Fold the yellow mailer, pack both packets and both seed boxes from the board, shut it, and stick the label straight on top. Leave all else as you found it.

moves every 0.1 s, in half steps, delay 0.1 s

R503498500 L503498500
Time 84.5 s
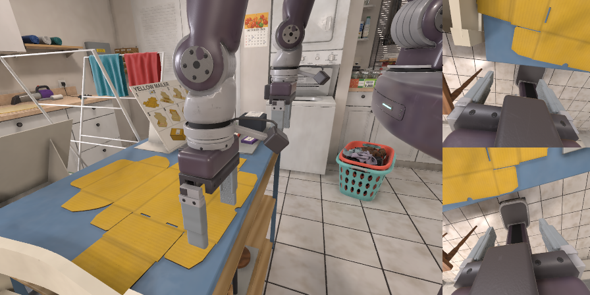C521 R539543394501600500544500590094e566421392 L493555324500600500544500590094e519434318

R503492500 L503492500
R503478500e500482500 L503478500e500482500
R503464500e499464501 L503462500e500464500
R503454500e499456501 L501454501e499456501
R503458500e499458501 L501456501e499460501
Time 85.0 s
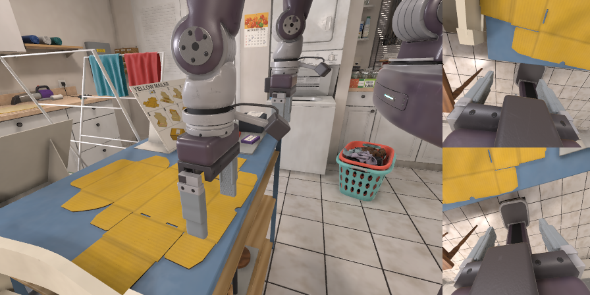C521 R539536394501600500544499590094e566415392 L494548324500600500544500590094e520427318

R501468501e494468500 L503466500e496468502
R501484501e494484500 L503484500
hold
hold
hold
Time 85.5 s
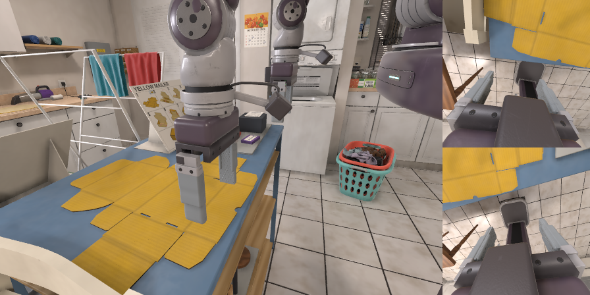C521 R539532394501600500544499590094e565410392 L493544324500600500544500590094e519423318

hold
hold
B506506499
B515517498
B525528497
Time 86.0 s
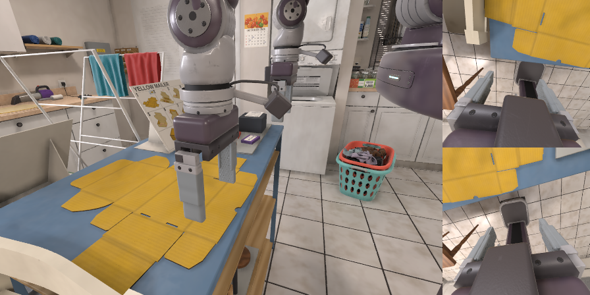C521 R537532394500600500544500590094e562410391 L491543324500600500544501590094e515423317

B533536496
B538541496
B539542496
L501498501 B537539496
B531533496
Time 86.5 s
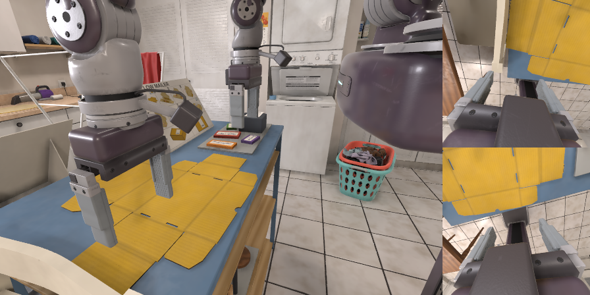C521 R511533385502600500545499589094e541410384 L465545315501600500545500589094e494423310

B522524497
B511512498
hold
hold
hold
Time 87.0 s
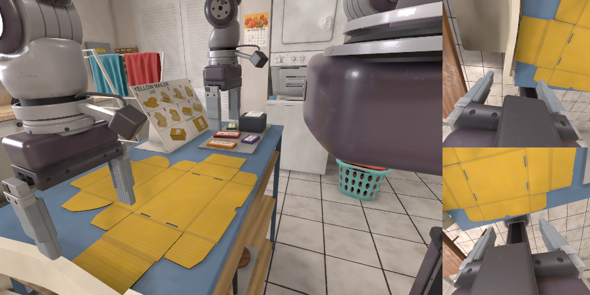C521 R502532381501600500546499589094e529410379 L455544312500600500546500589094e481422306

hold
hold
hold
hold
hold
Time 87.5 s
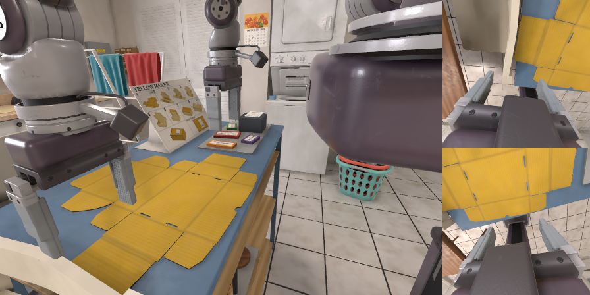C521 R501532381501600500546499589094e528410379 L454544312500600500546500589094e480423306

hold
R479520511500476500500 L531512525500524500487
R452540521500450500500 L558526549500550500473
R439548526500440500500 L571532559500560500500
R440548527500438503500 L572530560500562500487
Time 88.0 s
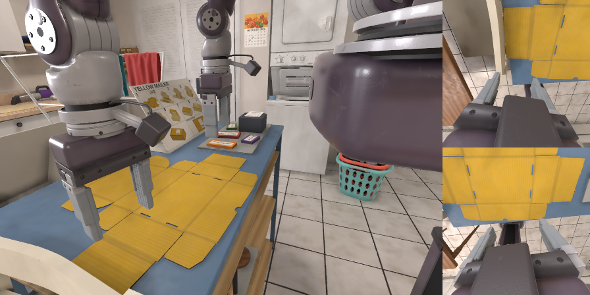C521 R495538384502600500524500597094e524415381 L462548319500600500565500576067e482424310

R443548527500438503500 L575530560500562500500
R443546524500440503500 L577530558500562500486
R442546523501440501500 L575530557503562500500
R443548524501440501500 L574530559503560500487
R440548524502440504500 L574532559501560499500
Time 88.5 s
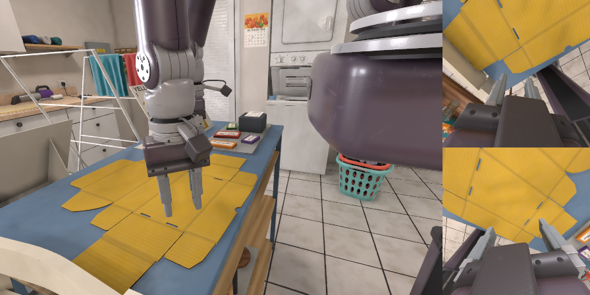C521 R480551391502600500469501595094e512430385 L481556335500600500596500529028e489430326

R440548524502440504500 L575534557500562500486
R440548524500438503500 L575534554501562501500
R443548524500438503500e482542511 L575532554501560501487e571538529
R442546523500440503500 L575532554500560500500
R446544521501444501500 L571530550501558499500
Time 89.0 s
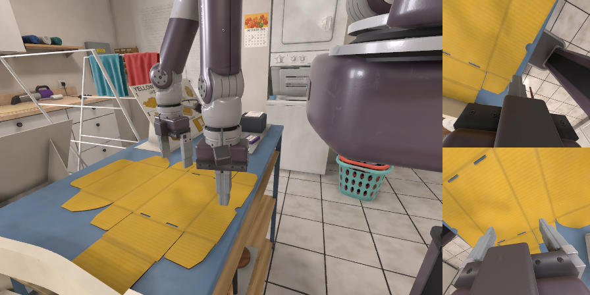C521 R462566398501600499420501560094e502451390 L501566352499600499595500469000e508440341

R464528516501464501500e489542506 L546520533501538499500e528520531
R486510506
R497498497502498504500
hold
Re507510498
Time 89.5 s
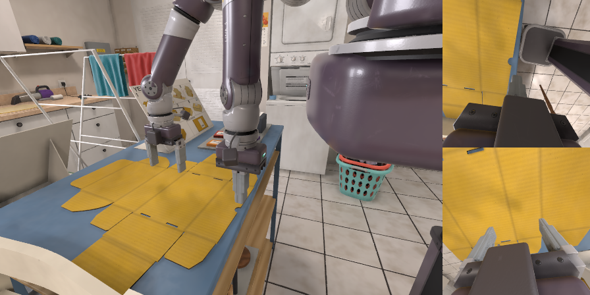C521 R458570400500600500411500546094e500457391 L507568357500600499589500454000e512443345

R500498500500500500500
hold
hold
hold
hold
R503496497 L503498497
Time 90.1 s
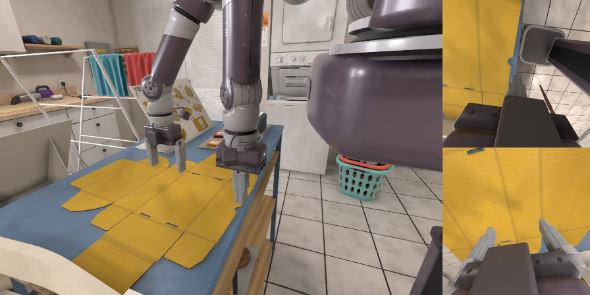C521 R458570400500600500411500546094e500457391 L507568357500600500589500454000e512443345

R503496497 L503496497
hold
hold
hold
R498528496 L501534501
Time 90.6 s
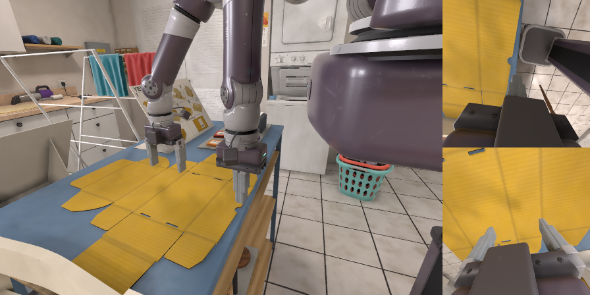C521 R458570400500600500411500546094e500457391 L507568356500600500589500454000e512443344

R497556494e497532500 L500564503e499566501
R498554496e493532499 L499558501e501562493
R500536497500502500500 L500534500e501536493
R500522497 L503520497
R503512497 L503512497
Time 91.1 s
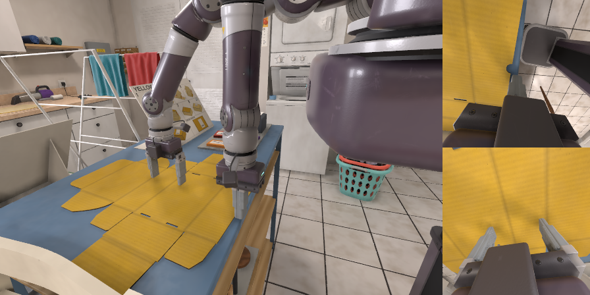C521 R457581399501600500412501547094e498468390 L507580357500600499589499454000e512455345

R501504499 L501506499
R503506500 L501506499
R501504499
hold
R501500499
hold
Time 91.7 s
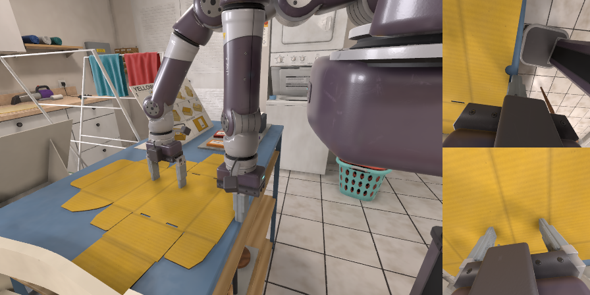C521 R457582399500600500412500547094e498469390 L507581357500600500589500454000e512456345

hold
R501502499
R501506499
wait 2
R504512498 L499502501
R506516497 L494502503
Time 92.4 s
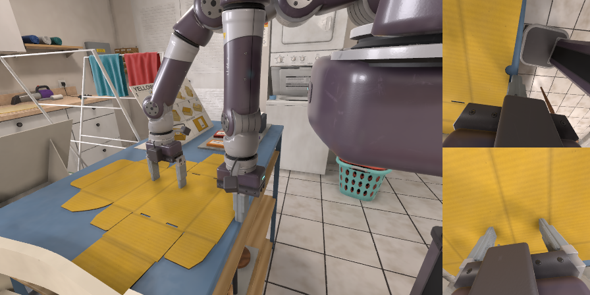C521 R457582399501600500412501547094e498469391 L507581357500600500589500454000e512456345

R507518495 L492502506
L488502508
L488502508
L490502502
hold
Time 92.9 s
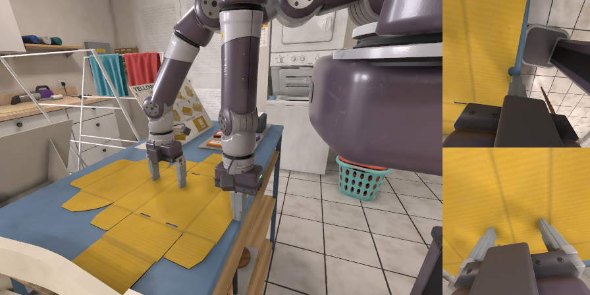C521 R457582399501600500412501547093e498470390 L506581358500600499589499454000e511456345

hold
L492500503
hold
L492496503
L492494503
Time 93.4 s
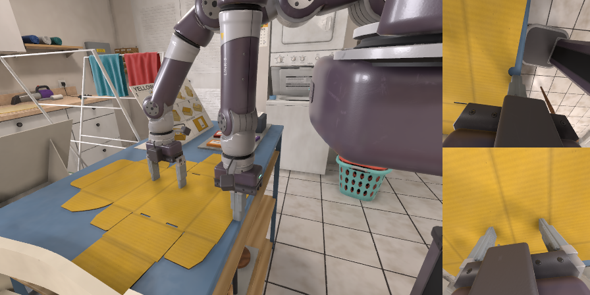C521 R457582399501600500412501547093e498470390 L506581358501600499589499454000e511456345

L492490503
L493486505
L493484505
L493484505
L493484505
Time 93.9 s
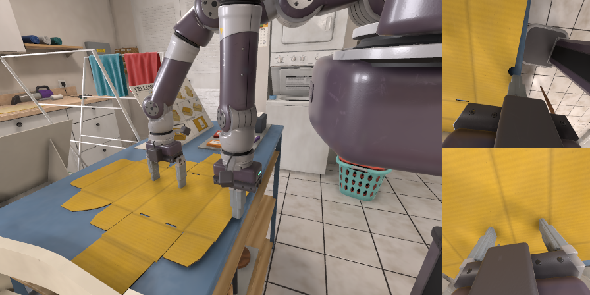C521 R457582399501600500412501547093e498470390 L505579358501600499589499454000e511454344

L492484506
L490482505
L489480506
L489480506
L489478509
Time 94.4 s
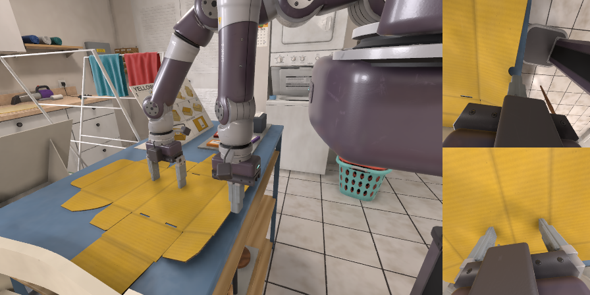C521 R457582399501600500412501547093e498470390 L504575358501600499589499454000e511450343

L486478509
L485476511
L484476512
L479474514
L475474515
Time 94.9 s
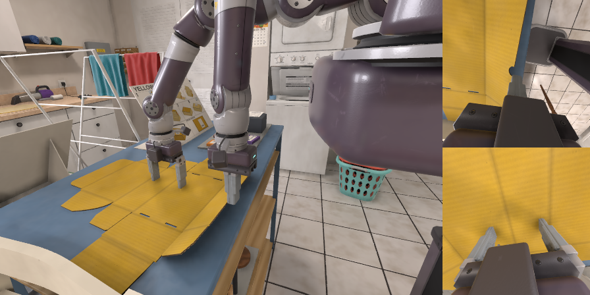C521 R457582399501600500412501547093e498470390 L502570359501600498589499454000e510446342

L474476517
L470482519
L468488520
L464494522
L460500523
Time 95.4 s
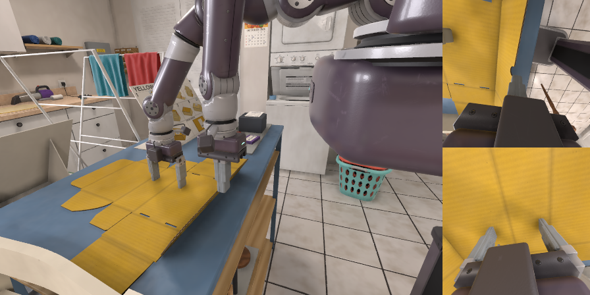C521 R457582399501600500412501547093e498470391 L496564362501600498589499454000e507442341

L456504525
L454506524
L454508524
L454512524
L454518524
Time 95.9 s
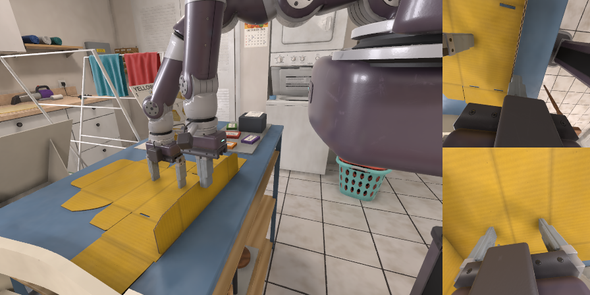C521 R457582399501600500412501547093e498469390 L485565369501600499589499454000e501447343

L461524519
L476518511
hold
L500500500
hold
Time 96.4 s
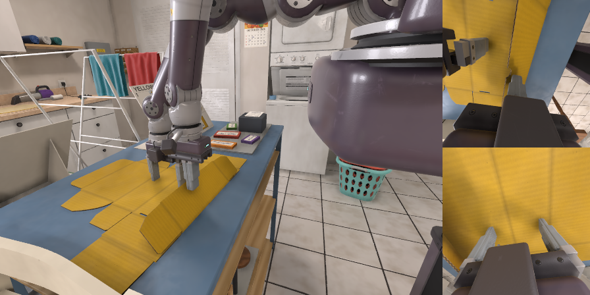C521 R457582399501600500412501547093e498469390 L478569372500600499589499454000e498451344

hold
L519498464
L539498427501502501500
L546504404
L539512397
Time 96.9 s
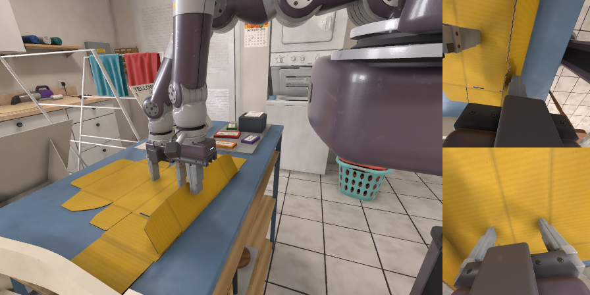C521 R457582399501600500412501547093e498469390 L482568365500600500589500454000e499448341

L520520397501500501500
L502526399504500504500
Re499510499 L484528402506500508500e457516455
L468526410506500511500e451520447
L451522432506500514500e455522448
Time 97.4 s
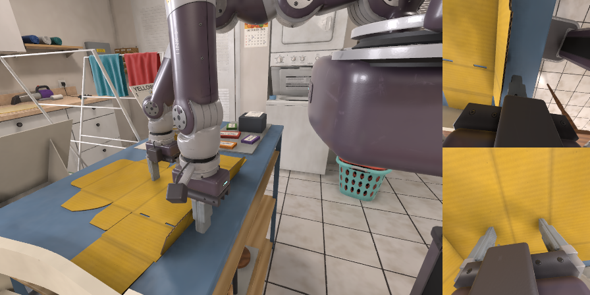C521 R457582399501600500412501547093e498469390 L485574338496600504588505453000e494448330

L446516459504500514500
L446508489
L452504511
L457502523
L459500533
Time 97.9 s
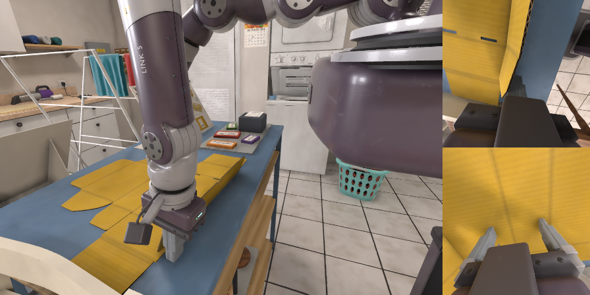C521 R457582399501600500412501547093e498469390 L472578330489599507588513454000e485452322

L463494544499500499500
L466486556498500493500
L475474569494500489500
Re499514499 L488464578491500486500e489476560
L510474576491500489500
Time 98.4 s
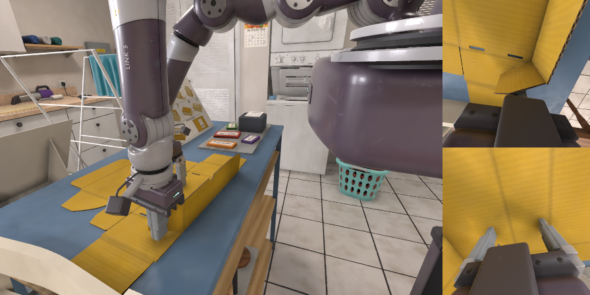C521 R457582399501600500412501547093e498469390 L463575342493600505588508453000e483452328

L529492566494500492500
L539506546
L542514528
L542518513501500499500
L534518507
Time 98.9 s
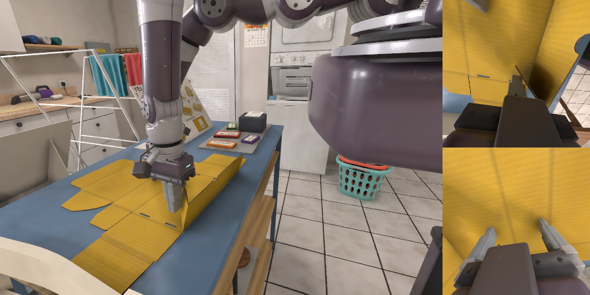C521 R457582399501600500412501547093e498469390 L470574357499600499588500453000e487451340

L503510508
L467500516
L437494519
L419494515
L406492496
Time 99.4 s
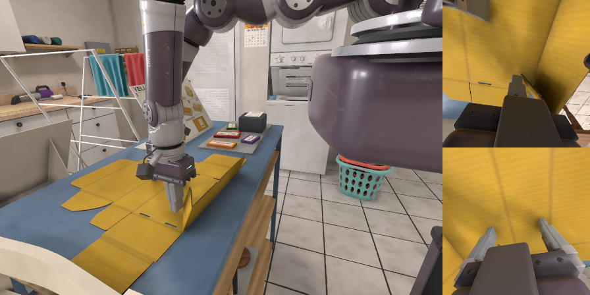C521 R457582399501600500412501547093e498469390 L467576361500600500588500453000e486455342

L405492477
L419494470
L438496471
L446498473
L448500474
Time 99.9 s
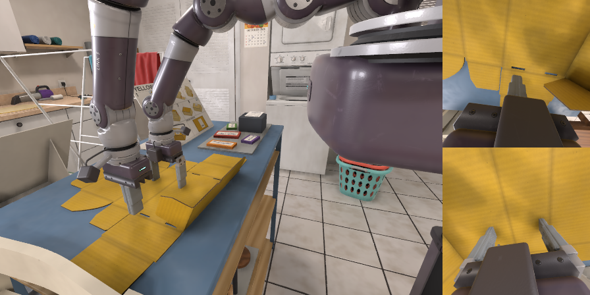C521 R457582399501600500412501547093e498469390 L445574357501600500588499453000e475459334

L451500477
L448500480
L448502480
L451502483
L471500490
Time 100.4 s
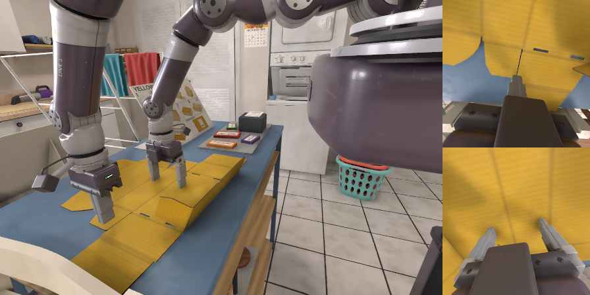C521 R457582399501600500412501547093e498469390 L429575350501600500588499453000e468465328

hold
L500498500
hold
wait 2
L501500501
L500500503
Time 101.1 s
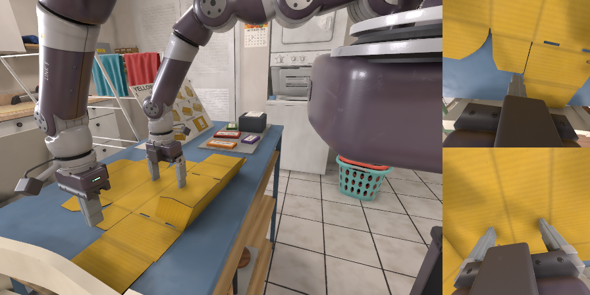C521 R457582399501600500412501547093e498469390 L427575349500600500588500453000e468466327

hold
hold
hold
L487508496492500506500
R507516498 L477516493485500508500
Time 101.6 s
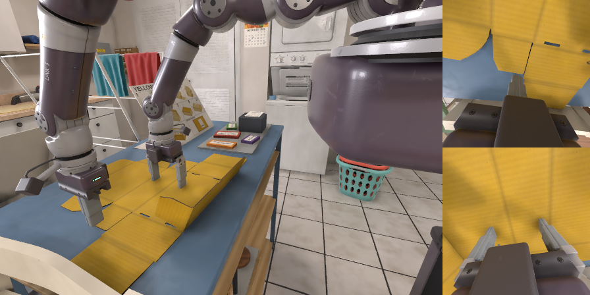C521 R457582399501600500412501547093e498469390 L426575350500600499588500453000e468466328

R504508498 L483522495489500506500
R501498499 L496524499494500503500
R501492499 L503518500
R503488500 L504510501
R506490505 L507504507
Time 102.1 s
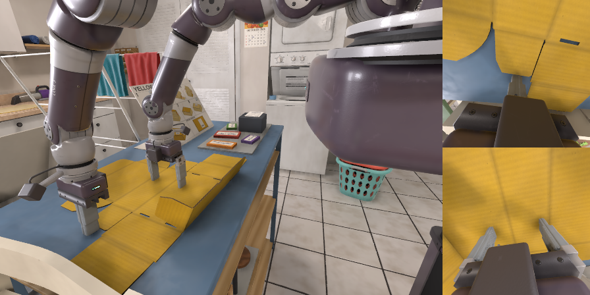C521 R457582399501600500412500547094e498468390 L423581349496600492588500453000e468473330

R509496511 L512502514
R511500515 L515502519
R511500518 L515502522
R509500519 L514502521
R511498518 L514502521
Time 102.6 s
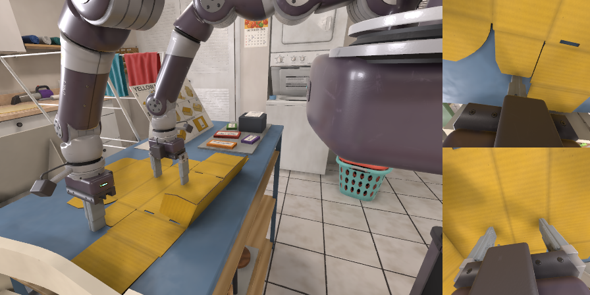C521 R459581403500600500412500547094e499466393 L425581353496600492588500453000e469474332

R511498515 L512502519
R509500514 L514502518
R508502510 L509502511
R504506504
R503510503 L503502500
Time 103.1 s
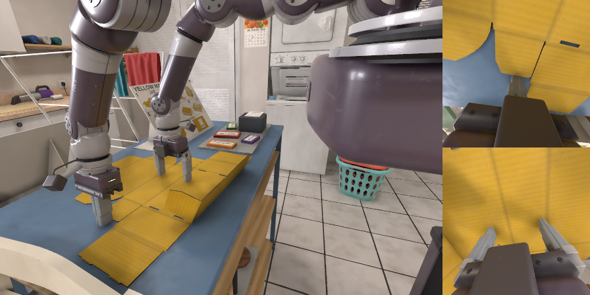C521 R460581405500600500412500547094e499466395 L427581356496600492588500453000e471474334

R501512501
R501514501
R501518501
hold
hold
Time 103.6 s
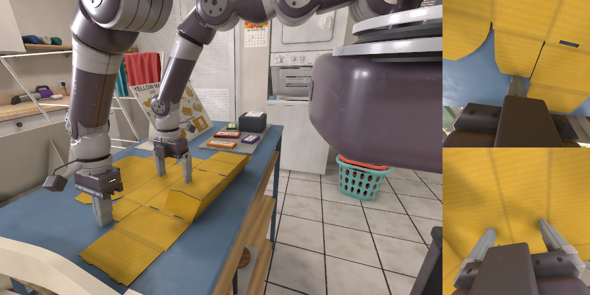C521 R461582405501600500412501547094e499468395 L427581356496600492588500453000e471475334

L502504504500502500500
L500504506500504500500
L502504507
L503506508
L503506511
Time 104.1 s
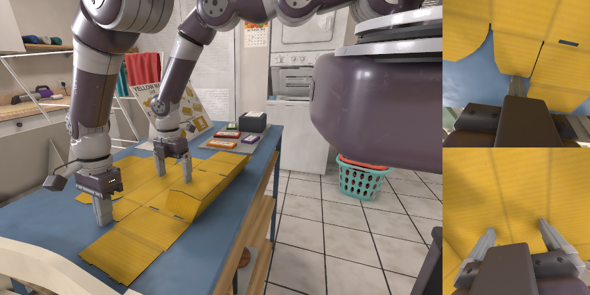C521 R461582405501600500412501547094e499468395 L427581356495600492588500452000e471475334

hold
L503506511
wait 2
L503502511
L503500508
L503498508
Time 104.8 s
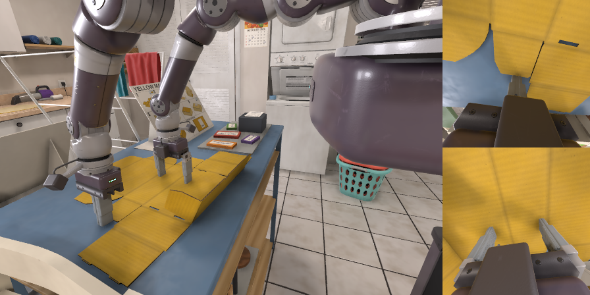C521 R461582405501600500412501547094e499468395 L427581356495599491588500452000e471475334

L503496508
L502492510
L502490510
L503486511
L503482511
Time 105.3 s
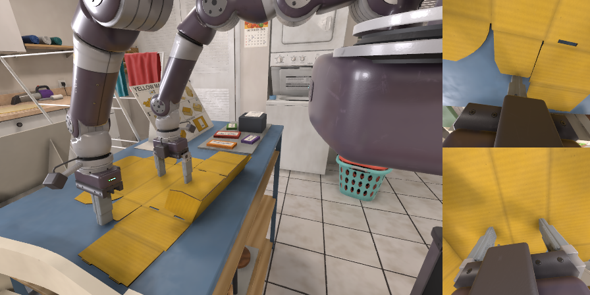C521 R461582405501600500412501547094e499468395 L427579356495599491588500452000e471473335

L503480511
L505482512
L503488511
hold
hold
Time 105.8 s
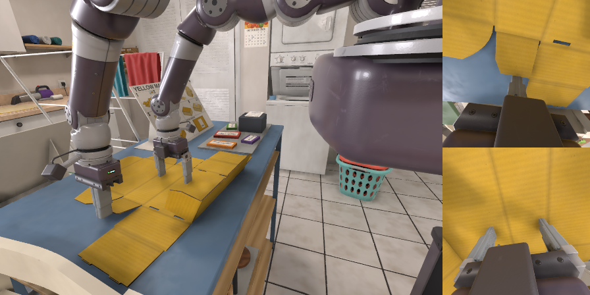C521 R461582405501600500412501547094e499468395 L428576357495599491588500452000e471470335

L503490511506500497500
L506478514508500497500
L508472518508500497500
L510474522507500495500
L511476526507500495500
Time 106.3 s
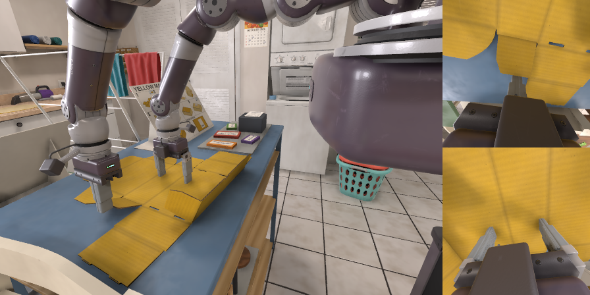C521 R461582405501600500412501547094e499468395 L429572358497600495588500452000e471466334

L513478530508500497500
L519482536506500497500
L523484543
L525492550501500499500
L528498552
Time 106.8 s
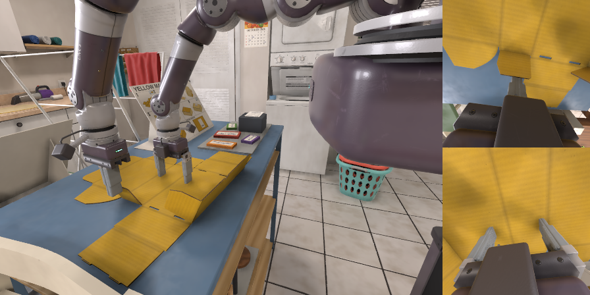C521 R461582405501600500412501547094e499468395 L433566366500600499587500451000e473462337

L530506554
L528514552
L525526547
L522534541
L517542532
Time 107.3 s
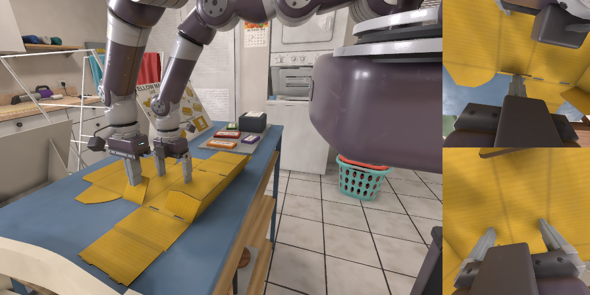C521 R461582405501600500412501547094e499468395 L440569380500600499588500452000e478467344

L512542522
L506528511
L502510504
hold
hold
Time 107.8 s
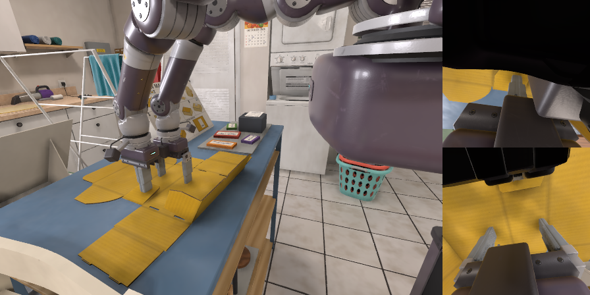C521 R461582405501600500412501547094e499468395 L443577385500600500588500452000e480476347

hold
hold
hold
L499502501
hold
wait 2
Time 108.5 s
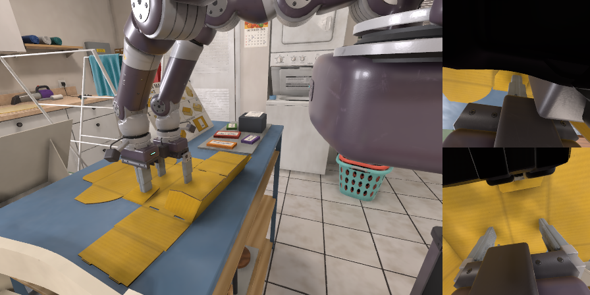C521 R461582405501600500412501547094e499468395 L443577385500600500588500452000e480476347

R503502500 L501488501
R504488501501500501493 L506474503500500500520
R520482513 L516460515
R539480522500502503493 L531454525500500500540
R550482529 L540460533500500500540
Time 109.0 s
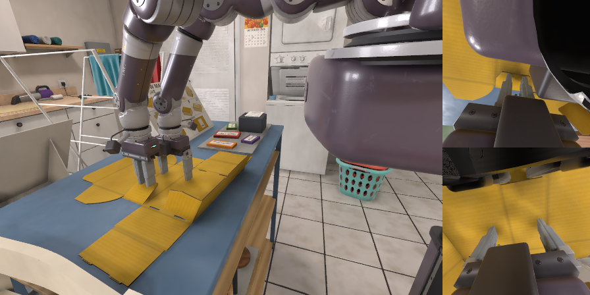C521 R463580407500600500412500547080e500465396 L444572387500600500588500452034e481471348

R554484533500504500470 L538478532500500500540
R566484541 L525504514500500500534
R579484547501500499469 L512528495
R590488546 L505546488
R597492542501500499479 L502550491
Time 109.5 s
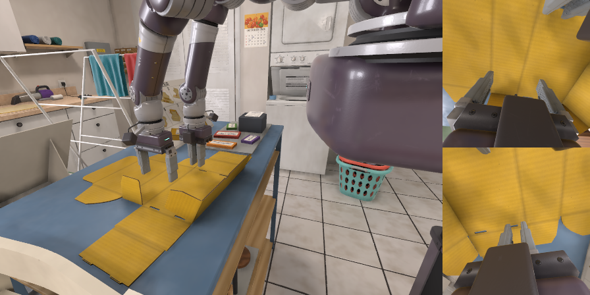C521 R480576418499600500413499548020e505454405 L451572392500600500588500452094e485468351

R604496537 L501540496
R604498532 L501528499
R587500520 L501516499
R568500508 L501510499
R558500501 L500508497
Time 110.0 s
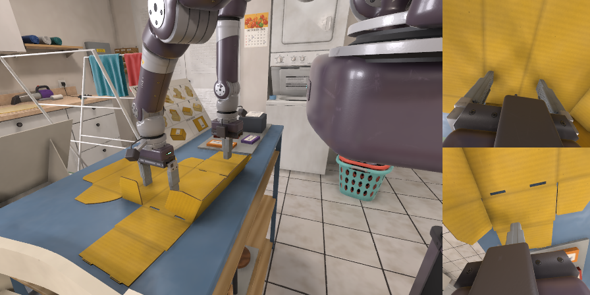C521 R505575426499600500413499549000e514448418 L451580391500600500588500452094e485477351

R558500498 L501510496
R574506489 L501516496
R591510477 L501520496
R584512463504500504500
R561514453509500508500
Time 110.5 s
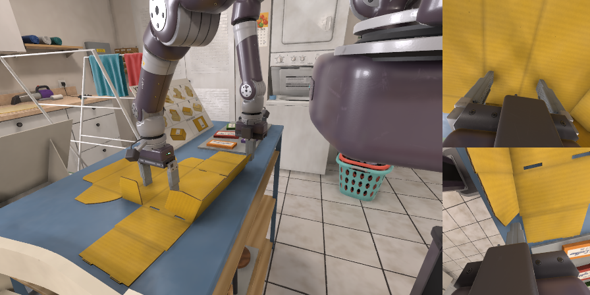C521 R525576422499600500413499549000e520449425 L451580391500600500588500452094e485479351

R524512449510500509500
R492510455511500512500
R470506470506500511500 L501520496
R460504491502500507500
R457502509
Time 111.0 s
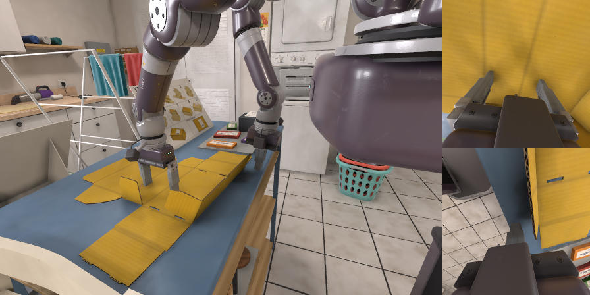C521 R527579412489599508413487548000e516455421 L451580391500600500588500452094e485479351

R457502521
R456500522
R450500517
R441494509497500497500
R433486496494500495500
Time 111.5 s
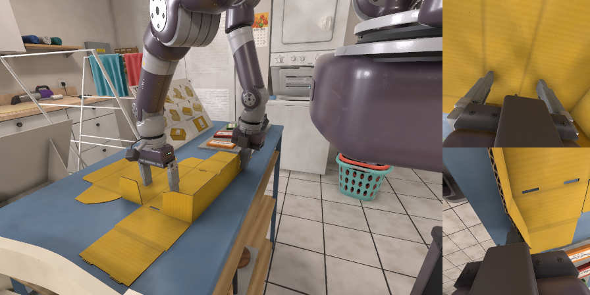C521 R515580416489599507413487548000e514454418 L451580391500600500588500452094e485479351

R427472480492500490500
R427464464491500486500
R438474449491500486500
R456492441494500489500
R480506442
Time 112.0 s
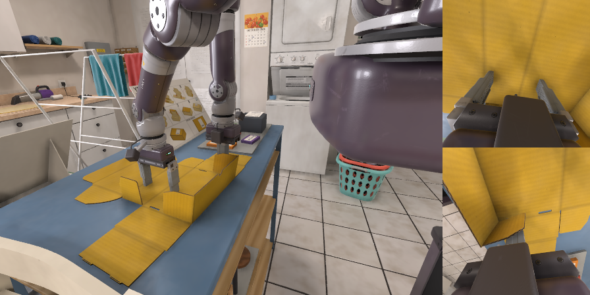C521 R498574408498600501413498549000e508447406 L451580391500600500588500452094e485479351

R496514448
R509518457
R511518470
R491510495
R466500520
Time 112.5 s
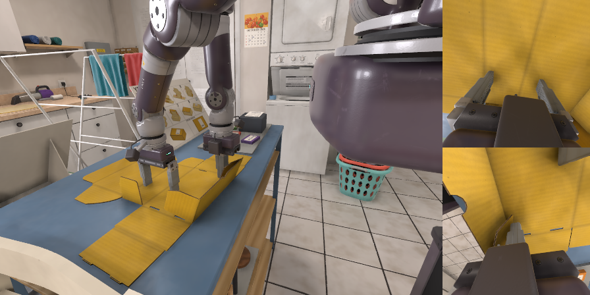C521 R498577397500600500413500549000e503450396 L451580391500600500588500452094e485479351

R446494542
R441494560
R450492582
R465490595
R480494585
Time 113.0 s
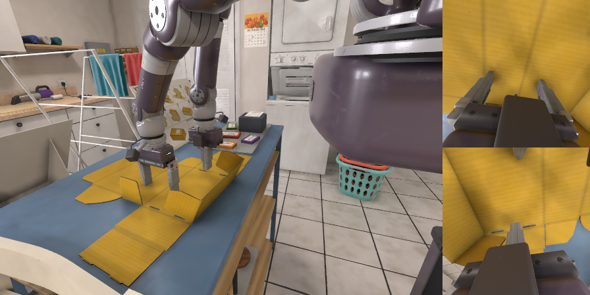C521 R486576413500600500413500549000e505452403 L451580391500600500588500452094e485479351

R489498569
R492498560
R492498557
R489502554
R486502555
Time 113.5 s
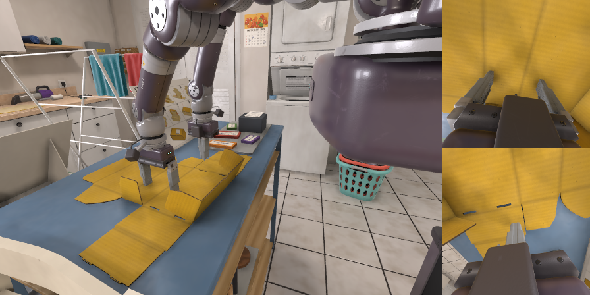C521 R483576430500600500413500549000e509455414 L451580391500600500588500452094e485479351

R486502555
R487500550
R490500532
hold
hold
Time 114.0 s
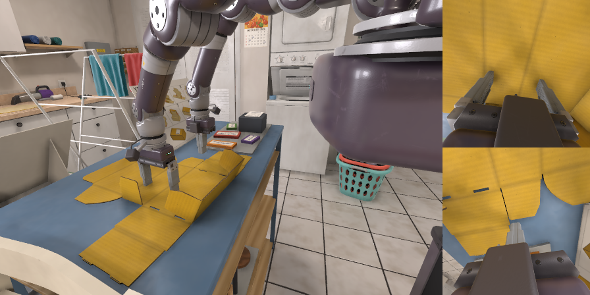C521 R480576442500600500413500549000e511460420 L451580391500600500588500452094e485479351

hold
hold
hold
R496502502
hold
R497502500
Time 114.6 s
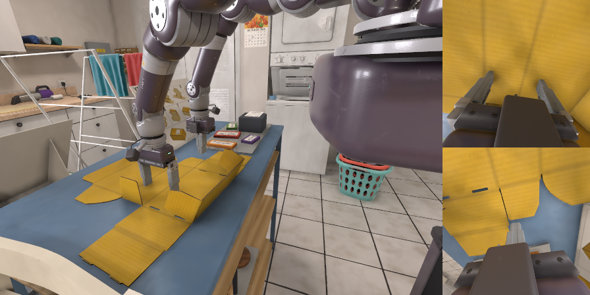C521 R480576442500600500413500549000e511461420 L451580391500600500588500452094e485479351

hold
R499500499
R497500500
R493506510507500495500
R490514520515500492500
R490522518514500494500
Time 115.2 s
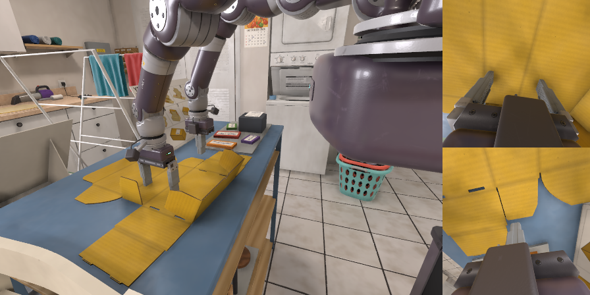C521 R479578444503600505413500549000e510464419 L451580391500600500588500452094e485479351

R495526506
R497524500
R499518499
R497510497
R495504493
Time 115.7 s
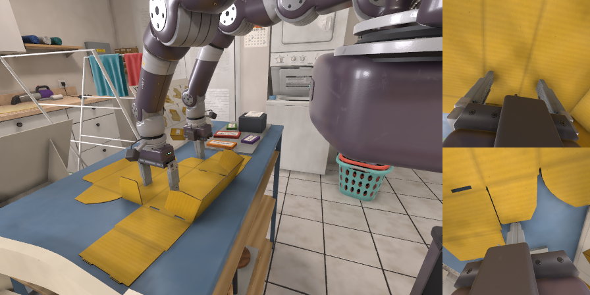C521 R478583445504600508413500549000e510469418 L451580391500600500588500452094e485479351

R494506492
R497506492
R497506492
R495506490
hold
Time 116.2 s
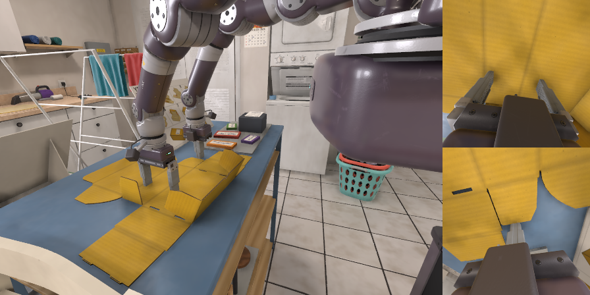C521 R478583444504600508413499549000e509469417 L451580391500600500588500452094e485479351

hold
R495502490
R495500490
R495498490
R495496490
R495492490
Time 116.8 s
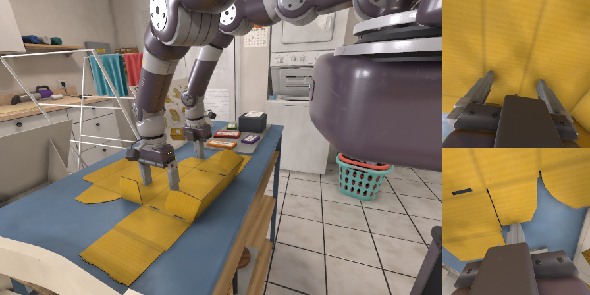C521 R478582444504600509413500549000e509468417 L451580391500600500588500452094e485479351

R495490490
R495488490
R495486490
R494484489
R494482489
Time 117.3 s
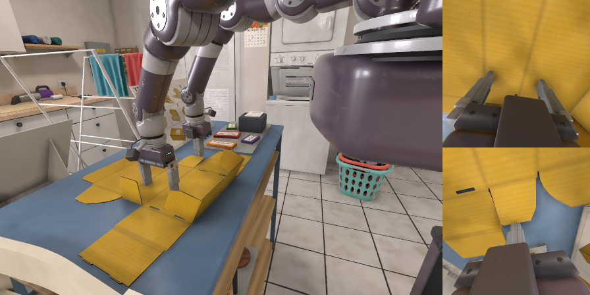C521 R478580444504600509413499549000e509466417 L451580391500600500588500452094e485479351

hold
hold
hold
R494490489496500502500
R492480485493500502500
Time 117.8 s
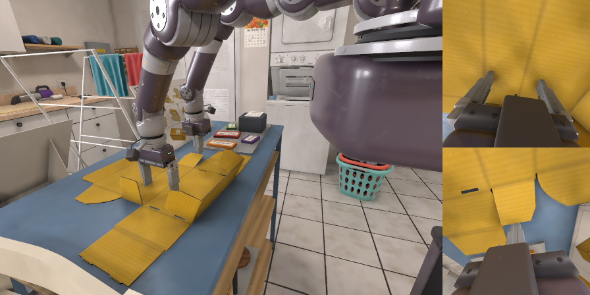C521 R477577444504600509413500549000e509464417 L451580391500600500588500452094e485479351

R489474482492500503500
R489476479490500505500
R487478475492500506500
R484480472492500503500
R481482464493500502500
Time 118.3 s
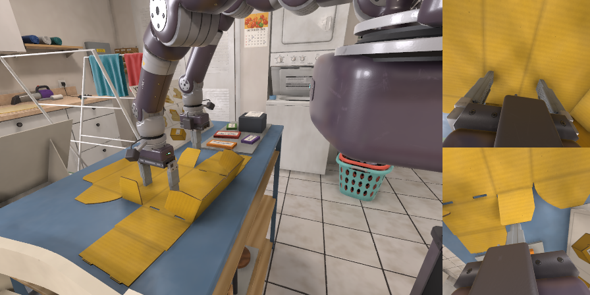C521 R475571440501600503413499549000e510458416 L451580391500600500588500452094e485479351

R477484457
R473490452
R469496448
R469506448
R470516449
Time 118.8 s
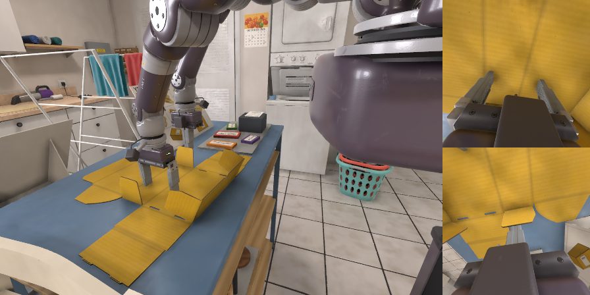C521 R469568429500600500413500549000e506455410 L451580391500600500588500452094e485479351

R473526452
R477536457
R481542467
R488542478
R492528488
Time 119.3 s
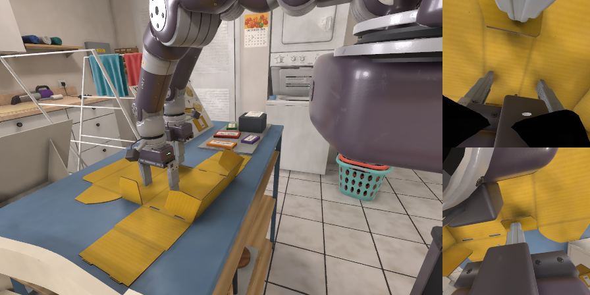C521 R463575417501600500413500549000e502463402 L451580391500600500588500452094e485479351

hold
hold
hold
hold
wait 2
R500502503
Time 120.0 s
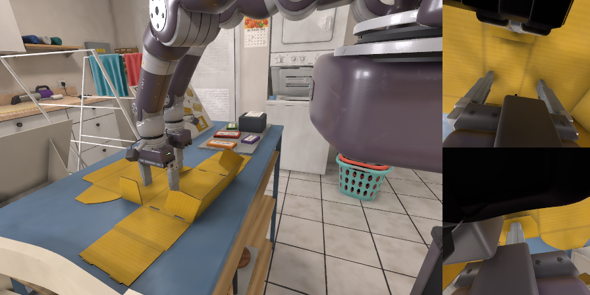C521 R462579416500600500413500549000e502466401 L451580391500600500588500452094e485479351

hold
hold
hold
R511474526 L501504499
R525452553500500500530 L504488498
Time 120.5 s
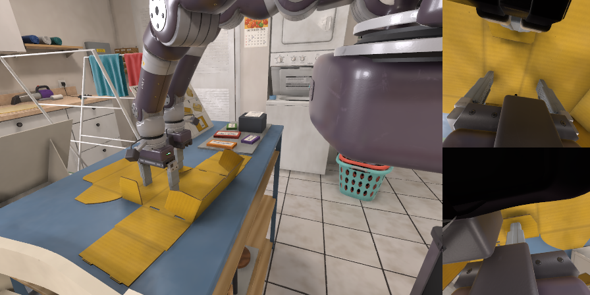C521 R462579416500600500413500549000e502466402 L451580391500600500588500452094e485479351

R533462571 L524484497
R536486573500500500540 L548484495
R528502552500500500540 L560488490
R514508526503500500540 L565492488
R503512506503500500524 L574502483
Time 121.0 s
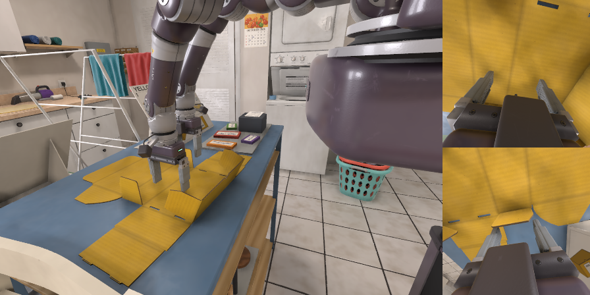C521 R469574433500600499413500549085e507460412 L461577391499600500588501452094e488470352

R495510493 L578510479
R489506474 L554512484
R484502458 L524514492
R495498463 L507512495
R512492478499500499500 L501510496
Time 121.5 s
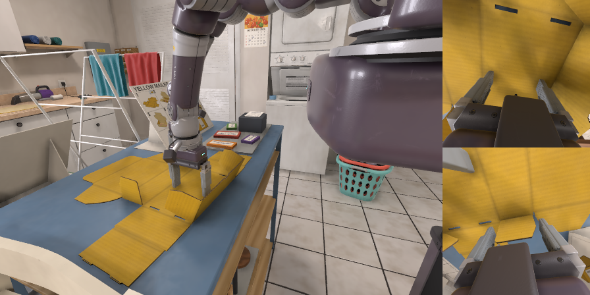C521 R467576428500600500413500549094e505462410 L474580388500600500588500452094e495465354

R521480486497500494500 L501514496
R521468489495500493500 L501518496
R523462486495500490500
R529460483494500489500
R537462480492500488500
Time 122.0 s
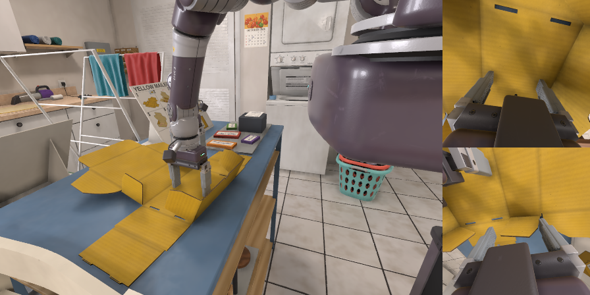C521 R471568424505600498413505549094e506455408 L474580388500600500588500452094e495466354

R543464477492500488500
R548472473494498486500
R552478472494498486500
R555488472492500488500
R554498470
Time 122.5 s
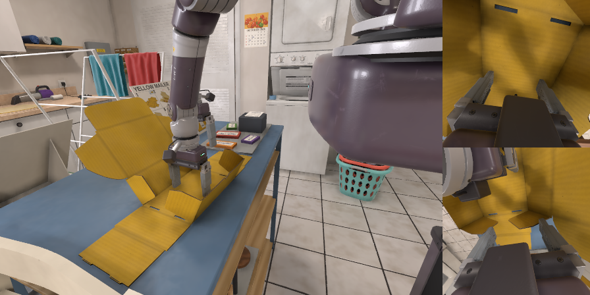C521 R482560418513599493413515548094e508445407 L474580388500600500588500452094e495466354

R552508472
R547514475
R529518483503500503500
R511520491508500510500
R504518496506500508500
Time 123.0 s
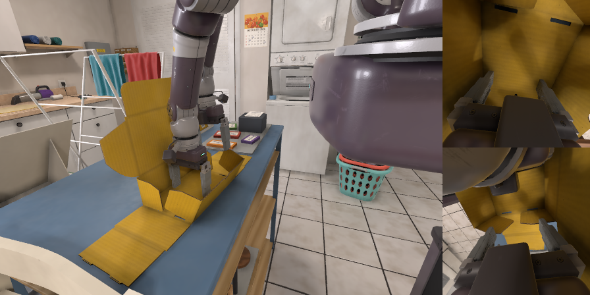C521 R491561413511599494413512548094e510440405 L474580388500600500588500452094e495466354

R503518497500500503488
R504520498500500503500
R504522498503500506482
R504522498503500508500
R504520496503500508487
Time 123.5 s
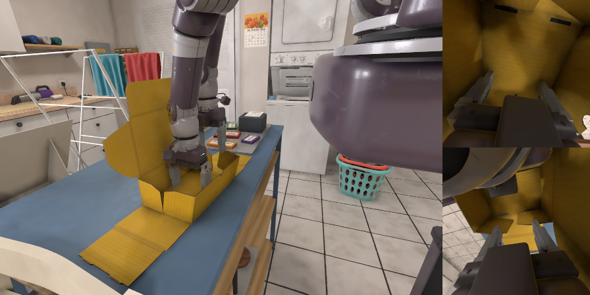C521 R490563414505600498413505549067e510440405 L474580388500600500588500452094e495466354

R507524495503500506500
R507520495503500506488
R508522494
hold
hold
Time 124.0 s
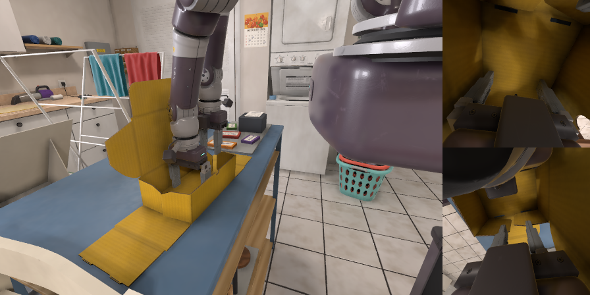C521 R490564414498600501413497549040e510440404 L474580388500600500588500452094e495466354

R507516495 L500486497
R501514499 L498454496500500500483
L491438486
R501514499 L490444467500500500468
L485450460
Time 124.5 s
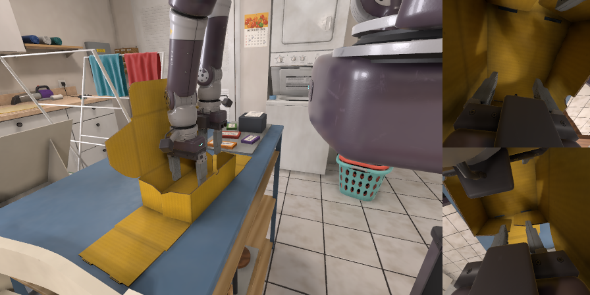C521 R490564414499600501413498549040e510440404 L473572385500600500588500452063e495459353

L484452458499498499485
L482456457500490500500
L485458454499482501485
L485458454497478500500
L483462453499476499485
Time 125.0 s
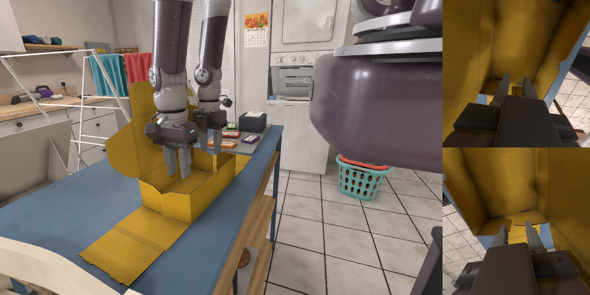C521 R490564414499600501413499549040e510440405 L469559374499600501591501460030e492445345

L479474449499472499500
L476488443499468499485
L476496440499468499500
L476496440500466500500
L470504438499462501500
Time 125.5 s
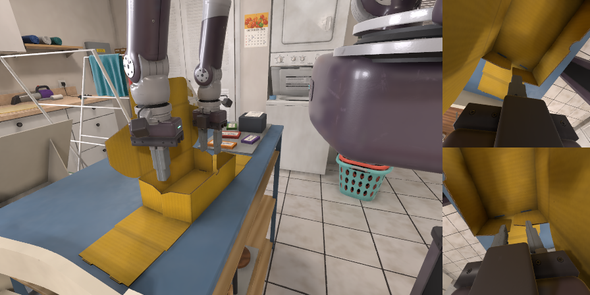C521 R490564414499600501413499549040e510440405 L464555359500600501599500486000e488437337

L466512437497458500500
L464516435499458499500
L464516435500456500500
L465516434499456501500
L466518437499456501500
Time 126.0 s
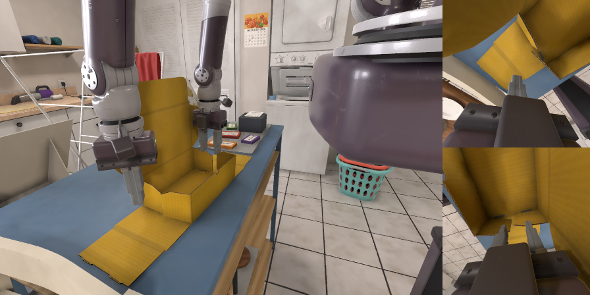C521 R490564414499600501413499549040e510440405 L455558342500600501597499525000e481438327

L465526447497450503500
L464534457496444504500
L464536462496442504500
L465538461496440504500
L465538461496440504500
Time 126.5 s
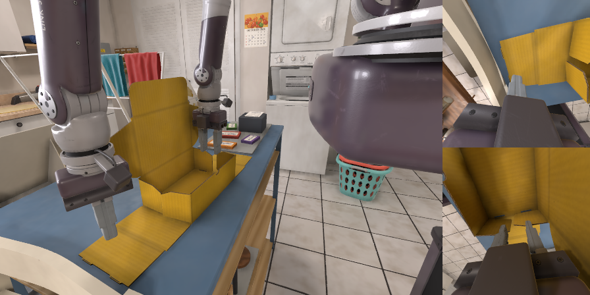C521 R490564414499600501413499549040e510440405 L445566329499600498574502568000e473445319

L467536465496444504500
L479522478497466503500
L491506492499488501500
hold
hold
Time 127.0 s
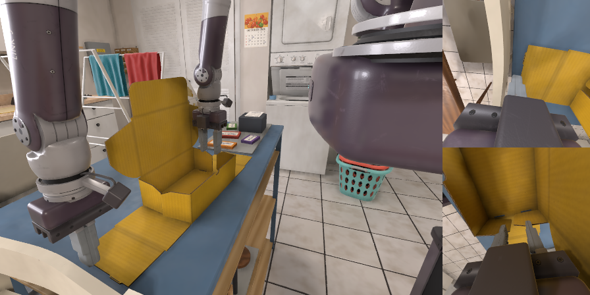C521 R490564414499600501413499549040e510440405 L439572322498600496548505588000e469452315

L501500501
hold
L500510500
L497528497
L496538496
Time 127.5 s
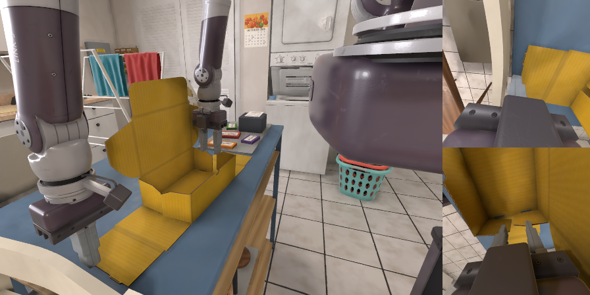C521 R490564414499600501413499549040e510440405 L439574322498600495548505587000e469453315

L499534499
L500526503
L502518504
L502510504
L503504506
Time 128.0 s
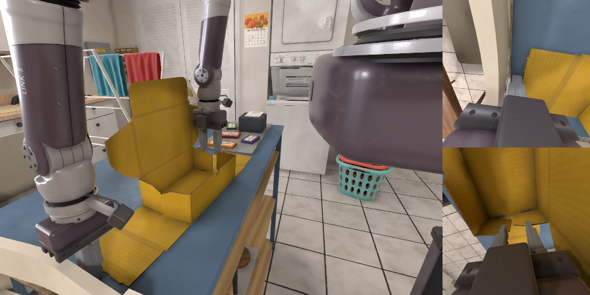C521 R490564414499600501413499549040e510440405 L439581322498600495548505587000e467461315

L505504507
L506504508
L506504508
L506504508
hold
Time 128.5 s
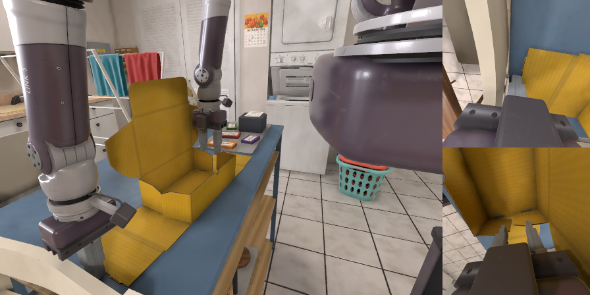C521 R490564414499600501413499549040e510440405 L439581323497600495548506587000e468461316

L505504507
hold
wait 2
L505502507
L505498507
L505494507
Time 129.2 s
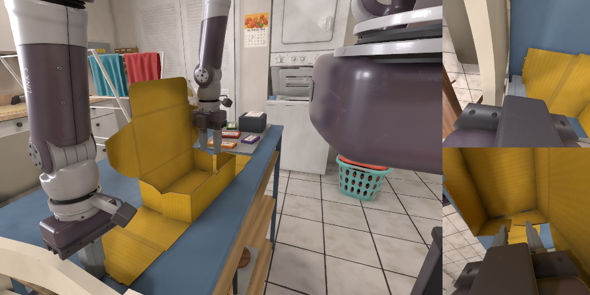C521 R489564414499600501413499549040e510440405 L439581323497600495548506587000e468461317

L505486507
L505480507
L506478508
L505478510
L506474511
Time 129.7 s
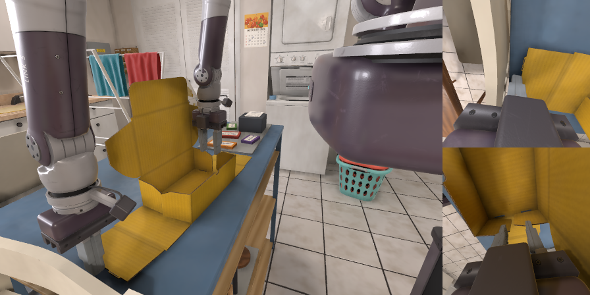C521 R489564414499600501413499549040e510440405 L440577323497600495548506587000e469456317

L506472514504500498500
L511470518506500497500
L512468522506500497500
L516468528506500497500
L519472536506500497500
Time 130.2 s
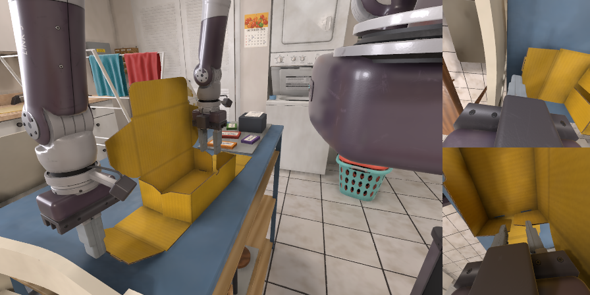C521 R489564414499600501413499549040e510440405 L441569326498600498548503588000e471449317

L523478543
L528486552
L534498561
L533502562
L523502540
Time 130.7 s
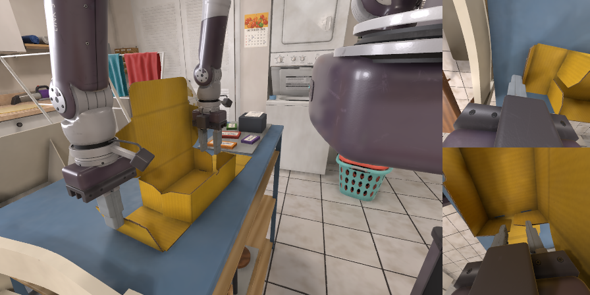C521 R489564414499600501413499549040e510440404 L447564337499600499548501588000e475445323

L509500517
hold
hold
L498536496
L497568492
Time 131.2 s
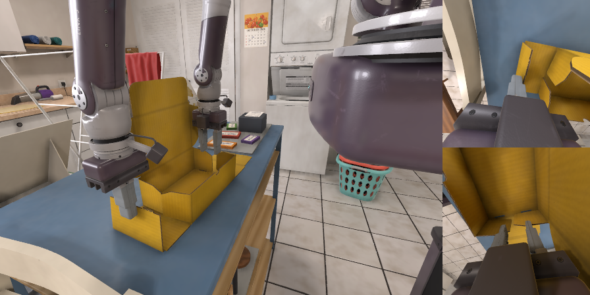C521 R489564414499600501413499549040e510440405 L450565342499600500548501588000e477445326

L497574489
L497560492
L499538499
L503518506
L505494507
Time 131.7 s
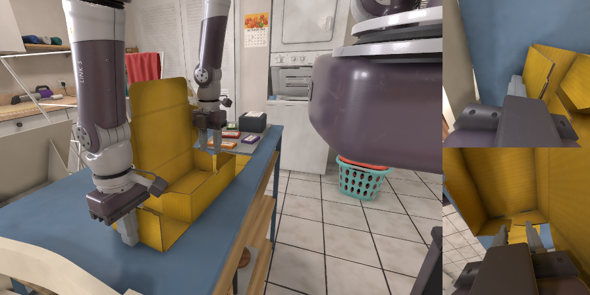C521 R489564414499600501413499549040e510440405 L449580340500600500548500588000e473459327

L505478507
L505466510
L506460514
L509458519
L511456524
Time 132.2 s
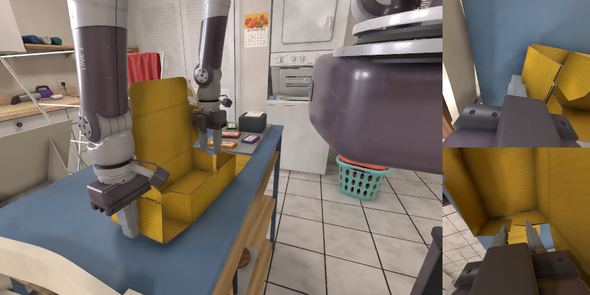C521 R489564414499600501413499549040e510440405 L450574341499600500548501588000e474454327

L513446525
L513436528
L517440535
L522452541501500499516
L522470541
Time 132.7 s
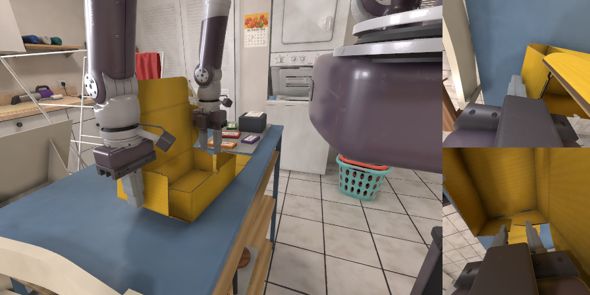C521 R490564414499600501413499549040e510440405 L453560348499600500548501588000e480442329

L520486540501500499522
L523494543
L525498547500500500514
L524504546
L520512540
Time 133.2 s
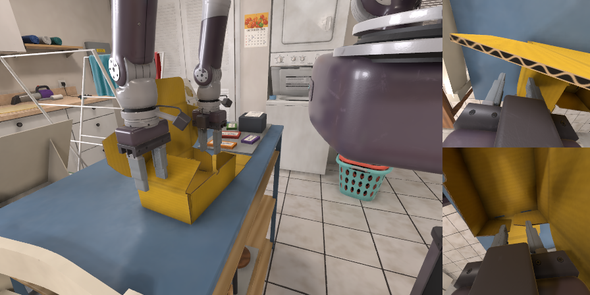C521 R489564414499600501413499549040e510440404 L459556358500600500548500588047e486439335

L513522525
L506528511
L506530508
L506530511
L506534508
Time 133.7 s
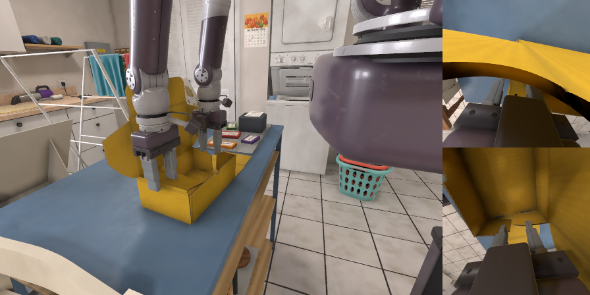C521 R489564414498600501413498549040e510440404 L462561365500600500548500588047e487444340

L503536503
L500538500
L500536497500500500486
L498528493
L492520488501500501479
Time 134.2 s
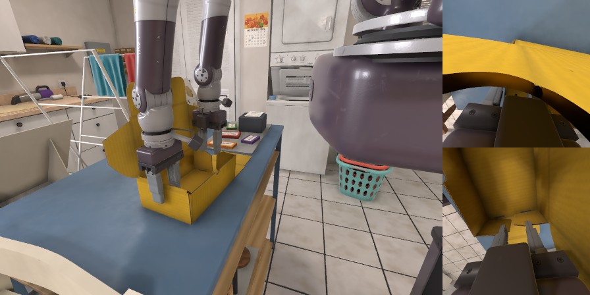C521 R489564414498600501413498549040e510440405 L463571365500600500548500588035e485453342

L488518486506500511500
L485522489508500521490
L485520492510500525500
L489522498513502525482
R504516498498500496500 L490518499514502523500
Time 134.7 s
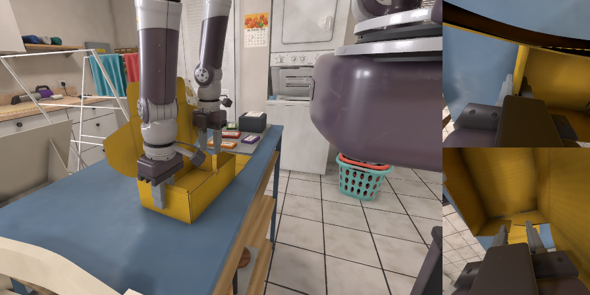C521 R489564414498600501413498549040e510440405 L460575363488599506548500588018e486454340

L492522500512500522500
L494522497508500515500
L497522497502500507500
hold
hold
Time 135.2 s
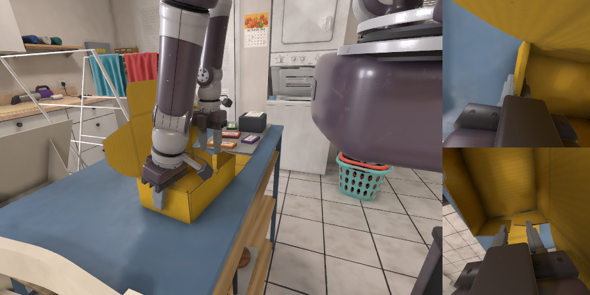C521 R489564414498600501413498549040e510440405 L459575364473595515548500588013e498461330

hold
L500526500500500500509
L501530501
L501534501
R503514497 L501538501
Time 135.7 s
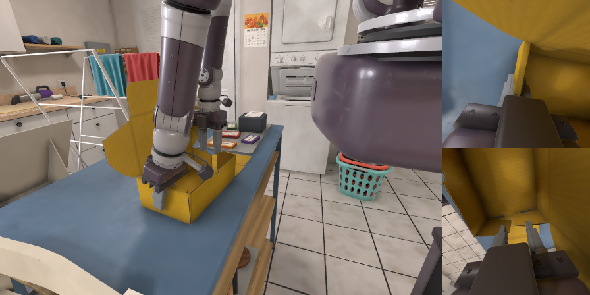C521 R489564414498600501413497549040e510440405 L459575364472595515548500588012e498461330

R503510500 L503542500
R501506501 L503544500
R496502504500500500500 L494492503500500500509
hold
hold
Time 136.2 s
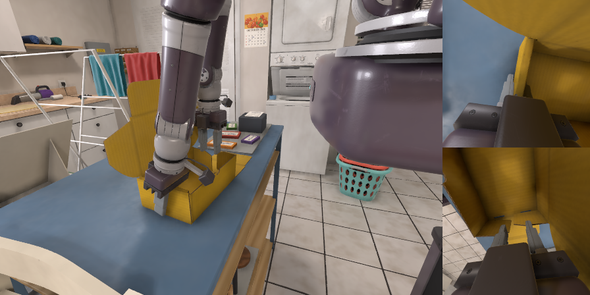C521 R489564414498600501413497549040e510440404 L459578364473595514548501588014e498463330

hold
hold
hold
L499504501
L497510503
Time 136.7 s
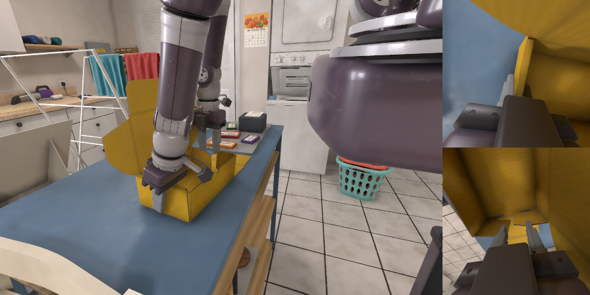C521 R489563415498600501413497549040e510439405 L458577364472595514548501588014e499463330

L499512501
L499512501
L499516501
L500520500
R501504499 L499520501
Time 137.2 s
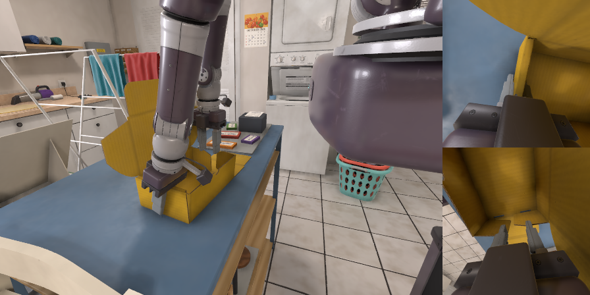C521 R489563415498600502413497549040e510440405 L458578364472595514549501587014e498464330

L499522501
L499524501
L499524501
hold
hold
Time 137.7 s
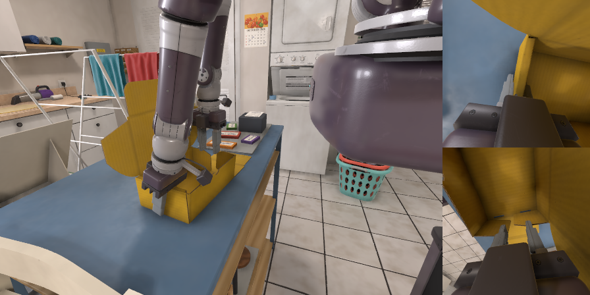C521 R489564415497600502413497549040e510440405 L458579364473595514548501587015e497464331

hold
hold
hold
L497524500
L497526497
hold
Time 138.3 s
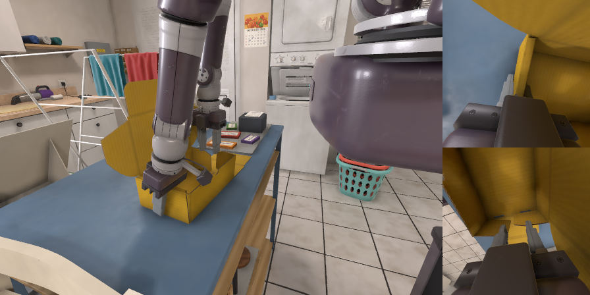C521 R489564415497600502413497549040e510440405 L458579364474595514548500588015e497464331

hold
hold
hold
hold
L497516500503500506510
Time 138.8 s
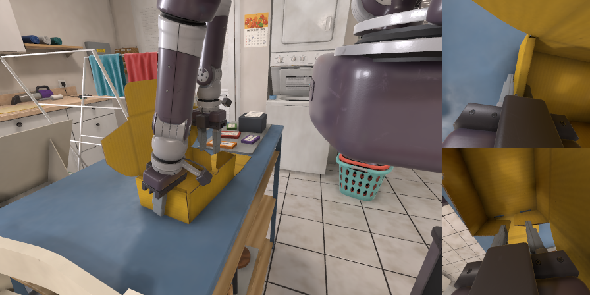C521 R489564415497600502413497549040e510440405 L458579364474596514548500588015e496464332

L497506500503500506503
L496498499
L496494499502500504483
L497494500
hold
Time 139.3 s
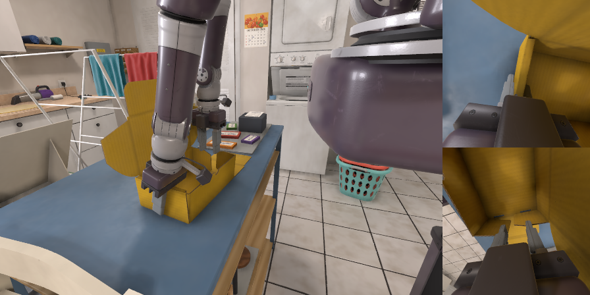C521 R489564415498600501413497549040e510439404 L458578364474595514548500588013e497463331

L499494501
hold
hold
hold
L499500501503500503508
L497502500
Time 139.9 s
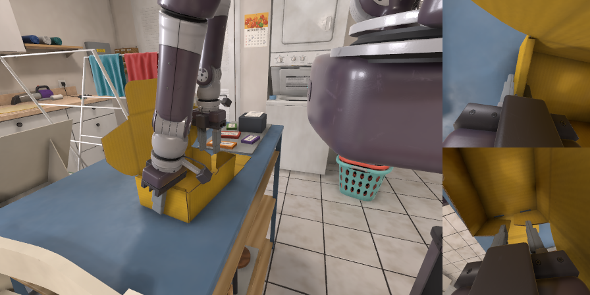C521 R489564415498600501413497549040e510439404 L458578364473595514548501588013e498463331

L497506500
L499508499503500503508
L499510499
L500514497
L500518497
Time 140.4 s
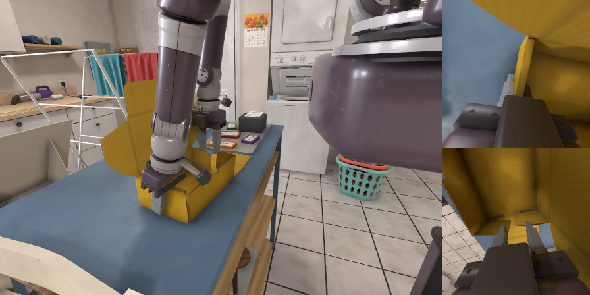C521 R489564415498600501413497549040e510440404 L458578364473595515549500587014e497464330

L498520496
L498522496501500501508
L498524496
hold
L498524496
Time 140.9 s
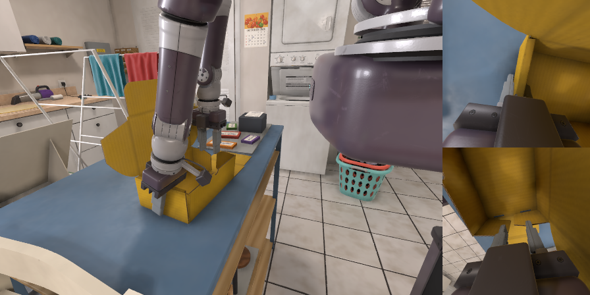C521 R489564415497600502413497549040e510440405 L458579364473595515549500587014e497464331

hold
hold
hold
hold
hold
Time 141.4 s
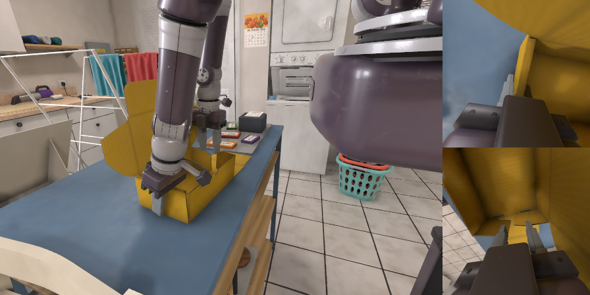C521 R489564415497600502413497549040e510440405 L458579364473595515548500588014e497464331

hold
hold
hold
L498524496500500503509
L498526496
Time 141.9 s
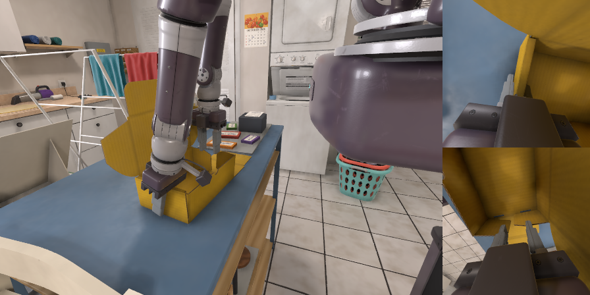C521 R489564415497600502413497549040e510440405 L458579364473595515548500588014e497464331

L498526496
hold
L498526496
hold
hold
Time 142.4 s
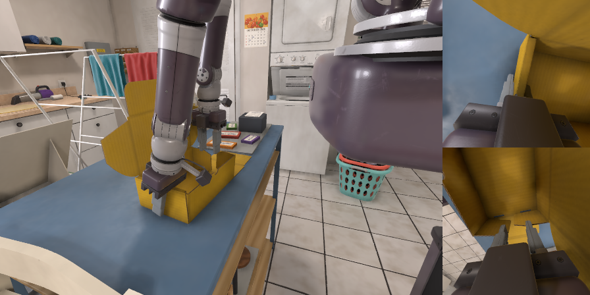C521 R489564415497600502413497549040e510440405 L458579364474596514548500587014e496464331

hold
hold
R503496497 L498518496503500506490
R503486497499500499460 L500510497
R501468499 L501504499
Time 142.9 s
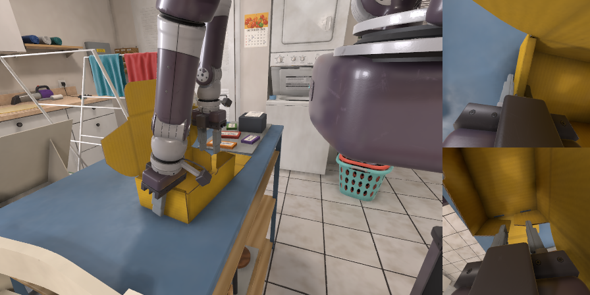C521 R489563415498600501413497549040e510439404 L458579364474596514548500587014e496464331

R503456497 L500496497
R504468496 L497496489
R503488497500504500500 L492498476
R509498490499524499500 L489498471500500500500
R519500479497544497500 L489500471
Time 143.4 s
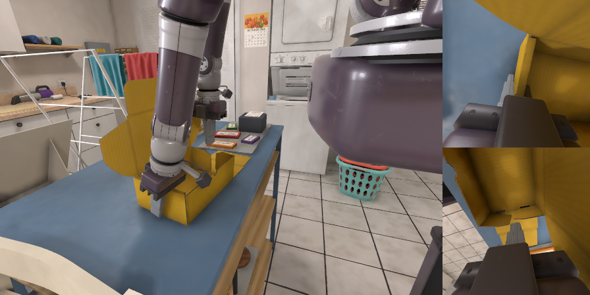C521 R489557414498600501413498550000e513433403 L457579362472595515549500587013e498464328

R524500473497554497500 L495500482
R526502477499554499500 L500500492
R532508510499550499500 L501506499
R535512545499546499500 L501512499
R536516565499544499500
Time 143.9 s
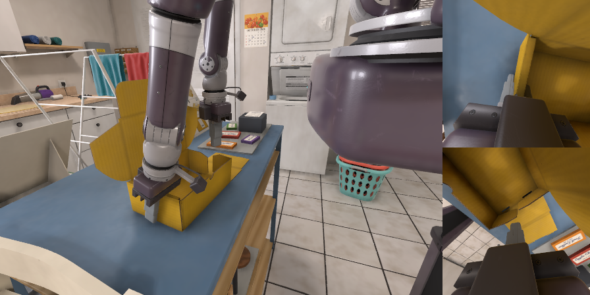C521 R495557411500600500444500583000e514432403 L455579358473595515548500588013e496464327

R536516568500544500500 L501512499
R537516566501544499500
R537516563501544499500
R528524558503550500500
R521532554506556500500
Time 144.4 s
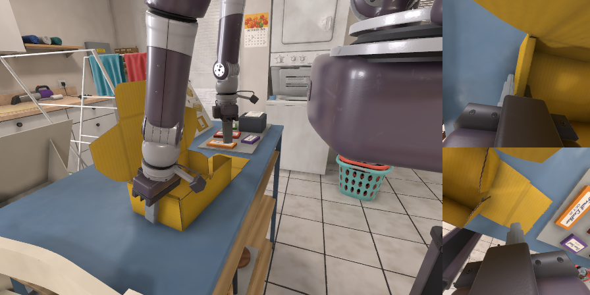C521 R505562428501600499482501598000e520437417 L455579358474596514549500587013e495463328

R518536551507558498500
R517536550507558498500
R517536550506558500500
R514534547506556500500
R509520529506536500500
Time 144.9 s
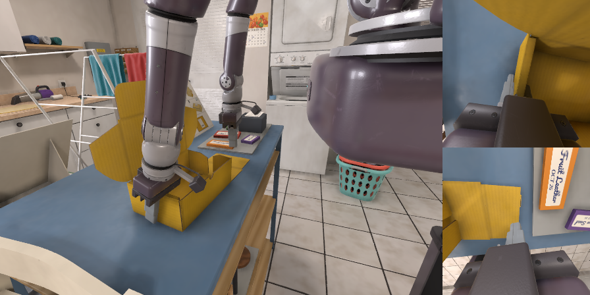C521 R510573444502600503539496592000e524449428 L455579358474596514549500587013e495463328

R503506511503512500500
hold
hold
R497514503
R498530509500502500500
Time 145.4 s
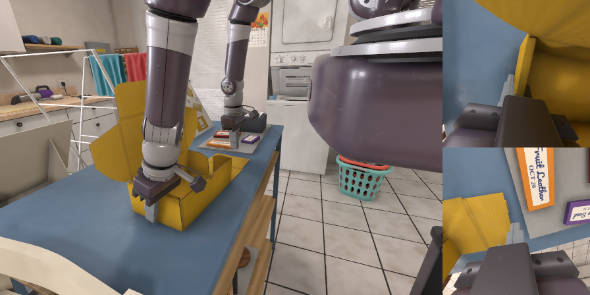C521 R511575446503600504549495587000e524450428 L456579358474596514549500587013e495463328

R500534506
R500528500
R498520496
R498514496
R498506496
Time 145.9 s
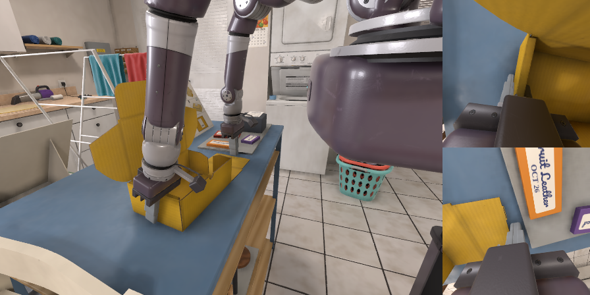C521 R510582447503600504550495587000e523458430 L456579358474596514549500587013e495463328

R497506492
hold
R497506489
R495506488
R496506486
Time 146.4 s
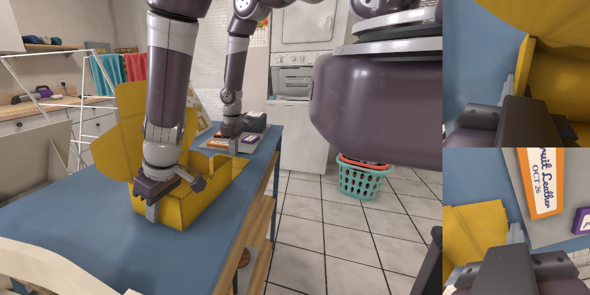C521 R510582447503600504550494587000e523458429 L456579358474596514549501587013e494463328

hold
hold
R498506490
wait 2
R498504487
R498502487
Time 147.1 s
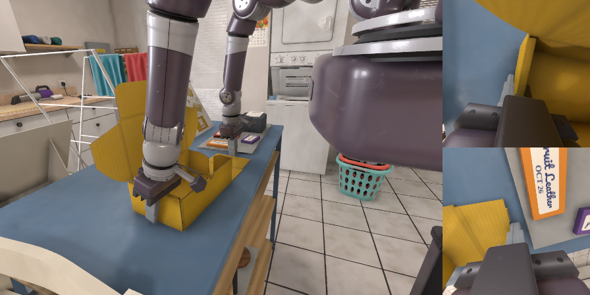C521 R509583447504600505549494587000e522458429 L456579358474596514549500587013e494463328

R499502489
hold
hold
R499500489
hold
R499496489
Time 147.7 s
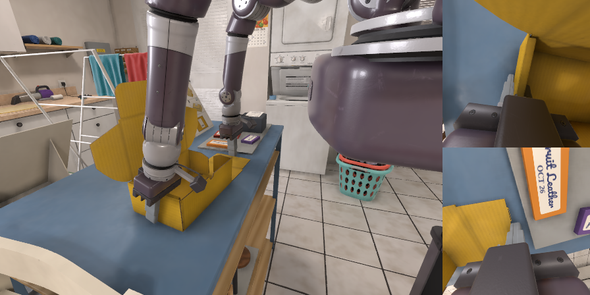C521 R509582446503600505550494587000e522458428 L456579358474596514549501587013e495463328

R499490489 L499510499
R499486489
R499482489
R501478487
R499476486
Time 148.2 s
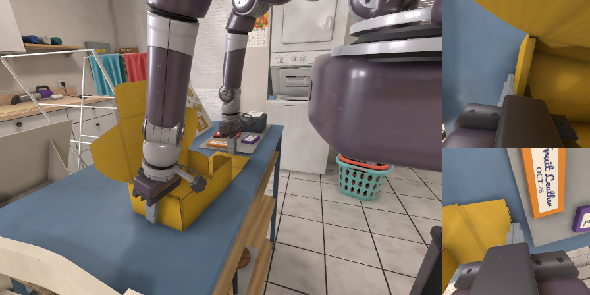C521 R509580446503600505550494587000e522456428 L456579358474596513549501587013e495463328

R498474485
R496472483496500502500
R495470479494500503500
R492468476494500503500
R489468471494500503500
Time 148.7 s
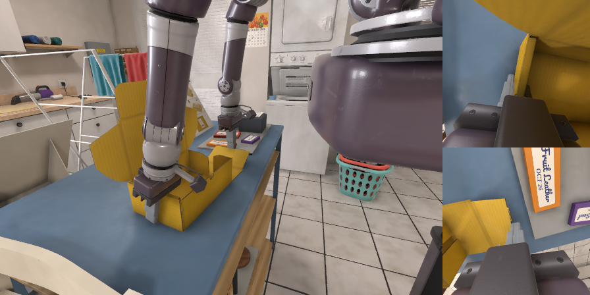C521 R507572443502600503549496587000e522447426 L456579358474596514549501587013e495463328

R485472465494500503500
R482478457
R476484449
R468496436
R466502437497500500500
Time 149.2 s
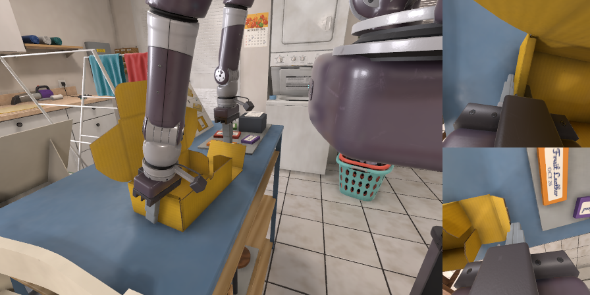C521 R503566436501600501550499587000e520442421 L456579358474596514549501587013e495463328

R481502458
R493500483
hold
hold
R503534503
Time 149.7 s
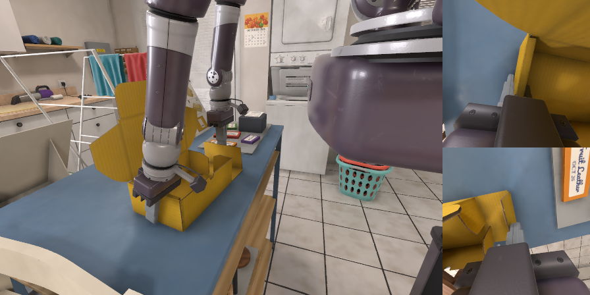C521 R499566428501600500549500587000e516442415 L456579358474596514549500587013e495463328

R506566508
R508572510
R507564507
R503540500
R498518493
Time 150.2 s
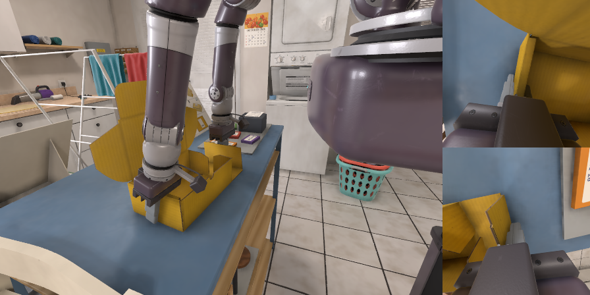C521 R500580430501600499550500587000e515454419 L456579358474596514549500587013e495463328

R497494492
R497476492
R497464489
R494460486
R492458482
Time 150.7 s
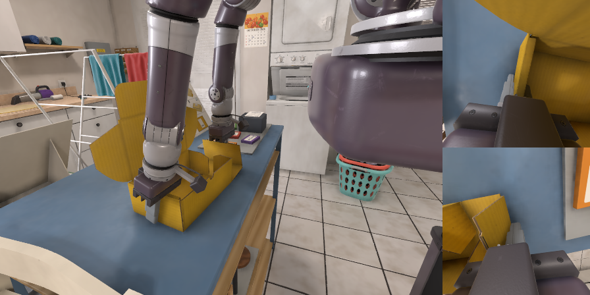C521 R499578429501600500549500587000e514452418 L456579358474596514549501587013e495463328

R490454478
R487444475
R487436472
R483440465
R478452459499500501516
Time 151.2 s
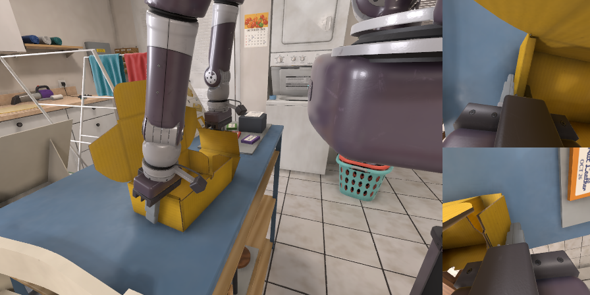C521 R496563423501600500549499587000e515437410 L456579358475596514549500587013e495463328

R478470459
R478486461499500499534
R477496457
R475498453499500501514
R476502454
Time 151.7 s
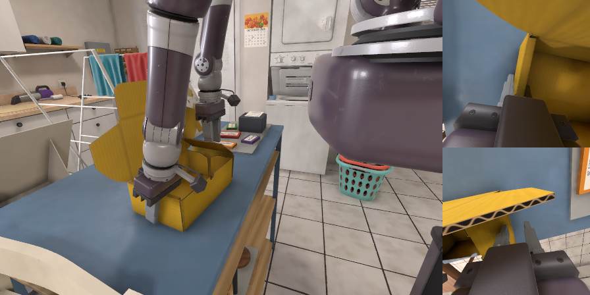C521 R490557412501600500550500587047e512434401 L456579358474596514548501587013e495463328

R480510460
R487520475
R494526489
R495528490500500500500
R495530488
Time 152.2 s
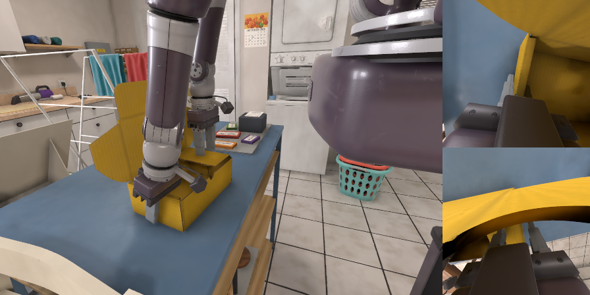C521 R486561406500600500550500587048e509438398 L456579358474596514548500587013e495463328

R497534492
R500536497
R501536499
R501534501500500500486
R505526507
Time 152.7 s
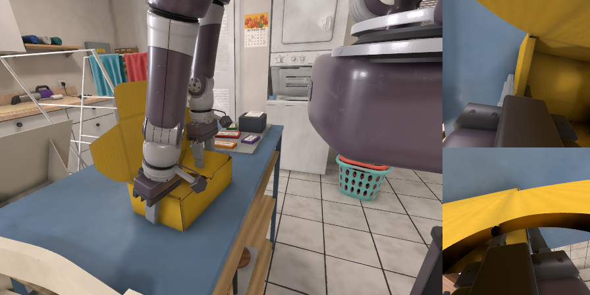C521 R485570404501600500550500587048e506446397 L456579358474596514548500587013e495463327

R508520512501500501480
R505518512505500507500
R498520511508500512500
R498518511509500517494
R498514511509500519500
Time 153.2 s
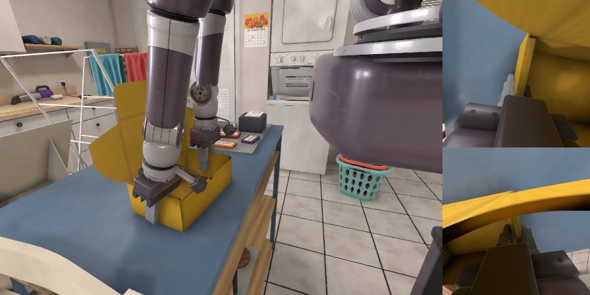C521 R486575406496600503549500587023e506450399 L456579358474596514548500588013e495463328

R496514510512502519500
R495512512514502521482
R493512510514500523500
R495514509512500519500
R497514506
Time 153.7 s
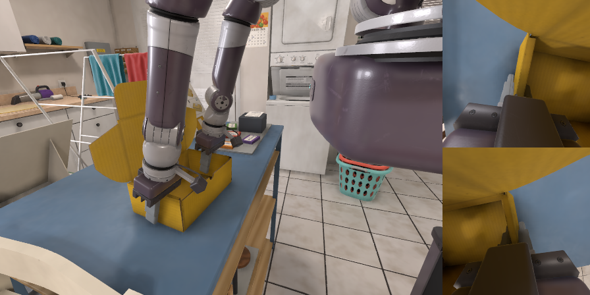C521 R485577408476596513549500587013e529460391 L456579358474596514548500588013e494463328

hold
hold
hold
R499518501500502500509
R499520499
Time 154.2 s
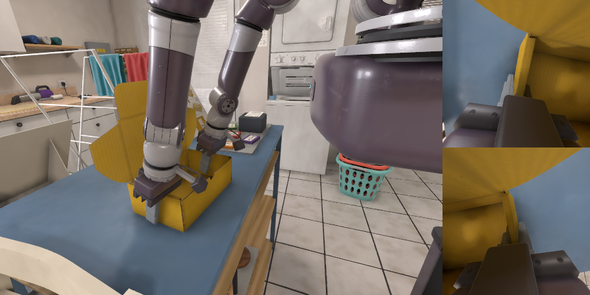C521 R485577408474595515549500587013e531461390 L456579358474596514548500588013e495463328

R499522499500502500509
R500518500
R499516501
R499518501
R500520503
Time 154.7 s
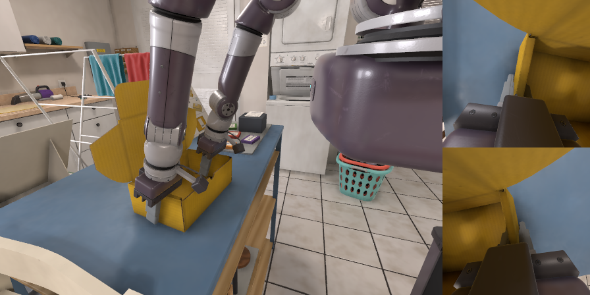C521 R485580408474595515549500587015e530463390 L456579357474595514548501588013e495464327

R500522503
R499524504
R499526504
R499526504502500504509
hold
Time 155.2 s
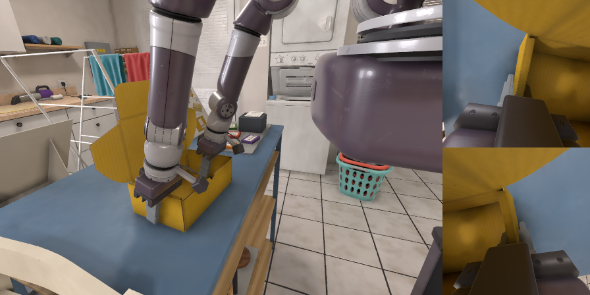C521 R485580408475596514550500587016e529464390 L456579357474595514548500588013e495464327

hold
hold
hold
R499526504
R502526504503500503500
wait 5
R499516501503500503510 L494508503
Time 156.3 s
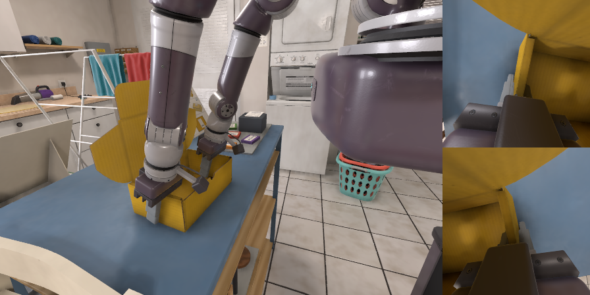C521 R485581408475596514550500587016e529464390 L456579357473595514548500588013e496464327

R497506500503500503503 L497504500
R496500502 L497502500
R496494502503500506481 L499498501
Re506502497
R493496502
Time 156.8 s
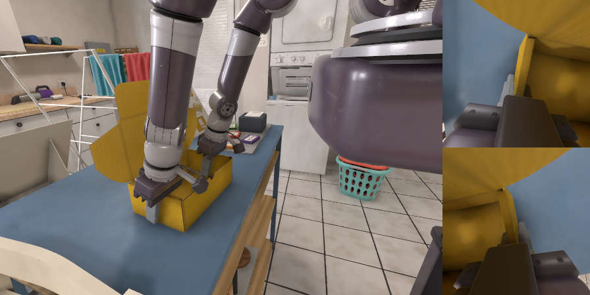C521 R485580408475596514549500587013e530463390 L456579357473595515548500588013e497464326

hold
hold
hold
R496500502501502501508
R497502503
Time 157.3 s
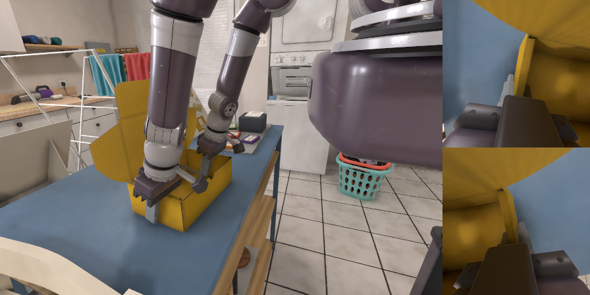C521 R485580408474596514549500587013e530462390 L456579357473595514548500588013e497464326

R499506504
R499510504500502503508
R499512504
R499514504
R500516506503502503508
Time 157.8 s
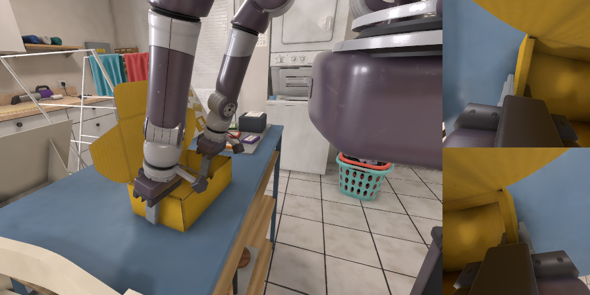C521 R485580408475596514549500587014e529462391 L456579357474596514547500588013e496463327

R500518506
R500520506503502503508
hold
R502522507
hold
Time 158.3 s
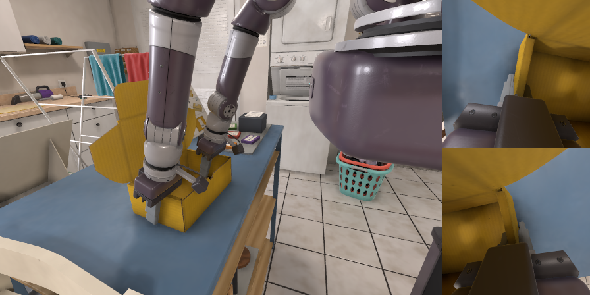C521 R485581408474596514549500587014e529463390 L456579357474596514547500588013e496463327

hold
hold
hold
hold
hold
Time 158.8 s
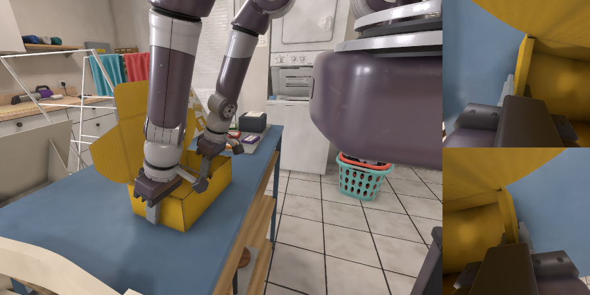C521 R485581408475596514549500587014e529463391 L456579357474596514547500588013e496463327

R499506501500498500511 L497496503503502503533
R497494500498496496500 L499494501
R496490499495498490500 L499494501
R499490499492500485500
R503490497491500483500 L499492499500500500500
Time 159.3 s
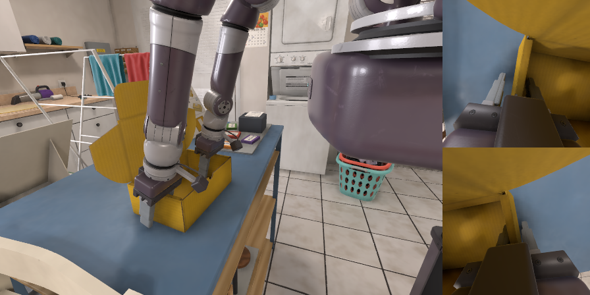C521 R485580408481598510547500588025e522459393 L456578357473595515548500588046e497463326

R506490497491500483500 L503474497497498494500
R507492498493500483500 L507456495494498489500
R508494500495500485500 L507450495491498486500
R507494495492500488500 L508440494489496482500
R507496493492500490500e493500502 L511420491486498477500e470418519
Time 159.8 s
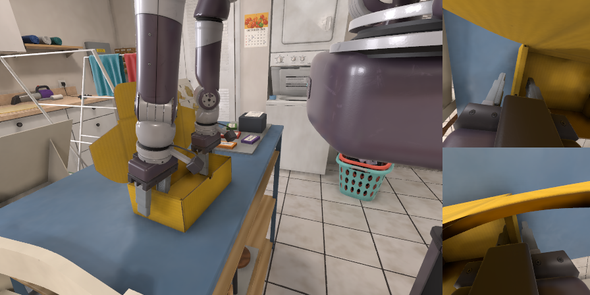C521 R486578408496600504547499588025e504452400 L457569357480598510547500589046e491452331

R505496494493500493475 L519408482488500478514
L529414467495500485500
R501494499 L521434444497500492500
R499494499 L506458425
R499492507500498500500 L491474411497500494496
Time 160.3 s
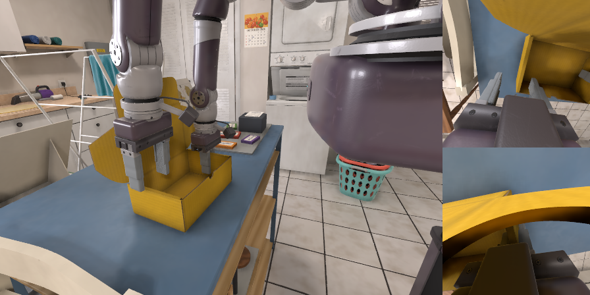C521 R487577407501600500547500588013e503452401 L461549348493600504546500589060e490431327

R504494522500496500500 L487478407
R508496539501496501500 L487478407496500496496
R514496553501494501500 L488478409
R517498561499492501500 L490478407497500497500
R516498563499494501500 L490478407496500496500
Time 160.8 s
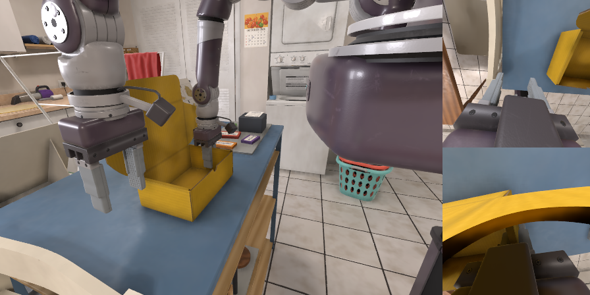C521 R489576416501600500543500590013e505451406 L457543324496600503546499589054e487424312

R514500559500494500500 L488478409496500496496
R511500548503494500500 L487478407496500496500
R509502532501496501500 L492482423
R505502515 L498490458
R502502504500500500500 L501496487
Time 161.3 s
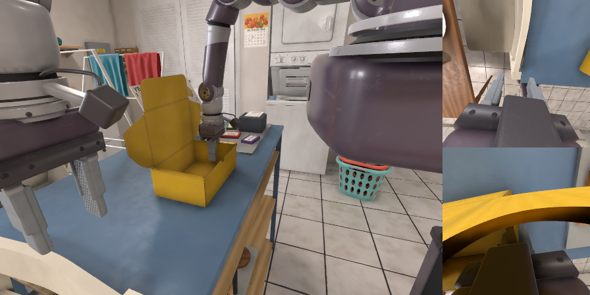C521 R492577428500600500539500592013e510453416 L454538302499600501546499589050e486420298

hold
hold
hold
hold
hold
R504498498
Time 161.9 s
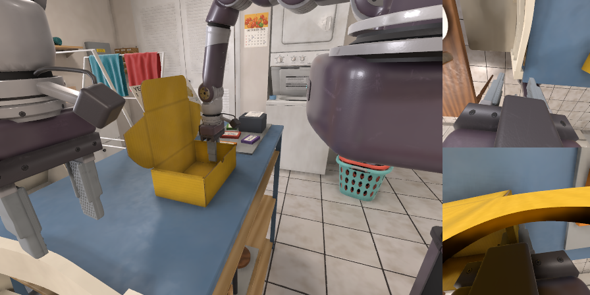C521 R492578429501600500539500592013e510453416 L454538302499600500546500589050e486419298

R506496497 L504498498
L506498497
hold
hold
hold
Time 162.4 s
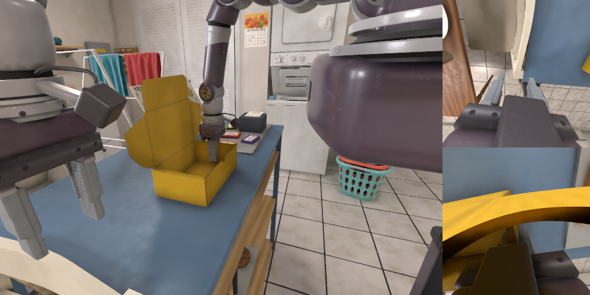C521 R492577428501600500539500592013e510453416 L454538302499600500546500589050e487419297

R503496497500500500533
R501494496
hold
R501494499
R501472501
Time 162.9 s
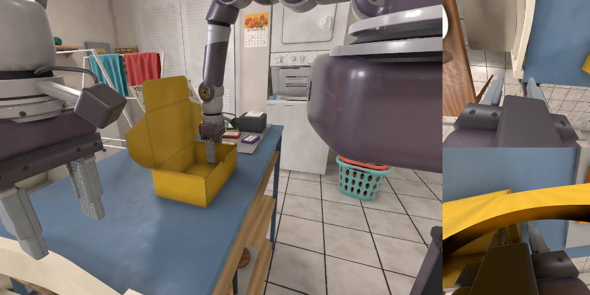C521 R492577428501600500539500592046e510452416 L454538302499600500546500589050e487419297

R503444503
R504418501
R507404501500500500514
R526410504
R543426509
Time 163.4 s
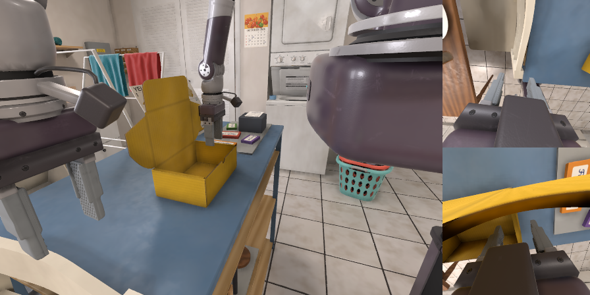C521 R493558428500600501539499592060e514438414 L454538302499600500546500589050e487419297

R534458510
R516484503
R504498501499500499500
L500498500
hold
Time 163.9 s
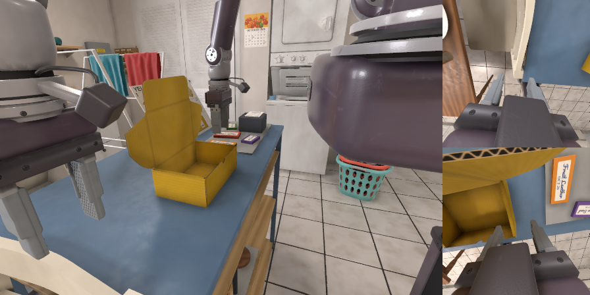C521 R498551430500600500539500592060e520429414 L454538302499600500546500589050e487419297

hold
B500493502
B501482504
B502469507
B503457510
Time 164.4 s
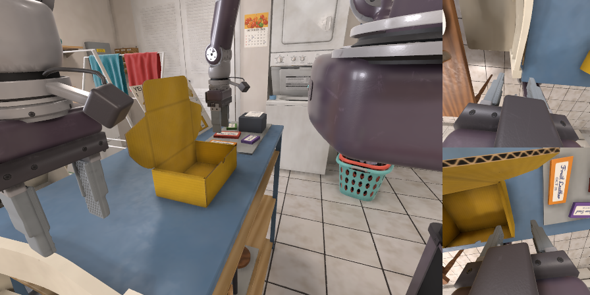C521 R499551432501600500538499593060e521429417 L456538304499600501546500589050e488419300

B504447512
B504441513
B505437514
B505436515
B505438514
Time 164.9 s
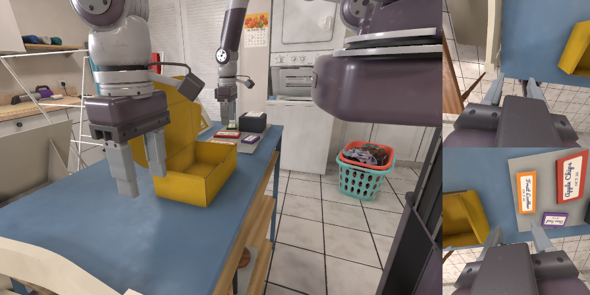C521 R507551461500600500533500594060e529429447 L470538330499600500541500591050e503419328

B504443513
B503450511
B502460509
B502472506
B501486503
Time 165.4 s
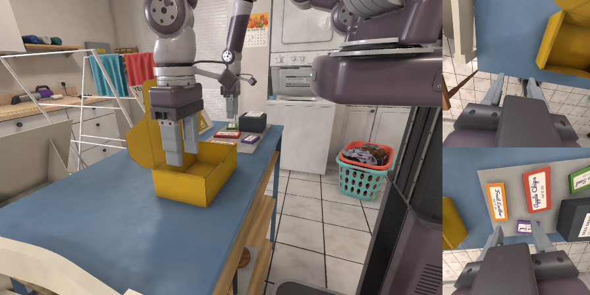C521 R511551481500600499530501596060e534429465 L480538349499600500538501593050e512419346

hold
hold
hold
hold
hold
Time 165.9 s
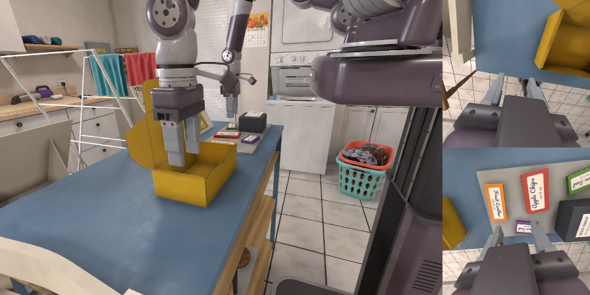C521 R511551481501600500529500596060e534429468 L480538349499600500537500593050e513419349

hold
hold
hold
R498498493500500500509
R480504477500506500500
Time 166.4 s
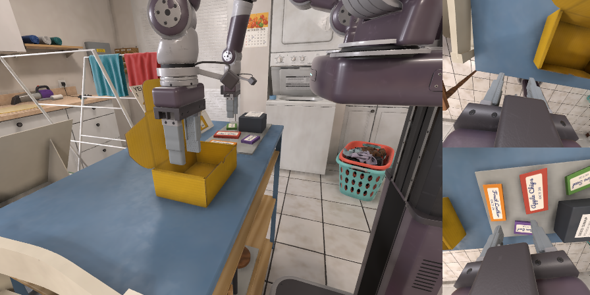C521 R511551481501600500529500596060e534429468 L480538350499600500537500593050e513419349

R460510461500510500516
R451518453500512500500
R454526453500514503500
R467542465500514503500
R481552480499512501500
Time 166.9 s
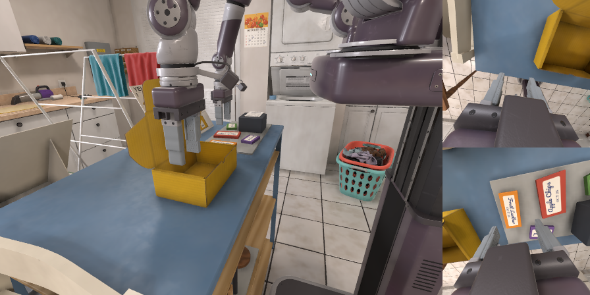C521 R500556471500600500539500592078e528434461 L480538350499600500537500593050e513419349

R494536492499508501500
R501512499
R503500500
hold
R503504500
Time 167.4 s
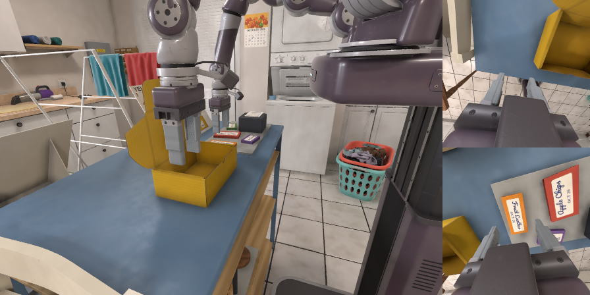C521 R499563470500600500543500590078e525440460 L480538350499600500537500593050e513419349

R503532500
R503560500
R503566500
R503556500
R503540500501498501500
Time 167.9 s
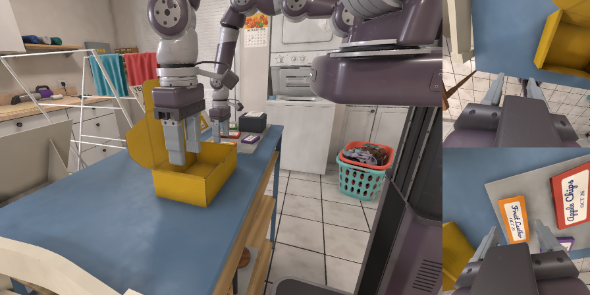C521 R499574470500600500543500590078e522450461 L480538350499600500537500593050e513419349

R503524500
R503510500
hold
hold
R500498500500500500496
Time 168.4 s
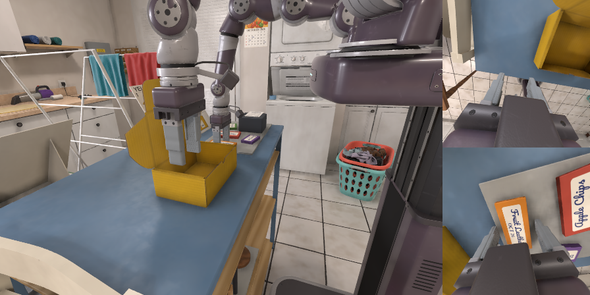C521 R499579469500600500543500590078e521455461 L480538349499600500537500593050e513419349

hold
R503500500500500500496
hold
R503498500500500500496
hold
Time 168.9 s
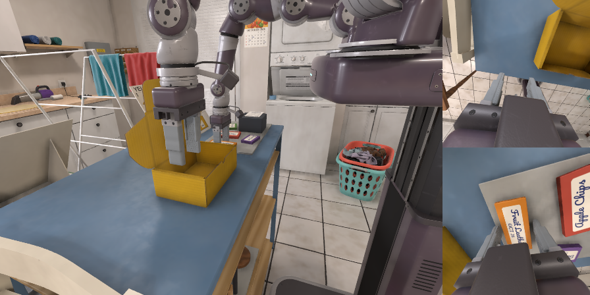C521 R499579470500600500543500590066e521456461 L480538349499600500537500593050e513419349

R501498499500500500496
hold
R503498500500500500496
hold
R501498501500500500496
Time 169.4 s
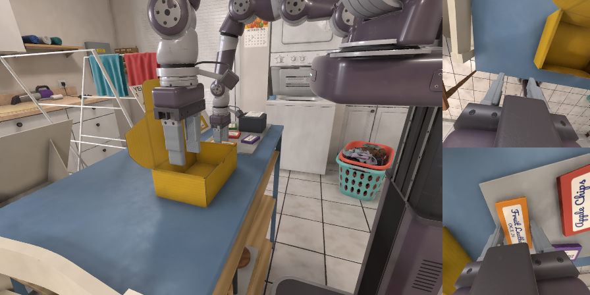C521 R499579469500600500543500590058e521456461 L480538349499600500537500593050e513419349

hold
R503498500499500501496
R503498500
R503500500500500500496
hold
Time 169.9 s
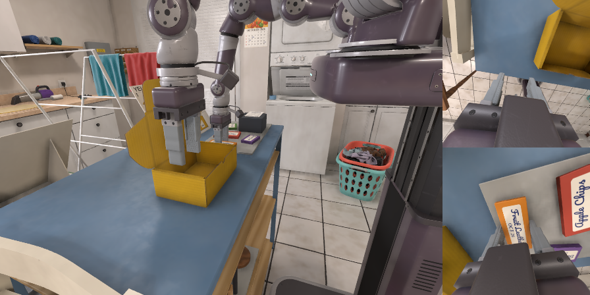C521 R499579470500600500543500590054e521455462 L480538350499600500537500593050e513419349

R501498499501500501505
hold
hold
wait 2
R501500501
R502500504
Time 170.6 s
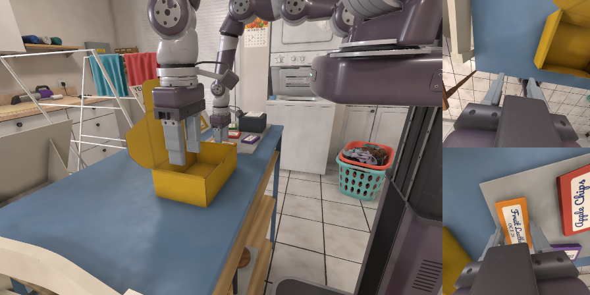C521 R499579469500600500543500590054e521455461 L480538350499600500537500593050e513419349

hold
hold
hold
R501488499
R501474499
R503456500
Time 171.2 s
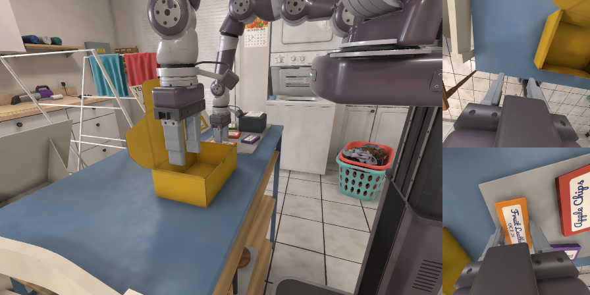C521 R499579470500600500543500590054e521455461 L480538350499600500537500593050e513419349

R503442500
R504420498499500499500
R507406493
R523416472
R535438446
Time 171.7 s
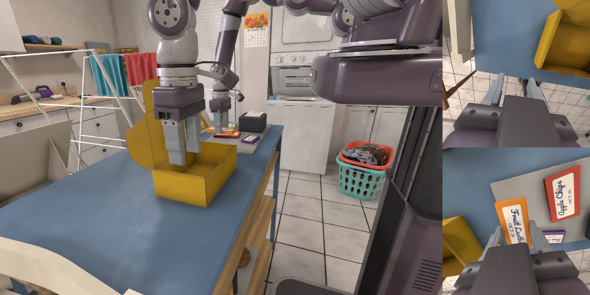C521 R499561469499600500543500591054e525439460 L480538350499600500537500593050e513419349

R526466421500498500500
R505488405
R481500399499498499500
R467500400
R460498402497498500500
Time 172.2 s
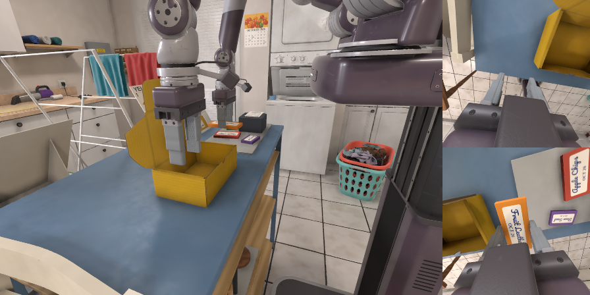C521 R502553449500600501542499591054e526430445 L480538349499600500537500593050e513419349

R460498402
R458500400497498500500
R457498402
R457498402499498501500
R457498402499498501500
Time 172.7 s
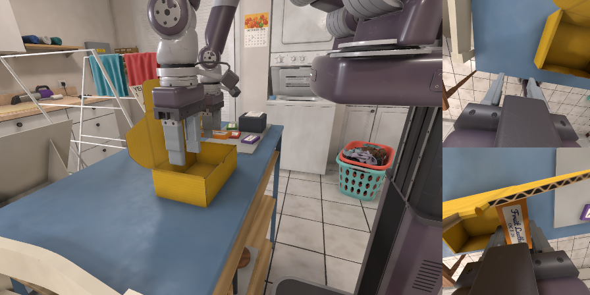C521 R490553423501600501540499591054e523434427 L480538349499600500537500593050e513419349

R458500403
R457500404
R460506407499498501500
R465512417
R479510449
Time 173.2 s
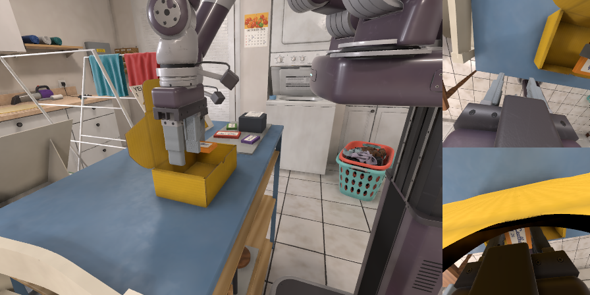C521 R478554398501600501539499592054e522444412 L480538349499600500537500593050e513419349

hold
R501498499
hold
R501502501
R497522500
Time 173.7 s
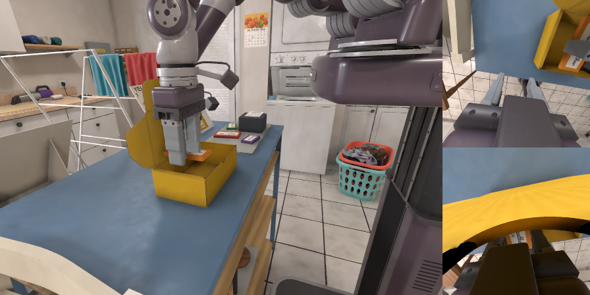C521 R475555392500600501539499592054e522448408 L480538349499600500537500593050e513419349

R493544502
R494560503
R499566501
R501568501
R504566501
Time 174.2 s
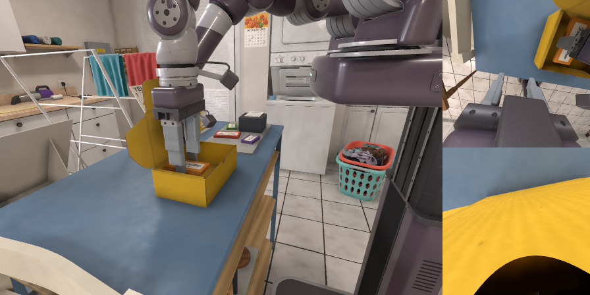C521 R473567392501600501539499592054e520460408 L480538349499600500537500593050e513419349

R504554501
R503540500
R501524501
R501514501
hold
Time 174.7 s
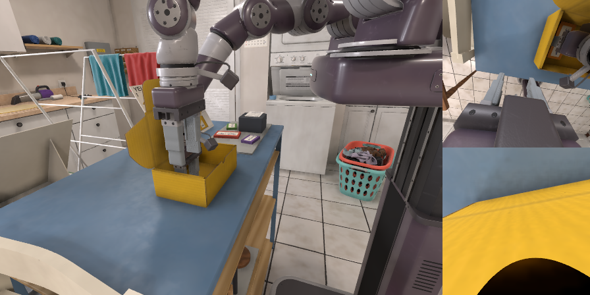C521 R474581392500600501539499592054e520473408 L480538349499600500537500593050e513419349

hold
hold
R504502501499500501511
hold
hold
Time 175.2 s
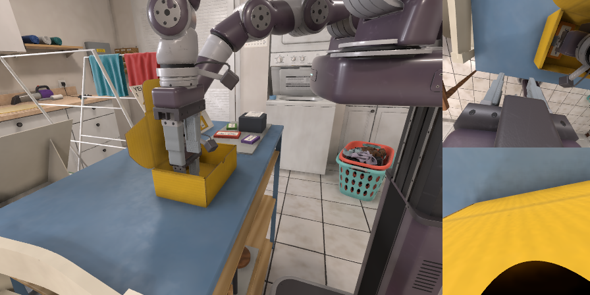C521 R474582392500600500539500592065e520473408 L480538349499600500537500593050e513419349

hold
R503484500
R503464500
R503440500
R501416501
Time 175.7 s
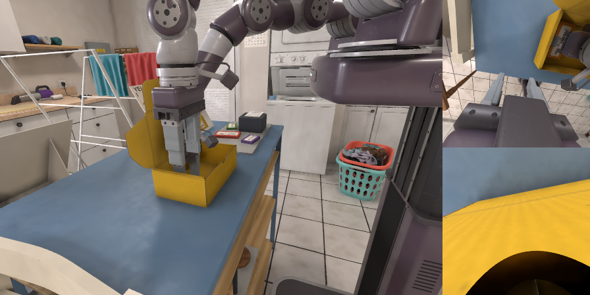C521 R474575392499600500539500592065e520466408 L480538349499600500537500593050e513419349

R506404508501498499503
R512406519
R522426541500498497506
R535456569
R543480590500498500503
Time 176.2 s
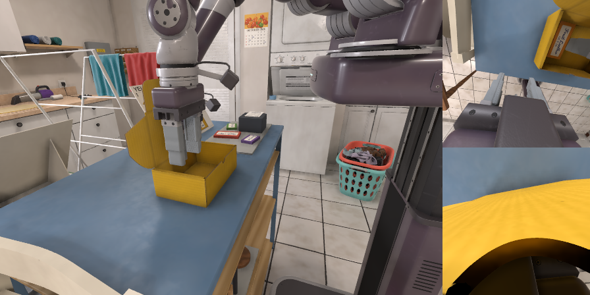C521 R477555400500600500537500593073e522445413 L480538349499600500537500593050e513419349

R546492595
R546496595501498499504
R546498595
R546498595501496499503
R547498597
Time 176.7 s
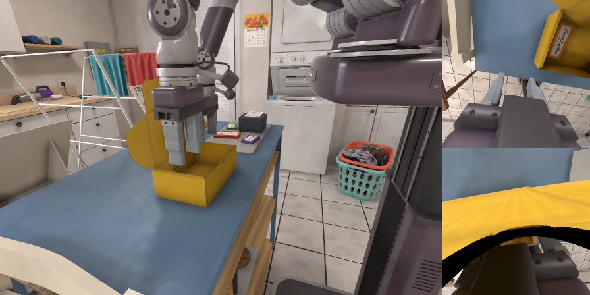C521 R488554422499600499536501593083e523436425 L480538349499600500537500593050e513419349

R547496597501498499504
R549496595501498499500
R546498595503498500504
R545498597503498500500
R540498598501498499503
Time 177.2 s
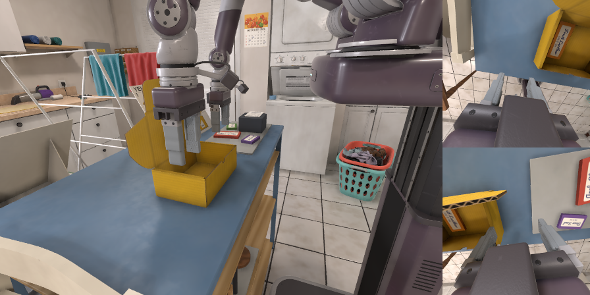C521 R499553447499600500533501594091e526431442 L480538349499600500537500593050e513419349

R533498600501498499500
R524500602
R514502604503498500500
R508502604503496500500
R505502605
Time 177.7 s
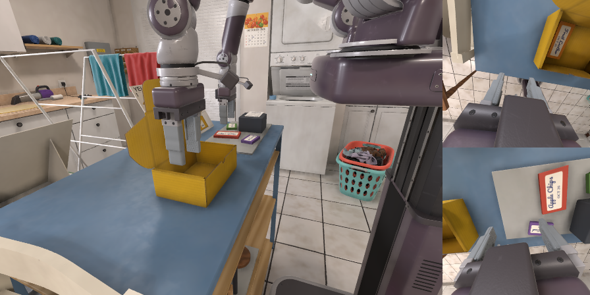C521 R506554473500600499531501595094e531431460 L480538350499600500537500593050e513419349

R503504605501498499500
R503506605501498499500
R503520592503498500500
R504546571503498500500
R502550542
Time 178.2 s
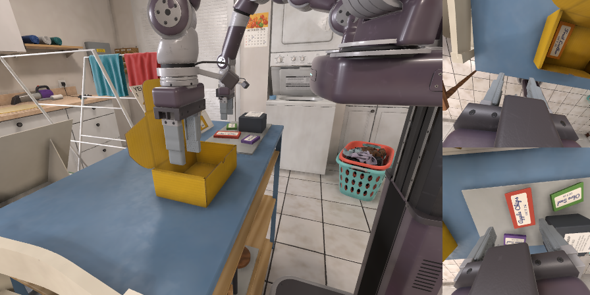C521 R506557498500600499529501596094e535438476 L480538350499600500537500593050e513419349

R501528520
R502506504
hold
hold
hold
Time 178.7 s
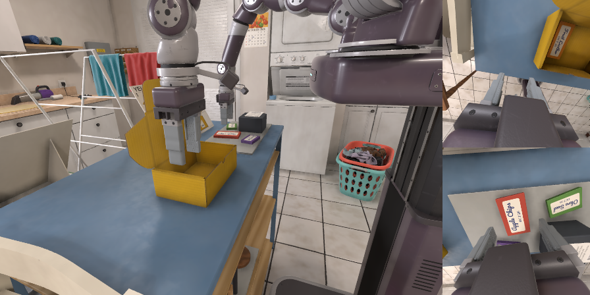C521 R506563502500600500529500596094e535445480 L480538350499600500537500593050e513419349

R503532497500496500500
R504564493500494500500
R504568493
R501554496501498501500
R501538499
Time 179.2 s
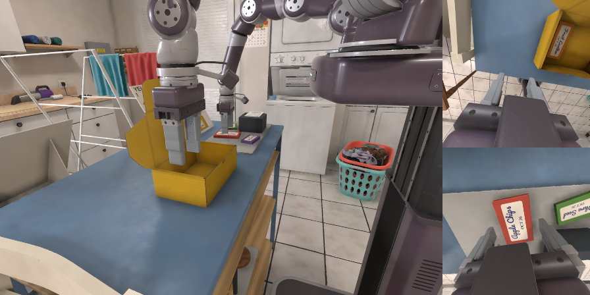C521 R506574501501600500526500596094e533454481 L480538350499600500537500593050e513419349

R504526498
R503512500
hold
R501498499
R501498499500500500496
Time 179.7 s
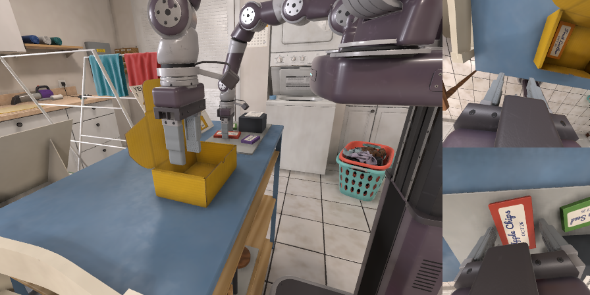C521 R506579501500600500526500597094e532459481 L480538350499600500537500593050e513419349

R501498499
R501498499500500500496
hold
R503498500500500500496
hold
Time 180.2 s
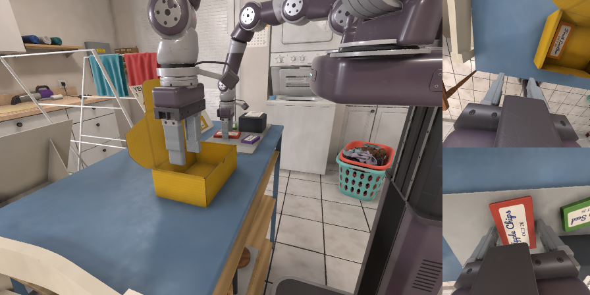C521 R506579501500600500526500597081e532459481 L480538350499600500537500593050e513419349

R501498499500500500496
hold
R501498499500500500496
hold
R503498500499500501496
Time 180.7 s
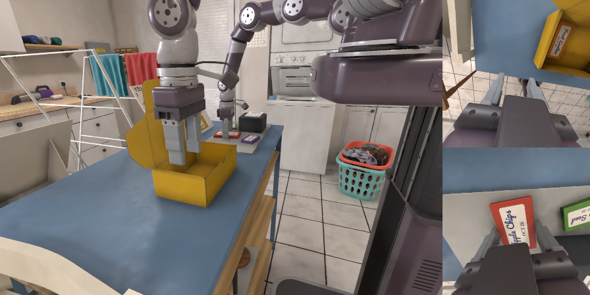C521 R506579501500600500526500597074e532459481 L480538350499600500537500593050e513419349

hold
R501498499500500500496
R501498499500500500505
hold
hold
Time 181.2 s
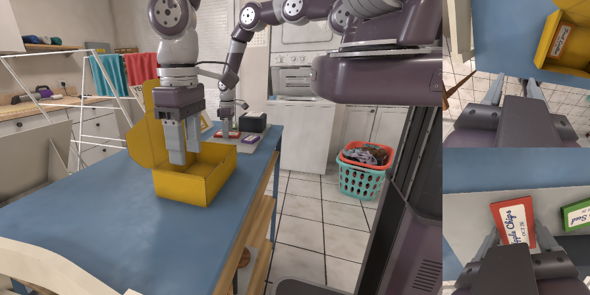C521 R506579501500600500526500597073e532459482 L480538350499600500537500593050e513419349

R503488500
R503474500
R501456499
R501442499
R501424499
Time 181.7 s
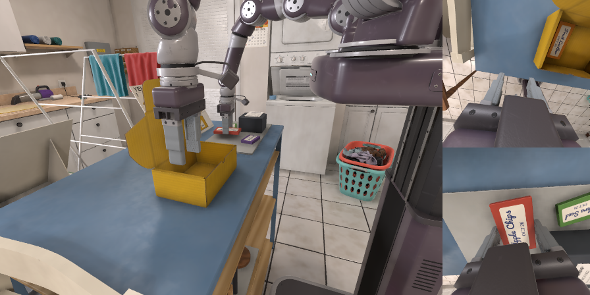C521 R506573501500600500526500597073e533455481 L480538350499600500537500593050e513419349

R502412491500502500500
R502418464500504500500
R502438438499504499500
R501464415499504499500
R501484404499504499500
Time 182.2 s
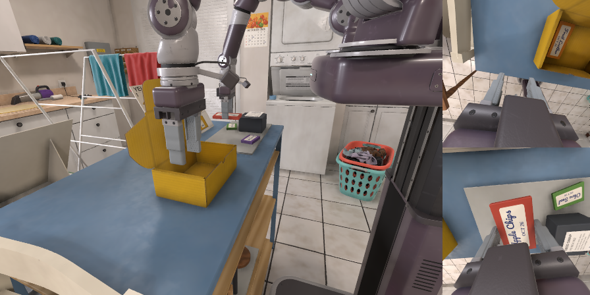C521 R506554492499600501529500596073e535436475 L480538350499600500537500593050e513419349

R500494398499504499500
R500498398
R498500398497502500500
R493500400497504500500
R484500402
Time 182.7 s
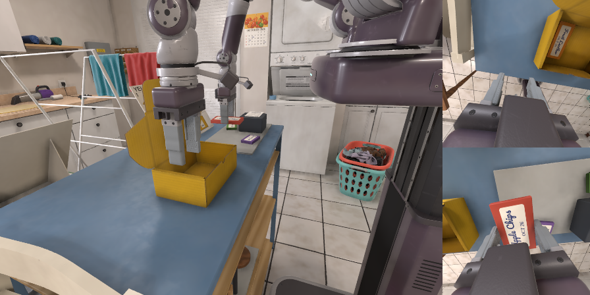C521 R505553463500600501532499595073e530430455 L480538350499600500537500593050e513419349

R475500402499504501500
R465500404499504501500
R461498406497504500500
R459498409497504500500
R459500409
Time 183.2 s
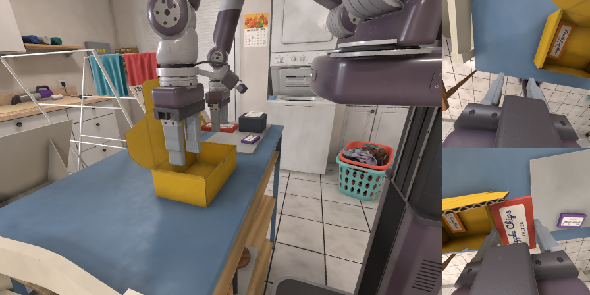C521 R496553441500600501535499594073e526431441 L480538349499600500537500593050e513419349

R459500409499502501500
R459500409499504501500
R460506413497504500500
R465512422497504500500
R478510453
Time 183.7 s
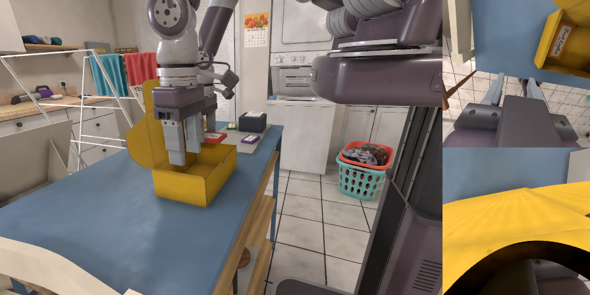C521 R485554418501600501538499592073e523437425 L480538349499600500537500593050e513419349

hold
hold
R504498501
hold
hold
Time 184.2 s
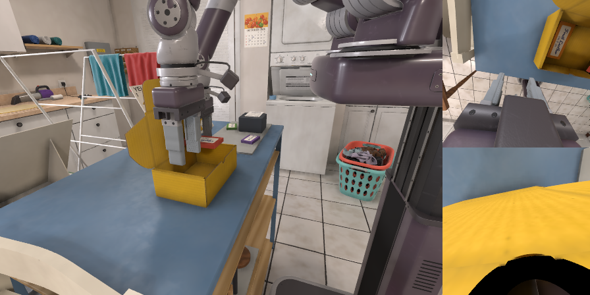C521 R483555414500600500539500592073e523440421 L480538349499600500537500593050e513419349

R506522503
R509548505500498500500
R507564504
R503566503
R503566500
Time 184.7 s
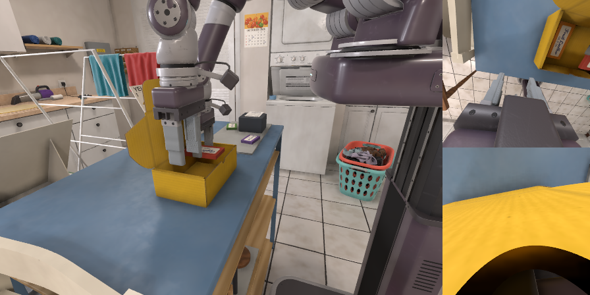C521 R484566415501600500538500593073e520447421 L480538349499600500537500593050e513419349

R503564500
R504554501
R503540503
R501524501
R501512501
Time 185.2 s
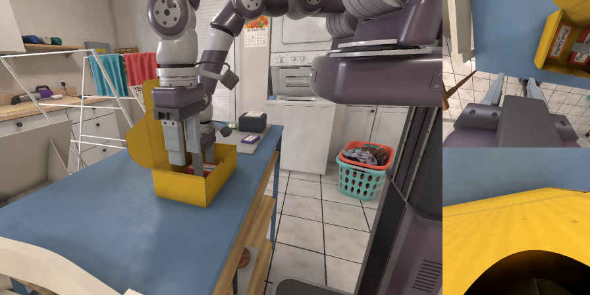C521 R484581415500600500538500593073e518462421 L480538349499600500537500593050e513419349

hold
hold
hold
R501498501500500500500
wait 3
R503498500500500500510
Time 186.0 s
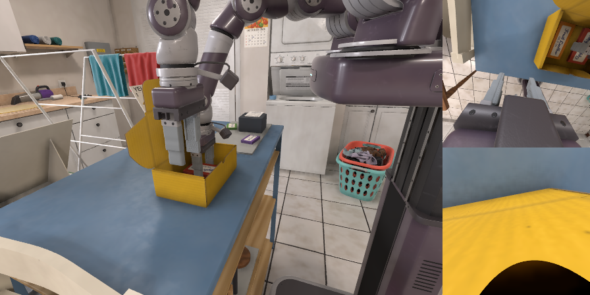C521 R484581415501600501538499593073e518462420 L480538349499600500537500593050e513419349

hold
hold
R503484503499500501500
R504466501
R506438500
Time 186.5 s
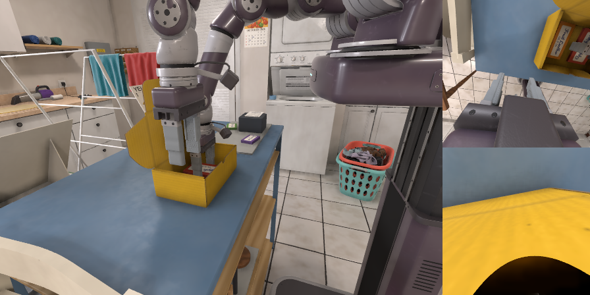C521 R484579415500600500538500592083e518459421 L480538349499600500537500593050e513419349

R504414501
R507406507500490500500
R512412514500474500497
R524436533501466499500
R540462557501464499500
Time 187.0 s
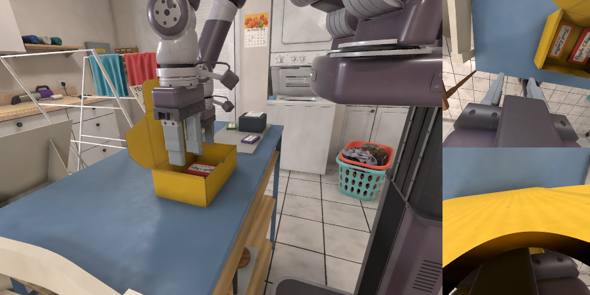C521 R485558416499600500526501596080e523439423 L480538349499600500537500593050e513419349

R550484572501462499500
R554494578501462499500
R555500576501464499500
R553500575501464499497
R553498575501462499500
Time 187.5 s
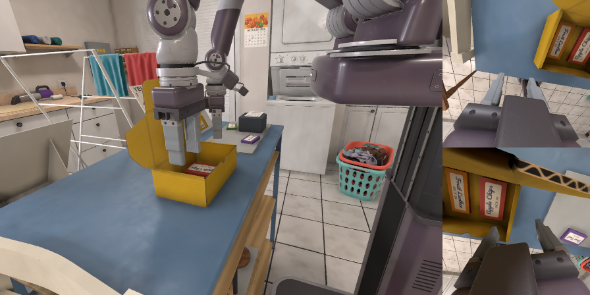C521 R497555433500600500496500600080e526433433 L480538349499600500537500593050e513419349

R555498576503462500500
R555500576503464500500
R555500576501464499500
R554500578501464499500
R554500578503462500500
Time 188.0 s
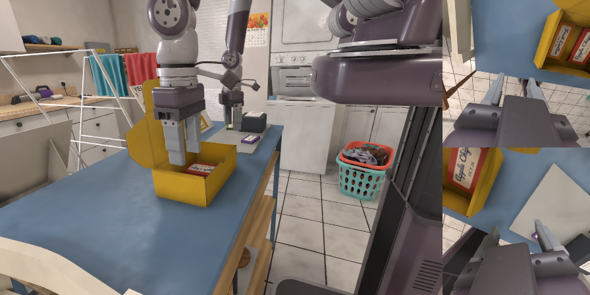C521 R510555452500600500463500593077e530430448 L480538349499600500537500593050e513419349

R553500575503462500500
R553500575501464499500
R553502575501464499500
R553508575501462499500
R544528561501462499500
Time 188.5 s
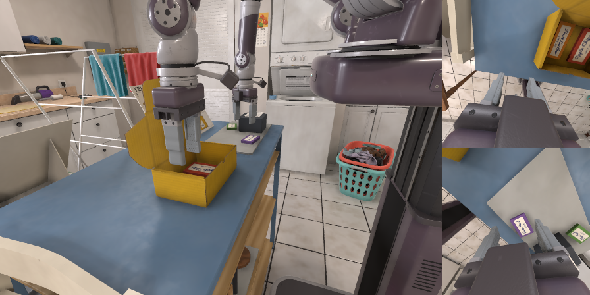C521 R524555472500600500434500575077e537429465 L480538350499600500537500593050e513419349

R529554542503464500500
R515548522501474501500
R505522507
R500502503500498500500
hold
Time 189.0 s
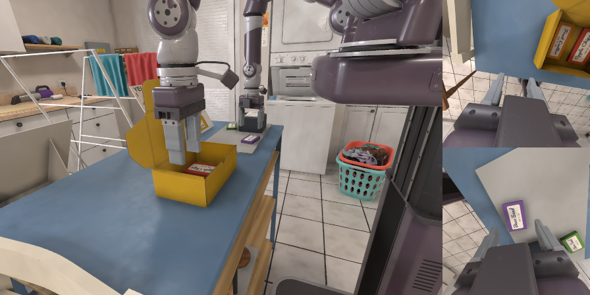C521 R531564481500600500417500556077e538437475 L480538350499600500537500593050e513419349

hold
R501526499
R501554499500498500500
R504562498
R503552500
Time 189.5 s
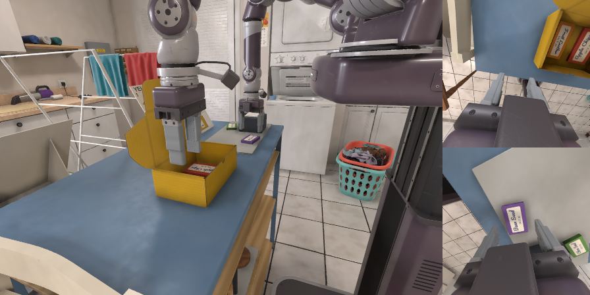C521 R531570481500600500417500555077e537442476 L480538350499600500537500593050e513419349

R503536500
R501524499
R501512499
Re522506485
hold
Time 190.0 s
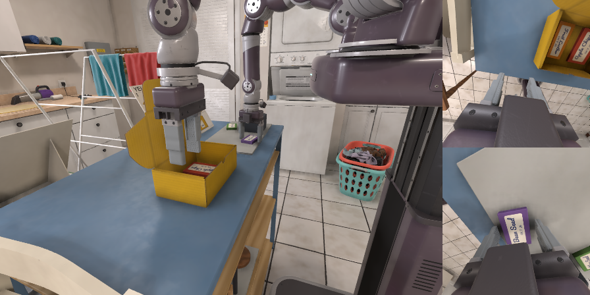C521 R531579481500600500416500555077e536452477 L480538350499600500537500593050e513419349

R503498500500500500496
hold
R501498499500500500496
R501498499
R501498499501500501496
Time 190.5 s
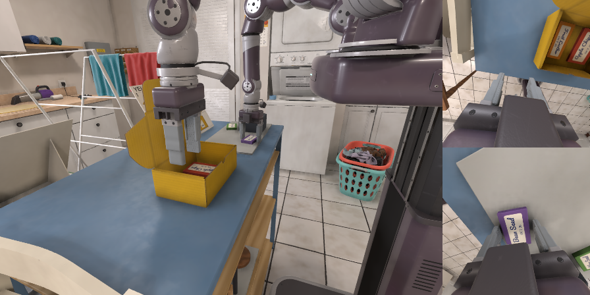C521 R531579481500600500416500555069e536452477 L480538350499600500537500593050e513419349

Re521504486
R503500500500500500496
Re523504486
R501498501500500500496
Re522502485
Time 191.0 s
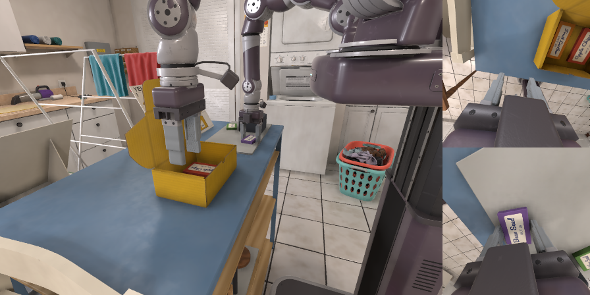C521 R531579481500600500416500555061e536452477 L480538350499600500537500593050e513419349

R501498499500500500496
Re520504483
R501498499500500500496
Re522504485
R503498500500500500496
Re522504485
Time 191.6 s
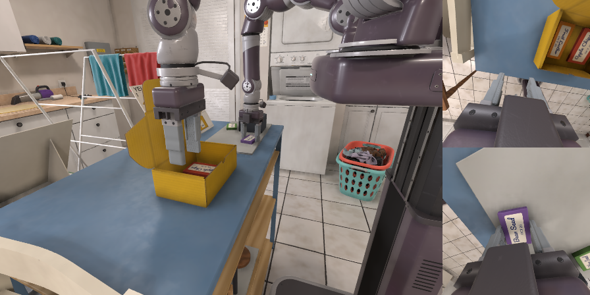C521 R531579481500600500416500555054e536452477 L480538350499600500537500593050e513419349

Re522504485
Re520504483
Re520504483
R501498499500500500505
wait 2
R501488499
R501474499
R501458499
R503444500500502500500
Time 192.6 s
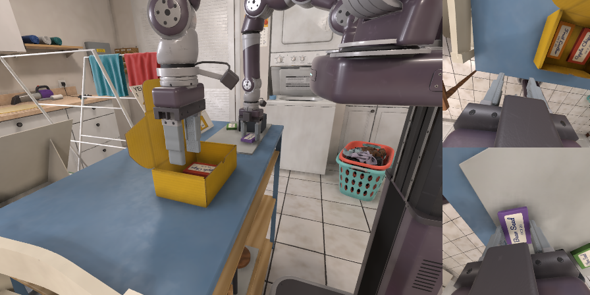C521 R531577481500600500416500555054e536449477 L480538350499600500537500593050e513419349

R501422499500514500500
R500410492500526500500
R486420468499532499500
R467440444499534499500
R454464426499534499500
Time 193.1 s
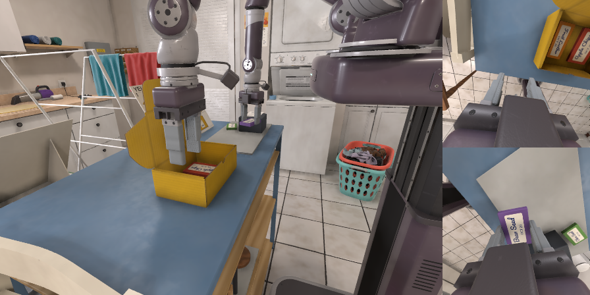C521 R529558479499600500426499567054e540431471 L480538350499600500537500593050e513419349

R448484415500534500500
R446496411499534501500
R447498409499534501500
R449500411497534500500
R449500411497534500500
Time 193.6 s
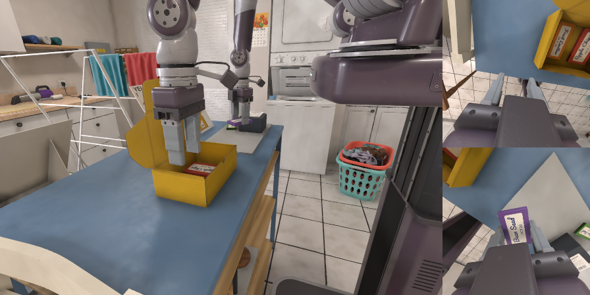C521 R516553458500600501451499587054e533427452 L480538349499600500537500593050e513419349

R447500409497534503500
R447498409497534503500
R447498409497534500500
R449500411497534500500
R447500412499534501500
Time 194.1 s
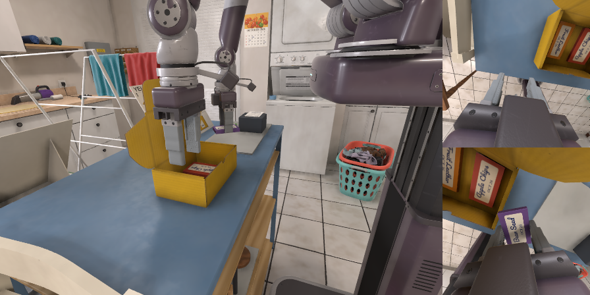C521 R501553435501600501480499598054e528430434 L480538349499600500537500593050e513419349

R447498412499534501500
R447498412496534502500
R447500412496534502500
R450500412499534501500
R450500412499534501500
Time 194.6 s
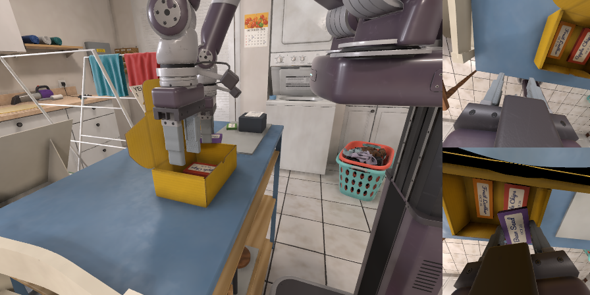C521 R487553412501600501511499599054e525437419 L480538349499600500537500593050e513419349

R449506416499534501500
R457512426499532501500
R474510455497520503500
hold
R501498499
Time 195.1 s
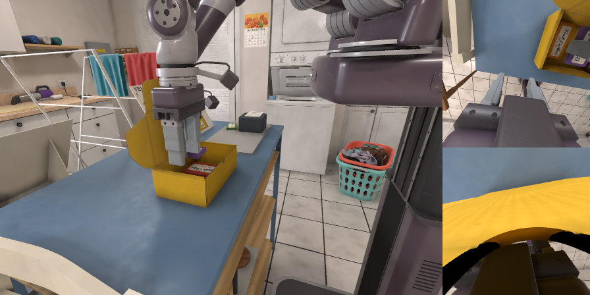C521 R475555393501600501538499593054e523449409 L480538349499600500537500593050e513419349

hold
hold
hold
R499522501
R499550504500502500500
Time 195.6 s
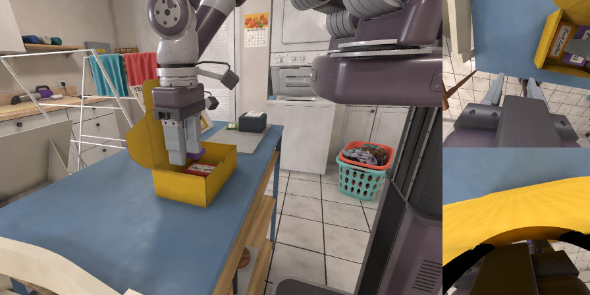C521 R475555392500600500538500593054e523449409 L480538349499600500537500593050e513419349

R500580506
R502594504
R503578503
R503550500
R503526500
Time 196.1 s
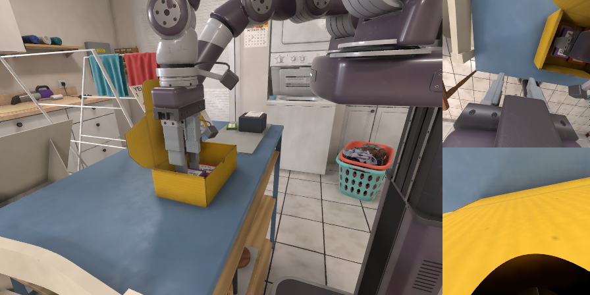C521 R474575393500600500539500592054e520468408 L480538349499600500537500593050e513419349

R504514501
hold
hold
R503502503500500500510
R501500501500500500509
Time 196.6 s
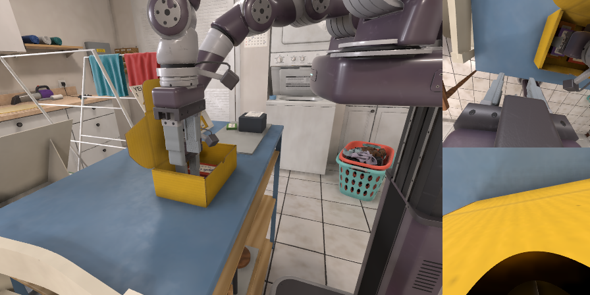C521 R474578393500600500539500592054e520470408 L480538349499600500537500593050e513419349

R501500501
hold
R504494501
R504476501
R503456500
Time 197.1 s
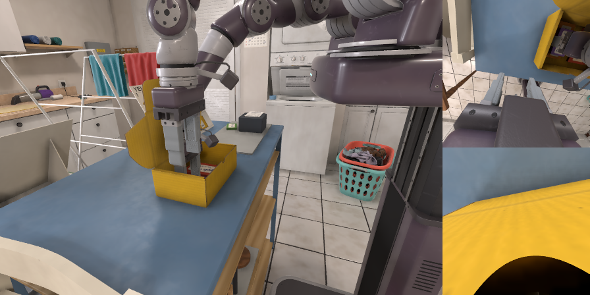C521 R474578393500600500539500592063e520470408 L480538349499600500537500593050e513419349

R503438500
R504428504500498500500
R509418517500484500500
R519416533501472499500
R530440562501466499500
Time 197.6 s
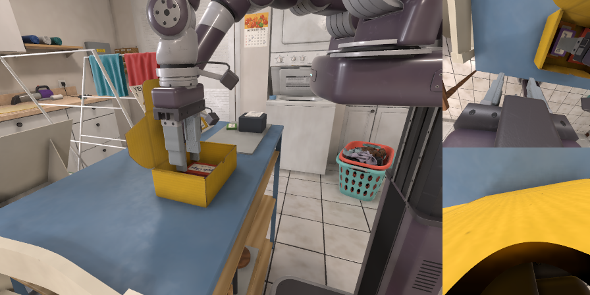C521 R475562394499600500534500594063e521454410 L480538349499600500537500593050e513419349

R541472589501464499503
R549490601501462499500
R549496604501464499500
R549498604501464499500
R551498602501464499500
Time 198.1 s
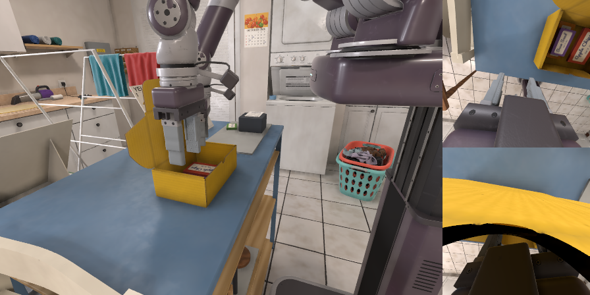C521 R485554415500600500502500600066e524438422 L480538349499600500537500593050e513419349

R551496602503464500500
R551496602503464500503
R551496602503462500500
R549498604501462499500
R546498604501464499500
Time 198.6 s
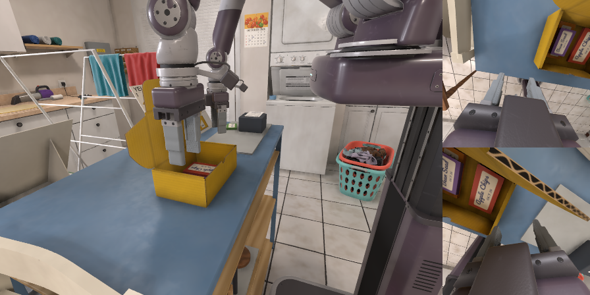C521 R497553442499600500469500595069e528432439 L480538349499600500537500593050e513419349

R542498605503464500500
R534498609503464500500
R524500611503464500500
R516500611504464498500
R511500613504464498500
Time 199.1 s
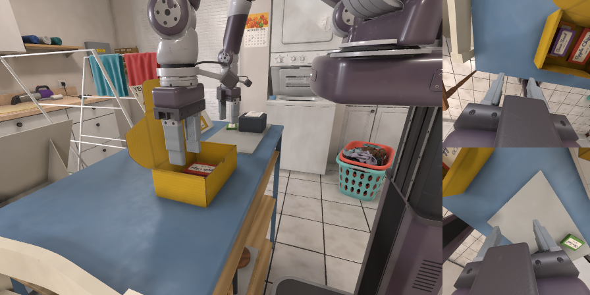C521 R507553469499600499439500579069e533431459 L480538349499600500537500593050e513419349

R509502613503464500500
R509502613503464500500
R509500613503464500500
R511500613503464500500
R511500613503462500500
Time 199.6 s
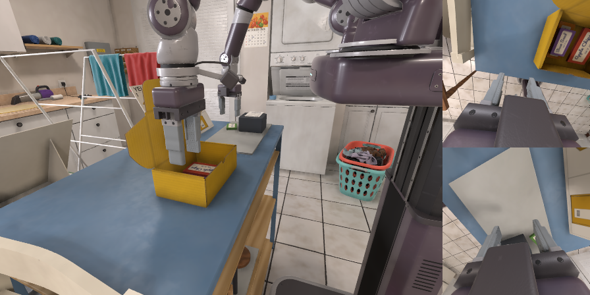C521 R509554501500600499415500552069e540438480 L480538350499600500537500593050e513419349

R510500611503462500500
R510502611503464500500
R508508607503464500500
R506532589503464500500
R506552565503466500500
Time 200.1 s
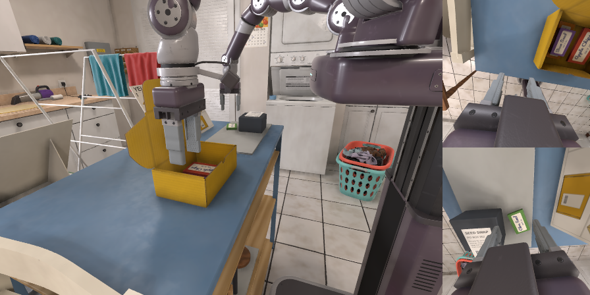C521 R511556530500600499402500521069e545452493 L480538350499600500537500593050e513419349

R505542534501478501500
R502516513
R501500501
hold
hold
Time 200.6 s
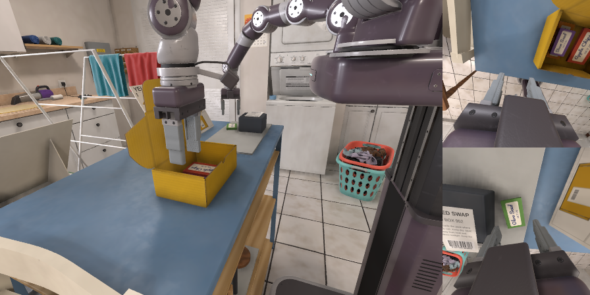C521 R512563536500600499400500508069e545459495 L480538350499600500537500593050e513419349

hold
R500498497
hold
hold
hold
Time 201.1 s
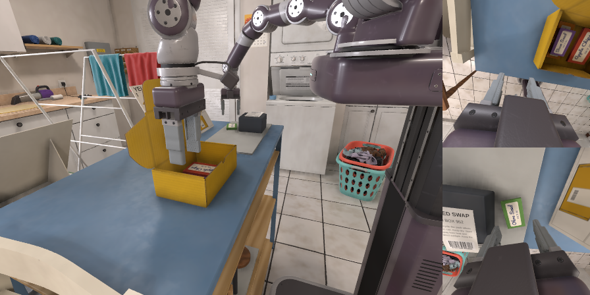C521 R512563536500600500400500508069e545459495 L480538350499600500537500593050e513419349

R503530497
R504562496500502500500
R504570496
R501556499
R501540499
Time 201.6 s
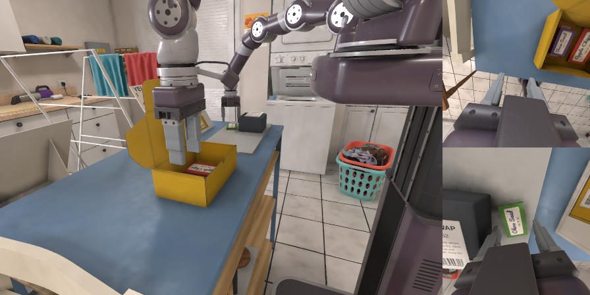C521 R512576535500600499400500509069e545471496 L480538350499600500537500593050e513419349

R501524499
R503510497
hold
hold
R501498499501500501496
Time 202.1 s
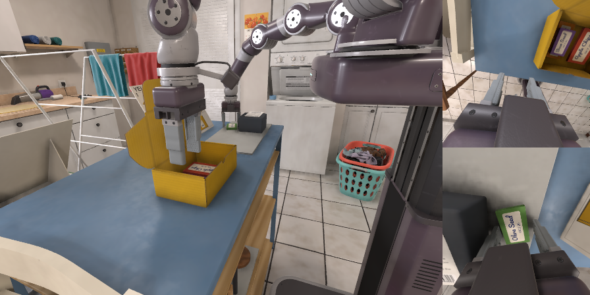C521 R512579535500600500400500509069e545474496 L480538350499600500537500593050e513419349

hold
hold
R501498499500500500496
hold
R501498499500500500496
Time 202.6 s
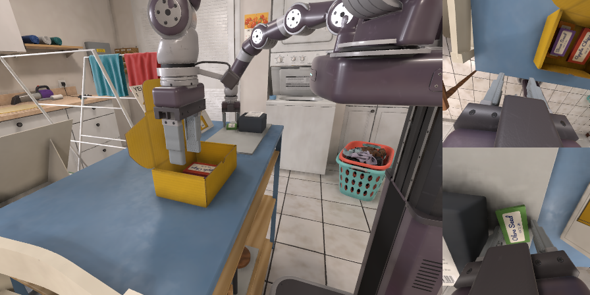C521 R512579535500600500400500509061e545474496 L480538350499600500537500593050e513419349

hold
R501496499500500500496
hold
R501498499500500500496
hold
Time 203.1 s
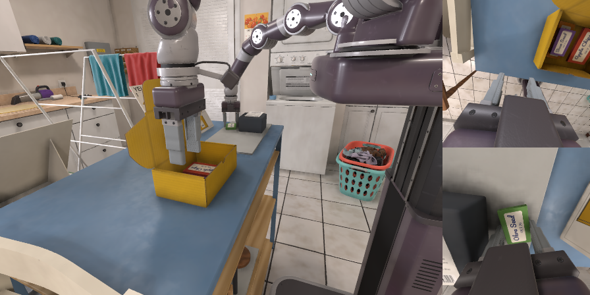C521 R512579535500600500400500509054e545474496 L480538350499600500537500593050e513419349

R501498499500500500496
R503496497500500500505
hold
hold
R501498499
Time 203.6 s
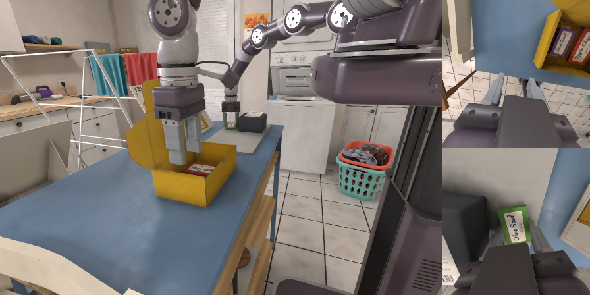C521 R512579535500600500400500509054e545474496 L480538350499600500537500593050e513419349

hold
R501496499
R501486499
R501472499
R501456499
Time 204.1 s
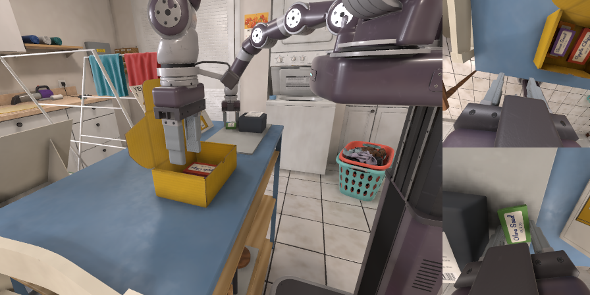C521 R512578535500600500400500509054e545474496 L480538350499600500537500593050e513419349

R503444497500502500500
R503426497500514500500
R502412491499528499500
R500418470499536499500
R497436444499536499500
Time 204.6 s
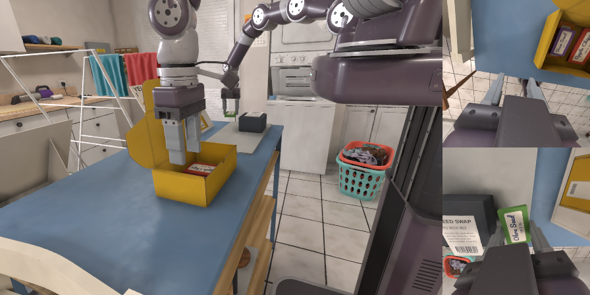C521 R512558533500600501403499526054e545453494 L480538350499600500537500593050e513419349

R497460422499536499500
R497480408497536500500
R495492404497536500500
R495498404497536500500
R495500404499536499500
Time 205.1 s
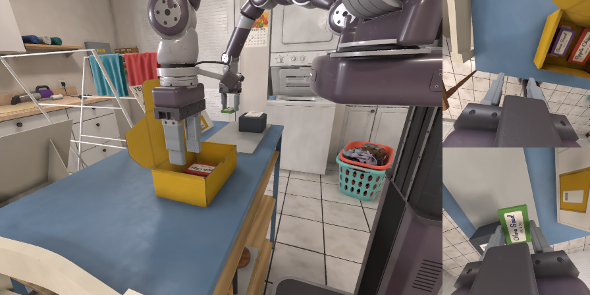C521 R510553513500600501415499553054e543441485 L480538350499600500537500593050e513419349

R494500403499538499500
R494498403499538501500
R496500402499536501500
R496500402497536500500
R495500404497536500500
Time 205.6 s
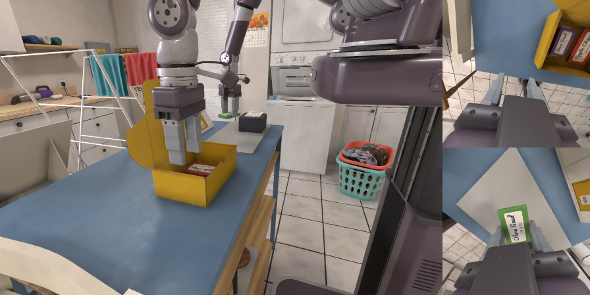C521 R508553488500600501438499578054e538434471 L480538350499600500537500593050e513419349

R494500405497536500500
R495500404497536500500
R491498403499536501500
R484498405499536501500
R478500408497536500500
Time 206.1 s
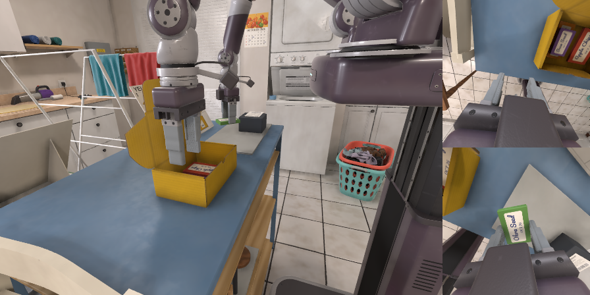C521 R506553463500600501467499594054e533431456 L480538350499600500537500593050e513419349

R471500409497536500500
R467500411497536500500
R463498413497536500500
R461498411497536500500
R461500411499536501500
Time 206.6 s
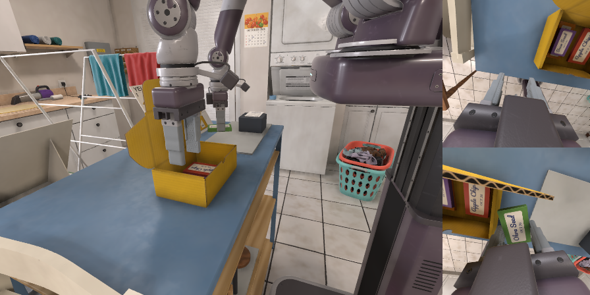C521 R497553440501600501500499600054e529432439 L480538349499600500537500593050e513419349

R463500413497536503500
R462500414497536503500
R465506417497536500500
R469512427497534500500
R481508456499522501500
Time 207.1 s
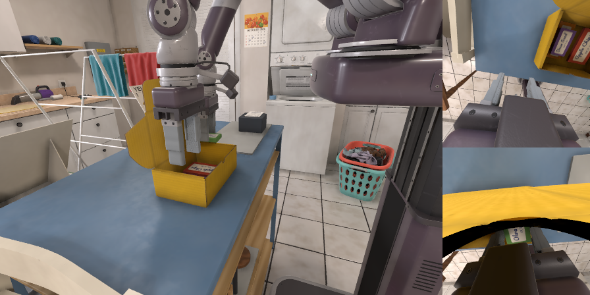C521 R487554418501600501533499595054e525437425 L480538349499600500537500593050e513419349

hold
R501498499
hold
hold
hold
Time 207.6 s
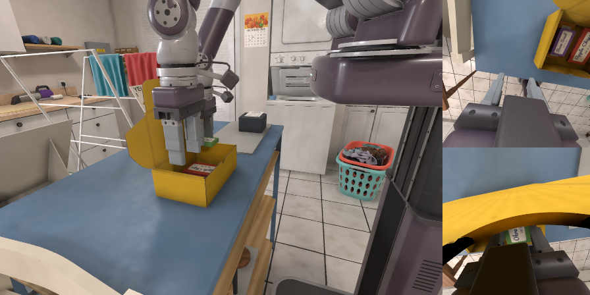C521 R485555414500600500539500592054e525440421 L480538349499600500537500593050e513419349

R501500501
hold
R503498503
hold
hold
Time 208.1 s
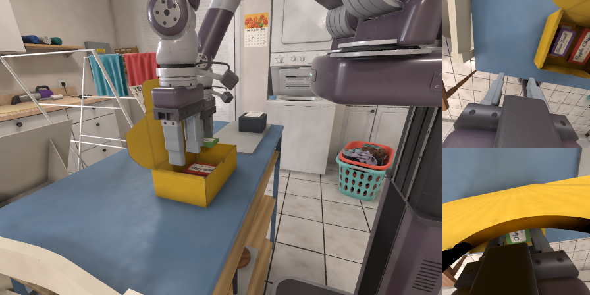C521 R485555414500600500539500592054e525440421 L480538349499600500537500593050e513419349

hold
R507522501
R510550501
R507580501
R504594501
R504578501
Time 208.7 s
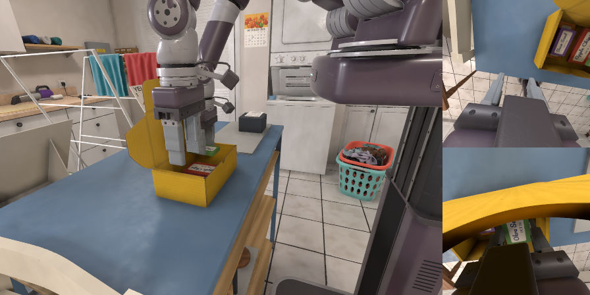C521 R486565414501600501539499592054e522448421 L480538349499600500537500593050e513419349

R504548501
R503524500
R503512500
hold
hold
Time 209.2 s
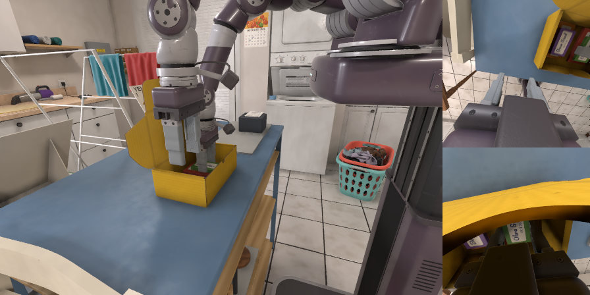C521 R486578414500600501538499592054e520459420 L480538349499600500537500593050e513419349

R503506503
hold
R501498501500500500500
hold
hold
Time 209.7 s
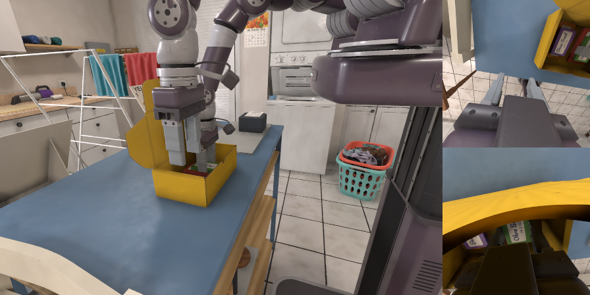C521 R486578414501600501539499592054e520459420 L480538349499600500537500593050e513419349

hold
hold
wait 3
R503498500500500500510
R503498500500500500509
hold
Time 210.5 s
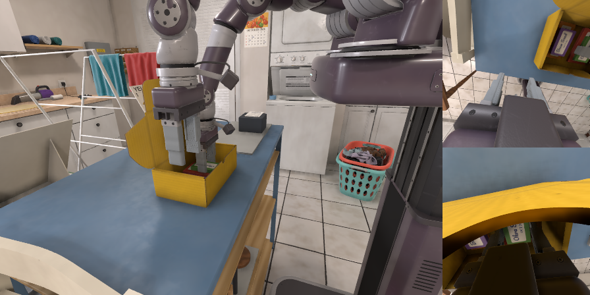C521 R486578414501600501539499592064e520459420 L480538349499600500537500593050e513419349

R503486503499500501500
R503470503
R504452501
R504436501500500500497
R511426502
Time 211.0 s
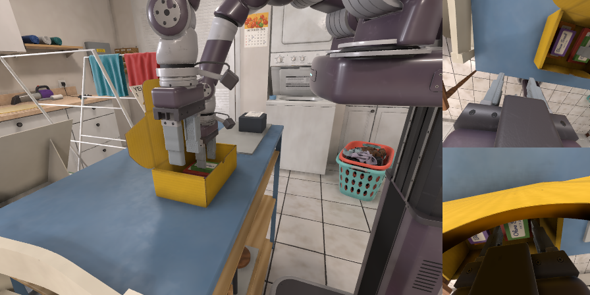C521 R486572414500600500538500592063e521454420 L480538349499600500537500593050e513419349

R523420504500500500490
R548426500
R576440493
R569462492
R538484497
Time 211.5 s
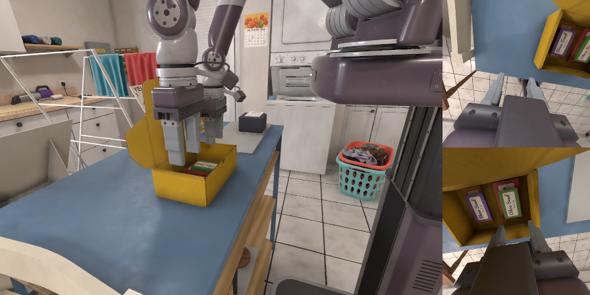C521 R497552414499600500538500592050e531432420 L480538349499600500537500593050e513419349

hold
hold
hold
hold
hold
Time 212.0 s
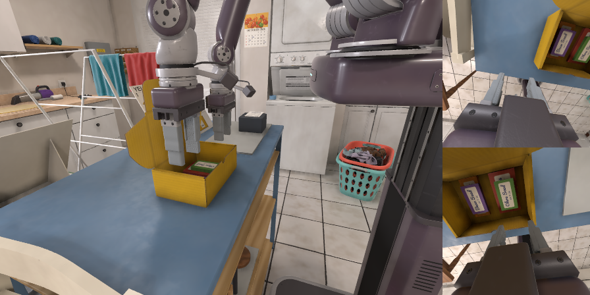C521 R499552413500600500538500592050e531431420 L480538349499600500537500593050e513419349

hold
R504498501
hold
hold
hold
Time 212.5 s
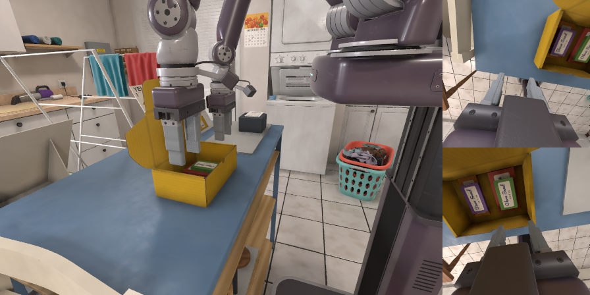C521 R500551413500600500538500592050e531431420 L480538349499600500537500593050e513419349

B499501500
B495509499
B488523498
B481536498
B477544497
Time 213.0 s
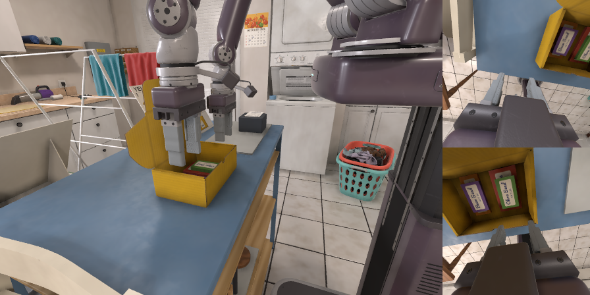C521 R500552411500600500539500592050e532431415 L480538347499600499538501593050e513419344

B475546497
B478541497
B484530498
B492516499
hold
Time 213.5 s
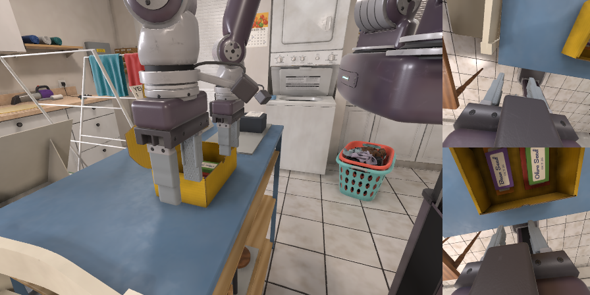C521 R503551384500600501539499592050e534431392 L483538320499600501538499592050e515419321

hold
hold
hold
hold
hold
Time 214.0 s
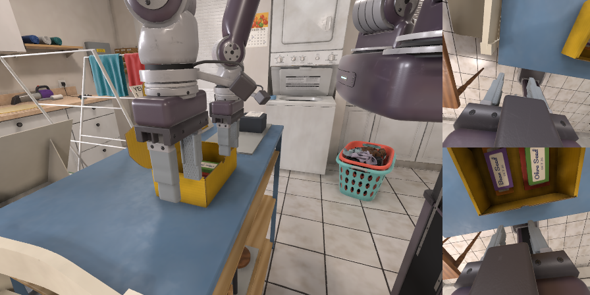C521 R503552385500600500540500592050e534431391 L482538322499600500539500592050e515419320

hold
hold
hold
hold
hold
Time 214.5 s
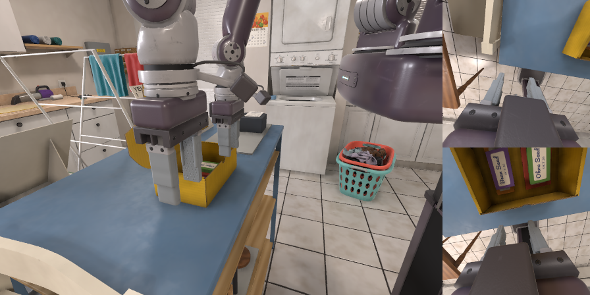C521 R503551385500600500540500592050e534431391 L483538321499600500539500592050e515419320

hold
hold
hold
hold
hold
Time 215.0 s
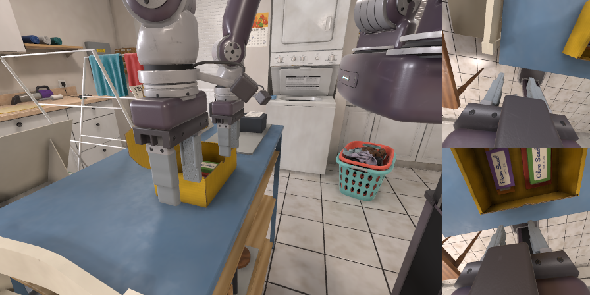C521 R503551384500600500540500592050e534431391 L483538321499600500539500592050e515419320

hold
R505496507500498503500 L500498503500502503500
R516484533499484516500 L488494516499518516500
R526472561499468528500 L476490532500534530500
R528472558500470527500 L479488535500532530500
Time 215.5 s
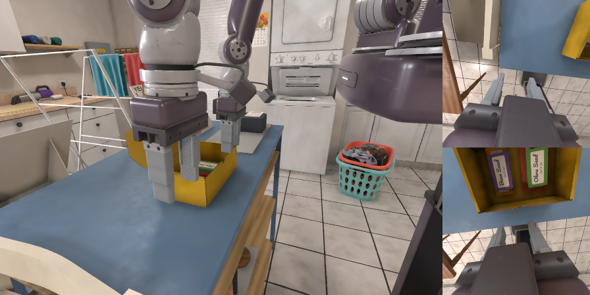C521 R505549389492600500532503595050e536429393 L480538323492600500546503589050e516419320

R524478546504478520500 L484490526498524523500
R516484536505482515500 L485494519500520518500
R512484532506484514500 L482496516501518517500
R515482535508484515500 L484494518500518518500
R523474553514476523500 L480492528498526526500
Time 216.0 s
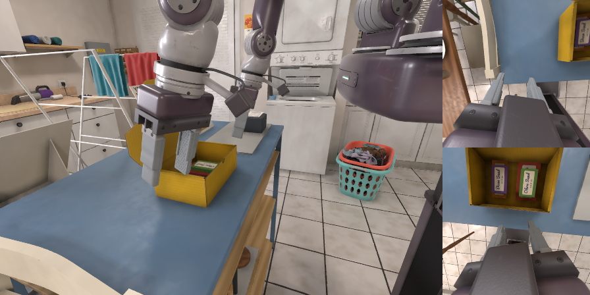C521 R510544401474596499510504599050e550423402 L474536329471596504564516576050e520418323

R531468571521470530500 L472488540496536534500
R532468575521468524500 L470488543500540524500
R529472566519472515500 L471488538504538504500
R521474560517474508500 L471492533508534491500
R514476556513474498500 L472494528512534487500
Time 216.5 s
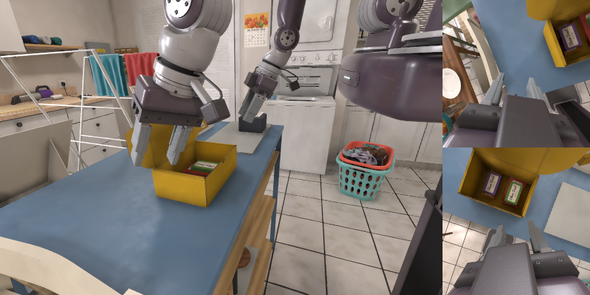C521 R517537416456590503485489598050e560418410 L467533338461591515580525554050e518418325

R509476556508474491500 L475496528513534485500
R506476559505474488500 L477496528513534485500
R496480558504474490500 L479496529513534485500
R485484559501472490500e430470574 L479494527515534486500e484512491
R477484558500472492500e443480551 L477492525516536488500e473530489
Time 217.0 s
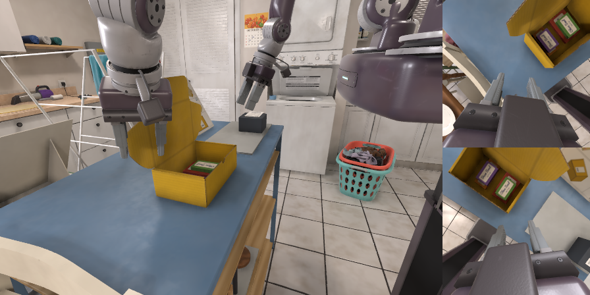C521 R517531430462592497460486591050e560412422 L460533346481592535596509528050e502417323

R470490557498470493500 L476494524518534489500
R469492553497474494500 L474496523517532491500
R470490545496474496500 L474496523517530493500
R460488547494470497500 L470496527522534493500
R449488554491462498500 L462496533531542493500
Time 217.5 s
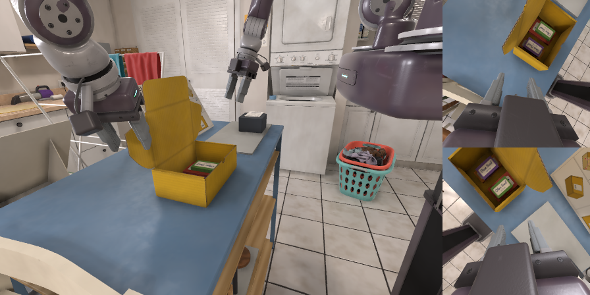C521 R509528444469594484438492578050e552410435 L452532353503586551600498498050e495426321

R435490551489458498500 L455498538535546494500
R420492541486456501500 L451500539539544495500
R412496526485456502500 L466500529531532498500
R410496513483456507500 L488500513518514500500
R435496503486468506500
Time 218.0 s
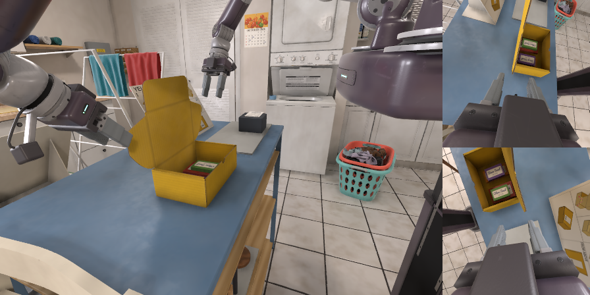C521 R488527455481591462412502548050e544426445 L442532361528569566593498462050e484453320

R474498498493484505500
R497498497499496504500
hold
hold
hold
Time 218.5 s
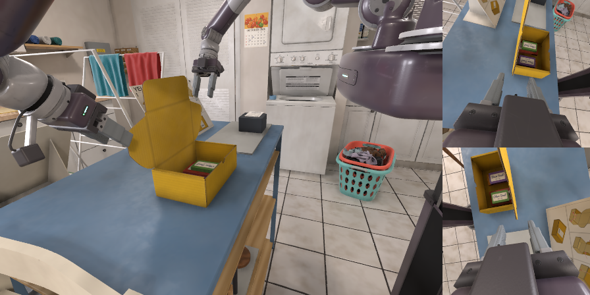C521 R482526455483588456408501538050e539436447 L442532361528568568593499462050e484455320

hold
R500500497 L501498501
hold
R500498497
hold
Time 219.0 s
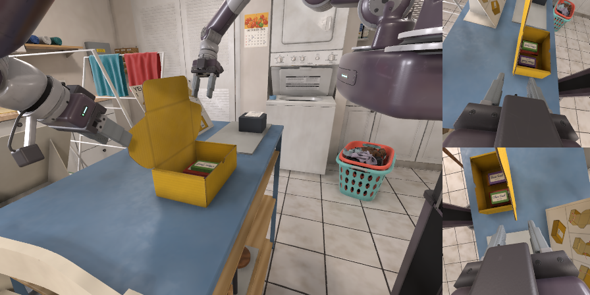C521 R481527455483588456408501539050e539436447 L442532362528568568593499462050e484455320

hold
R500520482500500500495 L505520518500500500495
R497540465500502500485 L508542536500502500485
R492552461 L512550543
R491550471500500500490 L515542540499500501490
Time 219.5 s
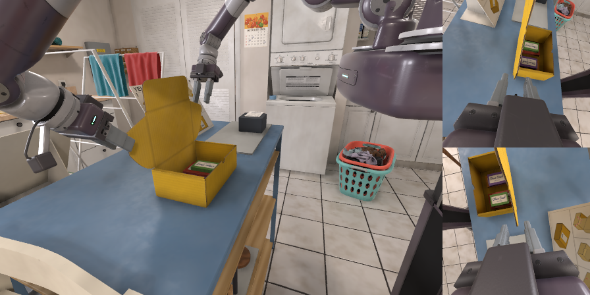C521 R480532450482588457408501539035e537438446 L443538367529568567592499462035e483459322

R495536479 L514530529
R499520489 L512516516
R503508494 L507504507
hold
L503498500
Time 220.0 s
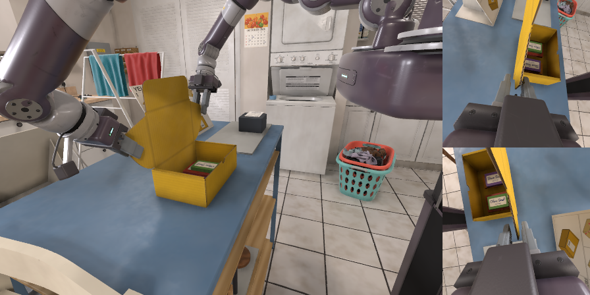C521 R479540446483588456408501539025e534442444 L445544372528569567592499462025e483463327

R501498499499500501475 L503498500500500500475
hold
hold
R503498500
hold
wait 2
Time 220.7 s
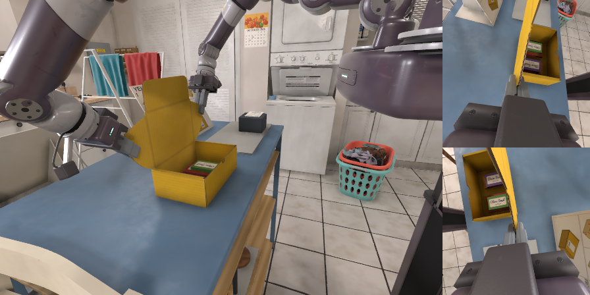C521 R479540446482588456408501539006e534443444 L445544372529568567592499462006e483463327

hold
R504496501 L504498498
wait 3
R508496497500514500500 L508496497500486500500
R514496494500528500500 L515496495500472500500
R518496492500534500500 L520496496501466501500
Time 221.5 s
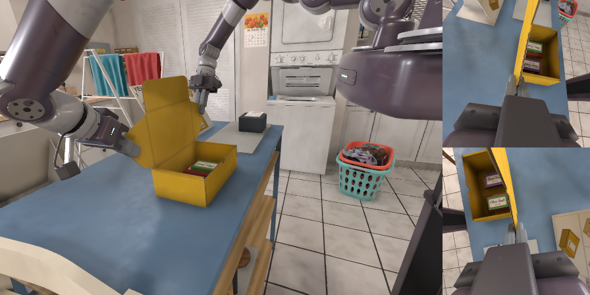C521 R479540446481588457409501542006e535441444 L445544372526568568594499465006e483460326

R518496489500536500500 L520496496500464500500
R516498488501536501500 L521496498500464500500
R515498486500536503500 L523498499500464503500
R516500485500536503500 L524498503502462504500
R516500482500538503500 L526498504500462503500
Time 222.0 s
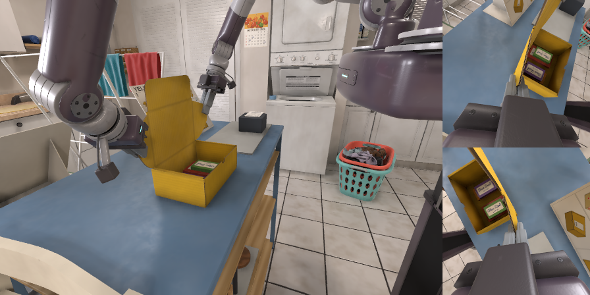C521 R483540444466588466428499570006e538432442 L450544371501568573600500498006e487446324

R515500481500538503500 L524498506500464503500
R515500481500536503500 L523498507502464504500
R513502480500536503500 L522500506503464503500
R512502478499536504500e499496483 L520500507503464503500e504490528
R510502480500536506500 L520500510504464504500
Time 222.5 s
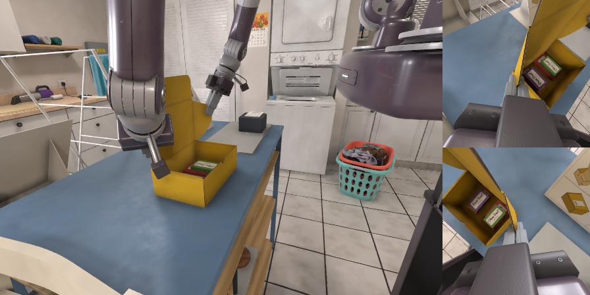C521 R486540440455587481457498590006e539426437 L456544371474567570594503533006e491440328

R509502478500536506500 L520500510503464506500
R509502478500536506500 L520500510505464507500
R507502480500534506500 L519500512505464507500
R506502481499534507500 L516500512506466505500
R505502480499534507500 L515500513504466504500
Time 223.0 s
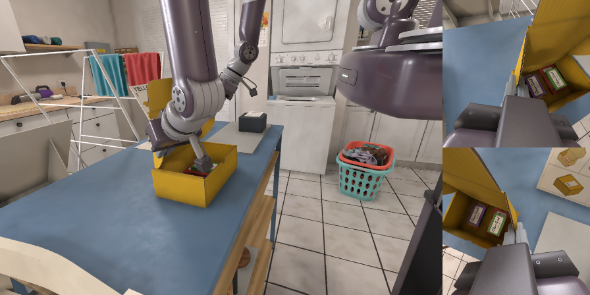C521 R489541435447584499493497600006e538425427 L461545374447563558576504565006e494440341

R502502480499534507500 L515500513504466504500
R502502480499534507500 L515500513506464505500
R500504482499534507500 L515500516507464507500
R500504482498534509500 L515502516507466507500
R500506482499532510500 L514502515509468508500
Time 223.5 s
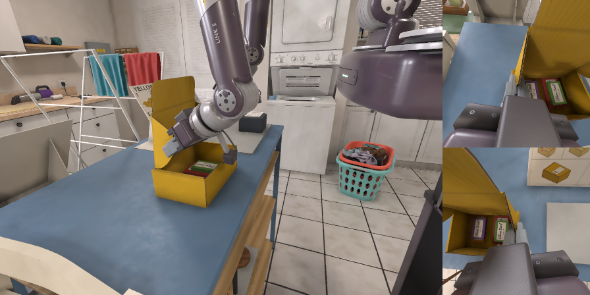C521 R490541431444581514522498598006e536426419 L465545376431559542553502584006e500443355

R500506482501526511500 L512504514509472511500
R503510484502520515500 L510506509509480514500
R508514488505512521500e491520481 L512510505511488518500e513554542
R511520491508506526500 L513514501513496525500
R514524491513502530500 L514518499514500532500
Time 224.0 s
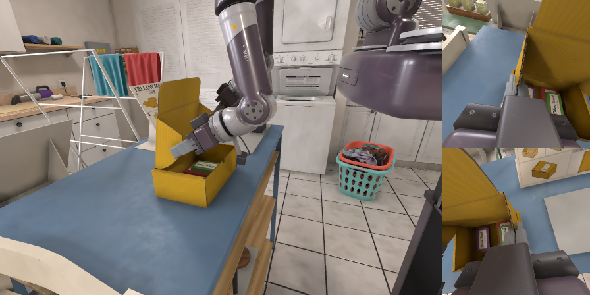C521 R491543427438574528542501591006e533431410 L468547378417548530534499594006e508453369

R514528491514500532500 L514520499515500535500
R514530491515500535500 L514522499515500535500
R512530492513500533500e463608478 L511522499516502533500
R511528494511498529500e468600482 L511520499514502529500e510558495
R506518497508498518500 L508512500508502518500
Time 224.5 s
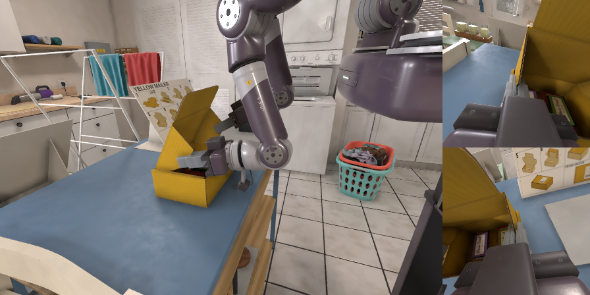C521 R495550425420549536543503590006e526454404 L471553377407518533533497594006e511478373

hold
R499502499
hold
R503498500
hold
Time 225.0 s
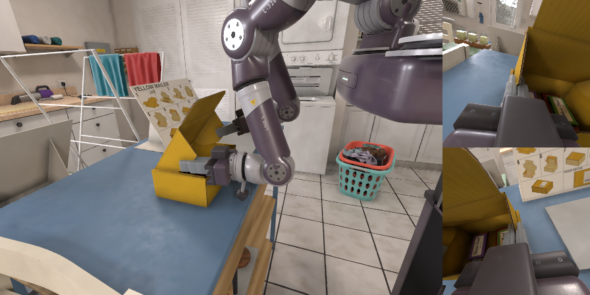C521 R496552425417541537542503591006e524462402 L472555377406509534534497594006e513485372

hold
hold
R501498499500500500524
hold
hold
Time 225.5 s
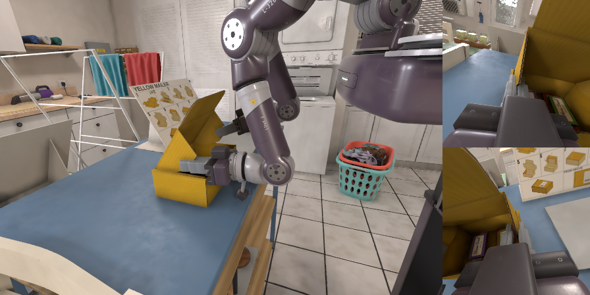C521 R496552425417541537542503591028e524462403 L472555377407510534534497594006e513485372

hold
R504498498
R529486486499500501500
R561470471501498501500
R570456479511492494500
R564446501520486483500
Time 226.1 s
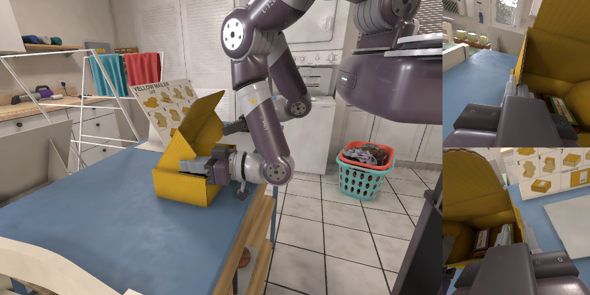C521 R504548422417542536541502591030e525461398 L471555377407509534534497594006e513485372

R544440523530480476500
R525438538538476470503 L501500501
R504434544541472467500
R487432542541470467500e556374567
R472432534539470468500e574372543
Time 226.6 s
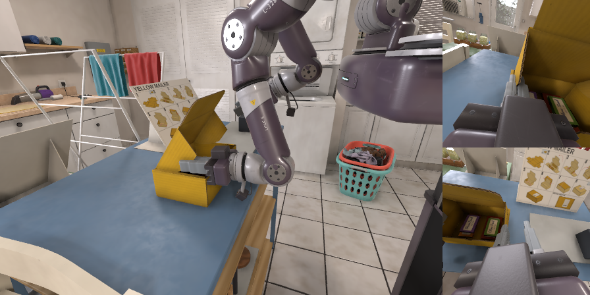C521 R511532429421552533516466593033e530441410 L471555377407509534534497594006e513485372

R462434525537468468500e580382519
R453438514537468468500
R449442503535466467506
R448454480534464469500
R451468459534464469510
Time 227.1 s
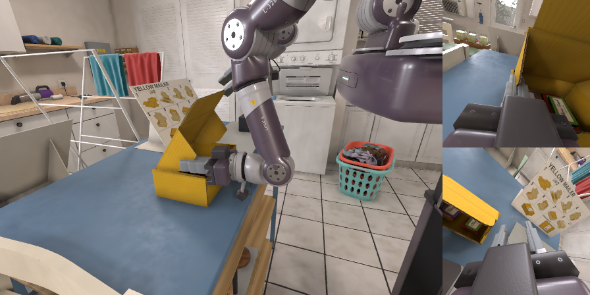C521 R499516433429564529475438575039e548412415 L472555377407509534534497594006e513485372

R456482439532462470500
R461492430530460470511
R465498428530458470500
R468498431528458472500
R479498452519470482500
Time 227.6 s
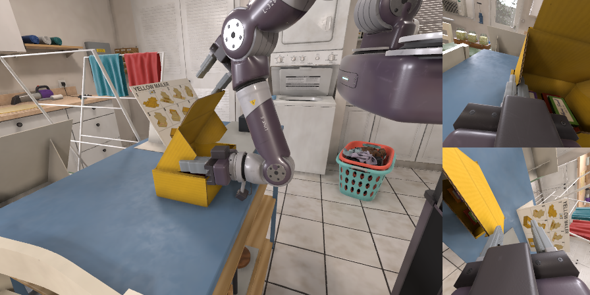C521 R487513415439576525433435535060e551406402 L472555377407509534534497594006e513485372

R492498479
hold
hold
hold
R503498500
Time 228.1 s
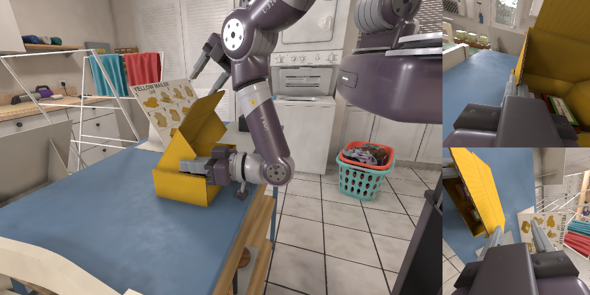C521 R485513413440577524429436529060e551406401 L471555377407509534534497594006e513485372

R507506498498500496500
R520526496493500483500
R531538493492500476500
R532538491493500483500
R531538490497500492500
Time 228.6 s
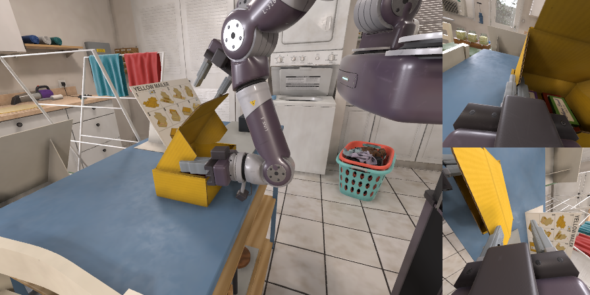C521 R490520412450584520422446532060e549407401 L472556377407509535534497594006e513485372

R525544490498500496500
R517548493498500496500
R506552497498500496500
R494550500498500496500
R489544503498500496500
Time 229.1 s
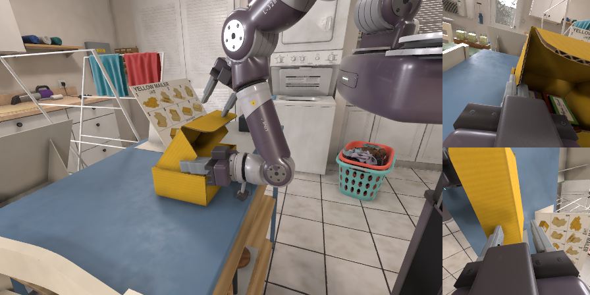C521 R493530411453586519420449532060e543413401 L472555377407509535534497594006e513485372

R485536505498500496494
R486532506498500496500
R486526506498500496492
R488520505
R490516505500500500493
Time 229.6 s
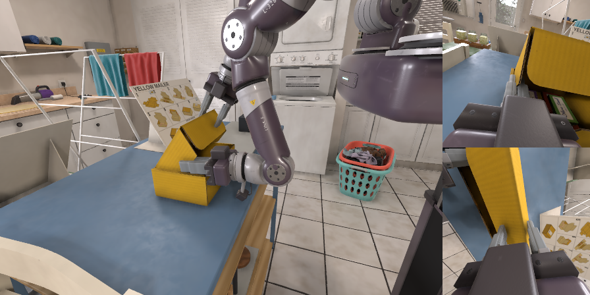C521 R489539412457589517418454533045e536422402 L471555377407510534534497594006e513485372

R496512502
hold
R503510500
R503508500
hold
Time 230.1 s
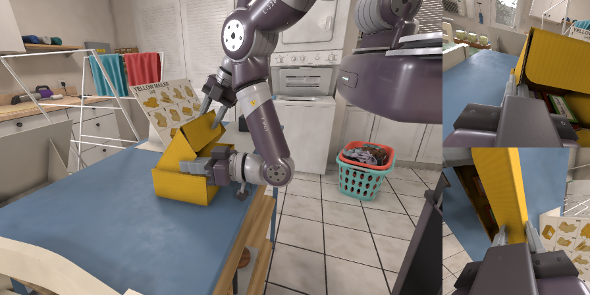C521 R488540412456588518418453533040e535423402 L471555377407509534534497594006e513485372

hold
L503496500500500500518
hold
hold
L501500499
L510498495499502499500
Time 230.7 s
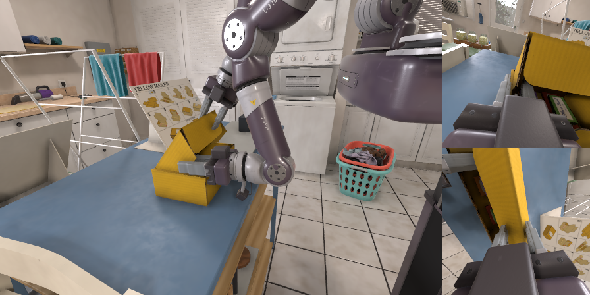C521 R488541412457588518418453533039e535423402 L472555377407509535534497594024e513485372

L533492487497508492500
L553486477493514483500
L558480469491514481500
R503506500502500504500 L544480454490510478496
R508514497503498511500 L516482428489502474500e442450424
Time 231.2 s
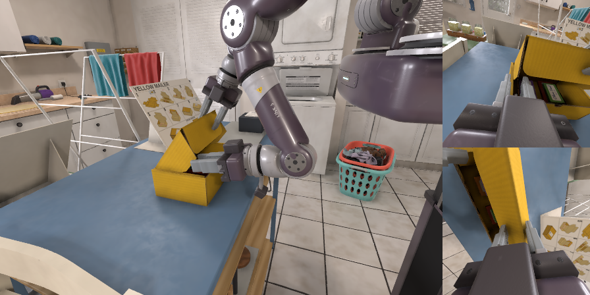C521 R488541412456588517418453533039e535423402 L482552372412522541542497591022e513480371

R512520495507496517500 L496486418486498474500e427436393
R514524494507498519500 L494488435478502477500
R514526494507498519500 L499488456473508479496
R515526495507500519500 L501488466472510480500
R514526496507500519500 L503490467471510482500
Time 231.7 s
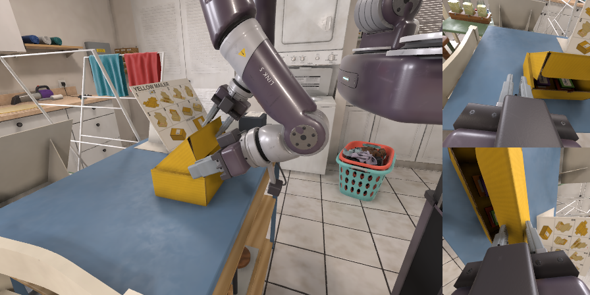C521 R491546411443579521426439528039e532430399 L482548355421548537545505589016e499464351

R514526496507500519500 L501490466469510480500
R511528497508500521503 L501490466471510479496
R510528498508500521500 L503490467471510479500
R512526495505500512512 L503490467471512479500
R524520492495500493500 L503490467472512480500
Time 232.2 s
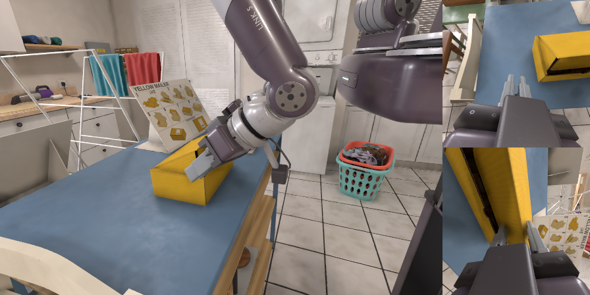C521 R494554410430566527438425523056e528446393 L483546345436572527557520580012e496441337

R532516488490500478514 L503490467472512480500
R535518488490500475500 L503488467469510480500
R531520490493498481500 L504488469471510479497
R525526493497498489500 L504490469473512479500
R518530495498500496500 L503490467475514477496
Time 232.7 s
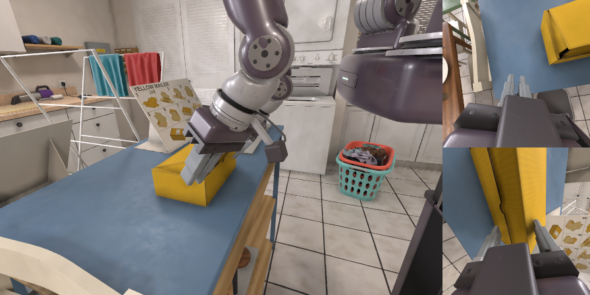C521 R501558407441578522427437527070e528444393 L483544338451586515568527569008e500428332

R514532496 L503490467477516474500
R510530498 L503490467482516473500
R507528498 L503490467483516471500
R506524500 L501490466486518471500
R503516500 L503488467489518471500
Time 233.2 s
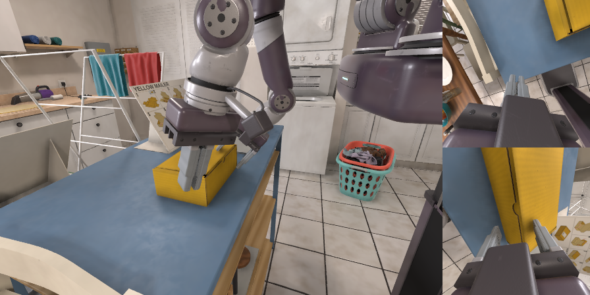C521 R503567406442579522426438528070e527452391 L483541329474597504583520553006e504418326

R503508500 L501488466490518469494
R501502501 L501490466493520469500
L501492472496516475500
L501494484498508487500
R501502501499500499500 L501496496498502496500
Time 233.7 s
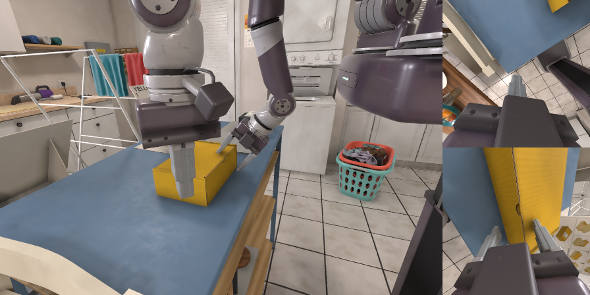C521 R503568406442578522427438527070e526454391 L483539320499600500592501538000e504415320

hold
hold
hold
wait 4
L502500504
hold
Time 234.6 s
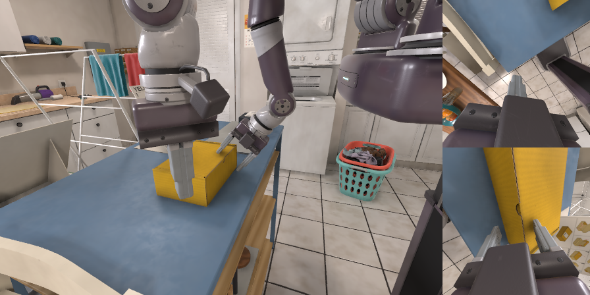C521 R503568406442578522427438528070e526454391 L483539320500600500593500538000e504416320

hold
hold
R503488500
R503470500
R501440501
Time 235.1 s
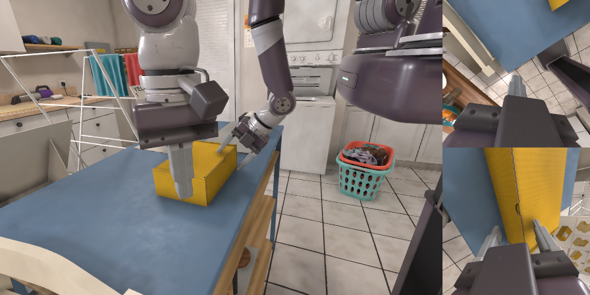C521 R503567406442579522426438528070e526453391 L483539320500600500593500538000e504416320

R503414503
R503400503
R503402503
R501436501
hold
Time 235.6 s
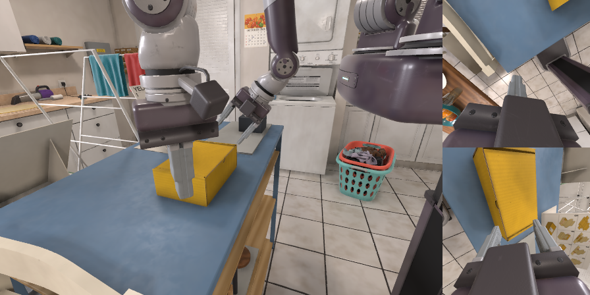C521 R503544406442579521426438528070e534431393 L483539320500600500593500538000e504416320

hold
hold
hold
hold
hold
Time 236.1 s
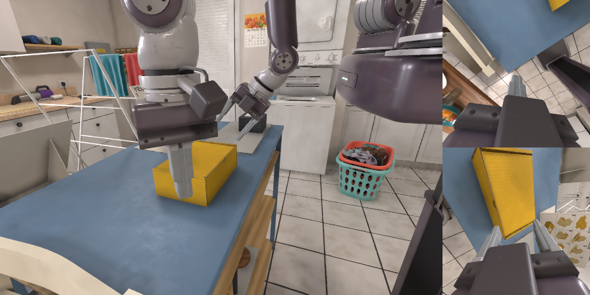C521 R503544406442579522426439528070e536428393 L483539320500600500593500538000e504416320

R503498503
hold
hold
hold
B500498500
B502491500
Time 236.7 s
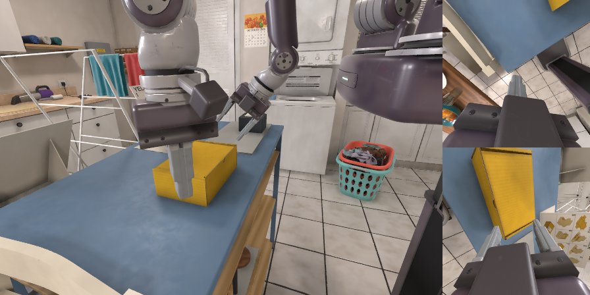C521 R503543407442579522426438528070e536428394 L483539320500600500593500538000e504416320

B504480500
B505469501
B507460501
B508452501
B509444500
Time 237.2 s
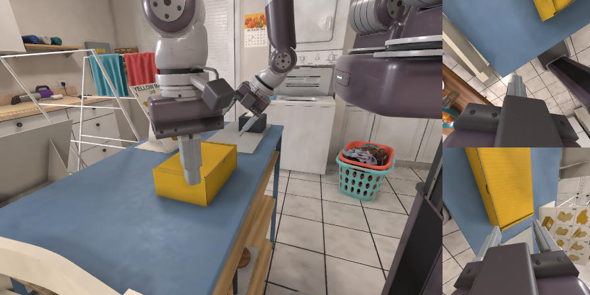C521 R506543418442579522426438528070e538428406 L486539332500600500593500538000e507415332

B510439501
B512435501
B512433501
L501498501 B512432501
B512433501
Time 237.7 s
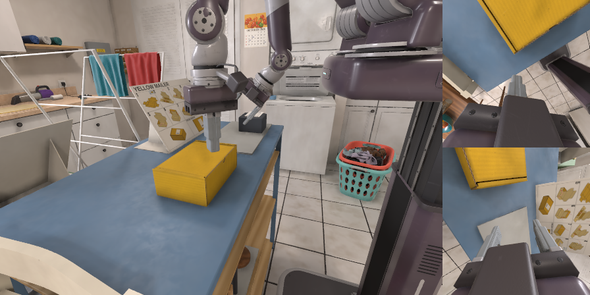C521 R513543450442579521426438527070e545428438 L493539364500600500592500538000e514416364

B511436501
B510441501
B509448500
B508455500
B506464501
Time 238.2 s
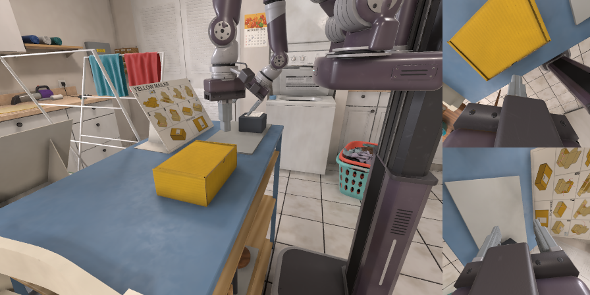C521 R520543483442579521426438527070e552428470 L501539397500600500592500538000e521416396

B504474501
B503484500
hold
hold
hold
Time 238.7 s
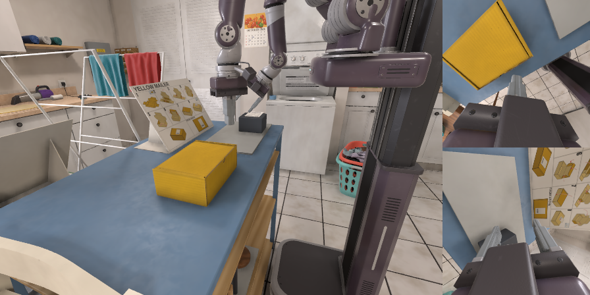C521 R523543496442579521426438527070e555428482 L504539409500600500592500539000e524416408

hold
hold
hold
R470480524497484519496
R440462540495468536492
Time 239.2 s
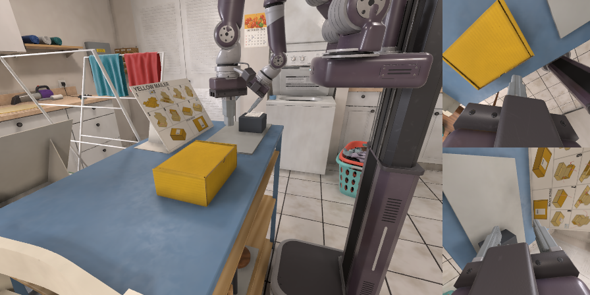C521 R522543495442579521426438527070e555428482 L503539408500600500592500539000e524416408

R436454547494460543500
R444450547494460546496
R458450543494458546500
R471452538495456544496
R486456536497454543500
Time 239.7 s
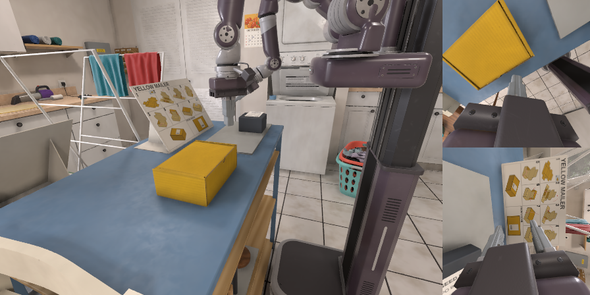C521 R507533505416553493446416509058e555432510 L503539409500600500592500539000e524416408

R498460536501454541496
R513468536502452537500
R529480537503448532495
R546496539504446528500
R560512544507444522496
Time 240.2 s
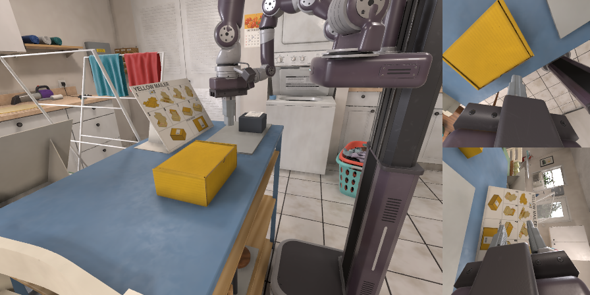C521 R507524514413523456478403493045e563441537 L503539409500600500592500539000e524416408

R570528547509444514500
R578542551513446506497
R578552554513452498500
R576558556512456492497
R571560556512462489500
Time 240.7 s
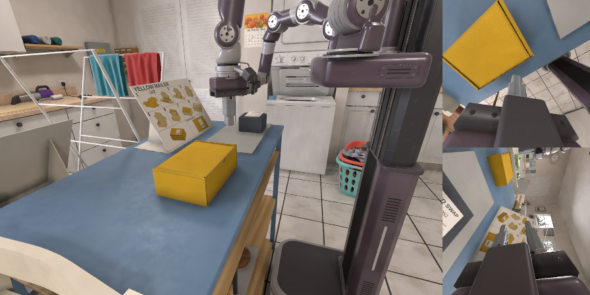C521 R525532527441520421495402479038e573455555 L503539409500600500592500539000e524416408

R569562557513466485500
R568562559512468481500
R567562560510472480495
R564562563512474478500
R560556559512476478500
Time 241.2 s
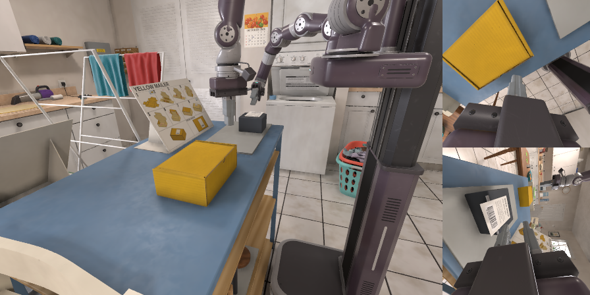C521 R543548543471533410491405469030e579472562 L503539409500600500592500539000e524416408

R540536536508486485500
hold
hold
hold
R501498499
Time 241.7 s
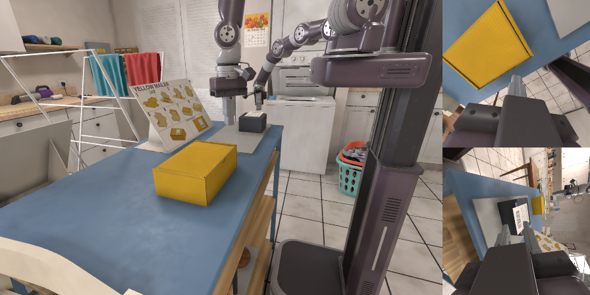C521 R551556551484539409485408463030e582482563 L503539409500600500592500539000e524416408

R498500496
R490506478
R481512458500498500500
R479516452
R482516457
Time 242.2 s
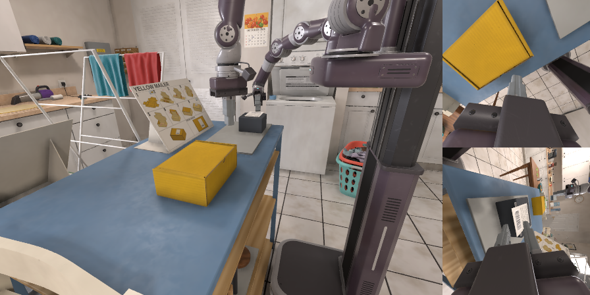C521 R549558547485539409485408463030e579482561 L503539409500600500592500539000e524416408

R490512469
R498504485500500500489
R501494493
R501484496
R501486499
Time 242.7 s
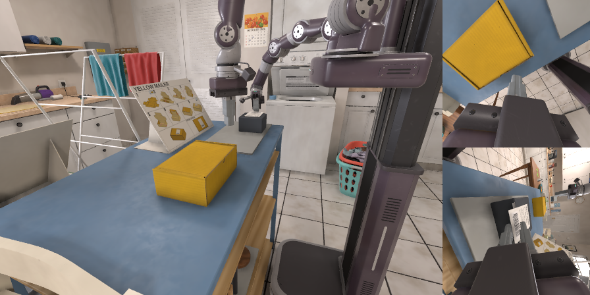C521 R546560541486539409485408463019e576481559 L503539409500600500592500539000e524416408

hold
hold
R501498499500500500481
hold
hold
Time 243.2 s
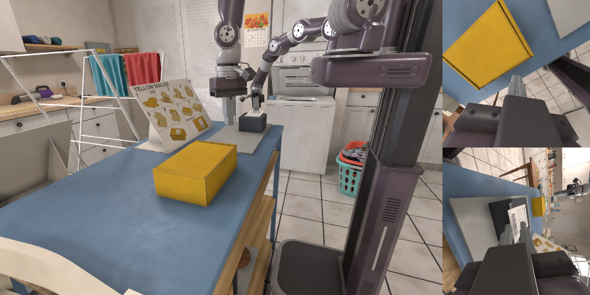C521 R546559541486539409485408463011e576480559 L503539409500600500592500539000e524416408

hold
hold
hold
R501492496
R500486492
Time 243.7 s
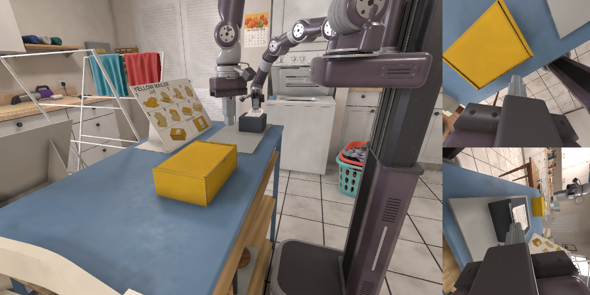C521 R546558541486539409484408463000e576479559 L503539409500600500592500539000e524416408

R496476486
R495468485
R495462482
R495456479
R495452476500500500500
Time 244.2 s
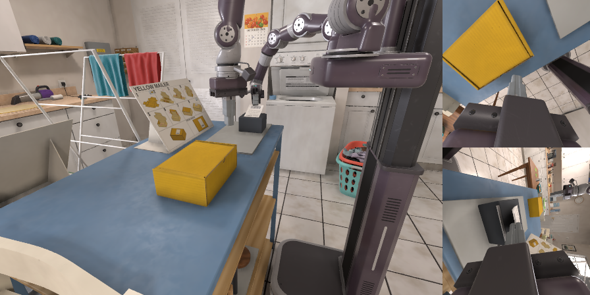C521 R544551537485540409485409463000e574472559 L503539409500600500592500539000e524416408

R493448475
R490444475
R492444474
R493446475
R493450478
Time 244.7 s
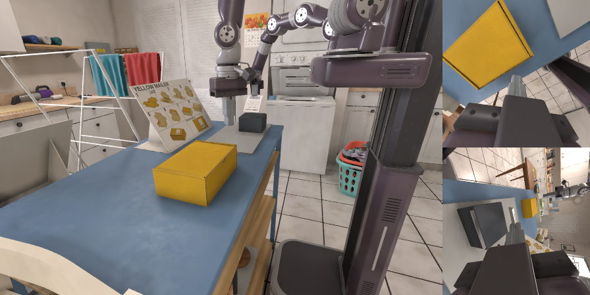C521 R542538531485540410484409462000e572456555 L503539409500600500592500539000e524416408

R496468486
hold
hold
hold
hold
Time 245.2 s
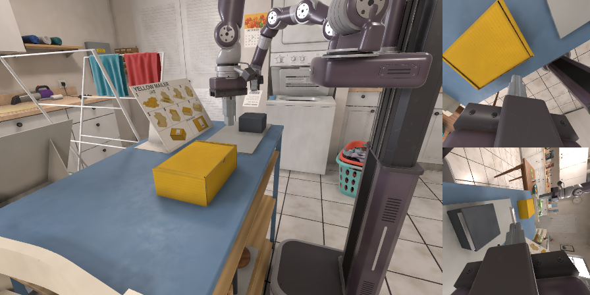C521 R541532528485540409484409462000e572450553 L503539409500600500592500539000e524416408

hold
R501498496
hold
hold
hold
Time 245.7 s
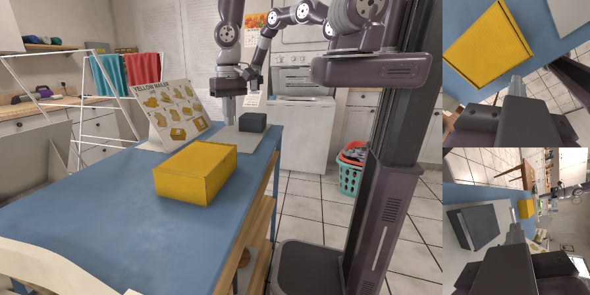C521 R541532528485540409485409463000e571450553 L503539409500600500592500539000e524416408

B499503500
B495512500
B489524499
B483536499
B478545499
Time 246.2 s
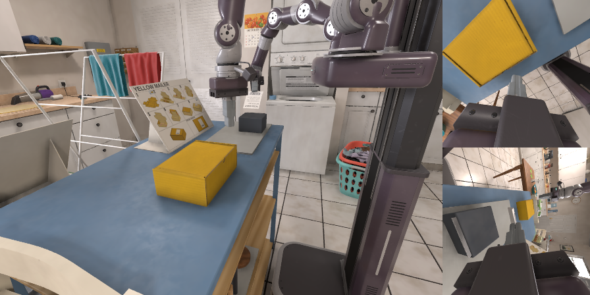C521 R541533522485539409484408463000e572450547 L503539403500600499592500538000e524416403

B475552499
B474556499
B474556499
B476553498
B479547499
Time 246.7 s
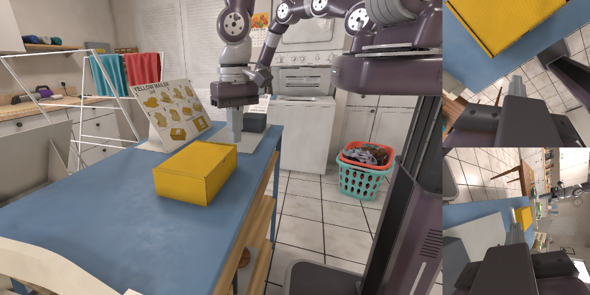C521 R543532489485540409484409462000e574450518 L505539370500600500592500538000e526416373

B483538499
B487527499
B493514500
hold
hold
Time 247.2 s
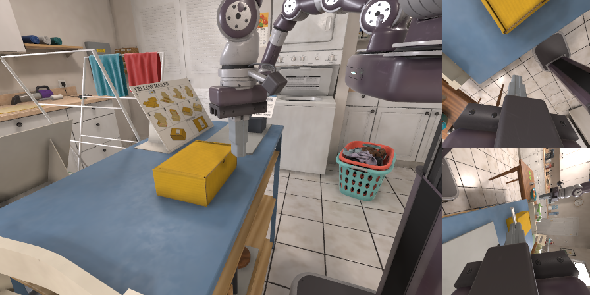C521 R544532472485540410484409462000e575450498 L506539353500600500593500538000e526416354

hold
hold
hold
hold
hold
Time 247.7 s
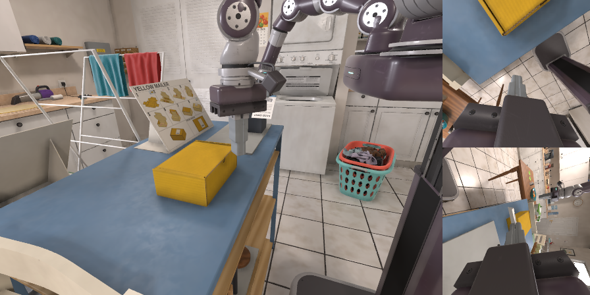C521 R544532473485540409484409463000e575450498 L506539354500600500593500538000e526416354

hold
R496498496499502501500 L496498504500502500500
R471488463495512509500 L472502516500514500500
R445478429491522516500 L445506528500528500500
R431472416488528519500 L431508535500534500500
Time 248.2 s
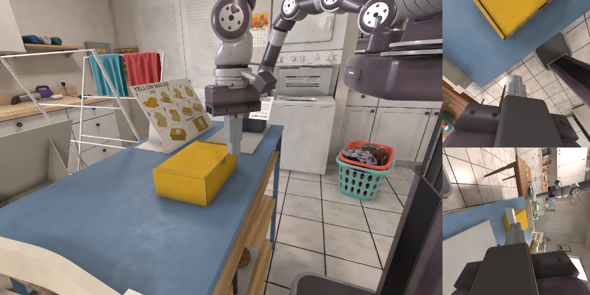C521 R540531469478537410486407466000e574449497 L502539357500600500595500531000e526416355

R426470415488530519500 L430508536501536501500
R426468417487534518500 L431506538501536501500
R427468420487536515500 L430506539501536501500
R424468423486540512500 L430506539501536501500
R423472425485542511500 L431506538501534501500
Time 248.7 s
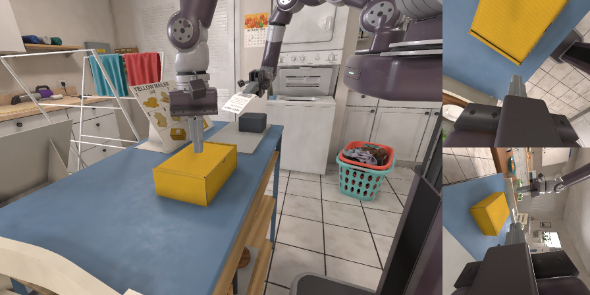C521 R519524447448522417492403479000e566445485 L482542367501600500600499499000e519425361

R423478425485546508500 L428506538500534503500
R423484425486552504500 L428508538500536503500
R425496427489556498500 L430508539501536501500
R428510430488560492500 L435506536501532501500
R439524434491562486500 L461502522500520503500
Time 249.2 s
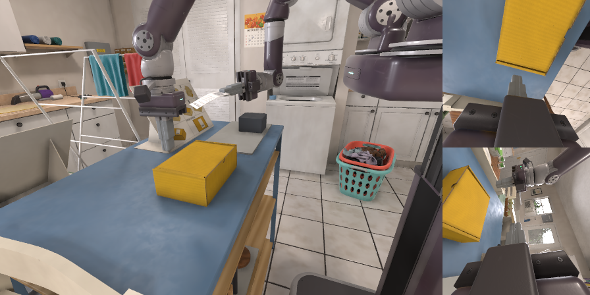C521 R498521428417513446488401495000e555444461 L463544378501600500594499467000e513438367

R454536437493562483500 L488500508500508503500
R473548440496562478500
R487556443499560475500
R501560442501560472500
R514562445500556470500
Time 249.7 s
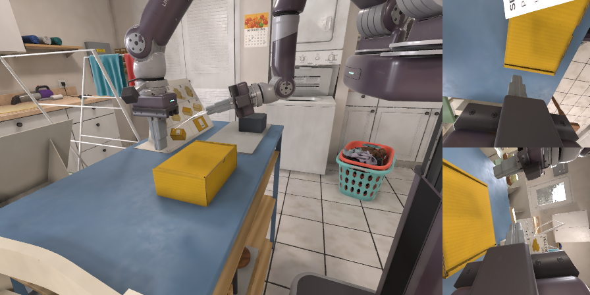C521 R488533412404529496471405509000e552447421 L460544379500600500592500461000e511442368

R517540464499536480500
R511514485
R506500500500502497500
hold
R504504501
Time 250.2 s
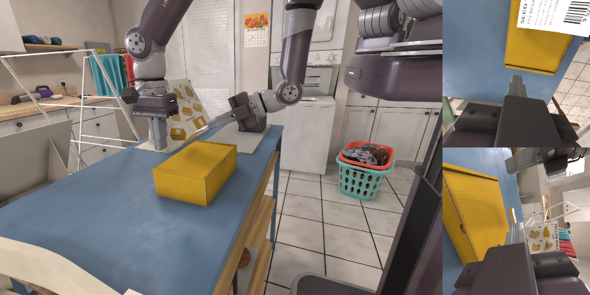C521 R489540406409540515463409516000e557449404 L459544379500600500592500461000e511442368

R508532497
R514562491 L504498504501500499500
R515564492 L514498529514500494500
R517552496 L527502557526500489500
R515540498500500500500 L539508579533500487500
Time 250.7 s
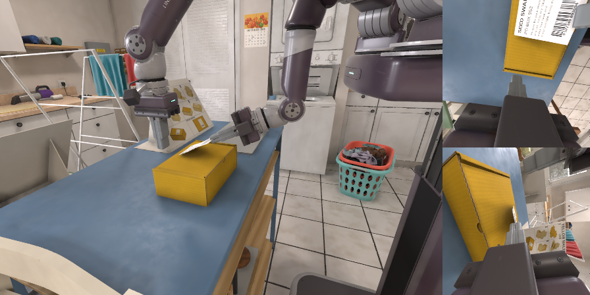C521 R491552405410540516463409516000e556459402 L461545383503600507592500461000e511443368

R513534498 L544516591536500484500
R510524498 L543520596536500484500
R507516498 L542522594537500485500
L538520583537498485500
R503500500 L532514566535498485500
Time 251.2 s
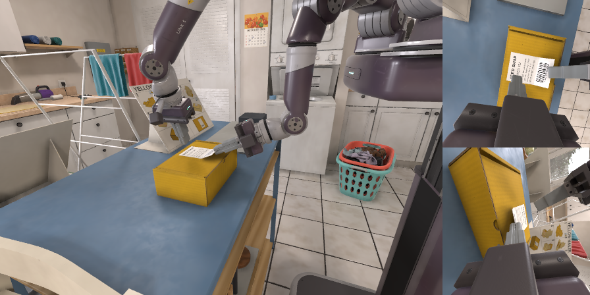C521 R493559404410540516463409516000e556468400 L472550409518590540592499461000e510450373

L518504540524500492500
L508500515510500498500
hold
hold
hold
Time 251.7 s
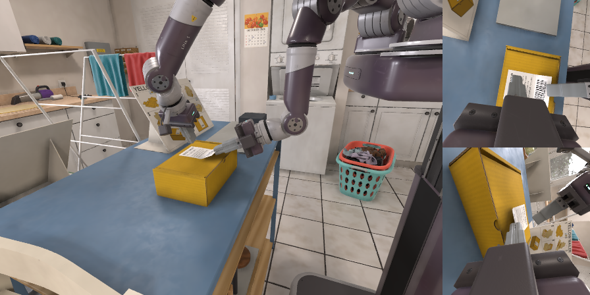C521 R493559404410540516463409516000e556468400 L474551414521585549592500461000e510454373

hold
L504498501
L506498500
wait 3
L499514504
L499530507
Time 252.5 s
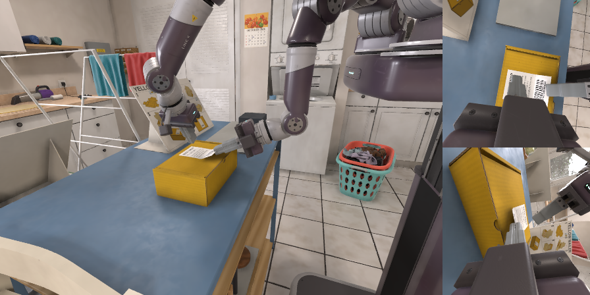C521 R493559404410540516463409516000e556468400 L474551414521585549592500461000e510453373

L500532506
L500522503
L501516501
L504512501
L504510501
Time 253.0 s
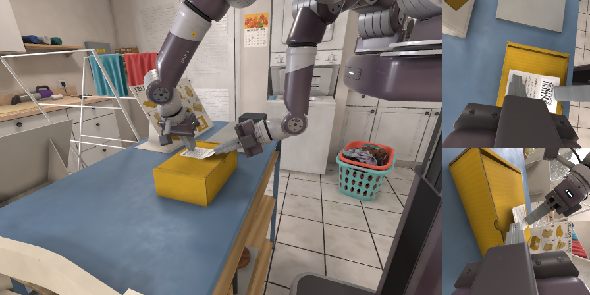C521 R493559404410540516462409516000e556468400 L473558415521585549592500461000e509460373

hold
hold
R501496501499500499510 L504508501
R500492503499500499512 L504506501
R509490502
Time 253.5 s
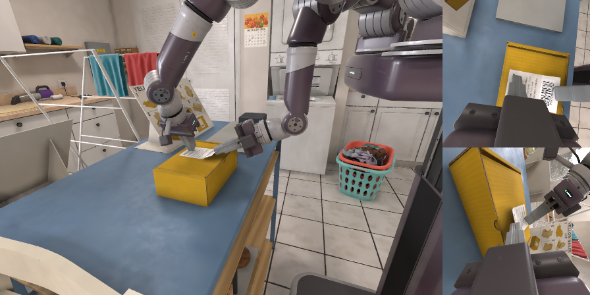C521 R493559404410540516462409516010e556467400 L474558415520585549592500461000e509461373

R519488503
R538486505
R545484513499500501508
R542486538
R534484563501500501515
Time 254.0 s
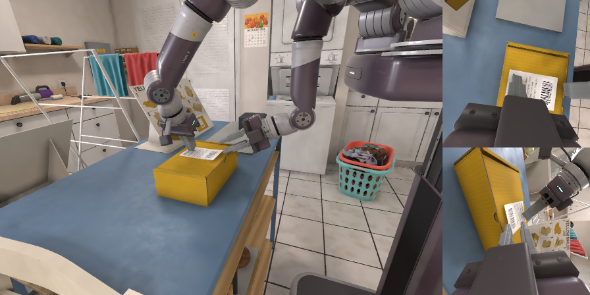C521 R500556406410540515462409516020e558463399 L474558415520585549592500461000e509461373

R532476580
R534470585501500501507 L504506501497500500500
R529474572 L504504501492500503500
R523480555499502501508 L504500501483500507500
R518482546 L503496500479500508500
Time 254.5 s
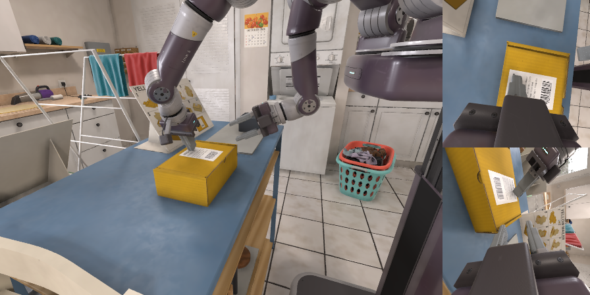C521 R508550424410540515462409516042e555458412 L474558415520586547592500461000e509460374

R518484543501500501505 L506492500478500510500
R521486543 L519492491478502510500
R521488546500500500505 L533494481476502511500
R521490546 L541496478476500511500
R519492542e485502546 L539498478475500510500e511476515
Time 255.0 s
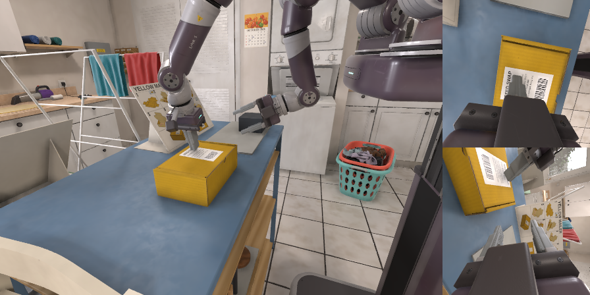C521 R513546435410540515462409516060e553455423 L477558413512595529592500461000e513451380

R513494525 L523502483475500510500e517482526
R505498510e495502512 L508508488474500511500e513496530
L501510493474500511500
L500510494478502510500
L500508497486500506500
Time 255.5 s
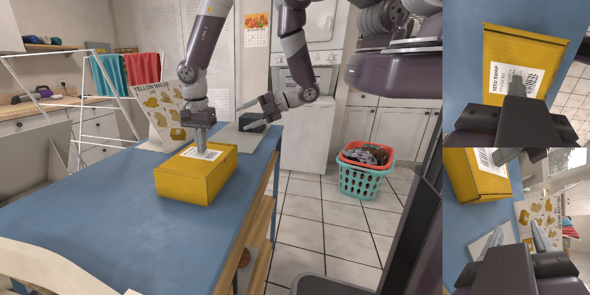C521 R515545441410540515462409516060e551455430 L482559408503600506592500461000e517446386

L501508499
hold
hold
L503496500
L508490497
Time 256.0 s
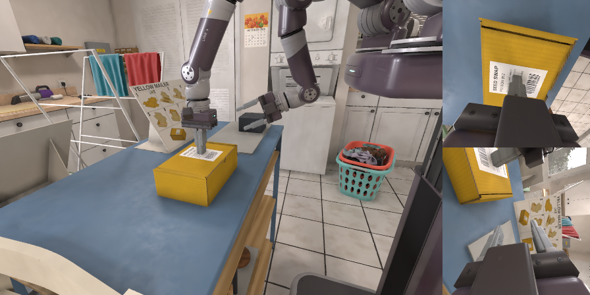C521 R516545441410540515462409516060e551455430 L481560408500600500592500461000e518447388

L535486485
L561490474
L551500479
L522508493
L503512500
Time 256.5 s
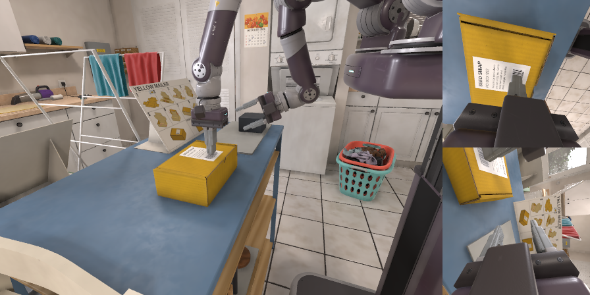C521 R516545441410540515462409516060e551455430 L490559404500600500592500461000e520441388

L500512500
L501506499
hold
hold
hold
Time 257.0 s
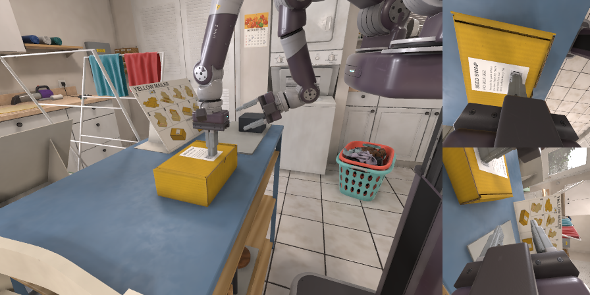C521 R516545441410540515462409516060e551455430 L490561404500600500592500461000e520443388

hold
hold
hold
R500498500
hold
hold
hold
L503506500
L503508500
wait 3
L503492500
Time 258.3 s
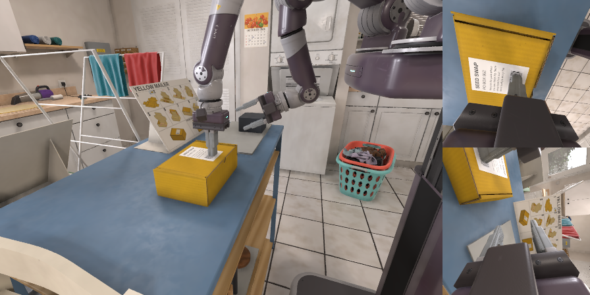C521 R515545441410540515462409516060e551455430 L490561404500600500592500461000e520443388

L504470498500500500530
L499436486
L496412469500500500540
R506498500501500501500 L493408445500500500530
L489420428499500499521
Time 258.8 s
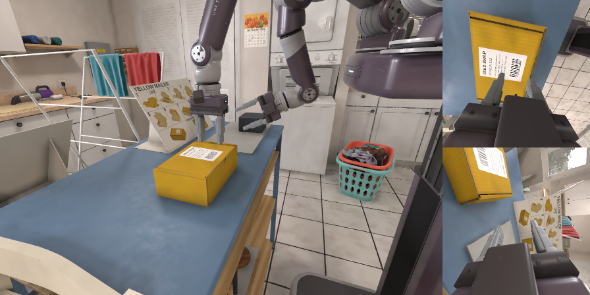C521 R515545441410540515462409516060e551455430 L489547400500600501592501461060e522433384

L484442413
L482462403499500499510
L484472399
L487474404
R503498500 L491482438
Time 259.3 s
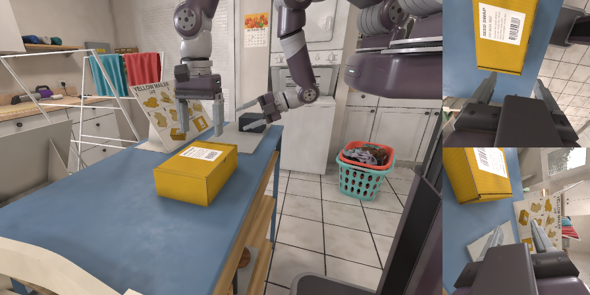C521 R515545441410540516462409516060e551455430 L485535376500600501592500461080e524421368

hold
hold
L503498503
hold
hold
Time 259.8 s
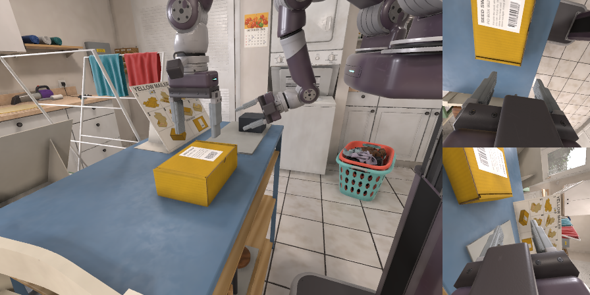C521 R515545441410540516462409516060e551455430 L484533371500600500592500461080e523420363

hold
hold
hold
hold
hold
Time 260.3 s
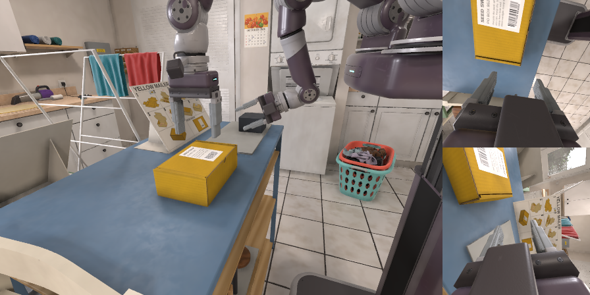C521 R515545441410540516462409516060e551455430 L484533371500600500592500461080e524420363

hold
hold
hold
hold
hold
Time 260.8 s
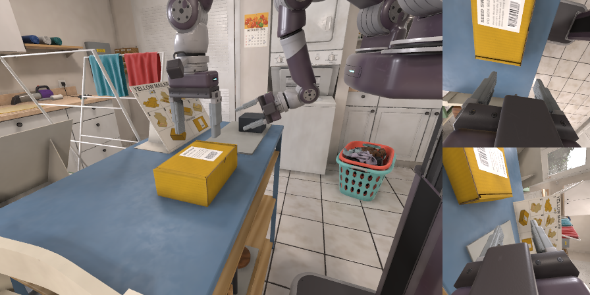C521 R515545441410540516462409516060e551455430 L484533371500600500592500461080e524420363

done
